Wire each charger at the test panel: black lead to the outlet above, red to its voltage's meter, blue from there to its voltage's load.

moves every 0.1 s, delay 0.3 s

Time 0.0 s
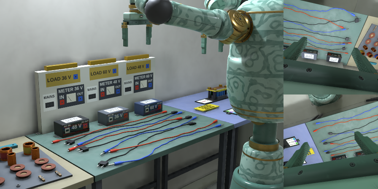C514 R586555673501600500424500435110e632496729 L499540625499600500423499436110e518504558

hold
R500502500 L500502500e499506500
R500510500e501500498 L500510500e497517502
R500518500e501503498 L500519500e496529503
R500524500e500510499 L500524500e495535503
R500525500e499514500 L500525500e496534503
R501523500e498515500 L501523500e496533503
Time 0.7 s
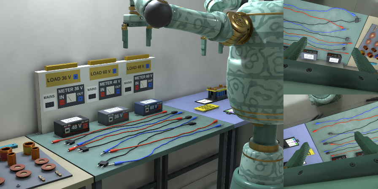C514 R586558673501600500424500436110e633496729 L499543625499600500423499436110e517507558

R501517499e499512500 L501517500e496529503
R501509499e500504499 L501509499e498519502
hold
hold
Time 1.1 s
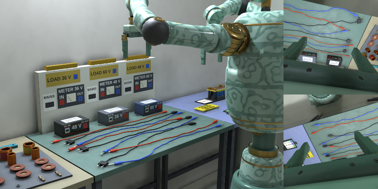C514 R586568673501600500424501436110e632501729 L499553625499600500423499436110e515522559

hold
R500500500
hold
hold
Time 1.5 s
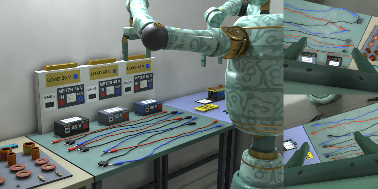C514 R587569673501600500424501436110e632502729 L499555625499600500423499436110e515526559

R501500498498500500500
R500501495496501500500e501501501
R500502491494503500500e501502502
R500503488491504500500e502501502
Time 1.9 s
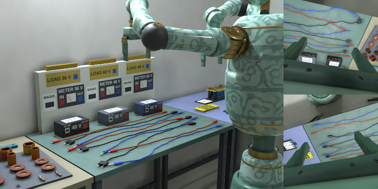C514 R587569672501600499424500436110e632503729 L499555625499600500423499436110e515526559

R500502484488506500500e503503504
R499501481486507500500e503505505
R498500478483509499500e503507506
R496498476481511499500e504508507
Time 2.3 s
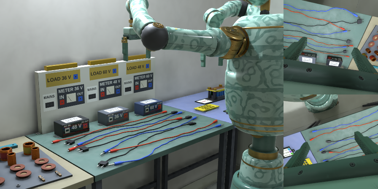C514 R586570668501599489421494439110e633503729 L499555625499600500423499436110e515526560

R494495474478514498500e505507507
R492491472476517498500e506508508
R488487472474519497500e506510509
R483483475472522497500e507510509
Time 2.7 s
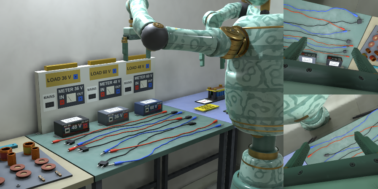C514 R585570659499594465413482455110e634505731 L499555625499600500423499436110e515526560

R477478479469526495500e508512510
R472475485468529494500e508513510
R466473494468531493500e510512511
R461473504467534492500e509511509
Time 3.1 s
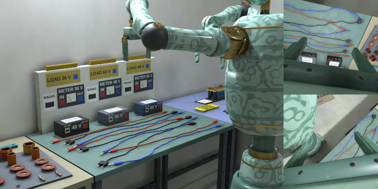C514 R579564648487575435403476491110e636509735 L499555625499600500423499436110e515526560

R456474517466537491500e510514510
R453479531466540489500
R454487545467542488500
R457496558468544487500
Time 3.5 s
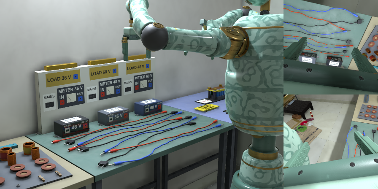C514 R564553647459543419410495543110e639513738 L499555625499600500423499436110e515526560

R462505570470545487500e512513509
R471517580472546486500
R483529587474547486500
R495538593476549485500
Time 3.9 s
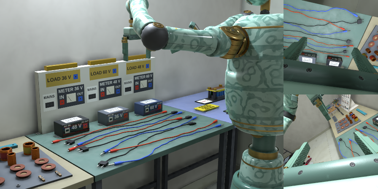C514 R543550671417520448460544581110e645520743 L499555625499600500423499436110e515526559

R509546596479549484500
R523551596482549484500
R537556596485550482500
R550555591488549481500
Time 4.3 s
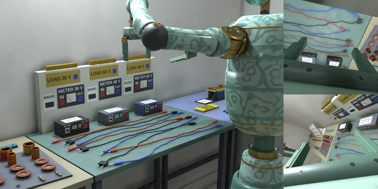C514 R540565708405531502525572565110e650526746 L499555625499600500423499436110e515526559

R560553583489548480500
R566549571490544480500
R568543557491539480500e508512502
R568537545491536480500e508513502
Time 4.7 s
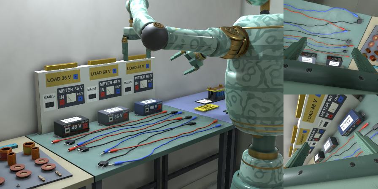C514 R556585742431555547570568522110e655531748 L499555625499600500423499436110e515526559

R567532535491532480500e509512502
R563527525491528481500e507511501
R558521517491525483500e508509501
R552517511492522485500e507508501
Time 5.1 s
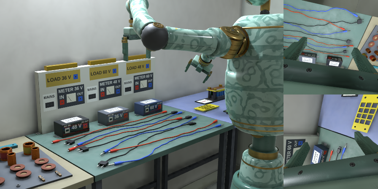C514 R583602764481575563584546471110e659536749 L499555625499600500423499436110e515526559

R546513507492519486500e506508501
R539510503493515487500e505508500
R533507501493513489500e504505500
R526505500494510492500e504504500
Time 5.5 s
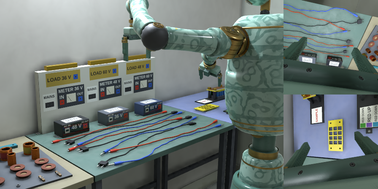C514 R606611771520582553577521439110e663540750 L499555625499600500423499436110e515526559

R521504499496508494500e503504500
R514502500497505496500
R508501500498503497500
R504501500
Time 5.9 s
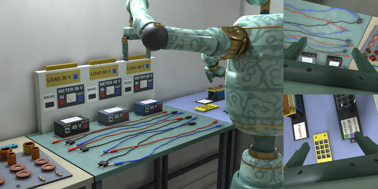C514 R619614771539583540567504426110e666542750 L499555625499600500423499436110e515526559

R501500499
hold
hold
hold
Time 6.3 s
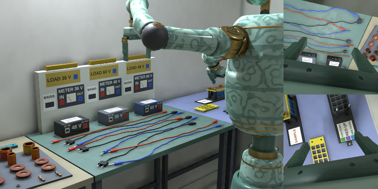C514 R622614771544582537564500423110e666543750 L499555625499600500423499436110e515526559

B502504500
B506511501
B510520502
B515529503
B519537503
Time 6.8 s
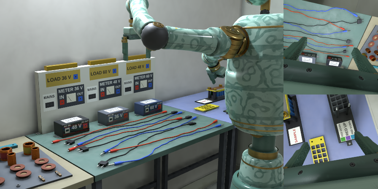C514 R621614771544582537564500423110e664543750 L498554625499600500423499436110e513526559

B522544503
B524549504
B526553504
B527554504
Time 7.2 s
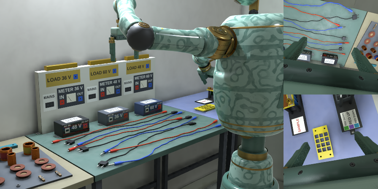C514 R606614767543582537565500424110e653543747 L484555621499600500424499435110e502526556

B528555504
B527553505
B525550504
B523545504
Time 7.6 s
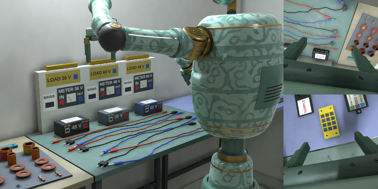C514 R580614761543582538566500425110e628543742 L459555613499600500424499435110e480526548

B520538503
B516530503
B511523502
B506514501
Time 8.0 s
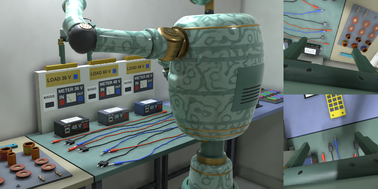C514 R553614754543582538567500426110e599543735 L435555605499600500425500434110e454526540

hold
hold
hold
hold
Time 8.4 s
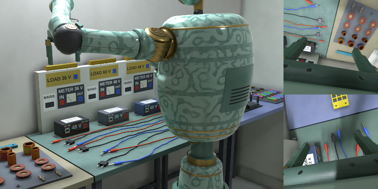C514 R546614752543582539567500426110e591543733 L428555602499600500426500433110e447526537

hold
hold
hold
L501499500
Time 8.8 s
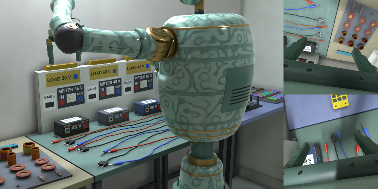C514 R546614753543582538567500426110e592543733 L428555603499600500425499433110e447526537

hold
hold
R500502500500500500460 L500508504498503500460
R501505500500500500460 L501517508496507500460
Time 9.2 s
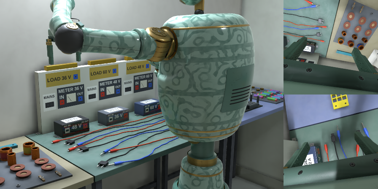C514 R546614753543582538567500426110e591543733 L429555603499600500425499433110e447526537

R500509500500500500460 L500528514494511499460
R500511500500500500465 L499535517493514499481
R500511499 L499539519492516499500
R500512499 L499540519491516499500
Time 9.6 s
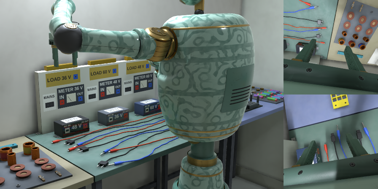C514 R546616753543582538567500426063e591544733 L429559605499600496421497438058e446526539

R500512499 L499541519491516499500
R500512500 L499541520491517499500
R500511500 L499541520492517499500
R500511499 L499540520492516499500
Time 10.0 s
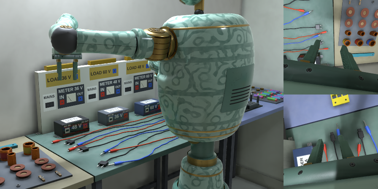C514 R546621752543582538567500426037e590547733 L428576613499599483410492458051e441528549

R500510499 L499541520491516499500
R500510500 L498541520491517500500
R501510500 L498540520492517500500
R500509499 L498540520492517499500
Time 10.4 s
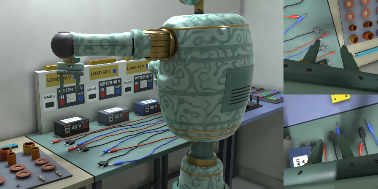C514 R546626752543582538567500426037e589550732 L428594621496596471402490482051e438534563

R500509499 L498540521492516499500
R500511499500499499500 L498541521492516499500
R500512500 L497542521491517500500
R500514499 L497542521491517500500
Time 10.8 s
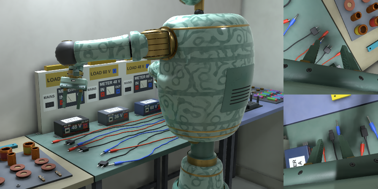C514 R546630752543582538567500426037e589552731 L427611630489591460401492507051e437543579

R500516499 L497541521492516500500
R500518499 L498539519493515499500
R500515499 L498531515495512500500
R501511499 L498522511497509500500
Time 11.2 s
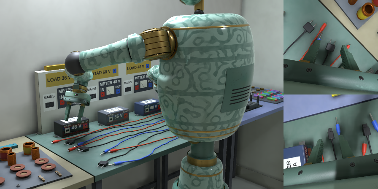C514 R546636752543582539567499426037e587556730 L426629639480585452405496531051e442555595

R501506499 L499511505
L499503501
L499499500500500501500
L500499500
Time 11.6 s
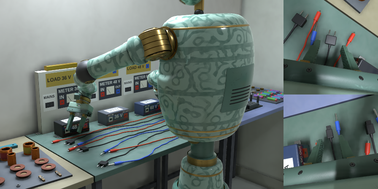C514 R546642752543582538567499426037e586560728 L425641644474582449411500546051e450565607

hold
R501500501501500500490 L500500499500500500493
R504504506 L497504494
R508509511500501500500 L494510488
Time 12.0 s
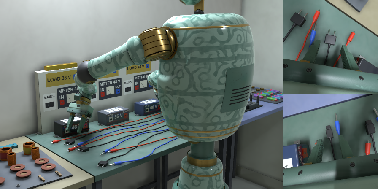C514 R546642752543582539568499426037e586560728 L425641645473582449411499546051e451565608

R510514513 L493515486501501499500
R510516512 L494517488
R507515508 L496516492
R503514503 L499513497
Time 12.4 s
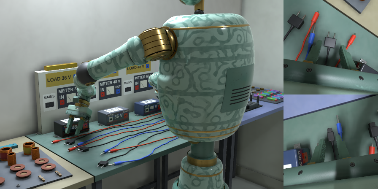C514 R548644755543581539567500426027e586561728 L423644642473582449411499546044e450566606

R501512501 L500511499
R500510500 L500510500
R500506500 L501506500
L501503500
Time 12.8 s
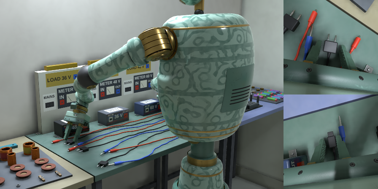C514 R550652758543582538567499426027e586566726 L422651639474582450411500546044e452570605

hold
R500501500500500500473 L501503500500500500460
L501503500500500500460
L500503500500500500465
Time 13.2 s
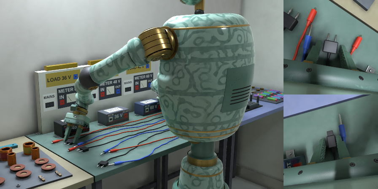C514 R550653758543581539567500426027e585566725 L422652639473582450412500547044e453571606

hold
L500503499
hold
hold
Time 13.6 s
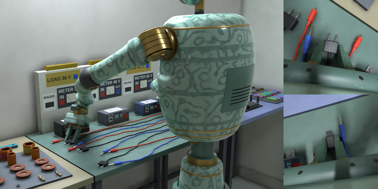C514 R550653758543581539567500426019e585566725 L422652639473582449412500547033e453571606

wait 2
R499490498 L501492501
R497479496 L502481502501501500500
R490469491500496500500 L503470504501506500500
R484469483500491500500 L505468505500511500500
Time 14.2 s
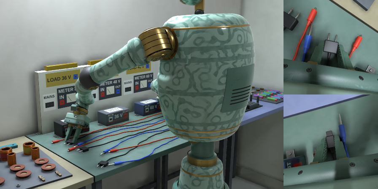C514 R550653758543581539567500426019e586566726 L422652639473582449412500547033e452571606

R479473478500488500500 L506473506499515500500
R477480476500487500500 L506479506499518500500
R476484476500486500500e489490500 L506483507500519500500
R476484475500485500500 L507483506500519499500
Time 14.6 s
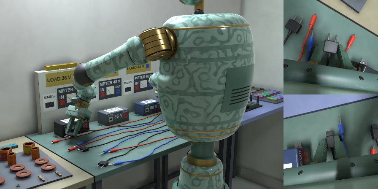C514 R546642754540582542572500430019e587561728 L423642641469582453416499554033e448566601

R476483475500485500500 L507483506500519500500
R476484475500485499500 L507484507500519500500
R476484476500485499500 L507484508500519500500
R475484475499485500500 L507484508500519500500
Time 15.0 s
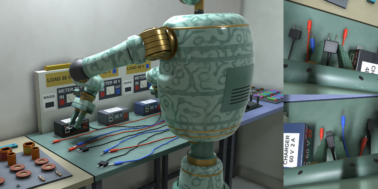C514 R535634743530582550586500449019e583556728 L426633644456582464436500577033e444561596

R476486475499486500500 L507485507500519500500
R476488475500486500500 L508486507500519500500
R475491474500485500500 L508487508500519500500
R475494475500485500500 L507489509500519500500
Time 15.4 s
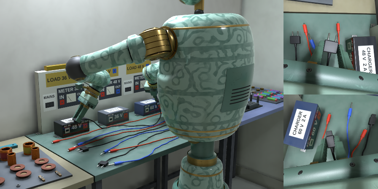C514 R525627732518582555595500468019e577553727 L429626647448582478460499591033e442558592

R476497475500485500500 L507491509500519500500
R476500475500485500500 L507493509500519500500
R476502474500485500500 L508494509500520500500
R476504474500485500500 L508495509500520500500
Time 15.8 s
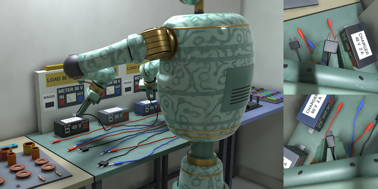C514 R516624723508582557599499487019e571553725 L432622650444582491483499599033e441557589

R476505474500485501500 L508496509500519500500
R476505474500485501500 L508496509500519500500
R476505474500485500500 L508495509501519500500e497494490
R476505474500485500500 L508495509501519500500
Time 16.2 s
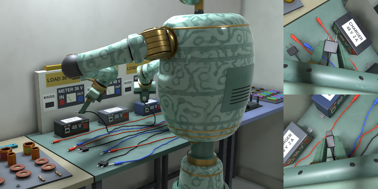C514 R506625712496582558600499508019e564555720 L435619654443582507512500599033e440556585

R476504474500485500500 L508495509500519500500
R476505474499485500500 L508495510500520500500
R475506475499485500500 L508495510500520500500
R474508476500485501500 L507495511501519499500
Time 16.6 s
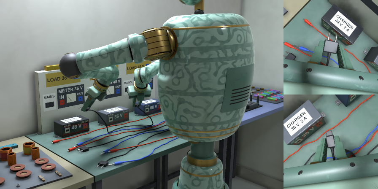C514 R494627700482582555595499532019e557559713 L438617659448582524542500591033e439554580

R471516484500485501500 L501495516501517499500
R469524494500485500500 L494496521500515500500
R471530506500487500500 L488497524500510500500
R475531514500490501500 L485498523500506500500
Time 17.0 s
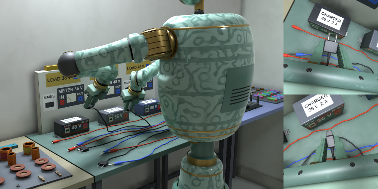C514 R485629691472582550587499550019e553561709 L441615663455582536563500578033e439553578

R482527516499493501500 L485499519
R488518513499496501500 L489499513
R494509509500498500500 L494499506
hold
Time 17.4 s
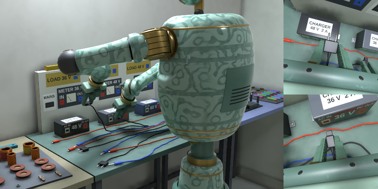C514 R471643693463582544576499565019e549567701 L436614673462582543575500566033e439551582

hold
R501500500
R501500500
R501500500
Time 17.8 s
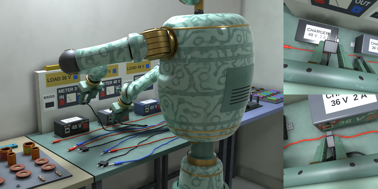C514 R469646695462582543574499568019e549568700 L434614675462582543575500566033e439551583

R500499501498501499500
R499497501494504497500
R498496502491506495500
R496497503491507493500
R495498504494505495500
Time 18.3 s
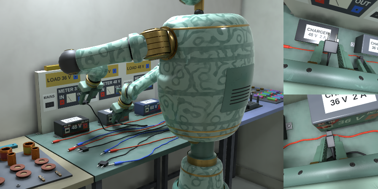C514 R469646696463583542574499567019e549568700 L434614675462582543575500566033e439551583

R496498503
R497498503501500500500
R497498501503499502500
R497498502505497504500
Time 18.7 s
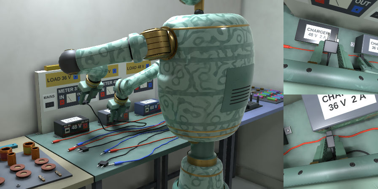C514 R467645697473590535580500560019e546567697 L434614675462582543575500567033e439551583

R498500504507494506500
R499502503507493507500
R500502503506495506500
R500502502504497504500
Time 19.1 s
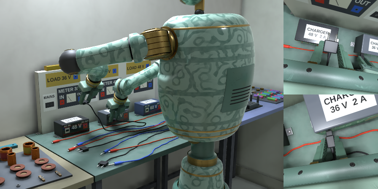C514 R467645697471588537579500562019e546567697 L434614675462582543575500566033e439551583

hold
R500501501500500500500
hold
hold
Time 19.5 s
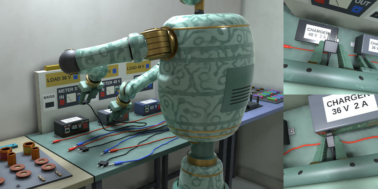C514 R466646698460582542574501568019e549568700 L434614675462582543575500567033e439551583

R498501503
R496501505
R495501507501500500500
R494501507501500501500
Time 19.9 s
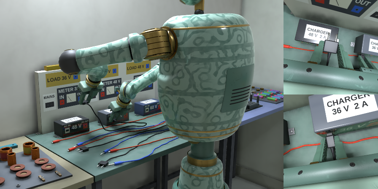C514 R466645698460582542574501568019e549568700 L434614675462582543575500567033e439551583

R495501506
hold
hold
R499501503
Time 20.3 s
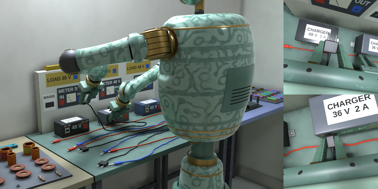C514 R465646699460582542574501568019e548568699 L434614675462582543575500566033e439551583

R502500500500500500500
R502500499
hold
hold
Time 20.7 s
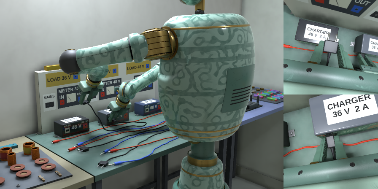C514 R465646699460581542574501568019e548568699 L434614675462582543575500567033e439551583

hold
R501501499500500499513
hold
hold
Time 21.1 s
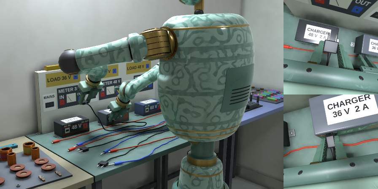C514 R465646699460581542574501568019e548568699 L434614675462582543575500567033e439551583

hold
R501497499e499495502
R505489496 L501500502
R511480493 L503500505
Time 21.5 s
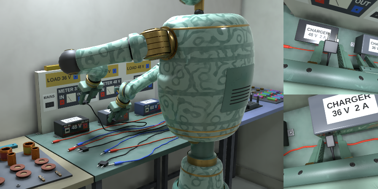C514 R465646699461582542574500568032e548568699 L434614675462582543575500567033e439551583

R524474495499502500500 L508500514
R537474499499504500500 L513501523
R547477504500506500500 L517502532
R552479508500506500500 L519502536
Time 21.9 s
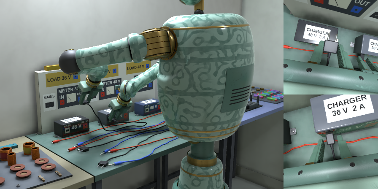C514 R468642698461582542574500568032e549565702 L434615676462582543575500567033e439552584

R553481510500507500500 L518502536
R553482511500508500500e531486526 L516502535
R552483512500509499500 L514502533
R550484515500510499500 L511502530
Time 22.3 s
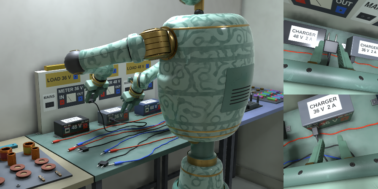C514 R486632699463582544578501563032e560560716 L440616688462582543575500567033e442554597

R548485517500511499500 L506502527
R545486517500512499500 L502502524
R537489515500512500500 L499502518
R526492512500509500500 L498501512
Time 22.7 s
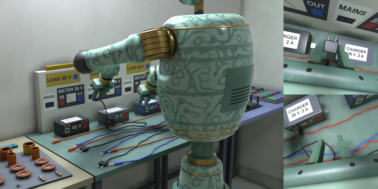C514 R507625704469582548585501553032e573555726 L446617702462582542575500567033e448556611

R514496507501505499500 L498500506
R505499502501502499500
L500499500501500500500
hold
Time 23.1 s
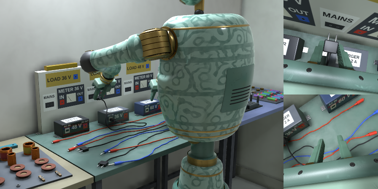C514 R522620710476582552592502540032e585551730 L446618711462582543575500567033e453557618

hold
hold
hold
L498500501500499501500
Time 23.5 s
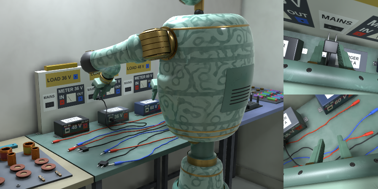C514 R523620711477582553592501538032e585551730 L446618711462582543575499567033e453557618

L495501503
L494501505500499501500
R500499500 L495500505
L495499504
L496498504
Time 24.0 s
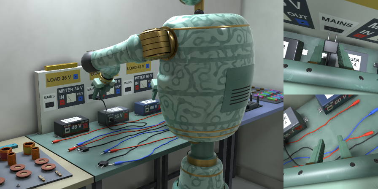C514 R523620711477582553592501538032e585551730 L444618713461581543574500567033e454557619

L494499507
L491498509
L490498510501500501500
L489498511502500502500
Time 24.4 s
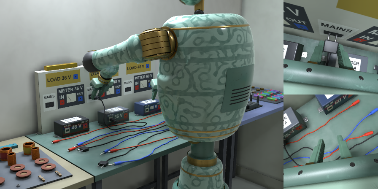C514 R523620711477582553592501538032e585551730 L442618715461582542574500567033e455557621

L491499509
hold
hold
L498499501
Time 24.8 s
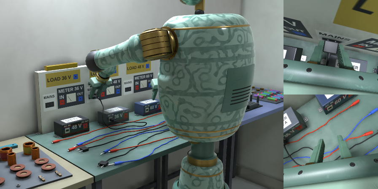C514 R523620711477582553592501538032e585551730 L440618717461582542574500567033e457557624

L500499499501500501500
L501499498
hold
L501499499
hold
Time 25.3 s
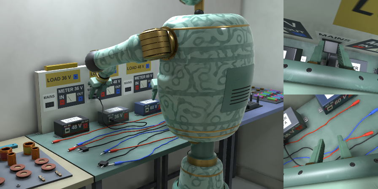C514 R523620711477582553592501538032e585551731 L440618717461582543574500567033e457557623

L501499499500500500513
hold
hold
hold
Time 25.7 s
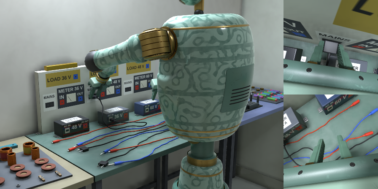C514 R523620711477582553592501538032e585551731 L440618717461581543574500567033e456557623

R500500500500501500497 L500498499
R501501503499503500500 L504491495e495492497
R502501507498506501500 L509483490500499500500
R503502511497509501500 L516481480500496500500
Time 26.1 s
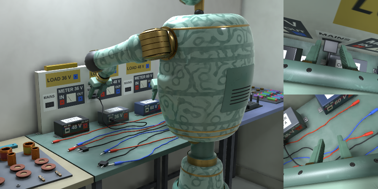C514 R523620711477582553592501538032e585551730 L440618717461581543574500567046e456557623

R503503514496512501500 L523484469499493500500
R502502514496512502500 L527491461499490500500
R503502513496511502500 L530497457500488500500
R503503512497511501500 L531501455500487500500
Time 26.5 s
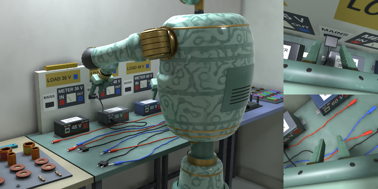C514 R524621714481583552595502531029e586551731 L444613713460581542573500569046e453553619

R503502513497511501500 L531501454499487500500
R502502513497511501500 L530502454499486500500
R503503514496511502500 L528502453499485500484e498498498
R503503514496512502500 L520503455499484499500
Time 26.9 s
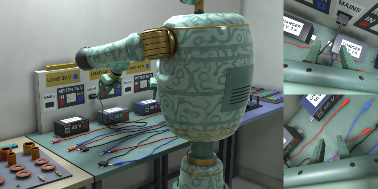C514 R525622720488586550599505514029e588551731 L456610695454581536561500579046e448553612

R503503514496513502500 L511505457499482498500
R502502513497512501500 L497507463500481497500
R502502513497511501500 L486508469500481497500
R502502512497510501500 L476509476500481496500
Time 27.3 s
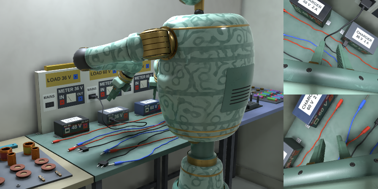C514 R526624726495589546599508494029e590551732 L467611674447581524541499591030e446552609

R502502511497510501500 L469509480500481496500
R502502510497509501500 L465509483500481496500
R502502510497509501500 L464510484500481496500
R502502510497509501500 L463510484501482496500
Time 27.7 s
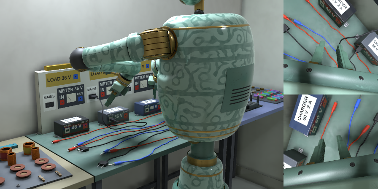C514 R526625731501590543598509480029e591551732 L462614664447584512518497598030e444552604

R502502510497509502500 L463509485501482496500
R502502510497509502500 L464509485501482496500
R502503511497509501500 L464510485501482496500
R502504511497509501500 L465510485501482496500
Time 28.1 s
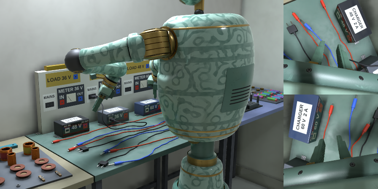C514 R527626736505592538593509465029e592551732 L444619656451587497488496599030e441552593

R502506510497510501500 L465512485501483496500
R502511512497511501500 L465517485501483497500
R502517513497511501500 L465522486501482497500
R502524514497512502500 L466528487501483497500
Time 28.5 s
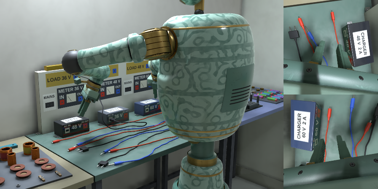C514 R528627740508594533588509454029e592551732 L431623650458590487464497593030e440553589

R502528513496512502500 L470530489501485497500
R502525511497510501500 L479526491501490498500
R501519507498506501500 L487519494501493499500
R501510503499503501500 L494510498
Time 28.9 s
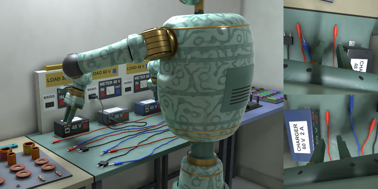C514 R528636746512596526577507437029e590557730 L414634644469592478440499580030e442558589

hold
hold
hold
hold
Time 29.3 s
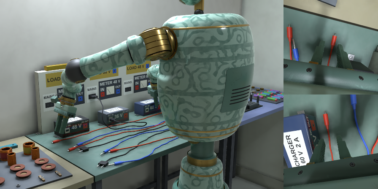C514 R529643749513597522572506431029e588560729 L409641642473593476433500574030e443561591

hold
R506503508501502497489 L494507498500500500488
R513506516502503494500 L488515496
R517509521502504492500 L489521497500500499500
R518511523502504492500 L493520498
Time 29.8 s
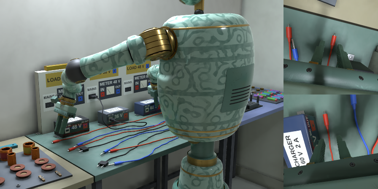C514 R529643749513597522572506431027e588560729 L409641642472593476433499574029e443561591

R515514518502503494500 L500517496
R510516510502502497500 L505512493
R507514500 L511507488
R507510493 L514502486500500501500
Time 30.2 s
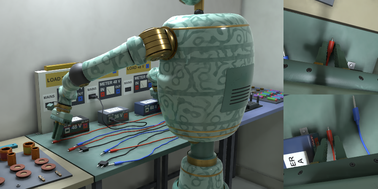C514 R536647758525594523568500427018e585562727 L405650641474593476433500574018e445565594

R511505487 L512499488497500503500
R513502484500500499500e512496505 L508499492494500506500
R510500488503500496500 L504500497492500509500
R505500493506500493500 L502500499490500510500
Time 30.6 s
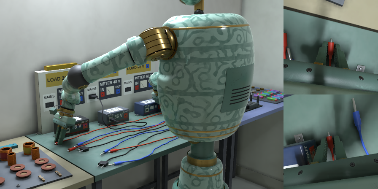C514 R540653756527593524567500426018e586565726 L410652636471592475433500574018e445566589

R502500496508500491500 L501500500491500508500
R500500498509500490500 L501501500494500506500
R500500499508500491500 L500501500497500504500
R499500499505500493500 L500501500499500501500
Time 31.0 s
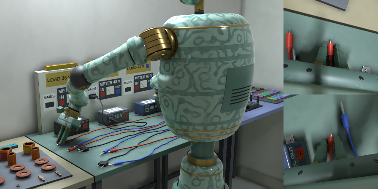C514 R543653753534589531567500426018e584565726 L411652635460584463433500574018e447568594

hold
R500501499501500499500
hold
L501501500500500500491
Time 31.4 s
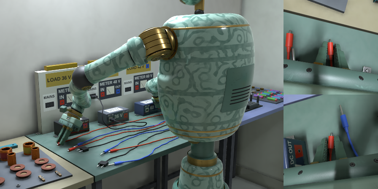C514 R542653753543582539567499426018e579566723 L411652635457581461433500574018e448569596

L501501500500500500491
L500501500501500499494
L500501500501500499494
L500501500500500500494
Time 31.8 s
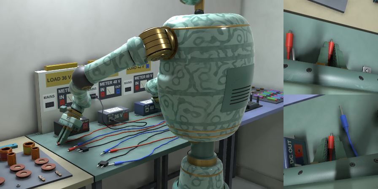C514 R542653753543581539567500426018e578567723 L411652635457581461433500574012e448569596

L500501500500500500500
hold
R500501500499500501482
hold
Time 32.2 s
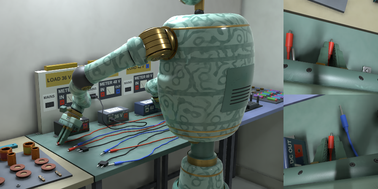C514 R543653753543581539567500426018e578567723 L411652635457581461433500574012e448569596

hold
R500501500500501500500
hold
hold
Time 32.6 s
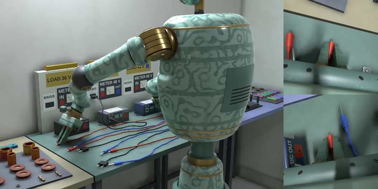C514 R542653753543582539567500426012e579567723 L411652635457581461433500574012e448569596

R501490496 L504490498
R504479490 L509480494
R513474480 L518474485e486481477
R522477470 L528477475
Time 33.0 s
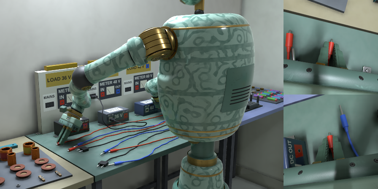C514 R542652752543581539567500426012e579566723 L412651635457581461433500574012e447568595

R530484463500499500500e525484512 L535484465499500499500
R535492459 L538492460
R538496456499500499500 L540496457
R538497456 L540497457
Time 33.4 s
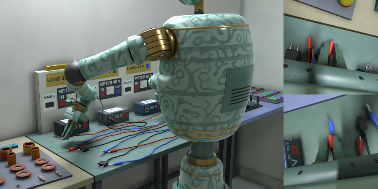C514 R549643743542582539567501426012e586560728 L420642628456582462433499575012e443563587

R538497456499500499500 L540497458499500500500
R538497456 L540497458
R538497456 L540497457499500499500
R535494458500499499500 L538494460499501499500
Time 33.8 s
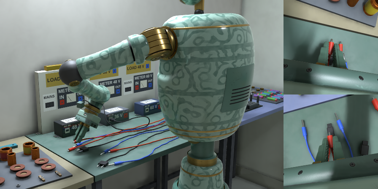C514 R564641726542582540568500427012e596557731 L436640611456582462434499575012e441560572

R518484468500495499500 L527483477499505500500
R498472481499490499500 L513472495499510500500
R476466499499487499500 L495466516499513500500
R463466511500486500500 L483466531500514500500
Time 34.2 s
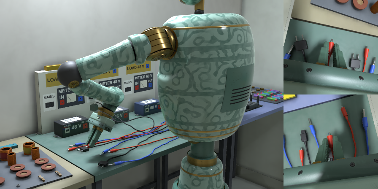C514 R579637707541582541571500429012e599556731 L453637594455582464437499577012e442558560

R455471513500484500500 L479469539500517500500
R454479510500481500500 L480475539500519500500
R456488504500480500500 L484482536500520500500
R459494500501480500500e482506495 L487488533500520500500
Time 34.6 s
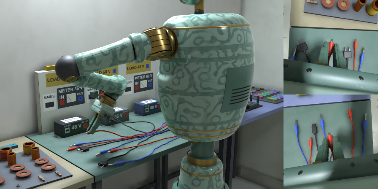C514 R568625708533582547582500443012e593549733 L449624602450582472451500587012e441554560

R461499497501480500500e485512495 L489492532501520500500
R463502496500480501500e488513494 L491495530501520500500
R464504495500480501500 L492496529501520500500
R463505494500480501500 L492496530501520500500
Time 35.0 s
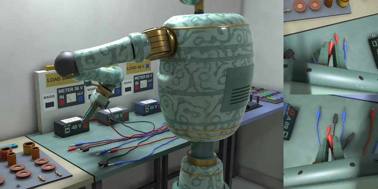C514 R550621710519581555595499468012e584547731 L443617617444582486478501597012e439551564

R463506494500479500500 L492496530501520500500
R463506494500479500500 L492496530500521500500
R463507494500480501500 L492496529500520500500
R463508493499480501500 L493495529501520500500e498493502
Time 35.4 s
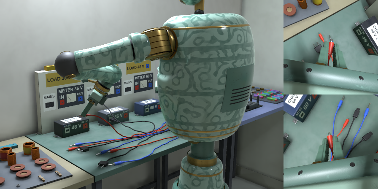C514 R534622708503582558600499497012e578552728 L439616630442582503506500600012e439551566

R463508493499480501500 L493495529501520500500
R464508494500480501500 L493496529501520499500
R463510494500479501500 L491497531500520499500
R463512496500480500500 L488497533500520500500
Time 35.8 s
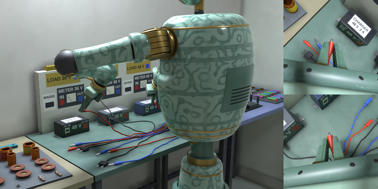C514 R516626705485582555596499529012e574558724 L435614644446582521538501593012e438549567

R465516501500482500500 L482499538501518500500
R468520506499484501500 L476502540501515500500
R474523511499488501500 L472505540501512500500
R480523514500492501500 L470507538501508500500
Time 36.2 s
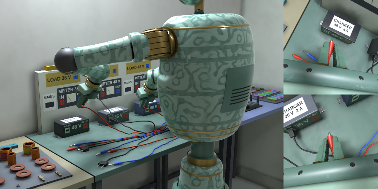C514 R501631703471582549584498554012e570561721 L430613658455582535562501579012e438548571

R484523515500494500500 L469508536501505500500
R486522515500495500500 L470508533500504500500
R490518514 L476506526500503500500
R493514511500498501500 L482504519501502500500
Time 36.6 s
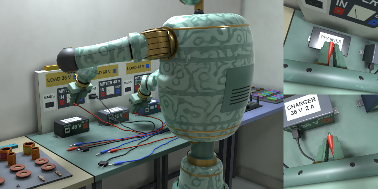C514 R491640708464582544576499565012e568564719 L418616674460582541572500570012e438550582

R497507505 L491502510
L497501502500500500500
hold
R500500500 L501500499
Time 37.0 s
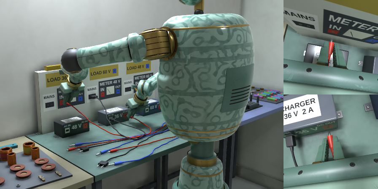C514 R488646713462582543574499567012e567566717 L410618683461582543574500567012e440551590

hold
hold
R500499501499500500500 L498500501
R498498502498499500500 L496500503500500501500
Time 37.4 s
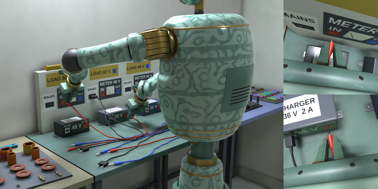C514 R487646713462582543574499567012e567566717 L410618683461582543574500567012e440552591

R497498504 L495499504
R496499505 L496499505
R496499505 L496499505
R496499504 L496499504
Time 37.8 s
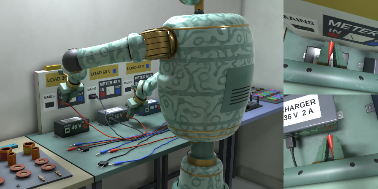C514 R487646714461583541573500568012e567566717 L409618684461582542574501567012e440552592

R497499504 L496499503
R497499503 L497499503
L497499503
R498500502
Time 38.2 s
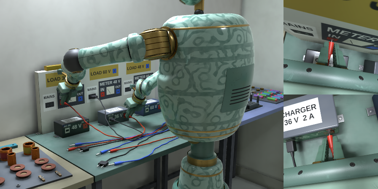C514 R485646715462583541573501568012e566565717 L407618686461582542574501567012e441552594

hold
hold
R495500505501500501500 L495500505501499501500
R493501509 L492501508
R493501508501500501500 L492501508502500501500
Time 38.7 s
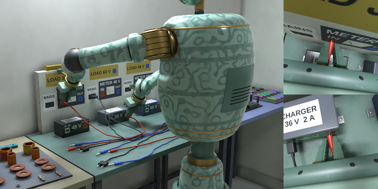C514 R485646716462583541574500568012e566565717 L407618686461582542574501567012e441552595

hold
L495501505501500501500
hold
R496501505
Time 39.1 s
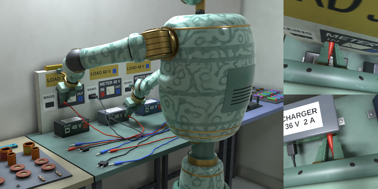C514 R484646717461583541574501568012e565565716 L406618687461581543574500567012e442552596

R498500502 L498500502
R501500499500500500500 L500500499500500500500
L501500499
R501500499
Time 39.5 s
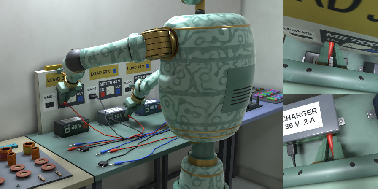C514 R484646717461582541574500568012e565565716 L406618687461581543574501567012e442552596

hold
hold
hold
R501500499500500500513 L501500499500500500513
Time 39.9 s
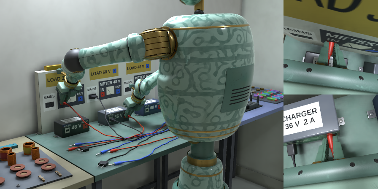C514 R484646717461582542574500568012e565565717 L406618687461581543574501567012e441552595

hold
hold
hold
R501498500 L500497499
R504489496 L504489495
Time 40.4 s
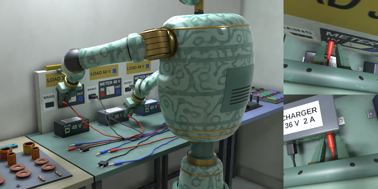C514 R484646716461582541574500568025e565565717 L406618687461581543574501567025e441552595

R508480491500501500500 L510482489500499500500e494487487
R514474487500504500500 L518481477500496500500
R520473485500508500500 L525484466500492500500
R523475485500511500500 L530492458500489499500
R524479485500513500500 L532498454500487499500
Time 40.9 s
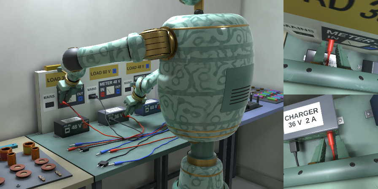C514 R486642715462582542574500567025e567563719 L408614685460581542574501567025e440550592

R524481486500514500500 L533501452499486500500
R524482486500514500500e498492502 L533501452499486500500
R525482486500514499500 L534502452499486500500
R527482487500515499505 L533503452499485500505
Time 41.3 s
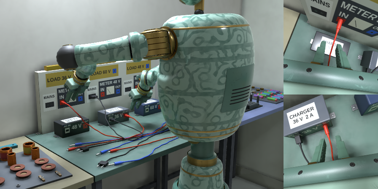C514 R496631708469582547584501554025e570560722 L421610666454581536562500579025e438547575

R530485491500516499500 L532504456499483500500
R533489496500516500500 L530506461499481499500
R536494502500516499500 L526508468499479500500
R536498507500516499500 L522508476499479500500e499506514
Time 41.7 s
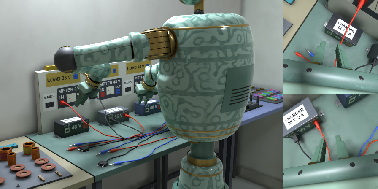C514 R505624703478582552592501539030e569557722 L433611649448581527547500588030e438547568

R535502511500516499500 L518509483500480500500e500506520
R535504513500515499500 L515510487500480500500e500506522
R536505513500515499500 L515511488499480500500
R536505513500514500500 L515509489499480500500
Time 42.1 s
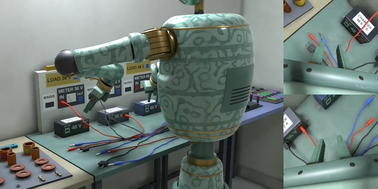C514 R521621704491582556599500515030e574553726 L445614635443581510517500599030e438551571

R535504514500514500500 L515509489499480500500
R535504514500514500500 L515509489500480500500
R535505513500514499500 L515510489500479500500
R535505513500514499500 L515509489500479500500
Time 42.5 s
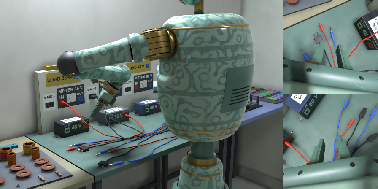C514 R536623710503583556600500494030e582552730 L451618630442581494488500599030e439553580

R534505513500514499500 L516510490500480500500
R535507512500514500500 L516512490500480500500
R535512512500514500500 L516516490500480500500
R535517513500514499500 L516520490500481500500
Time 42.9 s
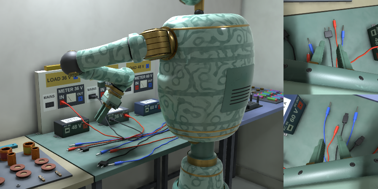C514 R549625715513582555597500477030e590551732 L456622626446581479463499593030e440553587

R533524512500513499500 L516527490500482500500
R530529511500512500500 L514531491500483500500
R523527508500509500500 L511529492500486499500
R516521506500506500500 L508522495500491499500
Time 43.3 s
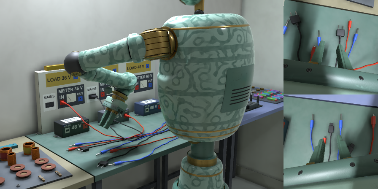C514 R563630721525583551590499457030e602552733 L463629622454581465438499579030e442555594

R508511502 L504511498500496500500
hold
R500500500 L500500500501500500500
R500500500
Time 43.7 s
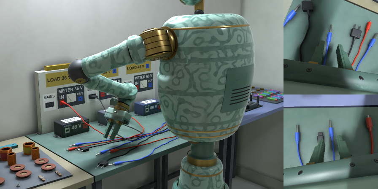C514 R573641724532583547584499445030e609557732 L468641619462581456424500565030e445563595

hold
R501500500501501500494 L500500499500500500494
R503504506501502500500 L496503493e499505489
R506509512501503500500 L491508487500500499500
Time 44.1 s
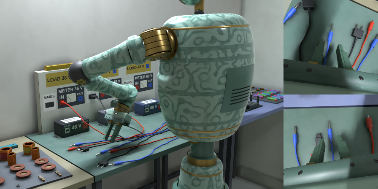C514 R574642725532583547583499445030e609557731 L468642619462582456423499564030e445563595

R508513514501503500500 L488512483
R508515513501503500500 L489514484
R505515509 L493514489500501500500
R502513504 L496514495
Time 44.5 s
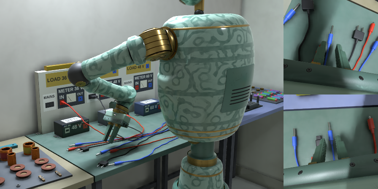C514 R575644727533582547582500442024e610558731 L466643616463582456423499564024e444565591

R500512500 L499513498
R500510499500500500500 L500511500
R501506499 L501506500
hold
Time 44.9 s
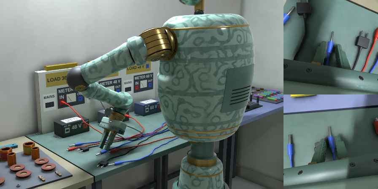C514 R577651731535582547580500440024e611561730 L462650611463582456424500564024e445569585

hold
R500500500500500500476 L500501500500500500476
hold
hold
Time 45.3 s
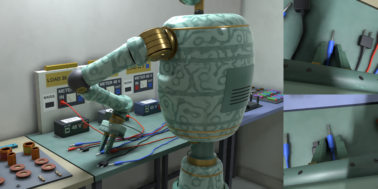C514 R577653731535582546580500440024e610562730 L462652611463582456424500564024e446570586

L501501500500500499500
hold
hold
R501490497 L501490500
R504479492 L503480500
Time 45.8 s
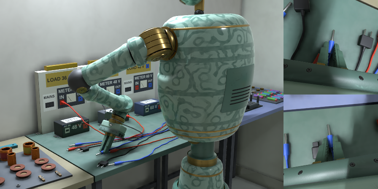C514 R577653731535581546580500440012e610562730 L462652611463582456424500565012e446570586

R512473481500503500500 L508473497500502500500
R520475470500506500500 L515474490500505500500
R527480462500509500500 L520479484500509500500
R527483459500510499500 L521483483499511500500
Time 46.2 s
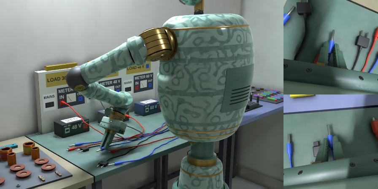C514 R578647728534582546580500440012e612560730 L463647611463582457424500565012e444567585

R506478468500504499500 L511478496499513500500
R481471481499497499500 L498470513499514500500
R462468494499492499500 L487467525500514500500
R455468501500489500500 L483468531500514500500
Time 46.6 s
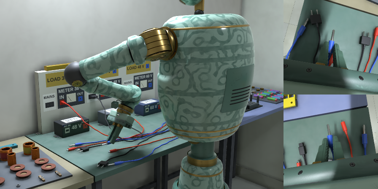C514 R587637712539582543573501432012e614557731 L471637606456582463435500576012e442562586

R454471503500487500500 L484469533501515500500e496481505
R456475501500486500500 L488470535502517500500e498486504
R461482498500486500500 L492474534503519500500
R468488496500486500500 L497479531503519500500
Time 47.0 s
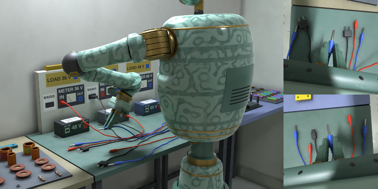C514 R572625711534582547581500441012e603552733 L466625616451582472450500587012e440554590

R474493495500487500500 L501482529504519499500
R478495494500488501500 L504484527504519499500
R478496493500488501500 L505485526504519499500
R478497492500487500500 L505485526504519499500
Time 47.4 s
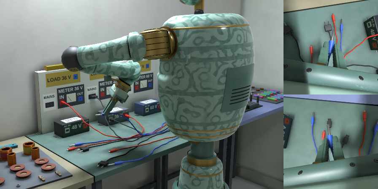C514 R557618711524582552591499459012e591547732 L463614630446583489475497597012e440550591

R479497492500487500500 L506485526504519499500
R479497493500487500500 L506485525504519499500
R479497493500488500500 L507485525504520499500
R479497493500488500500e492508496 L508485524504520499500
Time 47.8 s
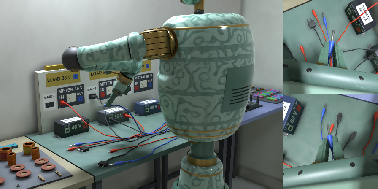C514 R547617707513582556598499478012e583548730 L466607643447584510506491599012e440550591

R479497492500488501500 L508485523504519499500
R478497492500487501500 L509484524504519499500
R478496493500487500500 L510484523504519498500
R479496493500488500500 L510485522504520498500
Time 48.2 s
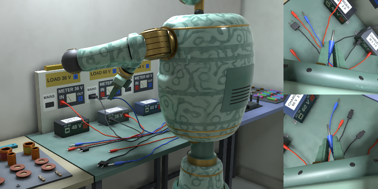C514 R539616705504582557600499494012e579550729 L468602652453584526530487595012e440552590

R479497492500488500500 L510485521504519499500
R479497492500487500500 L510485522504519499500
R479497492500487500500e497511495 L511484522504520499500
R479497492500487501500 L511484521504520499500e500503496
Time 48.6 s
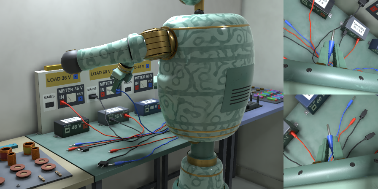C514 R530615702494582557599499512012e576552727 L472595661464583542554482582012e440552588

R479497492500488501500 L510484520504518499500
R481497492500489500500 L510486519504517499500
R485497494500491500500 L508489515503514499500
R490498496500494501500 L506492510502510499500
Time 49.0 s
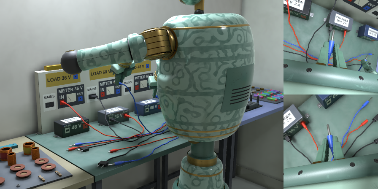C514 R521614698483582555595499530012e574556725 L477589670478581555574477563012e440552587

R495499497500497501500
R499499499 L501498501
hold
L500500500
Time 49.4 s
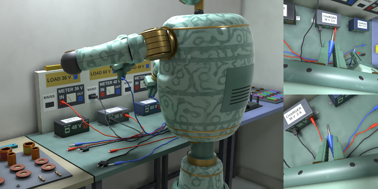C514 R515613696477582553591500541012e572558724 L480584676490579560584474548012e440552588

hold
B501504504
B504515514
B508530528
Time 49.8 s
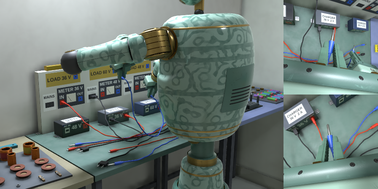C514 R515613696477582553591500541012e573558724 L480584676490579560584474548012e440552588

B512544540
B514553548
B514554550
B512548545
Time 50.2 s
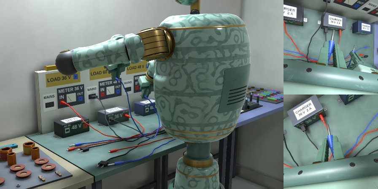C514 R503613690473582551589500546012e563558721 L469584668486579559581475553012e435552580

B509538536
B506524522
hold
hold
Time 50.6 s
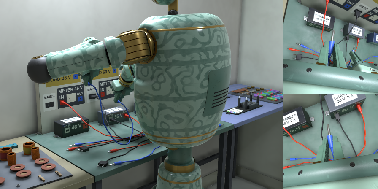C514 R472613668467582547582499557012e527558709 L441585642479579558573474563012e421552551

hold
hold
hold
hold
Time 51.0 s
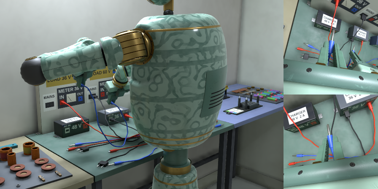C514 R468613665466582546580500559012e518558704 L437585638477579557571474565012e417552542

hold
hold
hold
hold
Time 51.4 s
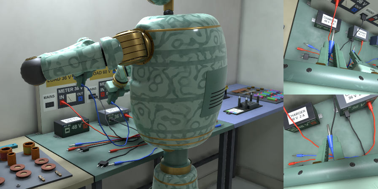C514 R467613664466582546580500559012e518558704 L437585637477579557571474565012e417552542

hold
hold
hold
R493500506 L494499504
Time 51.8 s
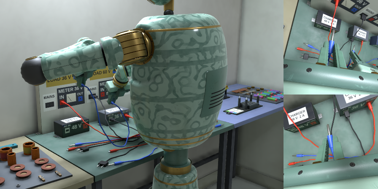C514 R467613664466582546580500559012e518558704 L437585637477579557571474565012e417552542

R485501512500499500500 L487499509
R475502520 L480499515
R468502526500498500500 L475499519501500501500
R465502529500497501500 L472499521
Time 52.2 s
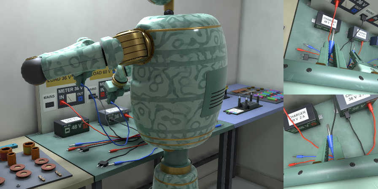C514 R466613666466582546580500559012e518558704 L436584639477579557571474565012e417552543

R465503530500497501500 L473499520
R467505531500496501500 L476498519
R468506531500496501500 L479498519
R471506530500496501500 L481499517
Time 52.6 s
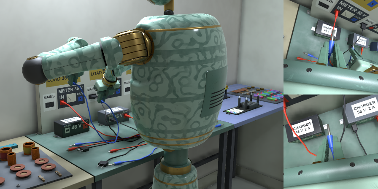C514 R452614676465582545579500562012e520559705 L425584646477579557572474565012e417553546

R474506527500496500500 L484499515
R479505522500497501500 L489498512
R485503515500498501500 L493498508
R493502508 L497499504
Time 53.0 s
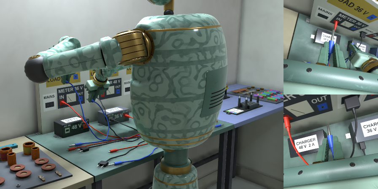C514 R438618691463582543575499566012e519559705 L415584655477579557572474565012e418553553

R498500502500499500500
hold
hold
hold
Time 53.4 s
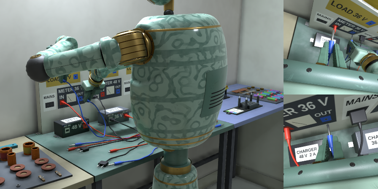C514 R434619695461582542574500567012e519559704 L413584657477579557572474565012e418552555

hold
R498500501
R496500503499500501500
R495499504
R496499505
R496499505
R496500504
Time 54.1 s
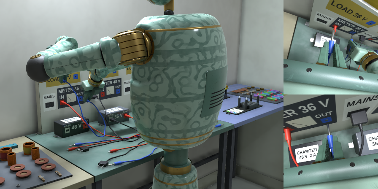C514 R433619695461582542574501568012e519559704 L413584657476579557572474565012e418553555

R494499506
R493499509
R492499509
R492499510501500500500
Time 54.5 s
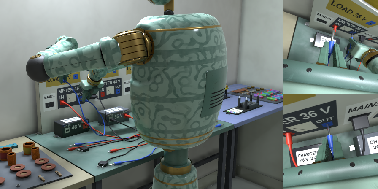C514 R431619697461582541574501568012e518559704 L413584657476579557572474565012e418553555

R491499511
R490499511502500501500
R493499509
hold
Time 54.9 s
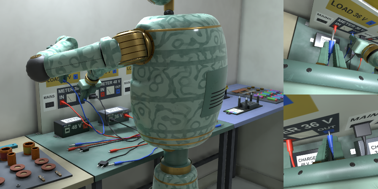C514 R428619701461582541573501568012e516558703 L414584657476579557572474565012e418553555

hold
hold
R499499502
R501499500500500501500
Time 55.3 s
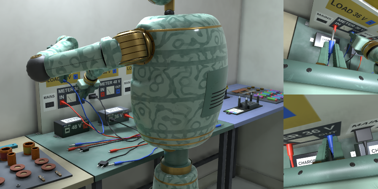C514 R426619702461582541573500568012e515558702 L414584657476579557572474565012e418553555

R502499499
hold
hold
R501500499500501500513
hold
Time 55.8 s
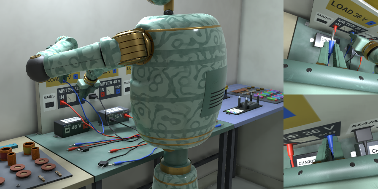C514 R426619702461582541573501568012e516558702 L413584657477579557572474565012e418553555

hold
hold
R501498499
R504490496 L501499501
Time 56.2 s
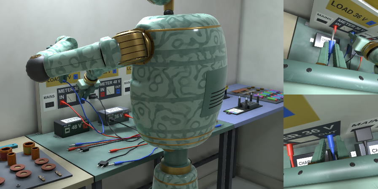C514 R426619702461582542574501567025e516558702 L413584657476579557572474565012e418553555

R510483492 L502499503
R522483488500501500500 L506500509
R535489486500502500500 L510501515
R544499486500503500500 L514501520
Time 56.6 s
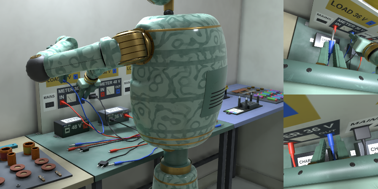C514 R427617701461582542574501567025e516558703 L413584658477579557572474565012e418553555

R549508487500504499500 L515501522
R550511487500504499500 L516502523
R551512487500504499500 L516502523
R552512487500504500500 L516501523
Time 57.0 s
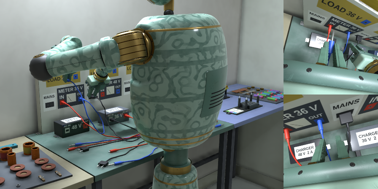C514 R445614695462582543576501565025e527557710 L419585665477579557572474565012e419553563

R552512487500504500500e525505509 L515501523
R551511489500505499500 L514502522
R551510491500506499500 L513502523
R551507496500507499500 L511501523
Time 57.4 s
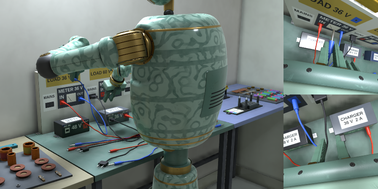C514 R463618691464582545579501561025e535560714 L424586674477579557572474565012e421553571

R550504502500509499500 L509501523
R548501509500511499500 L504502523
R542498514500512499500 L500502521
R533496515500511500500 L498501516
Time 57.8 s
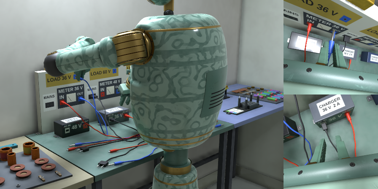C514 R487621688469582548585501553025e549562717 L429587685477579557572474565012e427553584

R523496513500508500500 L498501511
R512497507500504499500 L499500505
R504499502500502499500
hold
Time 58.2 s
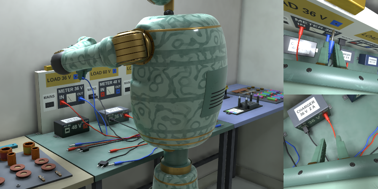C514 R500620694476582552591501541025e558560719 L429588692477579557572474565012e430553589

hold
hold
hold
hold
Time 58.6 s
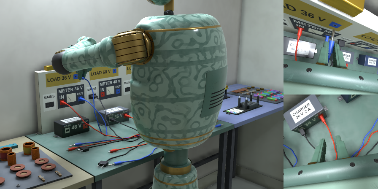C514 R501620695478582552592500538025e561559719 L429588693477579557572474565012e431553590

hold
L501499500
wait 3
L499500501500500501500
L497501503
L496501505
L495500505
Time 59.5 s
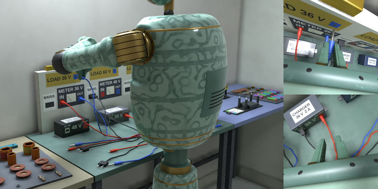C514 R501620695478582552592500538025e561559719 L429588693476579557572474565012e431553590

L496499505
L496499504
L497499504
L497499503
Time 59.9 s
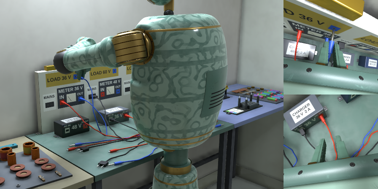C514 R501620695478582552592500538025e561559719 L427588695476579557572475565012e432552592

hold
hold
hold
L497499503
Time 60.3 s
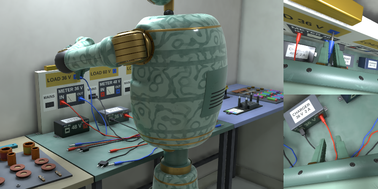C514 R501620695478582552592500538025e561559719 L426588697476579557572475565012e433552593

L494499507
L492499508
L492499509
L491499509501499501500
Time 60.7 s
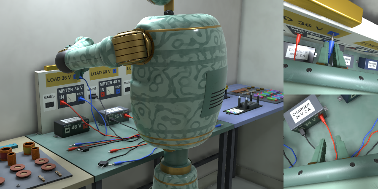C514 R501620695478582552592500538025e561559719 L425588697476579557572475565012e433552594

L491499509
L493499506502499501500
hold
hold
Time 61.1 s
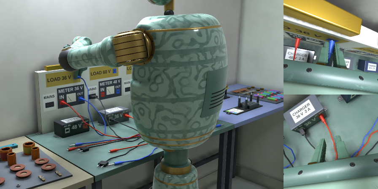C514 R502620694478582553592500538025e561559719 L422588701476579557572475565012e436551597

L498499501
L500499499501500501500
L501499498
hold
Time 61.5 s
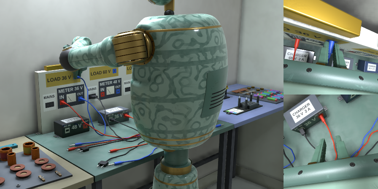C514 R502620694478582553592500538025e561559719 L422588701476579557571475565012e436551598

hold
hold
L501499499499500500513
hold
hold
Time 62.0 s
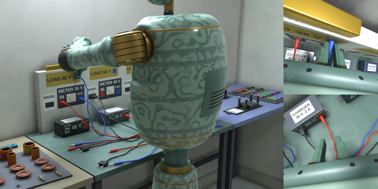C514 R501620695478582552592500538025e561559719 L422588701476578557572475565012e435551597

hold
R504500502500502500512 L501494496
R511501506500506500500 L503485490500499500500
R518501510500510500500 L511483480500497500500
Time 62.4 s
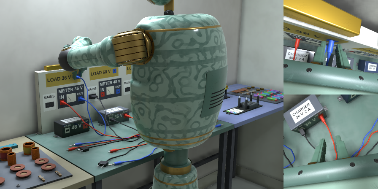C514 R501620695478582552592500538025e561559719 L422588700476579557572475565025e435551597

R523502512500512500500 L520490468498494501500
R524502512500513500500 L527500459497490502500
R524502513500513500500 L532508455496488502500
R523502512500513500500 L534513455496487502500
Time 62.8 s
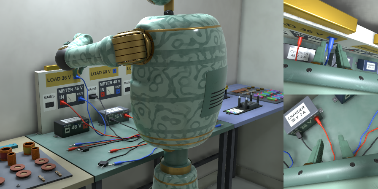C514 R505620697482582554595500531037e564559720 L424584696475579556571475566025e432550593

R522503512500513500500 L534515454495486502500
R522503512500512500500 L533516454495486502500
R523502513500513500500 L533517453495485502500
R524502512500513500500 L529518455495484502526
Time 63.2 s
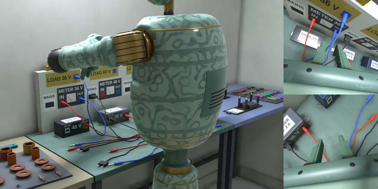C514 R516622703494582556599501510037e572557720 L438586676462580547558481579025e427551585

R525503512500514499500 L525521457495482502500
R525503512500513499500 L517523462495480501500
R523502512500513500500 L509523469496479500500
R521502511500512500500 L502523475496479500500
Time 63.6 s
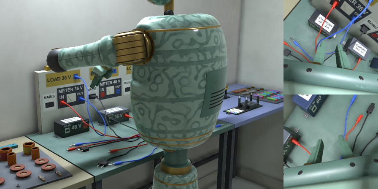C514 R525623708503582557600501494037e578555719 L449592660452580536543486589036e427550586

R520502510500511500500 L498523479497479500500
R519502510501511500500 L495523481497480500500
R519502510501511500500 L495523482498480499500e504504504
R519502510500511500500 L495522482498480499500e504507503
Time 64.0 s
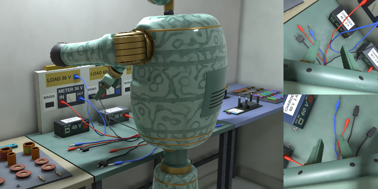C514 R534624713514583555597500475037e585552719 L454602647444581517516490598051e430546591

R520502510500511500500 L496522482498480499500
R520502509500511500500 L496523482498480500500
R520503509500511500500 L496524483498480500500
R520506510500511500500 L496526483498480499500
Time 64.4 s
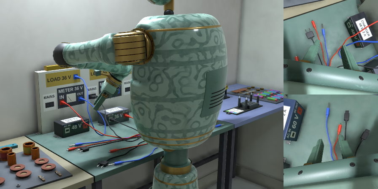C514 R543625718523582552591501458037e591548717 L451613638443582496483494598051e432547594

R522511511500512500500 L496528483498480499500
R524519512500514500500 L496532483498481499500
R526528513500515500500 L497538484499482500500e505528494
R524529512500513500500 L497536487499485500500
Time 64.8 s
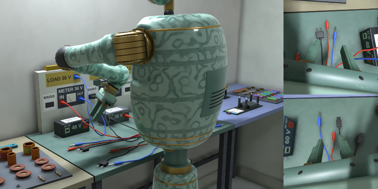C514 R551627721530582548584501446037e594547716 L450622632446582479459496591051e433550594

R518524508500510500500 L498528491499490500500
R511516504500506500500 L499516495500495500500
R505507501 L500507498500498500500
hold
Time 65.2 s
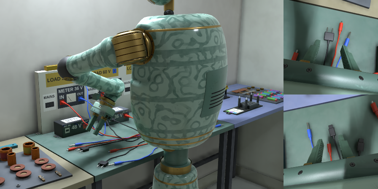C514 R561637726540582541571500430037e596547715 L448637626454581464436498577051e435560592

R500499500500500500500
hold
hold
hold
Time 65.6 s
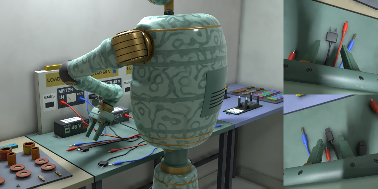C514 R564642728542582539567500426037e595548715 L448641624456581461433499574051e436563592

L500499500
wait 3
R502504503500497500493 L494504494500500499490
R505508507500493500500 L488509489
R507512509500490499500 L485513486
R507514510500490499500 L486515486501501499500
R505516507500493500500 L491515490
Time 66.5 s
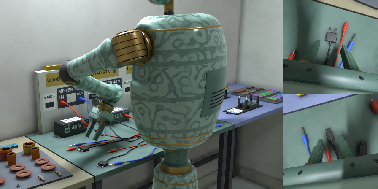C514 R564642728541582539569500427030e595549715 L447642624457581461433499574044e436563591

R503516503 L496514495
R500514501500499500500 L499513499
R500512500 L500511500
L500506500
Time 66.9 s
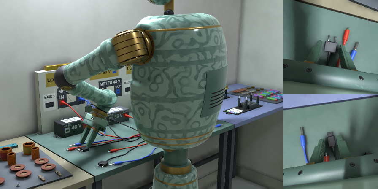C514 R567649732537582544577499437030e595551715 L441648619457582462433500575041e434568584

R500502499
hold
hold
R500501500499500500470 L500501500500500500460
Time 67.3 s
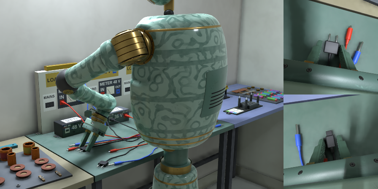C514 R567653732537582544578499437030e594553715 L441652619457582462433500574041e435570584

hold
hold
L500501500
hold
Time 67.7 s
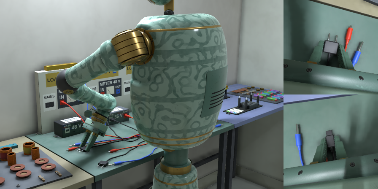C514 R567653732537582544578499437019e594553715 L441652618457582462433500575033e435570584

hold
R502490496 L504490498
R505479490 L508480495
R513473481500502501500 L516473485
R523475472500503500500 L525475474
R532482464500505500500 L532482466499500500500
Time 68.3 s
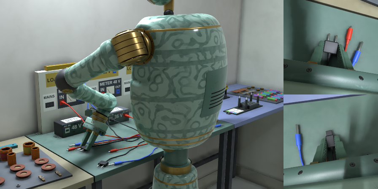C514 R567651731537582544578499437019e595552715 L442649618457582463434499575033e434569584

R536489460500506499500 L535488461499501500500e497493500
R531490460500506499500 L535489460499502500500e499495502
R520485464 L530485465499503500500e500492506
R493480480500499500500 L512480485499506500500e499486507
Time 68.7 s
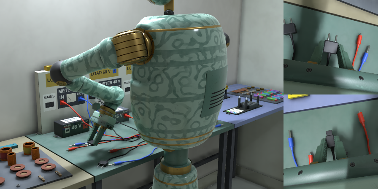C514 R577642719538582542574500433019e603544712 L453641607457582463434499575033e430562584

R466477499500494500500 L494476506499508500500e496481504
R450476510500492500500 L483475519499508500500
R447476512500491500500 L480476521499509500500
R447477509500491500500 L480477520500510500500
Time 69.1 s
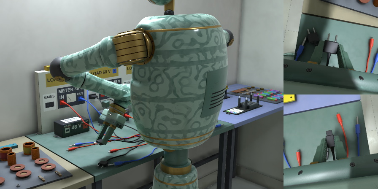C514 R578633708538582542574499433019e606541711 L461632598454582467441499581033e429556585

R447479505500490500500e468512514 L479479519500511500500
R445482498500488500500e462514515 L477482517500512500500
R444485492501487500500 L476486514500513500500
R446490483500487500500 L476490510501514501500
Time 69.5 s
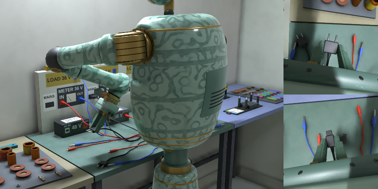C514 R559625712534582546581499442019e600545714 L453624606450582472451500587033e427549585

R448493477500486500500 L477494508501515500500e491508475
R450496473500486500500 L477496506501515500500e491512471
R450497469500486501500e436507501 L476497505500516500500e492513469
R450497468500486501500e432499497 L476498505500516500500
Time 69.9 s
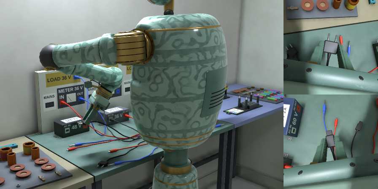C514 R536619707524582551591499458019e582552719 L443618611445582482469500595033e423546578

R451498468499486500500e433493493 L477499504501516500500
R451499468499485500500e437494487 L478498504501516500500
R452499469499485500500e443494483 L478498504501516501500
R451501469500485501500e449499479 L477498505500516501500
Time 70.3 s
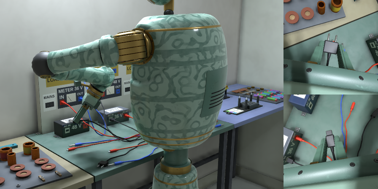C514 R515618695513582556598500478019e555555720 L433617614443582494491500600033e419551566

R451503468500486501500e457508476 L478498504500516500500
R451505468499486501500 L478497505501516500500
R452507468499485500500 L478498504501516500500
R452509469500485500500 L478497505500516500500
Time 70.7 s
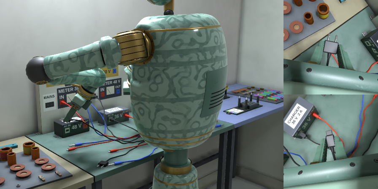C514 R494618682501582558600499499019e530553713 L424617616443582508513500599033e418554553

R452509469500485501500 L478497505500516500500
R452510468499485501500e483527469 L478498504501516500500
R453510469499485501500e486527468 L479498503501516500500
R453510469500485501500 L480497504500516500500
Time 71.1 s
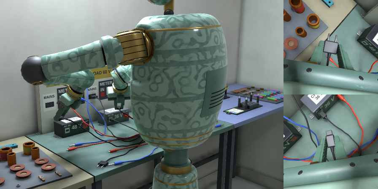C514 R474621668490582556598498520019e515559702 L414616618446582520535500594033e417552543

R452510470500485501500 L479497505500516500500
R452511471499485501500e486514466 L478498506500515500500
R452514474499485501500e487511467 L477498506501514500500
R454520484500486501500 L476497511501513500500
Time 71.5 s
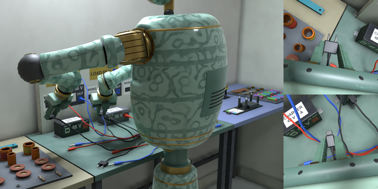C514 R454625655478582553592499540019e507568688 L405615619452582532556500583033e418549534

R457526494500487501500 L475497516500510500500
R463531507499488501500 L475498520500507500500
R472532516499490501500 L478499521500504501500
R481527518499493501500 L483498518
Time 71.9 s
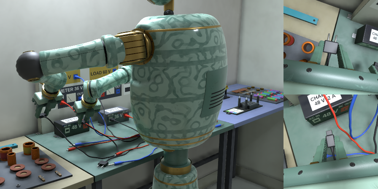C514 R434632645468582547582499557019e501572673 L395614623460582541571500571033e418547531

R488520514500496501500 L488498514
R494511509 L494499507
R499504505
hold
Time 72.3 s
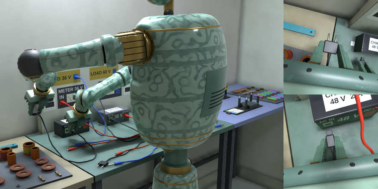C514 R422644650462582542574500567019e499573667 L386614631462582543574500567033e416546539

hold
hold
hold
R501500500
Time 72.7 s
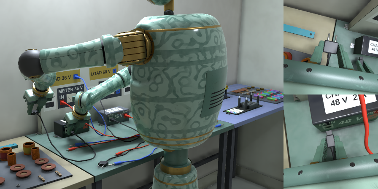C514 R421646651462582542574500567019e499574666 L385614632461582543574500567033e416546541

hold
R501500500
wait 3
R500498500496502497500
R499496501492505494500
R497495502491506493500
R495497504493506494500
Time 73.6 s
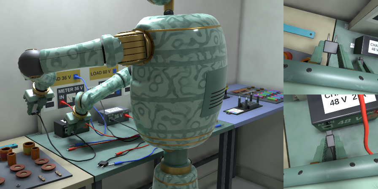C514 R421646652462583542574500567019e499574666 L385614632461582543574500567033e416546541

R495498504496504496500
R497498503499501499500
R497498501502499502500
R497498502504498503500
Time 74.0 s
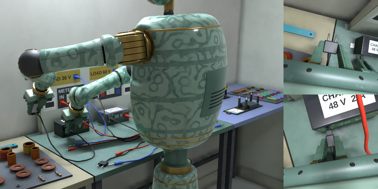C514 R420645653472589535579500561019e497572663 L385614632461582543574500567033e416546541

R498500503506495505500
R499501503507493507500
R499502503506494507500
R499502503505496505500
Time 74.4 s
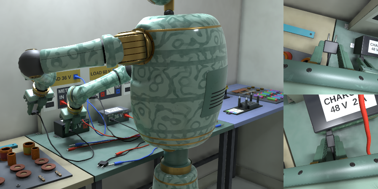C514 R419645653472589536579500561019e497571662 L385614632461582543574500567033e416546541

hold
hold
hold
R498501503
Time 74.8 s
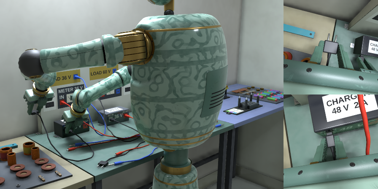C514 R419645654461582541574501567019e499573666 L385614632461582543574500567033e416546541

R496501506
R494501507501500501500
R494501508
hold
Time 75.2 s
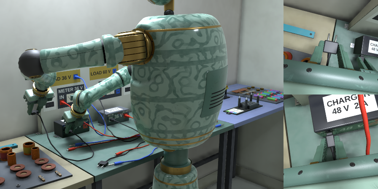C514 R418645655461582541574501568019e499573665 L385614632461582543574500567033e416546541

R496500506
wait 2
R499500503
R501500500500500500500
hold
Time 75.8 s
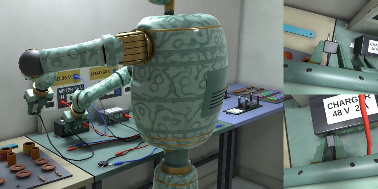C514 R418645655461582541574501568019e498573665 L385614632461582543574500567033e416546541

R501500500
hold
R501500500
hold
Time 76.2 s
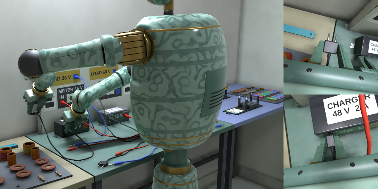C514 R418645655461582541574501568019e498573665 L385614632461582543574500567033e416546541

hold
R501500500500500500513
hold
R501500499
hold
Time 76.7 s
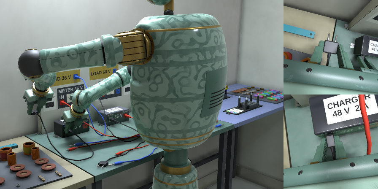C514 R418645655461582541574501568020e499573665 L385614632461582543574500567033e416546541

R502494497 L501499501
R506485494e500493510 L501500502
R512474492500501500500e501490518 L502500506
R519465490500502500500e502489522 L503501510
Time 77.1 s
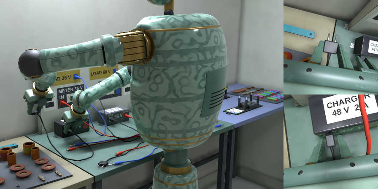C514 R418646655461582541574501568032e499573665 L385614632461582543574500567033e416546541

R524458490500504500500 L503501515
R528454490500505500500 L503502518
R531453491500506499500 L503502520
R531454492501506499500 L503503520
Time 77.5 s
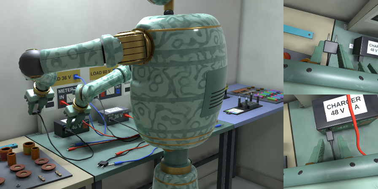C514 R423636652461582542574501567032e499570672 L386615635461582543574500567033e416547543

R533456494501507500500 L504503522
R537462500500508500500e500477517 L506503524e502501525
R541473508500508499500 L510502527
R543488518500508499500 L513501528
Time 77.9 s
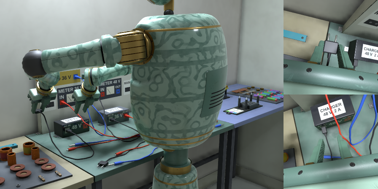C514 R437615648465582545580501561032e501563682 L387616644461582543574500567033e417549553

R542500524500509499500 L514501527
R540506526500509499500 L514500526
R539509526501508499500 L515500526
R539510526501507499500e522498524 L515501525
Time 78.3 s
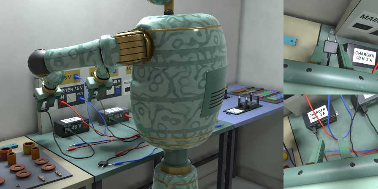C514 R451606651469582548585501553032e503556689 L390617654461582543574500567033e418549562

R535509523500507499500e522501521 L513501522
R527507518500506499500 L510500516
R518504512 L506499510
L503500504
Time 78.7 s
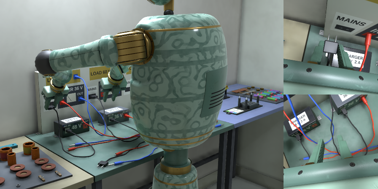C514 R469610663475582551590501543032e514554702 L397618666461582543574500567033e422551574

hold
hold
hold
hold
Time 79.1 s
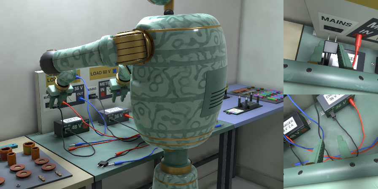C514 R475611667477582552592501539032e517554705 L399618670461582543574500567033e423551577

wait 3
L498499501
L496499502
L495499503
L496499504500500501500
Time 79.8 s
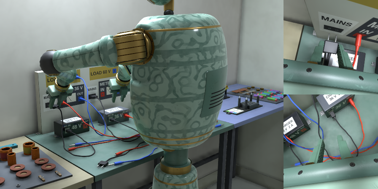C514 R475611667478582552592500539032e516553705 L399618670461582543574500567033e423551577

L496499505
L497499505
L494499506
L492499509
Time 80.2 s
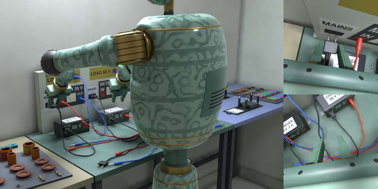C514 R475611667478582552592500539032e516553705 L397618671461582543574500567033e424551578

L491499510501499501500
L491499510
L493498507502500501500
hold
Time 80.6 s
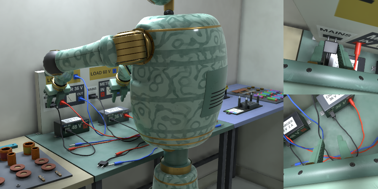C514 R475611667478582552592500539032e516553705 L395618674461582542574501567033e426552582

R499500501
hold
hold
L498499502501500501500
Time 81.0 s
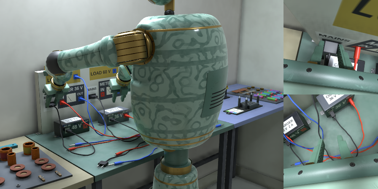C514 R475611667478582552592500539032e516553704 L394618675461582542574500567033e427552584

L500499499
hold
hold
hold
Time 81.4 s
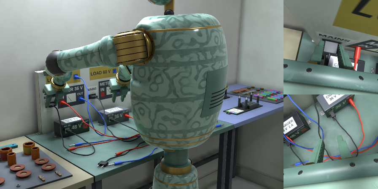C514 R475611667478582552592500539032e516553705 L394618675461582542574500567033e427552583

L501499500500500500513
hold
hold
L500499499
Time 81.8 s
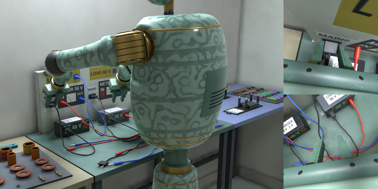C514 R475611667478582552592500539032e516553705 L394618675461582542574501567033e426552583

R506500503500502500497 L502495497
R515502508500504500497 L505488494
R524504514500507500500 L511482487500498500500
R532505520500510500500 L519481477500495500500
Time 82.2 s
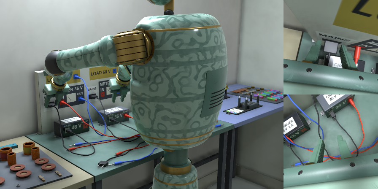C514 R475611667478582552592500539032e516553705 L394618675461582543574500567046e426552583

R535506524500511500500e528499518 L525486467500492500500e486486473
R534506526500510500500 L528494459500490500500
R533506526500510500500 L531499455499488499500
R532506526500510500500 L532501454499487499500
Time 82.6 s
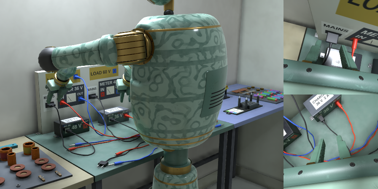C514 R488613676485582555597501526029e525552711 L401610666458581541570500572046e421547573

R532506525500510499500 L532502454499486500500
R533506526501510499500 L532502454499486500500
R534505526501511500500 L533503455499485499484
R536506525500511500500 L535504457499483499500
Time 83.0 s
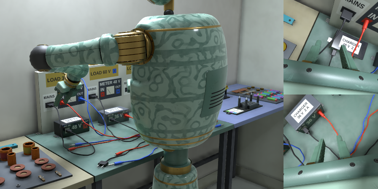C514 R501616687493583556599501512029e540552718 L414610647451581533556500583046e418545563

R537506524500511500500 L536505463499482500500
R537506521500510499500 L535507470499481500500
R534505518501510499500 L532508478499480500500
R532505515501509500500 L531509485499480500500
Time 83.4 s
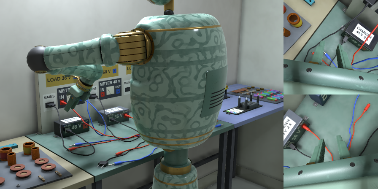C514 R514618696501583556600500498029e553551721 L426611631446581523539499592030e417546560

R532505513500508500500 L530510489499481500500
R532504513500508500500 L530510491499480500500
R532504512500508500500 L529509493499480500500
R531504511500507500500 L529509493500481500500
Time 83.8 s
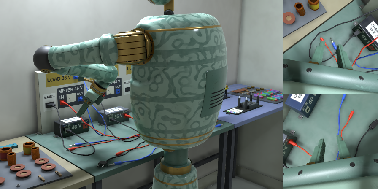C514 R528621703509582556599500484029e569550722 L439614623442581508512499599030e420547570

R531504511500507500500 L529509493500481500500
R531504511500508500500 L529509492500481500500
R531504512500508500500 L529509493500481500500
R531504512500508499500 L530509493500481499500
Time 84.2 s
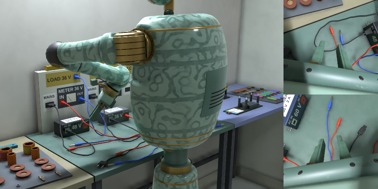C514 R541623709515582555596500474029e584547720 L451618620442581492485499599030e427545586

R533505510500508499500 L530510493500481499500
R536507509501508500500 L530512493500481500500
R541510505501508500500 L529514494500482500500
R546514501500509500500 L528517494500482499500e516517511
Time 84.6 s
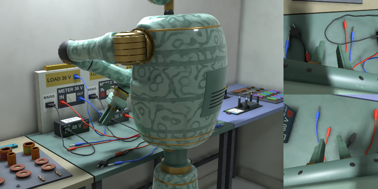C514 R555625714522582552593500462029e597544715 L464622617447581477458499591030e435544598

R549518496500509500500 L525520494500484499500e514521507
R550520493500508500500 L521522495500487500500e513521505
R549520490500507500500 L516522497500490500500e510522501
R546520488500506500500 L514521497500492499500e506527495
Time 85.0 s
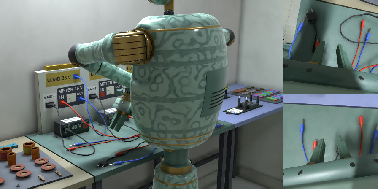C514 R575631715529582549586500450029e610538708 L477630615456581462434499575030e445550606

R538517489500505500500e500496500 L511518498501494499500e504525493
R528512492500504500500 L507514498501495500500e504517496
R518507495 L504508499e503508498
R508503498500501500500 L502503499500499500500
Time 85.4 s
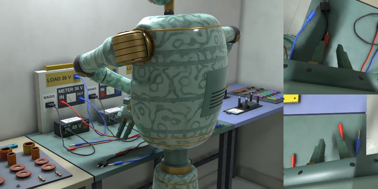C514 R594639711533582547582500442029e614535705 L483639613462582457425499566030e448560605

hold
hold
hold
hold
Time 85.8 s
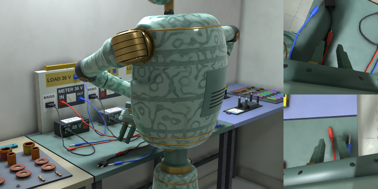C514 R599642709534582546580500440029e613535706 L484641613463582456423499564030e449562605

R504504506500501499494 L495504493500502500488
R508510511 L490510486500504499500
R509514514 L489515483500504499500
R509515513 L489517486500504500500
R506515509 L491516494
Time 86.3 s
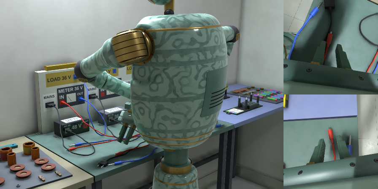C514 R600644712535582546580500440023e613536706 L482643610462582457425500566018e447564603

R503514504 L493513502
R501513501 L494510506
R500510500 L494508506
R499506499 L496505504
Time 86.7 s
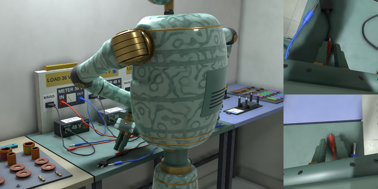C514 R603650716535582546580500440023e610539708 L478650608460582458427500568018e446568599

hold
R500500499
R500500500499500500477 L499501500501500500483
hold
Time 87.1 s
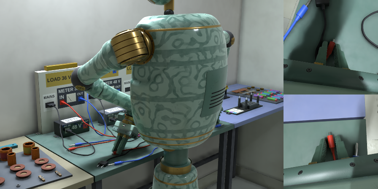C514 R603653716535582546580500440023e608542709 L476652609460582458427500568017e446570598

hold
hold
L500501500500500500500
hold
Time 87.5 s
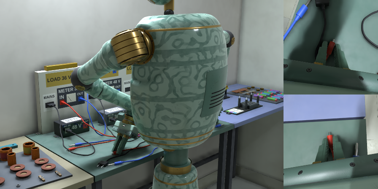C514 R603653716535582545580499440012e608542709 L476652609460582458427499568018e446570598

hold
hold
R499490499 L500490501
R496479498 L501479503500501500500
R485471498500497500500 L499471507500504500500e494480507
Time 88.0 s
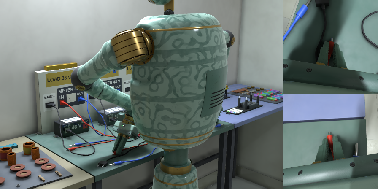C514 R603653716535582545580499440012e608542709 L476652609460582458427500568012e446570598

R473470499500493500500 L497470510500508500500e495480507
R459474502501490500500 L493474514500512500500
R451479504501488500500 L490479516500515500500
R447483505500487500500 L489482517500516500500
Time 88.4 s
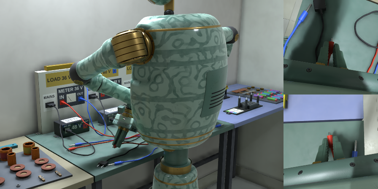C514 R599644715534582546582499442012e612536707 L476643611459582460430499571012e445564600

R446483505500486500500 L489483518500516500500
R446483504500486500500 L489483518500516500500
R447484503500487500500 L489483517500516501500
R448484503500487501500 L490483517500516501500
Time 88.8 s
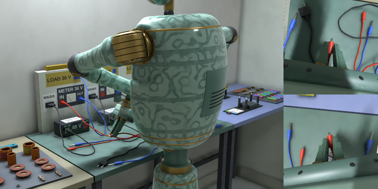C514 R578636717525582551590499457012e611536707 L472634618452582470447499585012e443557602

R447484503500486501500 L490484518500516500500e494495496
R447484502500486500500 L489486519500517500500e492499493
R446484499500486500500 L488488519500518500500e492501492
R448486496500485500500 L488492520500518500500e493505491
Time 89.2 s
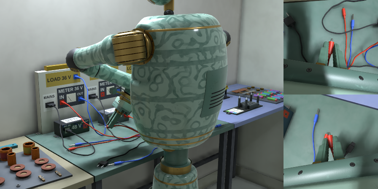C514 R553628718513582555598499478012e602542713 L467627627445582483471500596012e441552602

R449488493500485501500 L489495520501518500500
R451490490500485501500 L490499521501519500500
R453491487500484500500 L490502521501519500500
R455492486500484500500e467506507 L489504520500519500500
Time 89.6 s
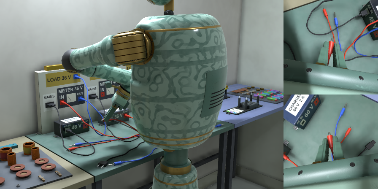C514 R531622717501582557600499500012e590548718 L462623635443582498496500600012e437554598

R456493485500485501500 L490505520501519500500
R457493484500485501500 L490505521501519500500
R456493484500485500500 L490506521501519500500
R456492484500485500500 L491506521501519500500
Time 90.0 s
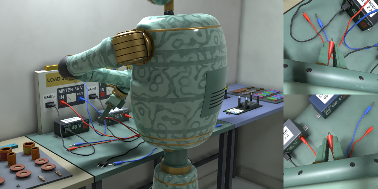C514 R514619713490582556598499519012e579551720 L458624643444582511520500598012e435559593

R456493485500484501500 L491507520501519500500
R455494489500484501500 L490508521500519499500
R453496495500485500500 L488511522500518499500
R453498506500487500500 L486515523501516500500
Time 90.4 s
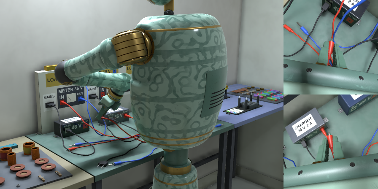C514 R496616706478582552591499540012e565553721 L454626652449582527546500589012e433562588

R456502516499489501500 L485519522501513500500
R462505524499492501500 L486520520501510499500
R467506529500494501500 L487520518501507499500
R470506532500495501500 L486521517501505500500
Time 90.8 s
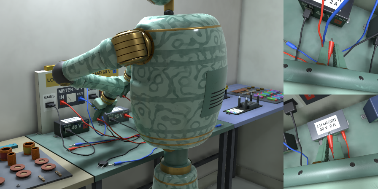C514 R476615706468582547581499558012e554554720 L449632661456582538566501575012e432562586

R473507532500496501500 L487521515500504500500
R478506527501497501500 L490517512
R485504520501498500500 L493511508500502499500
R493501510 L497505504
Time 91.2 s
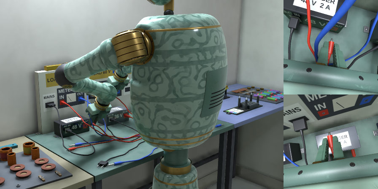C514 R460619719463583542575500566012e547554719 L442641670460582542573500568012e434566588

L499502501501500500500
R501500501
hold
R501500500 L500499500
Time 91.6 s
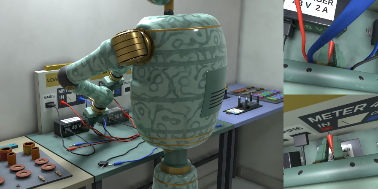C514 R456620724462582542574499567012e545555718 L440645672462582543575500567012e436567589

R499499499500500501500 L498499500
R498498498499499501500 L496499501500500501500
R497498500499499501500 L495499503
R496498503 L495500505
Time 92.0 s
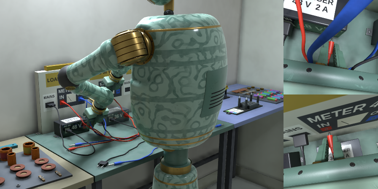C514 R456620724462582542574500567012e545555718 L440645672461581543574500567012e436567589

R495499505 L496500505
R496499505 L497499504
R497499503 L497499504
R497499504 L497499504
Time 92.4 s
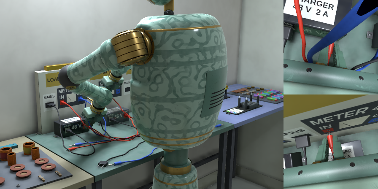C514 R454619725461582541574501568012e544555718 L438645674461581543574500567012e436567590

hold
hold
hold
R495501506501501501500 L495500505
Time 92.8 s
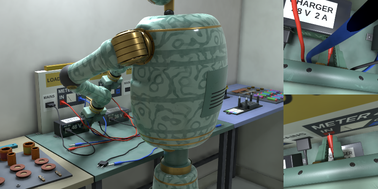C514 R453619726461583541573501568012e544555718 L437645675461581543574500567012e437567590

R493501510502501501500 L492500509501500501500
R493501509502500501500 L493500508
hold
hold
R499500503e500496501 L498499502
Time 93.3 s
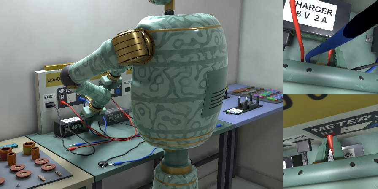C514 R452619727461582542574501568012e543555718 L436645676461581543574501567012e438567591

R502500500500500500500 L501499500500500500500
L501499499
R502500500 L501499499
hold
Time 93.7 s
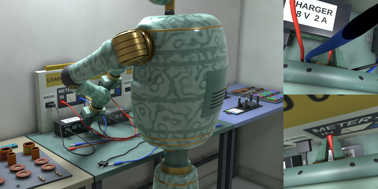C514 R452619727461582542574501568012e543554718 L436645676461581543574501567012e438567591

hold
R501500500500501500513 L501499499500500500513
hold
hold
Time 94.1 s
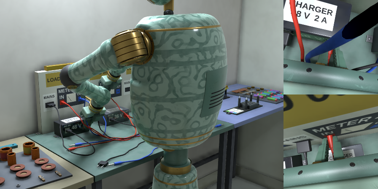C514 R452619727461582541573501568012e543554718 L436645676461581543574501567012e437566591

L500499500
R503494497 L502494498
R507485493 L506485493
R516479485500502500500 L510477486500497500500
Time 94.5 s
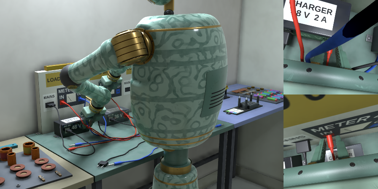C514 R453619727461582542574501567025e543554718 L436645675461581543574501567025e437566591

R526481476500506500500 L513473480500493500500
R536488469500510500500 L514474476500490500500
R541496466500513500500 L514477474500488500500
R544500463499514500500 L514479473500486500500
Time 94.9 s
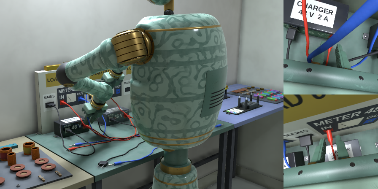C514 R459613721462582543576501565025e547551720 L440636670459581541571500570025e433563588

R545501463499515499500 L514480473499485500500
R546502463500516499500 L514481472499484500500e498493502
R547503465500517499500e494503498 L514482470500483501500
R547504470500517499512e492501498 L513485468500482501526
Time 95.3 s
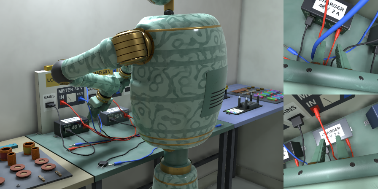C514 R474611708469582548586502551025e551552720 L445628661453581535559500581025e431561585

R544504477500518499500 L512488468499481500500
R540506485500518499500 L511493469499480500500
R536507493499518499500 L509497471499479500500
R534508498499518499500 L508501470499479500500
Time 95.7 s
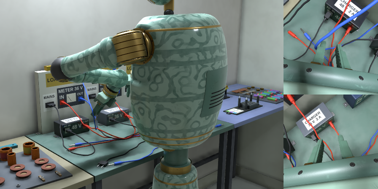C514 R496613694484582555596501527037e550553720 L451621647445581521535499594051e430558586

R532508502500518499500 L508502471499479500500
R531508504500518499500 L507503473500479500500
R530508505500517500500 L507504474500479500500
R529507505500517500500 L507504474499480500500
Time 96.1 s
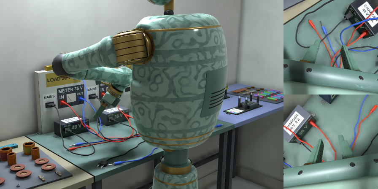C514 R510616693498582557600501502037e551552720 L454620635442581504506499600051e431554590

R529507505500517499500 L507503473499480500500
R529507504500517499500 L507503473500480500500
R529508504500517500500 L508503473500479500500
R529508504500517500500 L508503474500480500500e500496501
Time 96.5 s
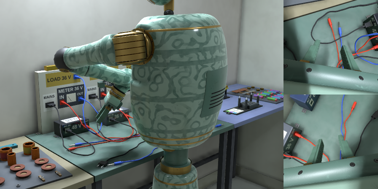C514 R522619695513582555597501477037e556551721 L457622624443581488478499597051e432549594

R529507504500517499500 L508503474499480500500e498499498
R529507504500517499500 L508503474499480500500
R529507504499516500500 L509503474500480500500
R529509504499516500500 L509504474500480500500
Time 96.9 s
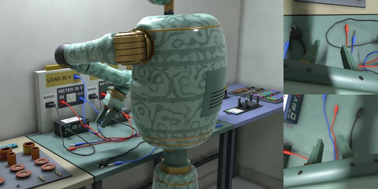C514 R534622697526582550589500454037e564551722 L460623613449581472450499587051e432547594

R528510503500517500500 L509506475500480500500
R528513503500517500500 L509510475500481499500
R527517504500516500500 L509515474500481499500
R528523503500516500500 L509521475500481500500e494520483
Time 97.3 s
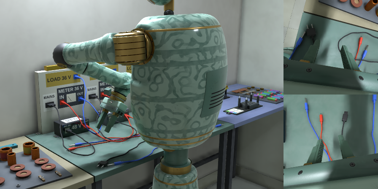C514 R547626699538583542575500433037e575550721 L464625602459581459427498569051e431547592

R527528503500516500500 L509527476500481500500e495526481
R523527502500514500500 L508527480500483500500e497525482
R517522502500510500500 L505522485500488500500
R510514501500506500500 L503515490500493500500
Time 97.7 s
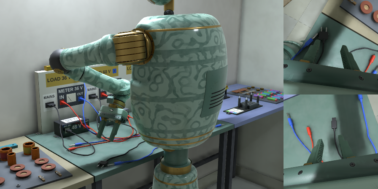C514 R558636700547582532557500418037e583552719 L467634592473582449411499546051e428554586

R504507500 L502507496
hold
hold
R500499500
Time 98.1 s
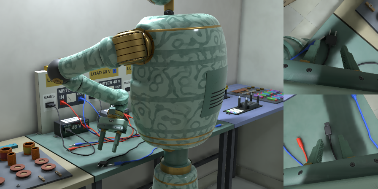C514 R563642701550582527548500412037e584553718 L469641587479582446406499535051e428560582

R504501503500500500493 L498502496500500500487
R510505508 L494508490500501499500
R515509512500500499500 L492513486501502499500
R517511514 L491517486501503499500
R515513512 L492517490
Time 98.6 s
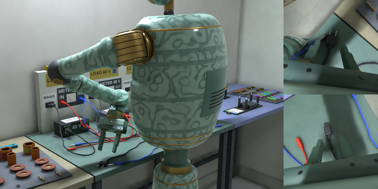C514 R563643701550582527548499412037e585553718 L469641587479582446406499535050e428560581

R509514507 L493516495
R503514502 L494512501
R500512500501500500500 L493512503
R499508500 L492513503
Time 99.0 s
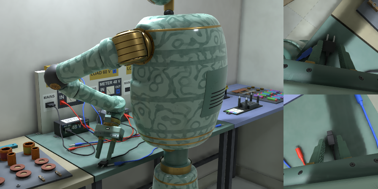C514 R570647707551582527548499412030e589552717 L465648582478582447407500538038e427564575

R498504500
hold
hold
R498500500500500500470 L493513502504500504460
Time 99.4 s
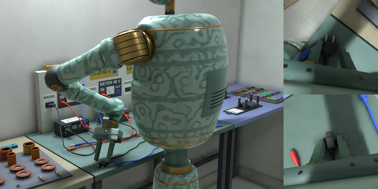C514 R571653707551582527548500412030e587555717 L464649582480581445408503538041e427565574

hold
R498500501
hold
hold
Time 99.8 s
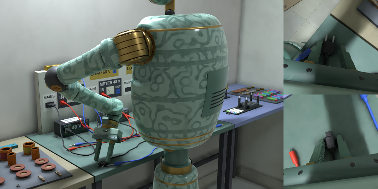C514 R571653707551582527548499412029e586555717 L465649581482581444408506538033e427565574

L493513502
hold
hold
hold
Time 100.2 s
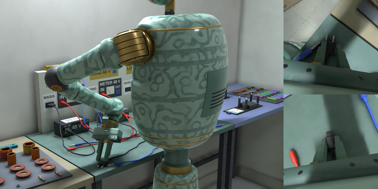C514 R571653707551582527548499412019e586555717 L464649582481581445408504538022e427565574

hold
hold
hold
hold
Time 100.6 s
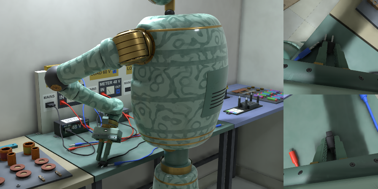C514 R571653707551582527548499412019e586555717 L463649582480581445408503538016e427565574

hold
hold
hold
hold
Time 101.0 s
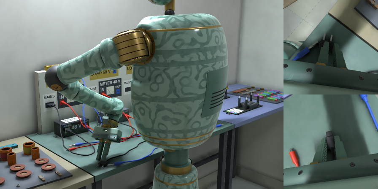C514 R571653707551582527548499412019e586555717 L463649583479581446408501538010e427565575

hold
hold
hold
hold
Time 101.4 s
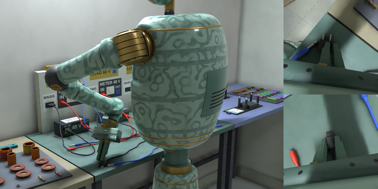C514 R571653707551582527548499412019e586555717 L462649583478581446408500539005e427565575

hold
hold
hold
L499504497
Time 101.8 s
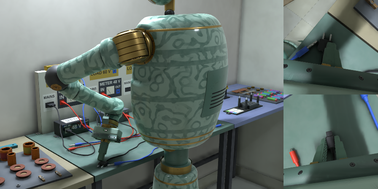C514 R571653707551582527548500412019e586555717 L463649583477581447408500538000e427565575

L500496496501500499540
L505492495501500499540
L510491497501499500538
L508495498e501501501
L503498499500500500500
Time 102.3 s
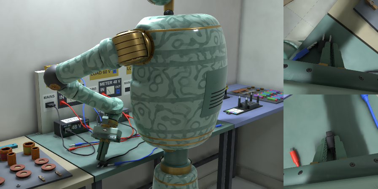C514 R570653707551582527548499412019e587555717 L463648582478582447408500538021e426564575

hold
L500500500
hold
hold
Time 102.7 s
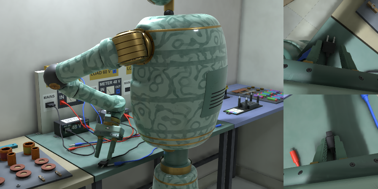C514 R570653707551582527548500412019e587555717 L465646582478582448408500538043e426563575

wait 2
L501501500
hold
L500501500
hold
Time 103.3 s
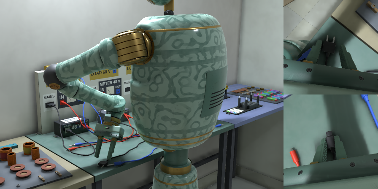C514 R570653707551582527548500412019e587555717 L465646582478582448407500538043e426563575

hold
L500503499500500500496
L500506498
L500509498
L500510499
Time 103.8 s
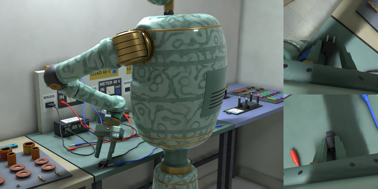C514 R570653707551582527548500412019e587555717 L465646582478582448407500538043e426564575

L500508500
L498505501
L494502503
L492502503
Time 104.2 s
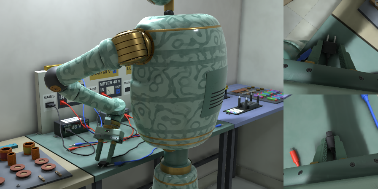C514 R570653707551582527548500412019e587555717 L465650581478582447407500538039e427566574

L494503502
L498505501
hold
hold
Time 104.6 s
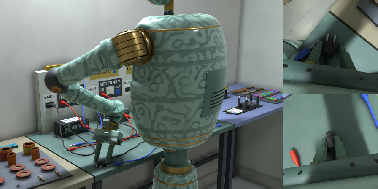C514 R570653707551582527548500412019e587555717 L463651582478582447407500538039e427566574

L500501500500500500461
hold
hold
hold
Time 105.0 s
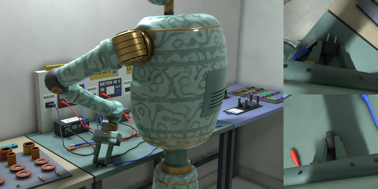C514 R570653707551582527548500412019e587555717 L462652582478582447407500538040e427567574

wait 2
R499489499 L501490501
R495478497500499500500 L501479502500501500500
R486471493500494500500 L498471505500505500500
R476470490500488500500 L494470507500509500500
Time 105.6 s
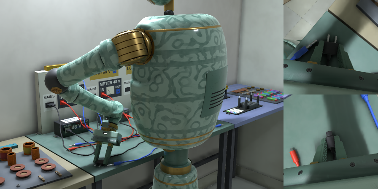C514 R570653707551582527548500412019e587555717 L462652582478582447407500538033e427567574

R468475487500484500500 L490475508499512500500e496482506
R463482485500482499500 L488482508499513500500
R461485484500481499500 L488485509500514500500
R461485484500480500500 L488485509500515500500
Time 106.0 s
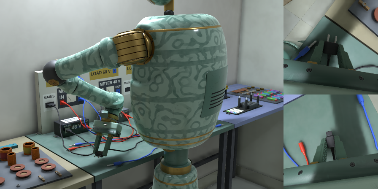C514 R565642705548582531555500417019e588552718 L462642585475582449410499544033e425559576

R461486485500480500500 L488485509500515500500
R461486484500481500500e458504502 L488486509500514500500
R461485484500481500500 L488486509500514500500
R462485484500481500500 L488485509500514501500
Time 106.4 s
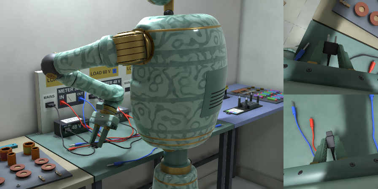C514 R549635699538582543576499434019e575556720 L457635588465582455421500561033e424553578

R462486484499481500500 L489485509500515501500
R462486483499481500500 L489486509500515500500
R462487483500481500500 L489487509500514500500e496494492
R461487482500480500500 L488489509500514500500
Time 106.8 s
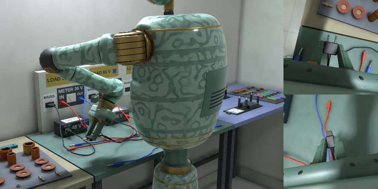C514 R533629692524582552591499458019e557557720 L451628592456582463436500576033e423548578

R462488482500480500500 L489491509500514500500
R462489481500481501500 L489491510500515500500
R463490482500481501500e470494489 L489493510500515500500
R463491481499481500500 L489495510500514500500
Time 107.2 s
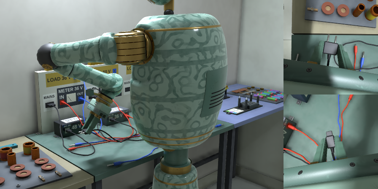C514 R514622684507582557599499489019e538555716 L446623597449582474455500590033e421544574

R463491480499481500500 L489496509501514500500
R464491480500481500500 L490496510501515500500
R464491480500480501500 L490496510500515500500
R464492480500480501500e491512490 L490496510500514500500
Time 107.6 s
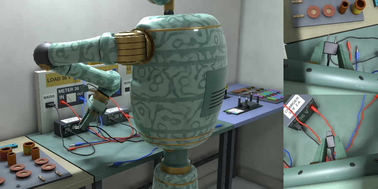C514 R501619677493582557599499514019e528554712 L442620600445582484473500596033e419544571

R464492480500481501500e493514490 L490495510501514500500
R464492480500481500500 L490496509501515500500
R465492479500481500500 L490496509500515500500
R464491479500480501500 L491496510500515500500
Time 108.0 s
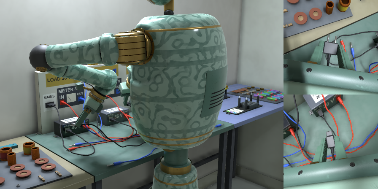C514 R485615669477582552591499541019e522556708 L437618605443582496494500600033e418545564

R464491479499480501500 L491495511500515500500
R465492480499481501500 L491496510501514500500
R466492479499481501500 L491496509501514500500
R469493481500482501500 L492496508501513500500
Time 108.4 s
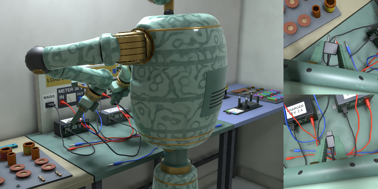C514 R470612660464582544576499565019e518561703 L433617609443582508515500599033e417546556

R475494485500486500500e494503493 L493496507500510500500
R482495489499490500500 L495497505500507500500
R491497494 L498498503500504500500
R498499498500498501500
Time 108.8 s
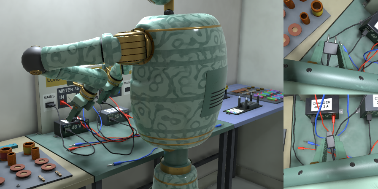C514 R456609651453582532556499583019e514562699 L429615613446582520534500594033e416545549

hold
R501500500 L501500499
hold
B500498498
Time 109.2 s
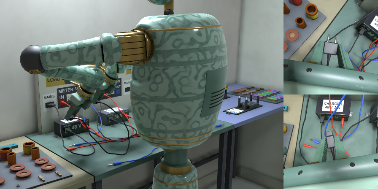C514 R451608648450582528548500588019e513562698 L428614614447582524541500591033e416544547

B499492492
B498482483
L502499502 B496472472
B495463463
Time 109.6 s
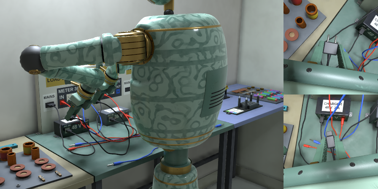C514 R451608649450582528549500587019e513562698 L428615615448582524541500591033e416544548

R502499502 B494456456
B493450452
B492446447
B492444445
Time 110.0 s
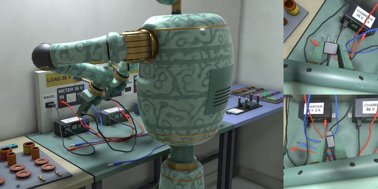C514 R466608666453582532556500583019e529562707 L440615634450582528549500587033e421544564

B492445445
B492448448
B493452452
B494458458
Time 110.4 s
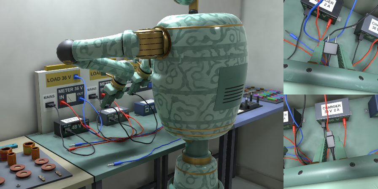C514 R495608692458582539568500573019e563562723 L464615665455582535562500579033e434544598

B495465466
B497474475
B498485485
hold
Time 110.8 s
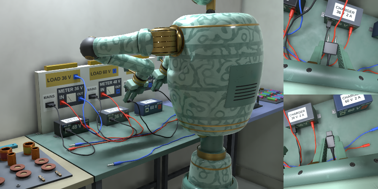C514 R523608711464582544577500563019e596562733 L489614688460582541572500570033e451544627

hold
hold
hold
hold
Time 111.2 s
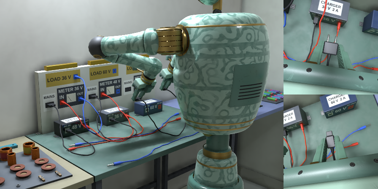C514 R531608715466582545580500560019e608562735 L496615693461582543574500567033e458544637

R499507505 L498499506
R496517510 L495499512
R494528517500499500500 L492499520
R492534521 L491499526
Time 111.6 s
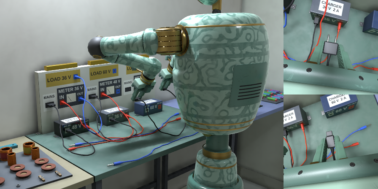C514 R531608715466582545580500560019e608562735 L496615693461582543574500567033e458544637

R491537524500498501500 L489498528501500501500
R490539524500497501500 L488498529
R488539524500497501500 L486498528
R487537523500497501500 L486498526
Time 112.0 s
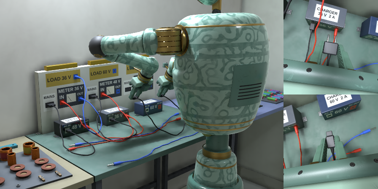C514 R528620723466582545579500561019e610567734 L493614702461582542574500567033e459543639

R485534522500496500500 L485498524
R485530520500496500500 L484499521
R487523516500496501500 L486499516
R490516511501497501500 L491499511
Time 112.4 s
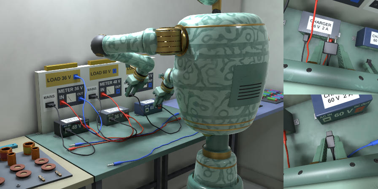C514 R523636733463582543577501564019e610571731 L487614714461581543574500567033e461543642

R494508505 L496498506
R498502501500499500500
L500499499
hold
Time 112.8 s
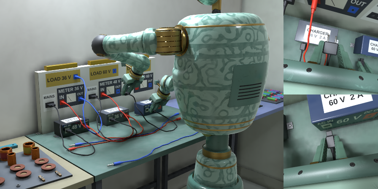C514 R517646739461582542574501567019e606574728 L482614720461581543574500567033e461543644

hold
hold
hold
L501499499
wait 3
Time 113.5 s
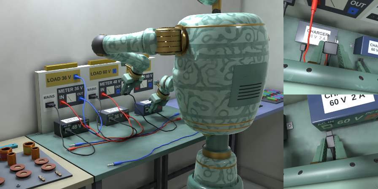C514 R517646739461582542573501568019e606574728 L482614720461581543574500567033e461542644

R498499501496504497500
R496498502493507494500
R494497503492507493500
R494498504493506493500
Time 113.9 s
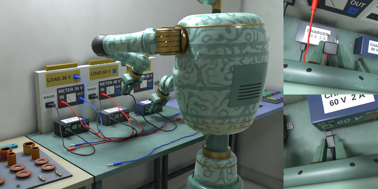C514 R517646739461582541574501568019e606574728 L482614720461581543574500567033e461542644

R495498504
R496498502
R498498501501499501500
R497497501503498503500
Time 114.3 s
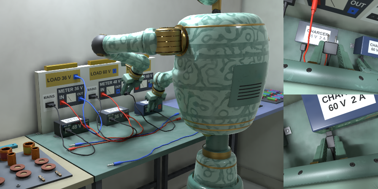C514 R514645741474590535580500560019e598571726 L482614720461581543574500567033e461542644

R497499502506495506500 L500500500
R499501502507493507500
R499501502507494506500
R499501503505496505500
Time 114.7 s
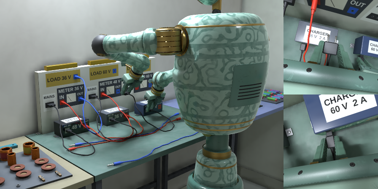C514 R514645741471588537579500561019e598571726 L482614720461581543574500567033e461542644

R499501502503498503500
hold
hold
R498500503
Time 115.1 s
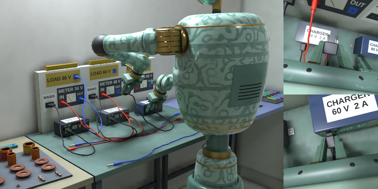C514 R514646742461582541574501567019e602573727 L482614720461581543574500567033e461542644

R496500505
R495500506
R494500507501500501500
hold
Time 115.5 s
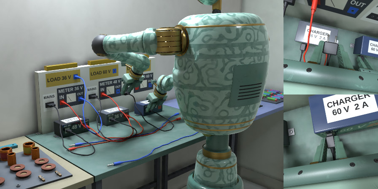C514 R513646743461582541574501568019e602573727 L482614720461581543574500567033e461542644

hold
hold
R499500502
R501500500500500500500
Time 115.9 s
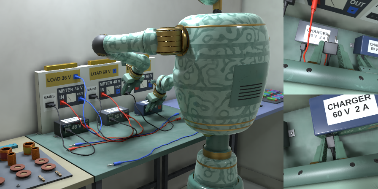C514 R513646743461582542574501568019e601573726 L482613720461581543574500567033e461542644

R501500499
R501500499
hold
hold
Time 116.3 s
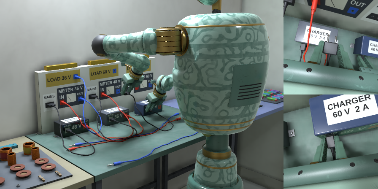C514 R513646743461582542574501568019e602573727 L482614720461581543574500567033e461542644

R501500499500501500513
hold
R501500499500500500500
hold
R501498499
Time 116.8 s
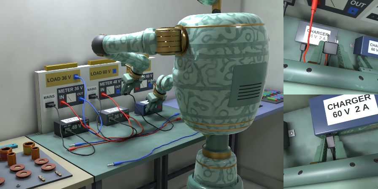C514 R513646743461582542574501567027e602573727 L482614720461581543574500567033e461542644

R504489496 L501500501
R510479493 L502500504
R524474495500502500500 L507500513
R537474499500504500500 L511501522
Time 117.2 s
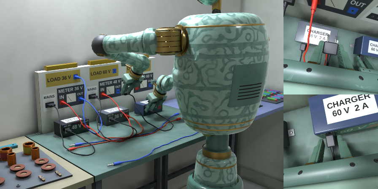C514 R513645743461582542574501567032e602573727 L482614720461581543574500567033e461542644

R547477504500505500500e541487519 L515502530
R552480507500506500500 L516503533
R553481509500507499500 L515502534
R554482510499507499500 L514502533
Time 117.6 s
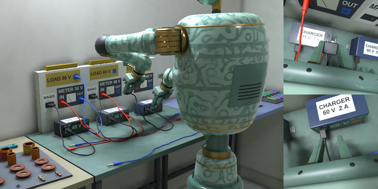C514 R525635741462582543576501565032e612570733 L485614727461581543574500567033e464543648

R552483512500508500500 L511502532
R550484514500510500500 L508502529
R548485516500512499500 L504502526
R545486517500512499500 L501502523
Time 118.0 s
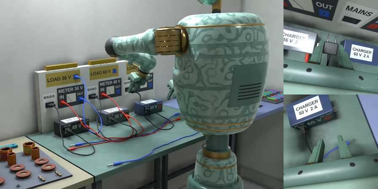C514 R547627745466582546582501557032e631564738 L491616741461582542574500567033e474546659

R536489515500511499500 L498502519
R526492512500509500500 L497501513
R514496507500505500500
L499499501
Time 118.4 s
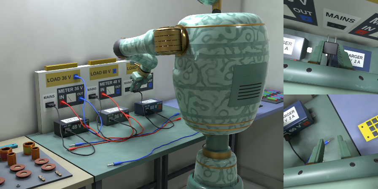C514 R567621753475582551591501542032e650559738 L492617753461582542574500567033e484549667

hold
hold
L497501501
L494502502
L494501503
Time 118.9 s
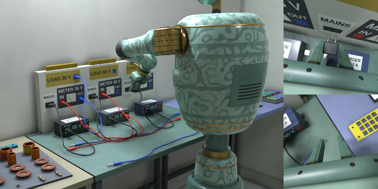C514 R571620755477582552592501538032e653558738 L492617754461581543574500567033e485549668

L495500504501500501500
L496499504
L496499504
L494499507
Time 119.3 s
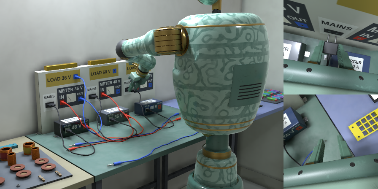C514 R571620755478582552592501538032e653558738 L490618755461582543574500567033e485550668

L492499509
L490499510
L491499509501500501500
L493499507
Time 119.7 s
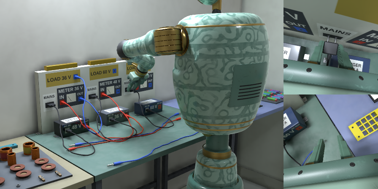C514 R571620755478582552592501538032e653558738 L487618758460581543574500567033e488550669

hold
L495499505502500501500
hold
hold
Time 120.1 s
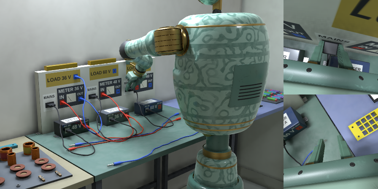C514 R571620754477582553592501538032e653558738 L486618760461581543574501567033e489551670

L498499502501500501500
L500499499
L501499499e498495500
hold
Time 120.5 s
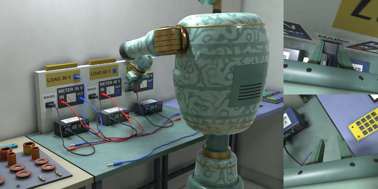C514 R571620754477582552592501538032e653558738 L486618760461581543574501567033e489551670

L501499499500500500500
hold
hold
hold
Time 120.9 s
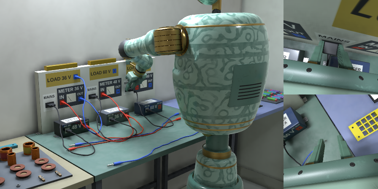C514 R571620755478582552592501538032e653558738 L486618760460581543574501567033e488550670

hold
L501499499500500500513
hold
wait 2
R499500498500502500497 L502494497
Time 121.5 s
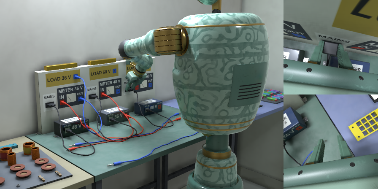C514 R570620755478582552592501538032e653558738 L486618760460581543574500567046e488550670

R497501495500506500500 L506485493
R494501491500509500500 L513480483500498500500
R492502488500512500500 L521483471500494500500
R492502487500513500500 L527489461500490500500
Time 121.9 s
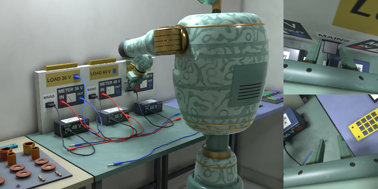C514 R570620754479582553593501536029e651558738 L487616759460581543574500567046e486548669

R492502488500513500500 L530496455499488500500
R493502488500512500500 L532500452499487500500
R493503488500512500500 L532501452499486500500e503490504
R492502488500512500500e475505499 L531501451499485500500
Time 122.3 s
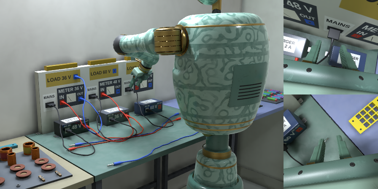C514 R567621750488582555598501520029e642562739 L496610746457581540567500574046e481543666

R492502488500512500500e474503499 L529502449499485500500
R492502488500512499500 L522502446499484500484
R492503487500513499500 L510502443499482500500
R492502488500513500500 L494502444499482500500
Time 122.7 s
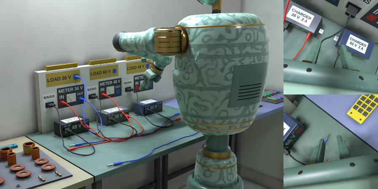C514 R564622745497582557600501505029e634565738 L507610729451581532554499584046e482540668

R493502488500511500500 L479503446499482500500
R493502489500510500500 L467503450499483500500
R494501491500509500500 L461503454499484500500
R495501492500508500500 L459503457499485500500
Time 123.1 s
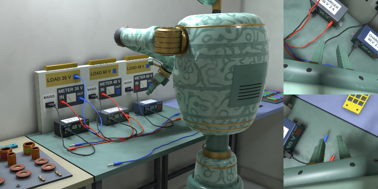C514 R561623740508582556599500486029e624566737 L512611707445581521533499594030e483534668

R495502492500508500500 L459504457499485500500e470498466
R495502491500508500500 L458503458500485500500e470500461
R495501491500508500500 L458503458500485500500e472500458
R495501492500508500500 L459503458499485500500e472506451
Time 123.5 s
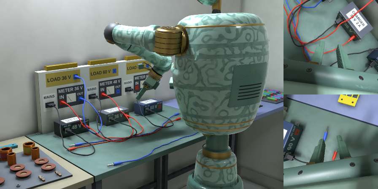C514 R558624736515582555596500473029e616566736 L497612688442581508512499599030e472530658

R495501492500508500500 L459503458499485500500e473513443
R495501492500508500500 L460503459500486501500e477517438
R495501491500508500500 L460503459500486501500e483512438
R495502491500508500500 L460503459500486500500e490511438
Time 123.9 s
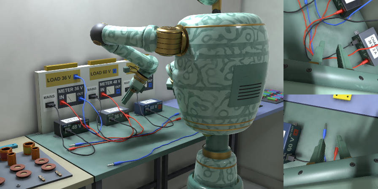C514 R556625733522582553592500462029e610565734 L479614670442582495490499600030e459531639

R495503491500508500500 L461505460500486500500e495510440
R495505491499508500500 L461509461500486501500
R494509490499509500500 L462515462500487501500
R494514490500509500500 L465522464500487500500
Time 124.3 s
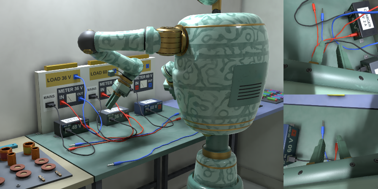C514 R554626729528582550587500451029e603564732 L462615653445582484470499595030e451537613

R494518490500509500500 L467528467500488500500
R494521490500509501500 L470534470500490500500
R494524490500509501500 L474538474500491501500
R496521492500508500500 L480534480501493501500
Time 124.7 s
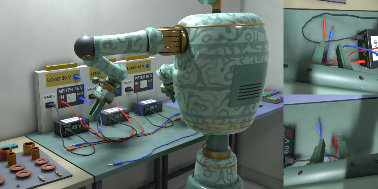C514 R552629726534582546580499441029e598565729 L446622637449582473452499588030e451540594

R497516494500506500500e495514487 L486526486501495500500
R498510496 L492516491e501508500
R500505498500501500500 L497507497500499500500
R500500499
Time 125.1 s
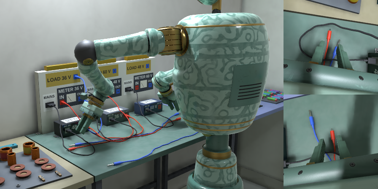C514 R549639722540582541572499430029e593571723 L434637626453581466440499580030e452544591

hold
L501499500
hold
hold
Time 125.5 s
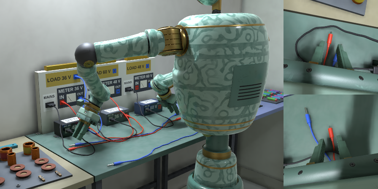C514 R549641721541582540570499428029e592573721 L432641624454582465438499579030e452546591

L501499500
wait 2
L500499500
hold
R501501501500500500494 L499499499500500500494
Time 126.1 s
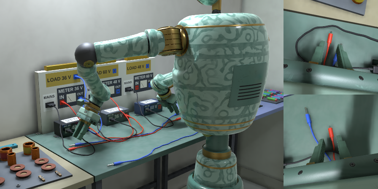C514 R549641721541582540570500428029e592573721 L432641624454582465438499579030e453546591

R505505505 L493497494
R510509509 L485496487499500500500
R514514512500499500500 L475496479
R513516512 L468498474
R509516508 L466503472
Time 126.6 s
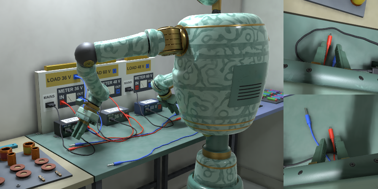C514 R550643723541582540570499428023e594575721 L429640621454581465438499579024e453545588

R504514503 L470509475500501500500
R501512501 L481516484
R500510500 L493521494
R500506500501500501500 L501520501
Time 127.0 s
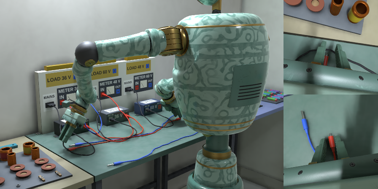C514 R554650726541582540570499429023e598578721 L416641611454581464439500579024e454544582

R500502500501500501477 L505516504
L510509507
L514503511
L517500514
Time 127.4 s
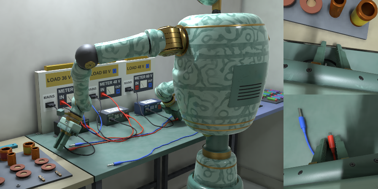C514 R554652726541582541570500429023e598579720 L414649609454581464439500579024e454547586

L517500514
L516501512
L515502511e499501509
L512503509e499502510
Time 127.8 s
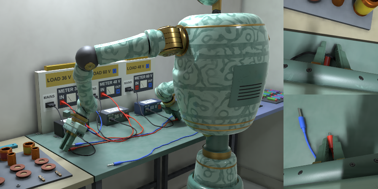C514 R554652726541582541570500429012e598579720 L420650614454581465439499579024e453548589

L509504508e499502510
L505503504
hold
hold
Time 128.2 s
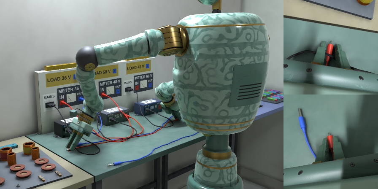C514 R554652726541582541570500429012e598579719 L426651618454581465439499579024e453549592

L501500500500500499476
hold
hold
hold
R501501500
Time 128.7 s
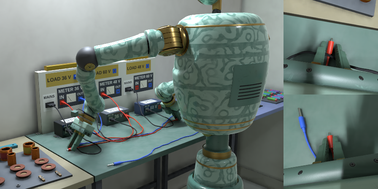C514 R554652726541582541570500429012e597579719 L426652619454581465439500579017e453550594

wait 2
R504493497 L503492497
R507485493 L507484492
R513480486 L514479484
R519480480 L522480475500499500500
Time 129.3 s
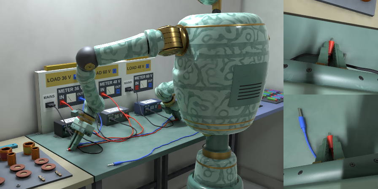C514 R554652726540582541570501429012e598579719 L427652619454582465439500579012e453550594

R524484475 L527485468500498500500
R526488473499501499500 L530489465500498500500
R528491473 L531491463
R528491473 L532491463500498500500
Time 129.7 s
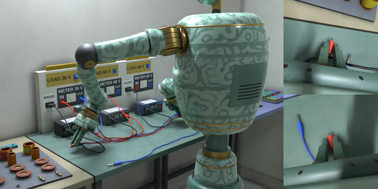C514 R559646721540582541571501429012e601576724 L432645613454582465439500579012e454545584

R528491472500501499500 L532491463
R527492472 L531491463499498500500
R525492474e498494503 L529492465
R523492477500501499500 L527493469
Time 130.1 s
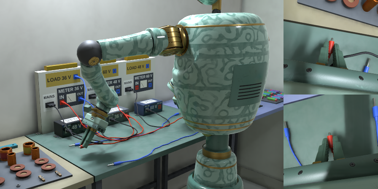C514 R570641710540582540571501429012e604572729 L445640598455582464437499578012e459541571

R519494482 L521494475500499500500
R513496487500501500500 L514496483
R506498493 L507498491
hold
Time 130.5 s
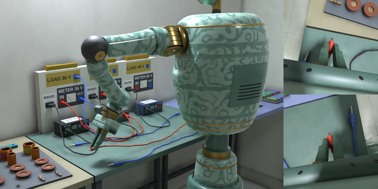C514 R582637698541582540570501428012e602568730 L458637582456582463436500576012e465535559

hold
hold
hold
hold
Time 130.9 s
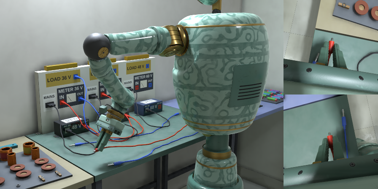C514 R584637696541582540569501428012e602567730 L461636579456582463435500576012e466534558

hold
L500500500
hold
L500500500
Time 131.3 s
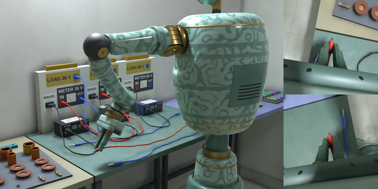C514 R584637696541582540569501428012e602567730 L461636579456582463435500576012e466534558

hold
hold
hold
hold
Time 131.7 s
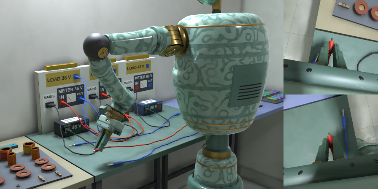C514 R584637696541582540569501428012e602567730 L461636579456582463435500576012e466535558

hold
hold
R496494505500499500500 L498495509500501500500
R491488510500497500500 L495489520500503500500
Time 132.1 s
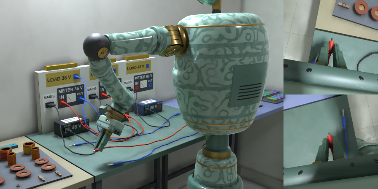C514 R584637696541582540569501428012e602567730 L461636579456582463435500576012e466535558

R486482516499494500500 L491482533500506500500
R482478521500492500500e501484508 L488477541500508500500
R480474524500492500500e500479508 L487474546500508500500
R480474524500492500500e497473508 L488475547500508500500
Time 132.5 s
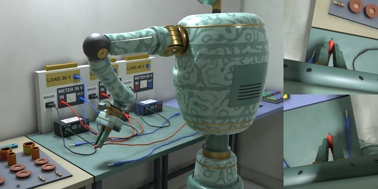C514 R581633699539582541572500431012e601563732 L459632586454582465438500579012e465535559

R479475524500491500500 L490476549500509501500
R480478524501490500500 L493477550500510501500
R482481523501489500500 L499479552501511500500
R484486521501488500500e504489505 L506483552501512500500
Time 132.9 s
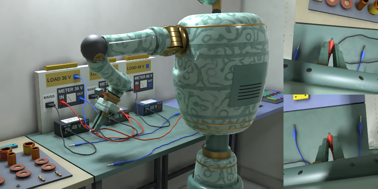C514 R573623708535582545579500439012e601556734 L454623603451582469447500585012e463536562

R487492519500487500500e507496504 L514488553502513500500
R489498516500487500500 L520493551502513500500
R491502514500487500500 L525495550503513500500
R492504513501486501500 L528497549503514499500
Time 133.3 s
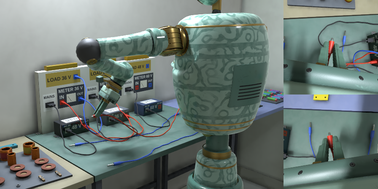C514 R566616718527582551588500453012e602550737 L455615625447582478461499592012e457540575

R493506512501486501500 L529498548503514499500
R493506511500486500500 L528499548503513499500
R493506511500486500500 L529499548503513500500
R493505511500486500500e520521497 L530499548503514499500
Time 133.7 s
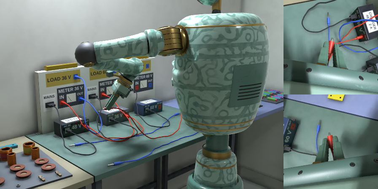C514 R562617723516582555596500471012e608554738 L466613647444583492480496598012e452546595

R493505512501486500500 L530499548503514499500
R493505511501486501500 L530499548503514499500
R493506510500486501500 L529499548503514500500
R492506511500486500500e516511498 L529499549503514499500
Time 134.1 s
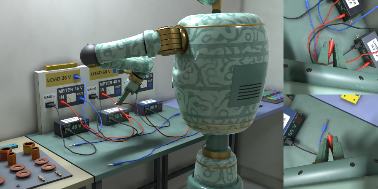C514 R558620728506582557600500491012e615562737 L478613667445583506500492600012e453550616

R492506511500486500500e515509499 L530500549503514499500
R493505511500486500500 L530500548504514499500
R493505510500486500500 L530500548504514499500
R493505510500486500500 L530500548503514499500
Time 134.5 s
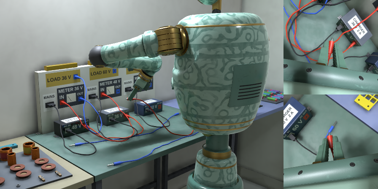C514 R555623734493582557599500513012e623568736 L492613690448583521522489597012e461555638

R492505510500487501500 L530500548503514499500
R492505511500486501500 L531500549504515499500
R493505510500486500500 L530500549504514499500
R493505511500486500500 L529500549504514500500
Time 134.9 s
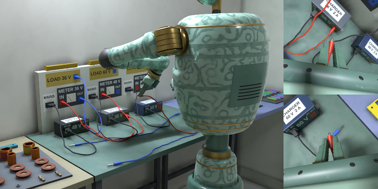C514 R551625738481582554595500532012e628567737 L505613710455582534540485590012e470558651

R491508511500487500500 L525501549504514499500
R490511513500487500500 L519502551503514499500
R488514514500488500500 L506504550503512499500
R486517516500490500500 L493505548503510499500
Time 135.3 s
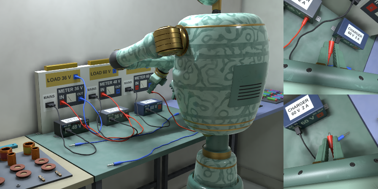C514 R548628743471582549586500550012e631565738 L518613731463581546557481580012e481561661

R485519516500492500500 L482506543503508499500
R485521516500494500500 L474507539503507499500
R486521515500496501500 L470507535503505499500
R487520514500497501500 L469506532502504499500
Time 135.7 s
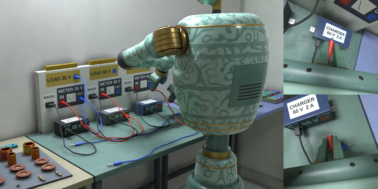C514 R543635749465582545579500562012e631565738 L518615749470580552567479571012e487561665

R490516511500497500500 L474505526502503499500
R493511508500498500500 L479503518502502499500
R496506503 L487502509
hold
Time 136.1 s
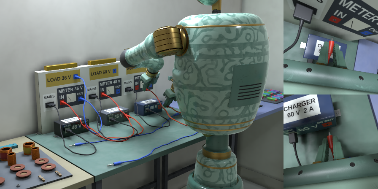C514 R537643755462582543575500567012e626568737 L507618763476580555571476566012e490560668

hold
hold
R500499500
hold
hold
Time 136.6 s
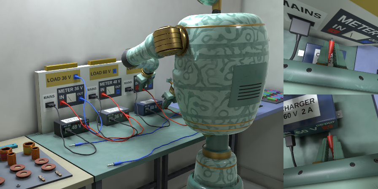C514 R536646757461582542574501568012e623569736 L503619767477579557572474565012e492560669

hold
R498500500 L497497501
R496500502 L495495503
R495500504 L494496504
R495499504 L495498505501500501500
R496499504 L496499505
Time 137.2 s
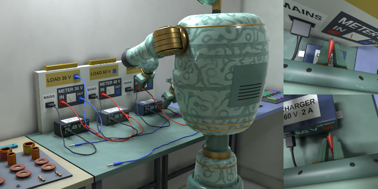C514 R535646757461582542574501567012e623569736 L502618767477579557572475565012e491560669

R496499504 L496499504
R496499504 L496499503
R497499503 L496499503
R498499502
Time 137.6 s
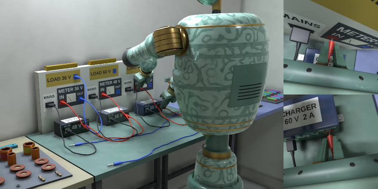C514 R533646759461582542574501567012e620569736 L500618769476579557572475565012e492559670

hold
hold
R495500505 L494499505
R492500508501500501500 L491500509501499501500
R493500507 L492500508
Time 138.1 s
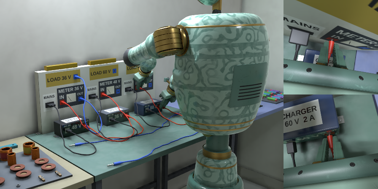C514 R532646760461582542574500567012e619568735 L500618770477579557572475565012e493559670

L494500505
R495500505
hold
hold
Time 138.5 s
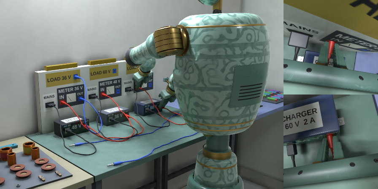C514 R531646761461582542574500567012e618568735 L499618771477579556572475565012e496559671

R498500502 L497499502
R501499499500500501500 L500499499501500501500
R501499498 L500499498
L500499498500500500500
hold
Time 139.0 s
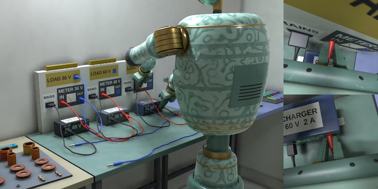C514 R531646761461582542574500568012e618568735 L499618771476579557572475565012e495559671

hold
hold
hold
R501499499500500500513 L500499499500500500513
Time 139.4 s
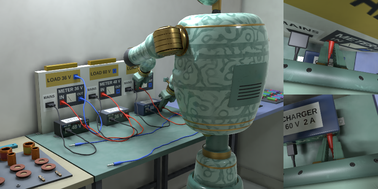C514 R531646761461582542574501567012e619568735 L499618771476579557572475565012e494559671

hold
hold
hold
R502495498 L501495496
R505486494 L503487490e486492495
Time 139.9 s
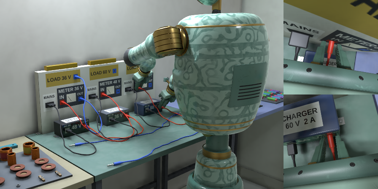C514 R531646760461582542574501567025e619568735 L499618770476579557572475565025e494559670

R512477490500502500500 L508481481500498500500
R518473488500505500500 L515482469498495501500
R524475489500508500500 L521488460497492502500
R527478490500511500500 L524494454496489502500
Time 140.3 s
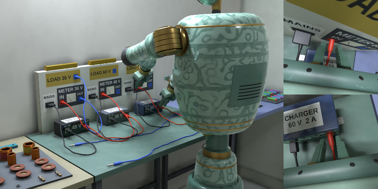C514 R533642759461582542574501567025e621567736 L500614768476579557572475565025e491558669

R528481491500513500500 L526499452496487502500
R528482492500513500500 L527501451496487503500
R528483492500513499500 L526501450495487503500
R528483491500513499500e513492503 L525501450495486503500e507500505
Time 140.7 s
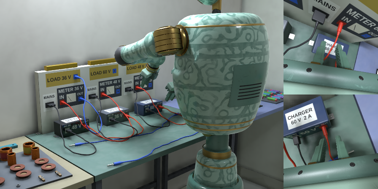C514 R543632754466582546582501557025e630564739 L508610751468580551563479574025e484556665

R527483491500514500505 L520500448495485503505e506496506
R524485492500516500500 L512499446496485502500e501492504
R518489493500517499500 L499499444496484502500
R510493493500517499500 L485499446496484502500
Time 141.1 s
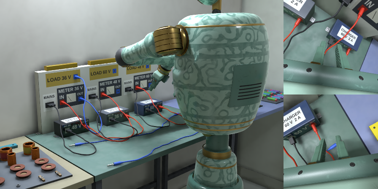C514 R555625751476582552591501542027e636561740 L518610731456581539549485586027e485558665

R503497495500516500500 L473499450496485501500
R498501496500515500500 L464499455496486500500
R495503497500514500500 L460498459497487500500e470487474
R493503497500513499500 L459498461498487500500e470490469
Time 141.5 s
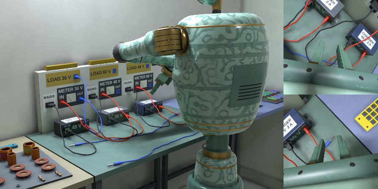C514 R561621748490582556599501516030e635561740 L515610706447581524528490595030e479551663

R493503498500513499500 L458498461498487500500e470491465
R493503497500514500500 L458498461497488500500e472492462
R494504497500514500500 L459499462497488500500e474493460
R493503497500513500500 L459498462498488500500e477495456
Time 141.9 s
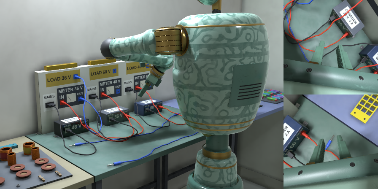C514 R559622747502582557600500497030e626563739 L497609690444582513510492599030e466546650

R493503497500513500500 L459498461498488500500
R493503497500513500500 L459498462498488500500
R494503497500513500500 L459499462498488501500
R494503497500513500500 L460499462499488501500
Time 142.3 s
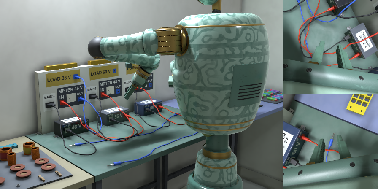C514 R556624746512582556598500480030e620564737 L482609676443582502496494600030e458544637

R493505497500513500500 L461502463499488500500
R493507497500513500500 L461507464499488500500
R494511496500512501500 L463515466498489500500
R495514497500511501500 L465524468498490501500
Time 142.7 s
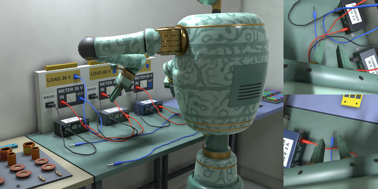C514 R553625745522582552592500461030e611565735 L465608660443582491479496598030e452543615

R496517497500510500500 L470532472499492501500
R496519497500508500500 L474539476499493500500
R496520498500507500500 L478543480500494500500
R497520499500506500500 L481543482500495500500
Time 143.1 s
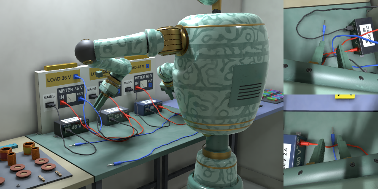C514 R551630744531582548584500446030e604566732 L449616647446582480464498593030e451544597

R498517498500505500500 L486537486500496500500
R498512498500503501500 L490527490500497500500
R499507499500502501500 L494516494
hold
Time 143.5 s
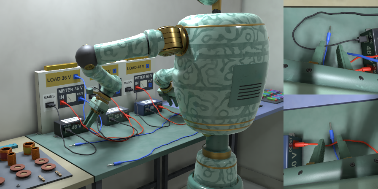C514 R549639743536582544578500437030e599571727 L440634638448581475456499590030e453548594

R500500500500500500500 L500501499
L501500500
hold
R504502503500500500494 L497496498500500500494
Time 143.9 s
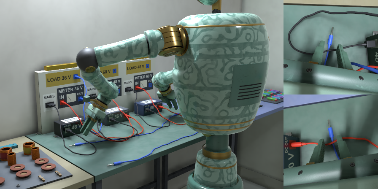C514 R549642743537582543576500435030e597572725 L438640636448581474454499589030e453551594

R509506510 L490489495
R514511515 L479486489
R516514517 L467488483
R512515513500499499500 L458492479
R504514504 L454497477
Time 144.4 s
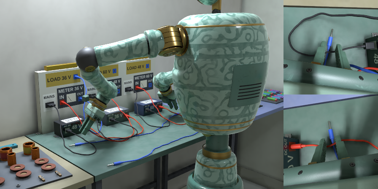C514 R551643745537582543576500435024e600573726 L435638635448582474454499589024e453549591

R498513497501500500500 L458505478
R497513496 L466514482
R499510498 L479522489
L490527495e498510515
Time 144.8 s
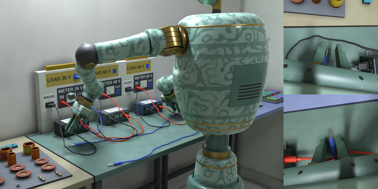C514 R555649749537582543577499436024e601575725 L420635627449582473454500589024e454546585

R500501500500500500476 L499526499
L503522502
L508515504
L514506507
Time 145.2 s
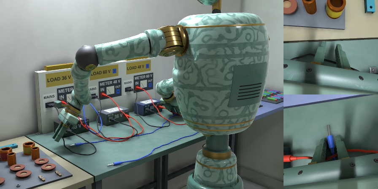C514 R554653748537582544576500435024e600577723 L409644622449582473454500589024e454548587

L519501509
L520500510
L520500511
L521500511
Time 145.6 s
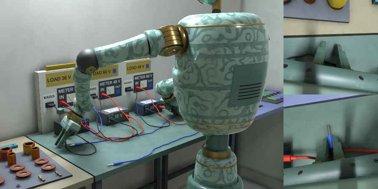C514 R554653749538582544576500435012e599577723 L412650623448581474454500589024e454552591

L521500511
L520500510
L518501509
L516502508
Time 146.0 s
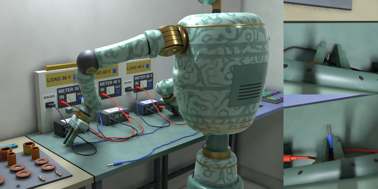C514 R554653749537582544576500435012e599577722 L421650628448581474454499589024e454553592

L513503507
L512504505499500500497
L509504504499500500490
L504502502500500500505
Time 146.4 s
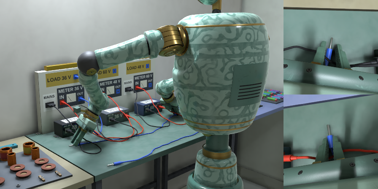C514 R554653749537582544576500435012e599577722 L429651632448581474454499589024e454555596

L502501501501500499510
L502501501500500499493
L501501500500500499490
L499501501501500500494
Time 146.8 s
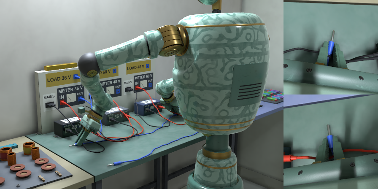C514 R554653749537582544576500435012e599577722 L431652633448581473454500589014e454556597

L499501500501501500493
L499501500500501500494
L499501500500500500494
hold
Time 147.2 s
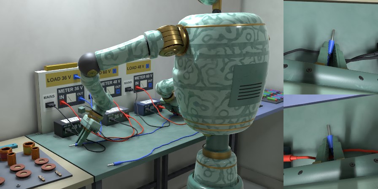C514 R554653749537582544576500436012e599577722 L432652633448581473454500589013e454556597

hold
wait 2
R505491496 L503491496
R510482490 L508482490
R520478480499501500500 L517478480500498500500
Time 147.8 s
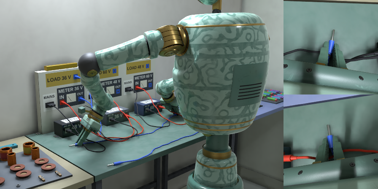C514 R554653749537582544576500435012e599577722 L432652633448581473454500589012e454556597

R529480470499502500500e527493517 L526481470500496500500
R536485464500503500500 L530486463500494500500
R539489461500503499500 L532490460499493500500
R540491461500504499500 L533492460499493500500
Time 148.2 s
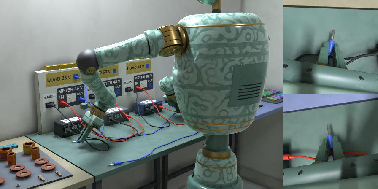C514 R559646743537582543576500435012e606575727 L437645628448581473453499588012e454552591

R540491461500504499500 L533492460499493500500
R541492460499504499500 L533492459500493500500
R541491460499503499500 L533492460500493499500
R539491461499503499500 L531492462500494499500
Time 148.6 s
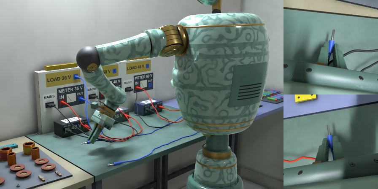C514 R575641727538582543573501432012e616573732 L450641611451581469445499584012e456548580

R536492464500503499500 L529493465499494500500
R529494472500503499500e499497501 L523494472499495500500
R521496480 L517496479499497500500
R511498489 L508498489500498500500
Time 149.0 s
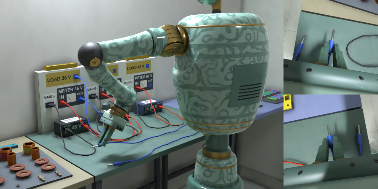C514 R591638711540582541571500430012e620568736 L463638595455582465438499578012e459544571

R504499496 L503499496
hold
hold
hold
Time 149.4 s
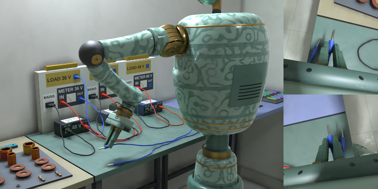C514 R599637704541582540570500428012e619567736 L469636588456581462434499575012e460542568

R495494505500499500500 L496495509500502500500
R489488511500497500500 L491489520500504500500
R482481519500494500500 L486481531500506500500
R478477523500493500500 L484477538500507500500
R475474526500492500500 L482474543500508500500
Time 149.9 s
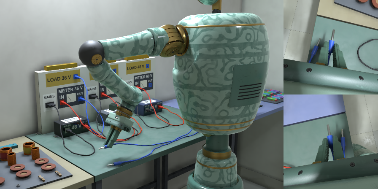C514 R597635705541582540570500429012e619565737 L468635590455581463435499576012e460541568

R474473526500491500500 L481474545500509500500
R473473527500490500500e497477506 L484475547500510500500
R473474527500489500500 L488476549500512501500e490505524
R474475526501487500500 L494479551500514501500e488504532
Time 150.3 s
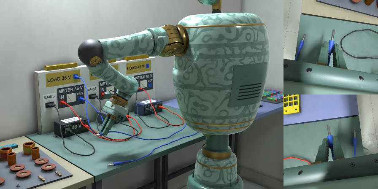C514 R589627714537582543576500435012e618558739 L462627604453582467442500582012e459541570

R475477524501485501500e502485504 L501482553500515500500e488506537
R476479522500483501500e504489503 L509487554500517500500
R478482520500482500500 L516491553500518500500
R479484518500481500500 L521493552500519500500
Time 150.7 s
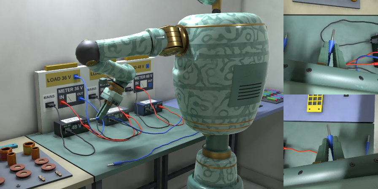C514 R578616725530582549586499448012e617551741 L457617624447581475457500590012e455543579

R480486517501481500500 L523495551500519500500
R480486516501480500500 L524497551501519500500
R480486516500480500500 L525498551501519500500
R481486516500481501500e514516498 L525498551500519499500
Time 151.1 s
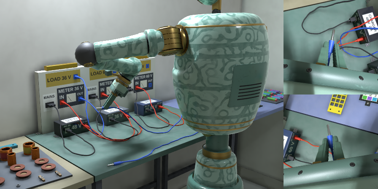C514 R568608734517582554596499472012e620549742 L463612647443581489481501598012e452547599

R481486515500481501500e512515497 L525499551500519499500
R480485515501480500500 L526500551501519499500
R480485515501480500500 L526501551501520500500
R480486514500481500500e507510498 L526502551501520500500
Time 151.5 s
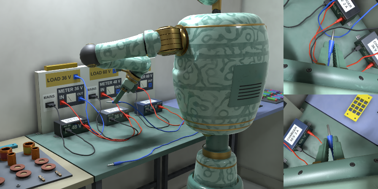C514 R559603740501582557600499500012e625554742 L473611669442581504509501600012e453550618

R480486514500481500500e506509498 L526502551501519500500
R479486515501480500500 L525502552501519499500
R478486517501481501500 L522503552500519499500
R475487521500482501500 L514504551501518499500
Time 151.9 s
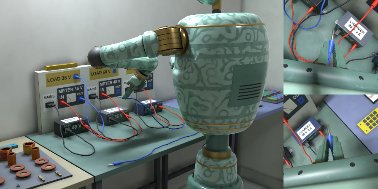C514 R551597747485582555596499527012e628557741 L484612690445581520536501593012e459555634

R472489525500484500500 L504506551501517499500
R469492529500487500500 L492508548501514500500
R468495530500490501500 L482509544501510500500
R469497531500492501500 L475509538501508500500
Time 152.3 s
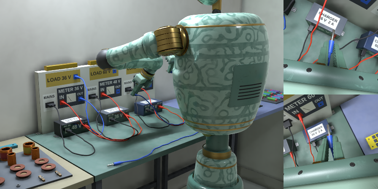C514 R542591754471582549586500552012e629558741 L493613712453582533559502581012e466558645

R471498531501494500500 L472508533501506500500
R476499525501496500500 L475507525501504500500
R483499517 L481505517
R491499508500499501500 L489502509501501500500
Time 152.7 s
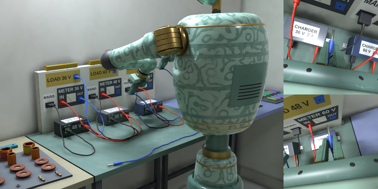C514 R527589769463582543576500565012e618556740 L486617733459582540572502570012e471560650

R497499502 L495500502
hold
hold
hold
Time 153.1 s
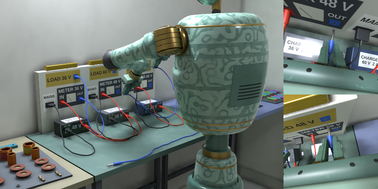C514 R521589775462582542574500567012e613555739 L480619739461582542574501568012e472560652

hold
R498500501 L498498501501500500500
R496500503499499500500 L496497502
R495499504 L494497504
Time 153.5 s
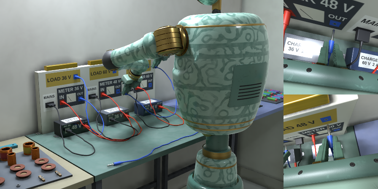C514 R521589775461582542574500568012e613555739 L480619739460582542574501568012e471560651

R495499504500500501500 L495499505
R496499504 L496499505
R496500505 L496499504
R494499506 L494499506
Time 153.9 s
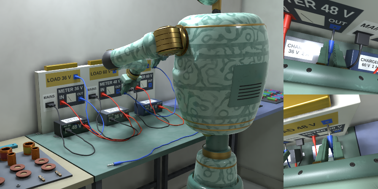C514 R519589777461582541573501568012e611554739 L478618741461581543574500568012e471559652

R492499508 L492499508
R491499510 L491499510
R491499510 L490499510
R491500510501500501500 L489500511501500501500
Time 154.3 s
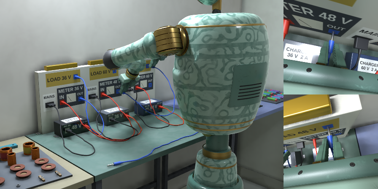C514 R517589779461582541573501568012e609554738 L476618743461581543574500567012e472559653

R491501511502500501500 L488500511
R493501508 L491500508502500501500
hold
R496501505
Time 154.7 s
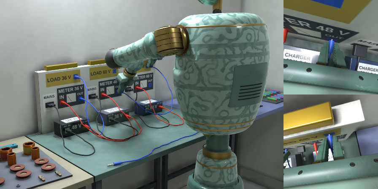C514 R513589783460582541573501568012e603552736 L473618747461582542574500567012e474559655

hold
L495500505
R499500502 L497500502
R501500499500500500500 L500500500500500501500
L500500499
R501500499
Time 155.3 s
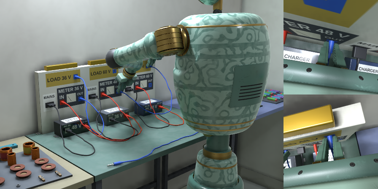C514 R513589783461582542573500568012e603552736 L473618747461581543574500567012e474559655

hold
L500500499500500500500
R501500499500500500513 L500500499500500500513
hold
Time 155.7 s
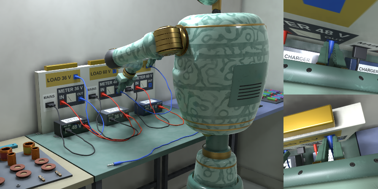C514 R513589783461582542573501568012e603552737 L473618747461581543574500567012e474559655

hold
hold
R501497499 L501498499
R504490496 L504490496
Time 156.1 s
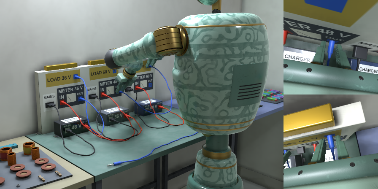C514 R513590783461582542573501568025e604553737 L472618746461581543574500567025e474559655

R509483490500501500500 L509482490500499500500
R519483482500504500500 L516480479500496500500e489490492
R529490474500507500500 L523484468500493500500e489492490
R537501469499510500500 L528491460499490500500
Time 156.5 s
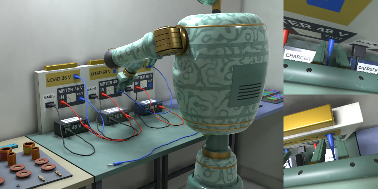C514 R514587782461582542573501568025e605552737 L474616745461581543574500567025e473558654

R540509466499512500500 L530497457499488500500
R542514465499513499500 L530501455499487500500
R542514465499513499500 L530501455500487500500
R541514465499513499500 L529501455499487500500
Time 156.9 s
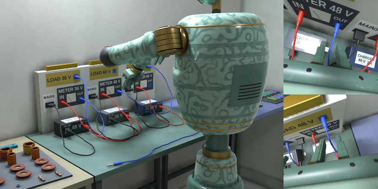C514 R527584771465582546581501559025e616553740 L483610732456581539566500575025e469555650

R542515464500513499500 L528502453499486500500
R541516465500514499500 L523503452499485500500
R539518464499516499505 L516504449499484500505
R535519465499518500500 L506506448499483500500
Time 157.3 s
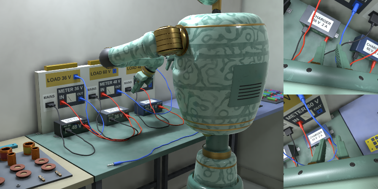C514 R546590755476582552591501542025e631557741 L497610711450581530550499587025e469557649

R532521467499520500500 L496507446499483500500
R527521470499520499500 L487508448499483500500
R522521471499519499500 L480509451499483500500
R520521472499519499500e477483504 L476510452499483500500
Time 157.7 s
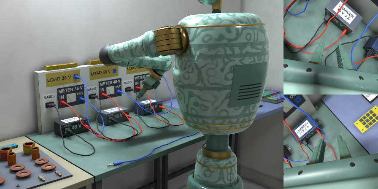C514 R560597742486582556598501522030e634557741 L500612693445581519532499595030e468554650

R520521473499520499500e473478504 L475510451499483500500
R519520474499520499500 L475510452499483500500
R519520474499520499500 L475510452499484500500
R519520474500520499500 L475510453500484500500
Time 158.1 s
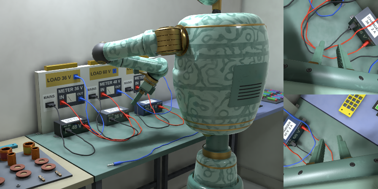C514 R570607730505582556600501491030e626552742 L491617670442581505506499600030e460551638

R519520473500519499500 L476510453500484500500
R519521472499519500500 L476510453500484500500
R519520473499519500500e483508493 L477510453499484500500
R519521473499519500500e485513492 L480511451499485500500
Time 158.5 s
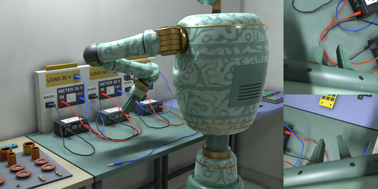C514 R577614720519582554594500467030e617549742 L481620653443582493486499599030e455551625

R518522474500518500500e488515492 L485513450500486500500
R517524475500516500500 L492516448500487500500
R515523477499514500500 L498518448500488500500
R514523480499512500500 L505519449500490501500
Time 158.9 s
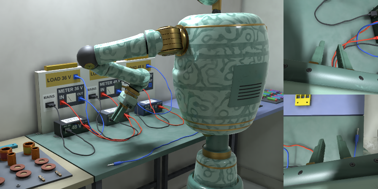C514 R586624708534582546580500440030e608553738 L471626630447582479462499593030e452550598

R513522483499510500500e504525492 L510520450500492501500
R511521485500508500500e507526493 L514520453500493500500e508506477
R510520487500507500500 L514519457500494499500
R507515490500506500500 L512515467500495500500
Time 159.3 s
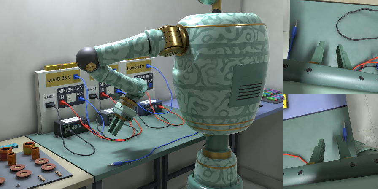C514 R592634699542582538568500426030e606561735 L472634609450582471449499586030e455550584

R505510493500504500500 L508510478500497500500
R503505497 L505505488
R501502499
hold
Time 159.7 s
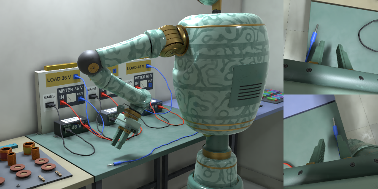C514 R595640695545582535561500421030e608568733 L477641595452582468443499582030e457551579

hold
hold
hold
hold
L501500501
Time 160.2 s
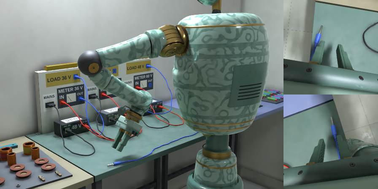C514 R595641694545582535561500421030e608569732 L478642593452582468443499582030e457552578

hold
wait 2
R503501501500500500494 L501503491500502500494
R507503502 L502507482500505500500e505500488
R510505503 L502508475499508500500e506499484
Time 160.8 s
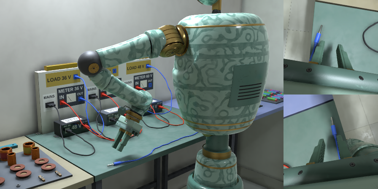C514 R595641694545582535561500421030e608569732 L478642594452582468443499582030e457552579

R512506504 L501508474499508500500e506498485
R516510506500500499500 L501509483500505500500
R518514507 L502510491
R514516505 L502512497
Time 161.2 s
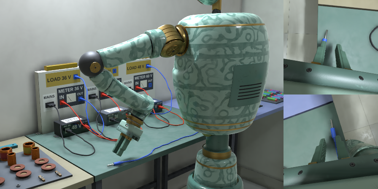C514 R598643695545582535561500421024e611570732 L478644586450581471449500586024e459552575

R507514503 L501512499
R502513500 L500511500
R500511500 L500510500
R500507500
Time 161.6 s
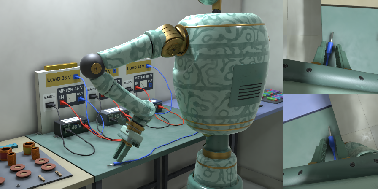C514 R604649698546582534561499421024e618573733 L479649583449581473452499588024e460554574

R500502500
hold
R500500500500500500476 L500500500500500500476
hold
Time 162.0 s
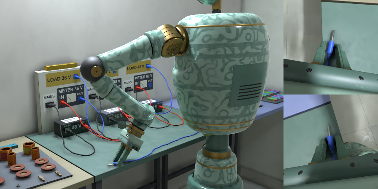C514 R604652698546582535561499421024e619576731 L479652583449581472452499588024e460557576

hold
hold
hold
hold
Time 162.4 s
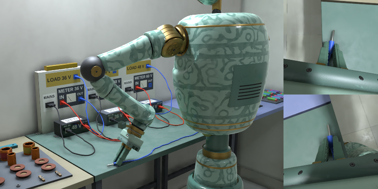C514 R604652698546582535561500421012e619576731 L479652583449581472452499588012e460557576

R499489499e498496502 L501489501
R497478499500499500500 L502478504500501500500
R492471504500496500500 L501471516500504500500
R488471509500493500500 L498471530500506500500
R484476515500489499500 L495475544500509500500
R483482519500487499500 L493480552500511500500
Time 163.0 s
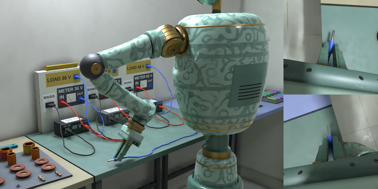C514 R603647698545582535562500422012e618573732 L479646584449582473453500588012e460554574

R482485521500486500500e502489505 L492484555500511500500
R482485521500486500500e505490505 L492484555500511501500
R482485521501486500500e505491505 L493484555500512501500
R482485521501486501500e505491505 L492484555501512500500
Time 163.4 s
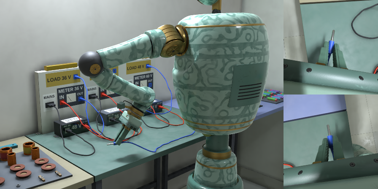C514 R597637704540582542574499433012e614565736 L477637602446582480465500594012e458552576

R482485521500485501500e508492505 L492484555501511500500
R482485520500485500500e509493504 L493484554500511500500
R482485520500486500500e510495503 L494484554500512500500
R481485521500486500500e512497503 L494483554500512500500
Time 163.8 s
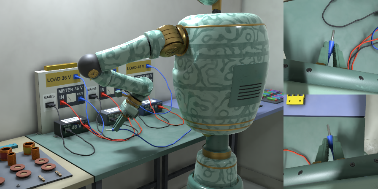C514 R589631713530582549586499449012e617561738 L474630625443582489481500598012e456556586

R480486522500485500500e515501502 L497482554501512500500
R479487523501483500500e516502502 L501480554501513500500
R478488525501482501500 L506478552501515500500
R476489526501481501500 L510477551500515500500
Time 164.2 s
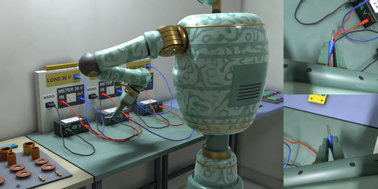C514 R581625722519582554595499468012e621558740 L471623648442582498497501600012e454557599

R475490526500480500500 L514476548500515500500
R474491526500480500500 L517476546500516500500
R475492526500480501500 L519476543501516500500
R475492526500480501500 L520475542501515500500
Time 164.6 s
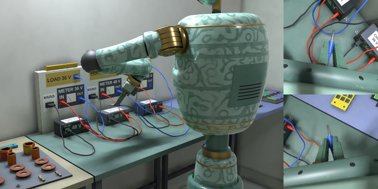C514 R571620732504582557600499494012e628559740 L474614670443582510518501598012e454556613

R474492526500480501500 L521475542501515500500
R474492525500480500500 L520475542500516500500
R473492525500480500500 L519476543500516500500
R473493526500480501500 L517477543501515500500
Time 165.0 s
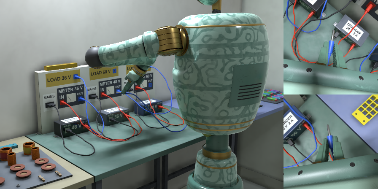C514 R560617744488582556598499522012e633558741 L482604688447582522539501592012e456553627

R470496530500481501500 L510478545501515500500
R468499534500483501500 L501481547501514499500
R466503535499486501500 L490487545501512499500
R466505534500489501500 L481492541501509500500
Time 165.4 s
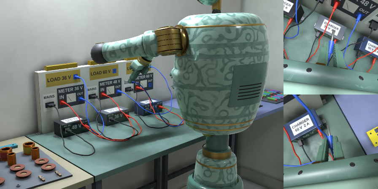C514 R549614755473582550588499548012e634555742 L490594707453582533559501581012e461551640

R468507533500493500500 L475496536501507500500
R470508532500495500500 L473498533501505500500
R476507525500496501500 L475499526501504500500
R482505518500497501500 L481499519
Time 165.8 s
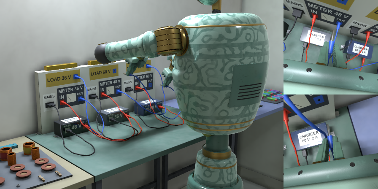C514 R533617771464583544576499564012e624554741 L484589727460582540571501570012e464552646

R491502509 L490500509501501501500
hold
hold
R500500499
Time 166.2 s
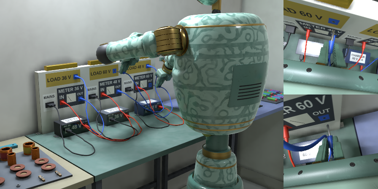C514 R526619779462583542574500568012e617555740 L477588735461582542574501567012e466552647

hold
hold
R499500499
L500500498
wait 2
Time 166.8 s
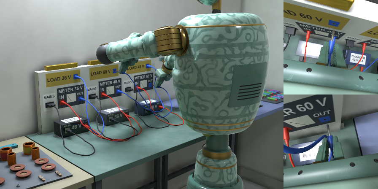C514 R526619780462582542574500568012e615556739 L476589735461582542574501567012e466552647

hold
R510499502500498500500
R520499505500495500500
R528499508500493500500 L501499500
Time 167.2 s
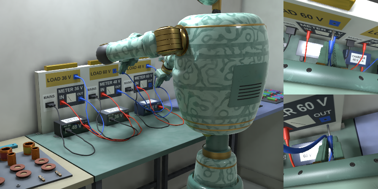C514 R525619779462582542574500568012e615556739 L476589735461582542574501567012e465552647

R528500510500494500500
R512500513
R493500514500500500500
R478499504500503500500
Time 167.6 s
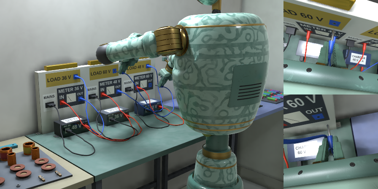C514 R532619781459582540570500572012e623555741 L476589735461582542574501567012e465552647

R474499491500506500500
R478499484501506500500
R484499485501505500500
R492500491
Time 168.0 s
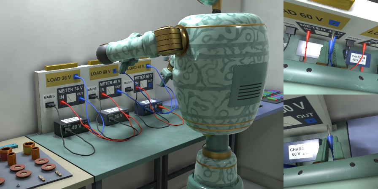C514 R532619786459582539569500573012e621555741 L476589735461582542574501567012e465552647

R497500496
hold
hold
hold
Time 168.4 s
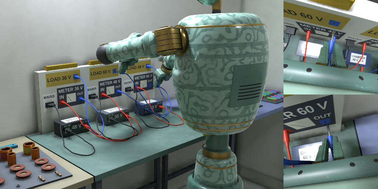C514 R524619780462582542574499568012e614556739 L476589735461582542574501567012e465552647

hold
R501499500
hold
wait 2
R499499499499500501500 L497498501
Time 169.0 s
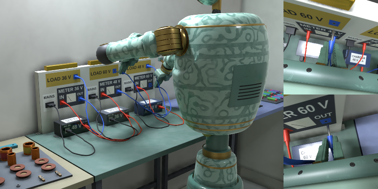C514 R524619780462582542574499568012e614556739 L476589735461582542574501567012e465552647

R497498499 L494496503501500499500
R496499501 L493497504
R495499503 L494499504
R495499504 L496499505
R495499504 L496499505
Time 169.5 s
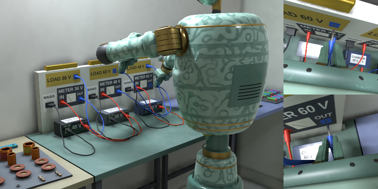C514 R524619780461582542574501568012e614556739 L475588736461582543574500567012e465552647

R494499506 L494499506
R493499509 L492499508
R491499510 L491499509
R491499510 L491499510
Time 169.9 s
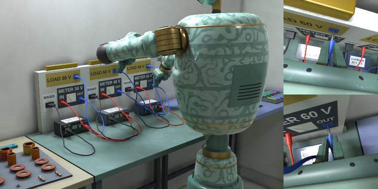C514 R522619782461582542574501568012e610556738 L472588738461582543574500567012e466552648

R490500511 L490500511501500501500
R490500511501501501500 L489500511502500502500
R492500509 L492500509
hold
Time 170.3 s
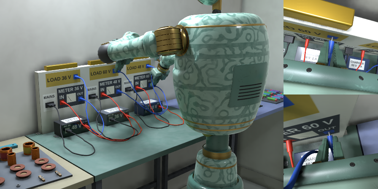C514 R519619785461582541573501568012e606556736 L470588741462582542574500567012e467552650

hold
R498499502 L498499502
R501499499499500500500 L500499499500500500500
L501499499
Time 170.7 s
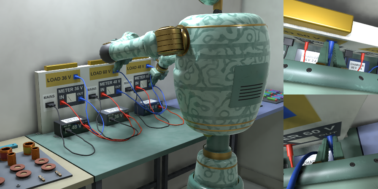C514 R517619787461582542574500567012e602557735 L468588743461581543574500567012e468552651

R501499499
hold
hold
hold
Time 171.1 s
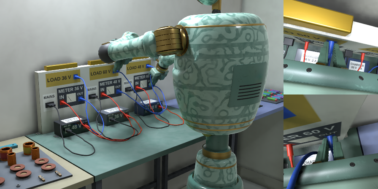C514 R517619787461582542574501568012e604556736 L468588743461582543574500567012e467551651

hold
L501498499
hold
hold
R501499499499500500513 L501498499500500500513
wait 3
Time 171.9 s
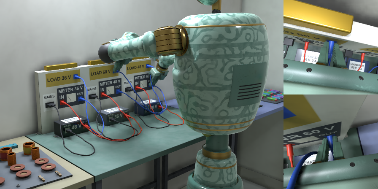C514 R517619787461582542574501568012e604556736 L468588743461582543574500567012e468551651

R502495498 L502496497
R506486494e510489507 L506487493
R514480486499502500500 L513482485501498500500
R524479478499506500500 L520486474500495500500
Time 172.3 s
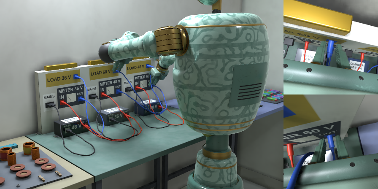C514 R518619787460582542573501568025e605556736 L468588743461582543574500567025e467551650

R533485471499509499500 L525496464500492500500
R538493467499511499500 L528505459499489500500
R541499465499512500500 L530512456499487500500
R541501465499512500500 L530514455499487500500
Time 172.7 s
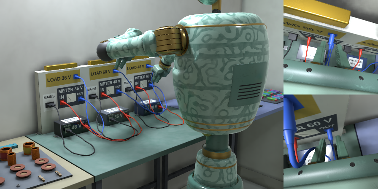C514 R523613782462582543576501565025e613552740 L473582737460581542572500569025e465549648

R542502465499513499500 L530514455499487500500
R542501464500513499500 L530514455499487499500
R540501465500512499500 L530513456499487499500
R539501467499512500500 L529513458499487500500
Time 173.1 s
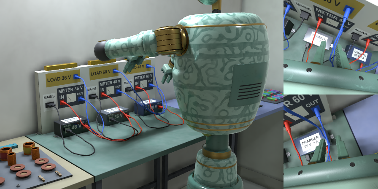C514 R541611767470582549587501550025e631551743 L487586717453581534558499581025e463547645

R534501472499511500500e514498500 L524511463499489500500
R525501479500508499500 L517508472499492500500
R515501486500505499500 L510505482498495500500
hold
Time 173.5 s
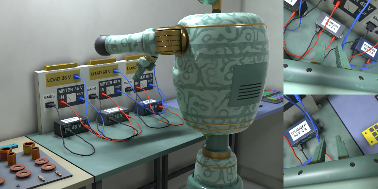C514 R556611754478582553593501536025e638551742 L497591702448581527545499589025e464542648

hold
R501500500
hold
hold
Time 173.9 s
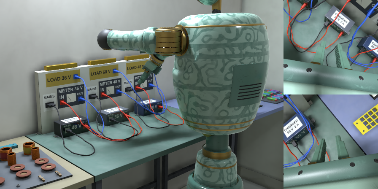C514 R563611748483582554596501529025e640551742 L502594694446581522538500593025e466537652

hold
hold
hold
hold
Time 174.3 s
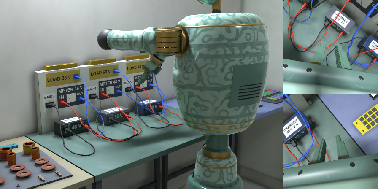C514 R563611748483582554596501529025e640551742 L502594694446582522538500593025e467537652

hold
hold
hold
hold
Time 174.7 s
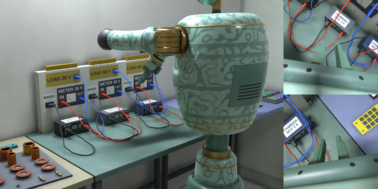C514 R563611749483582554596501529025e640551742 L502594694446582522538500593025e467537652

done
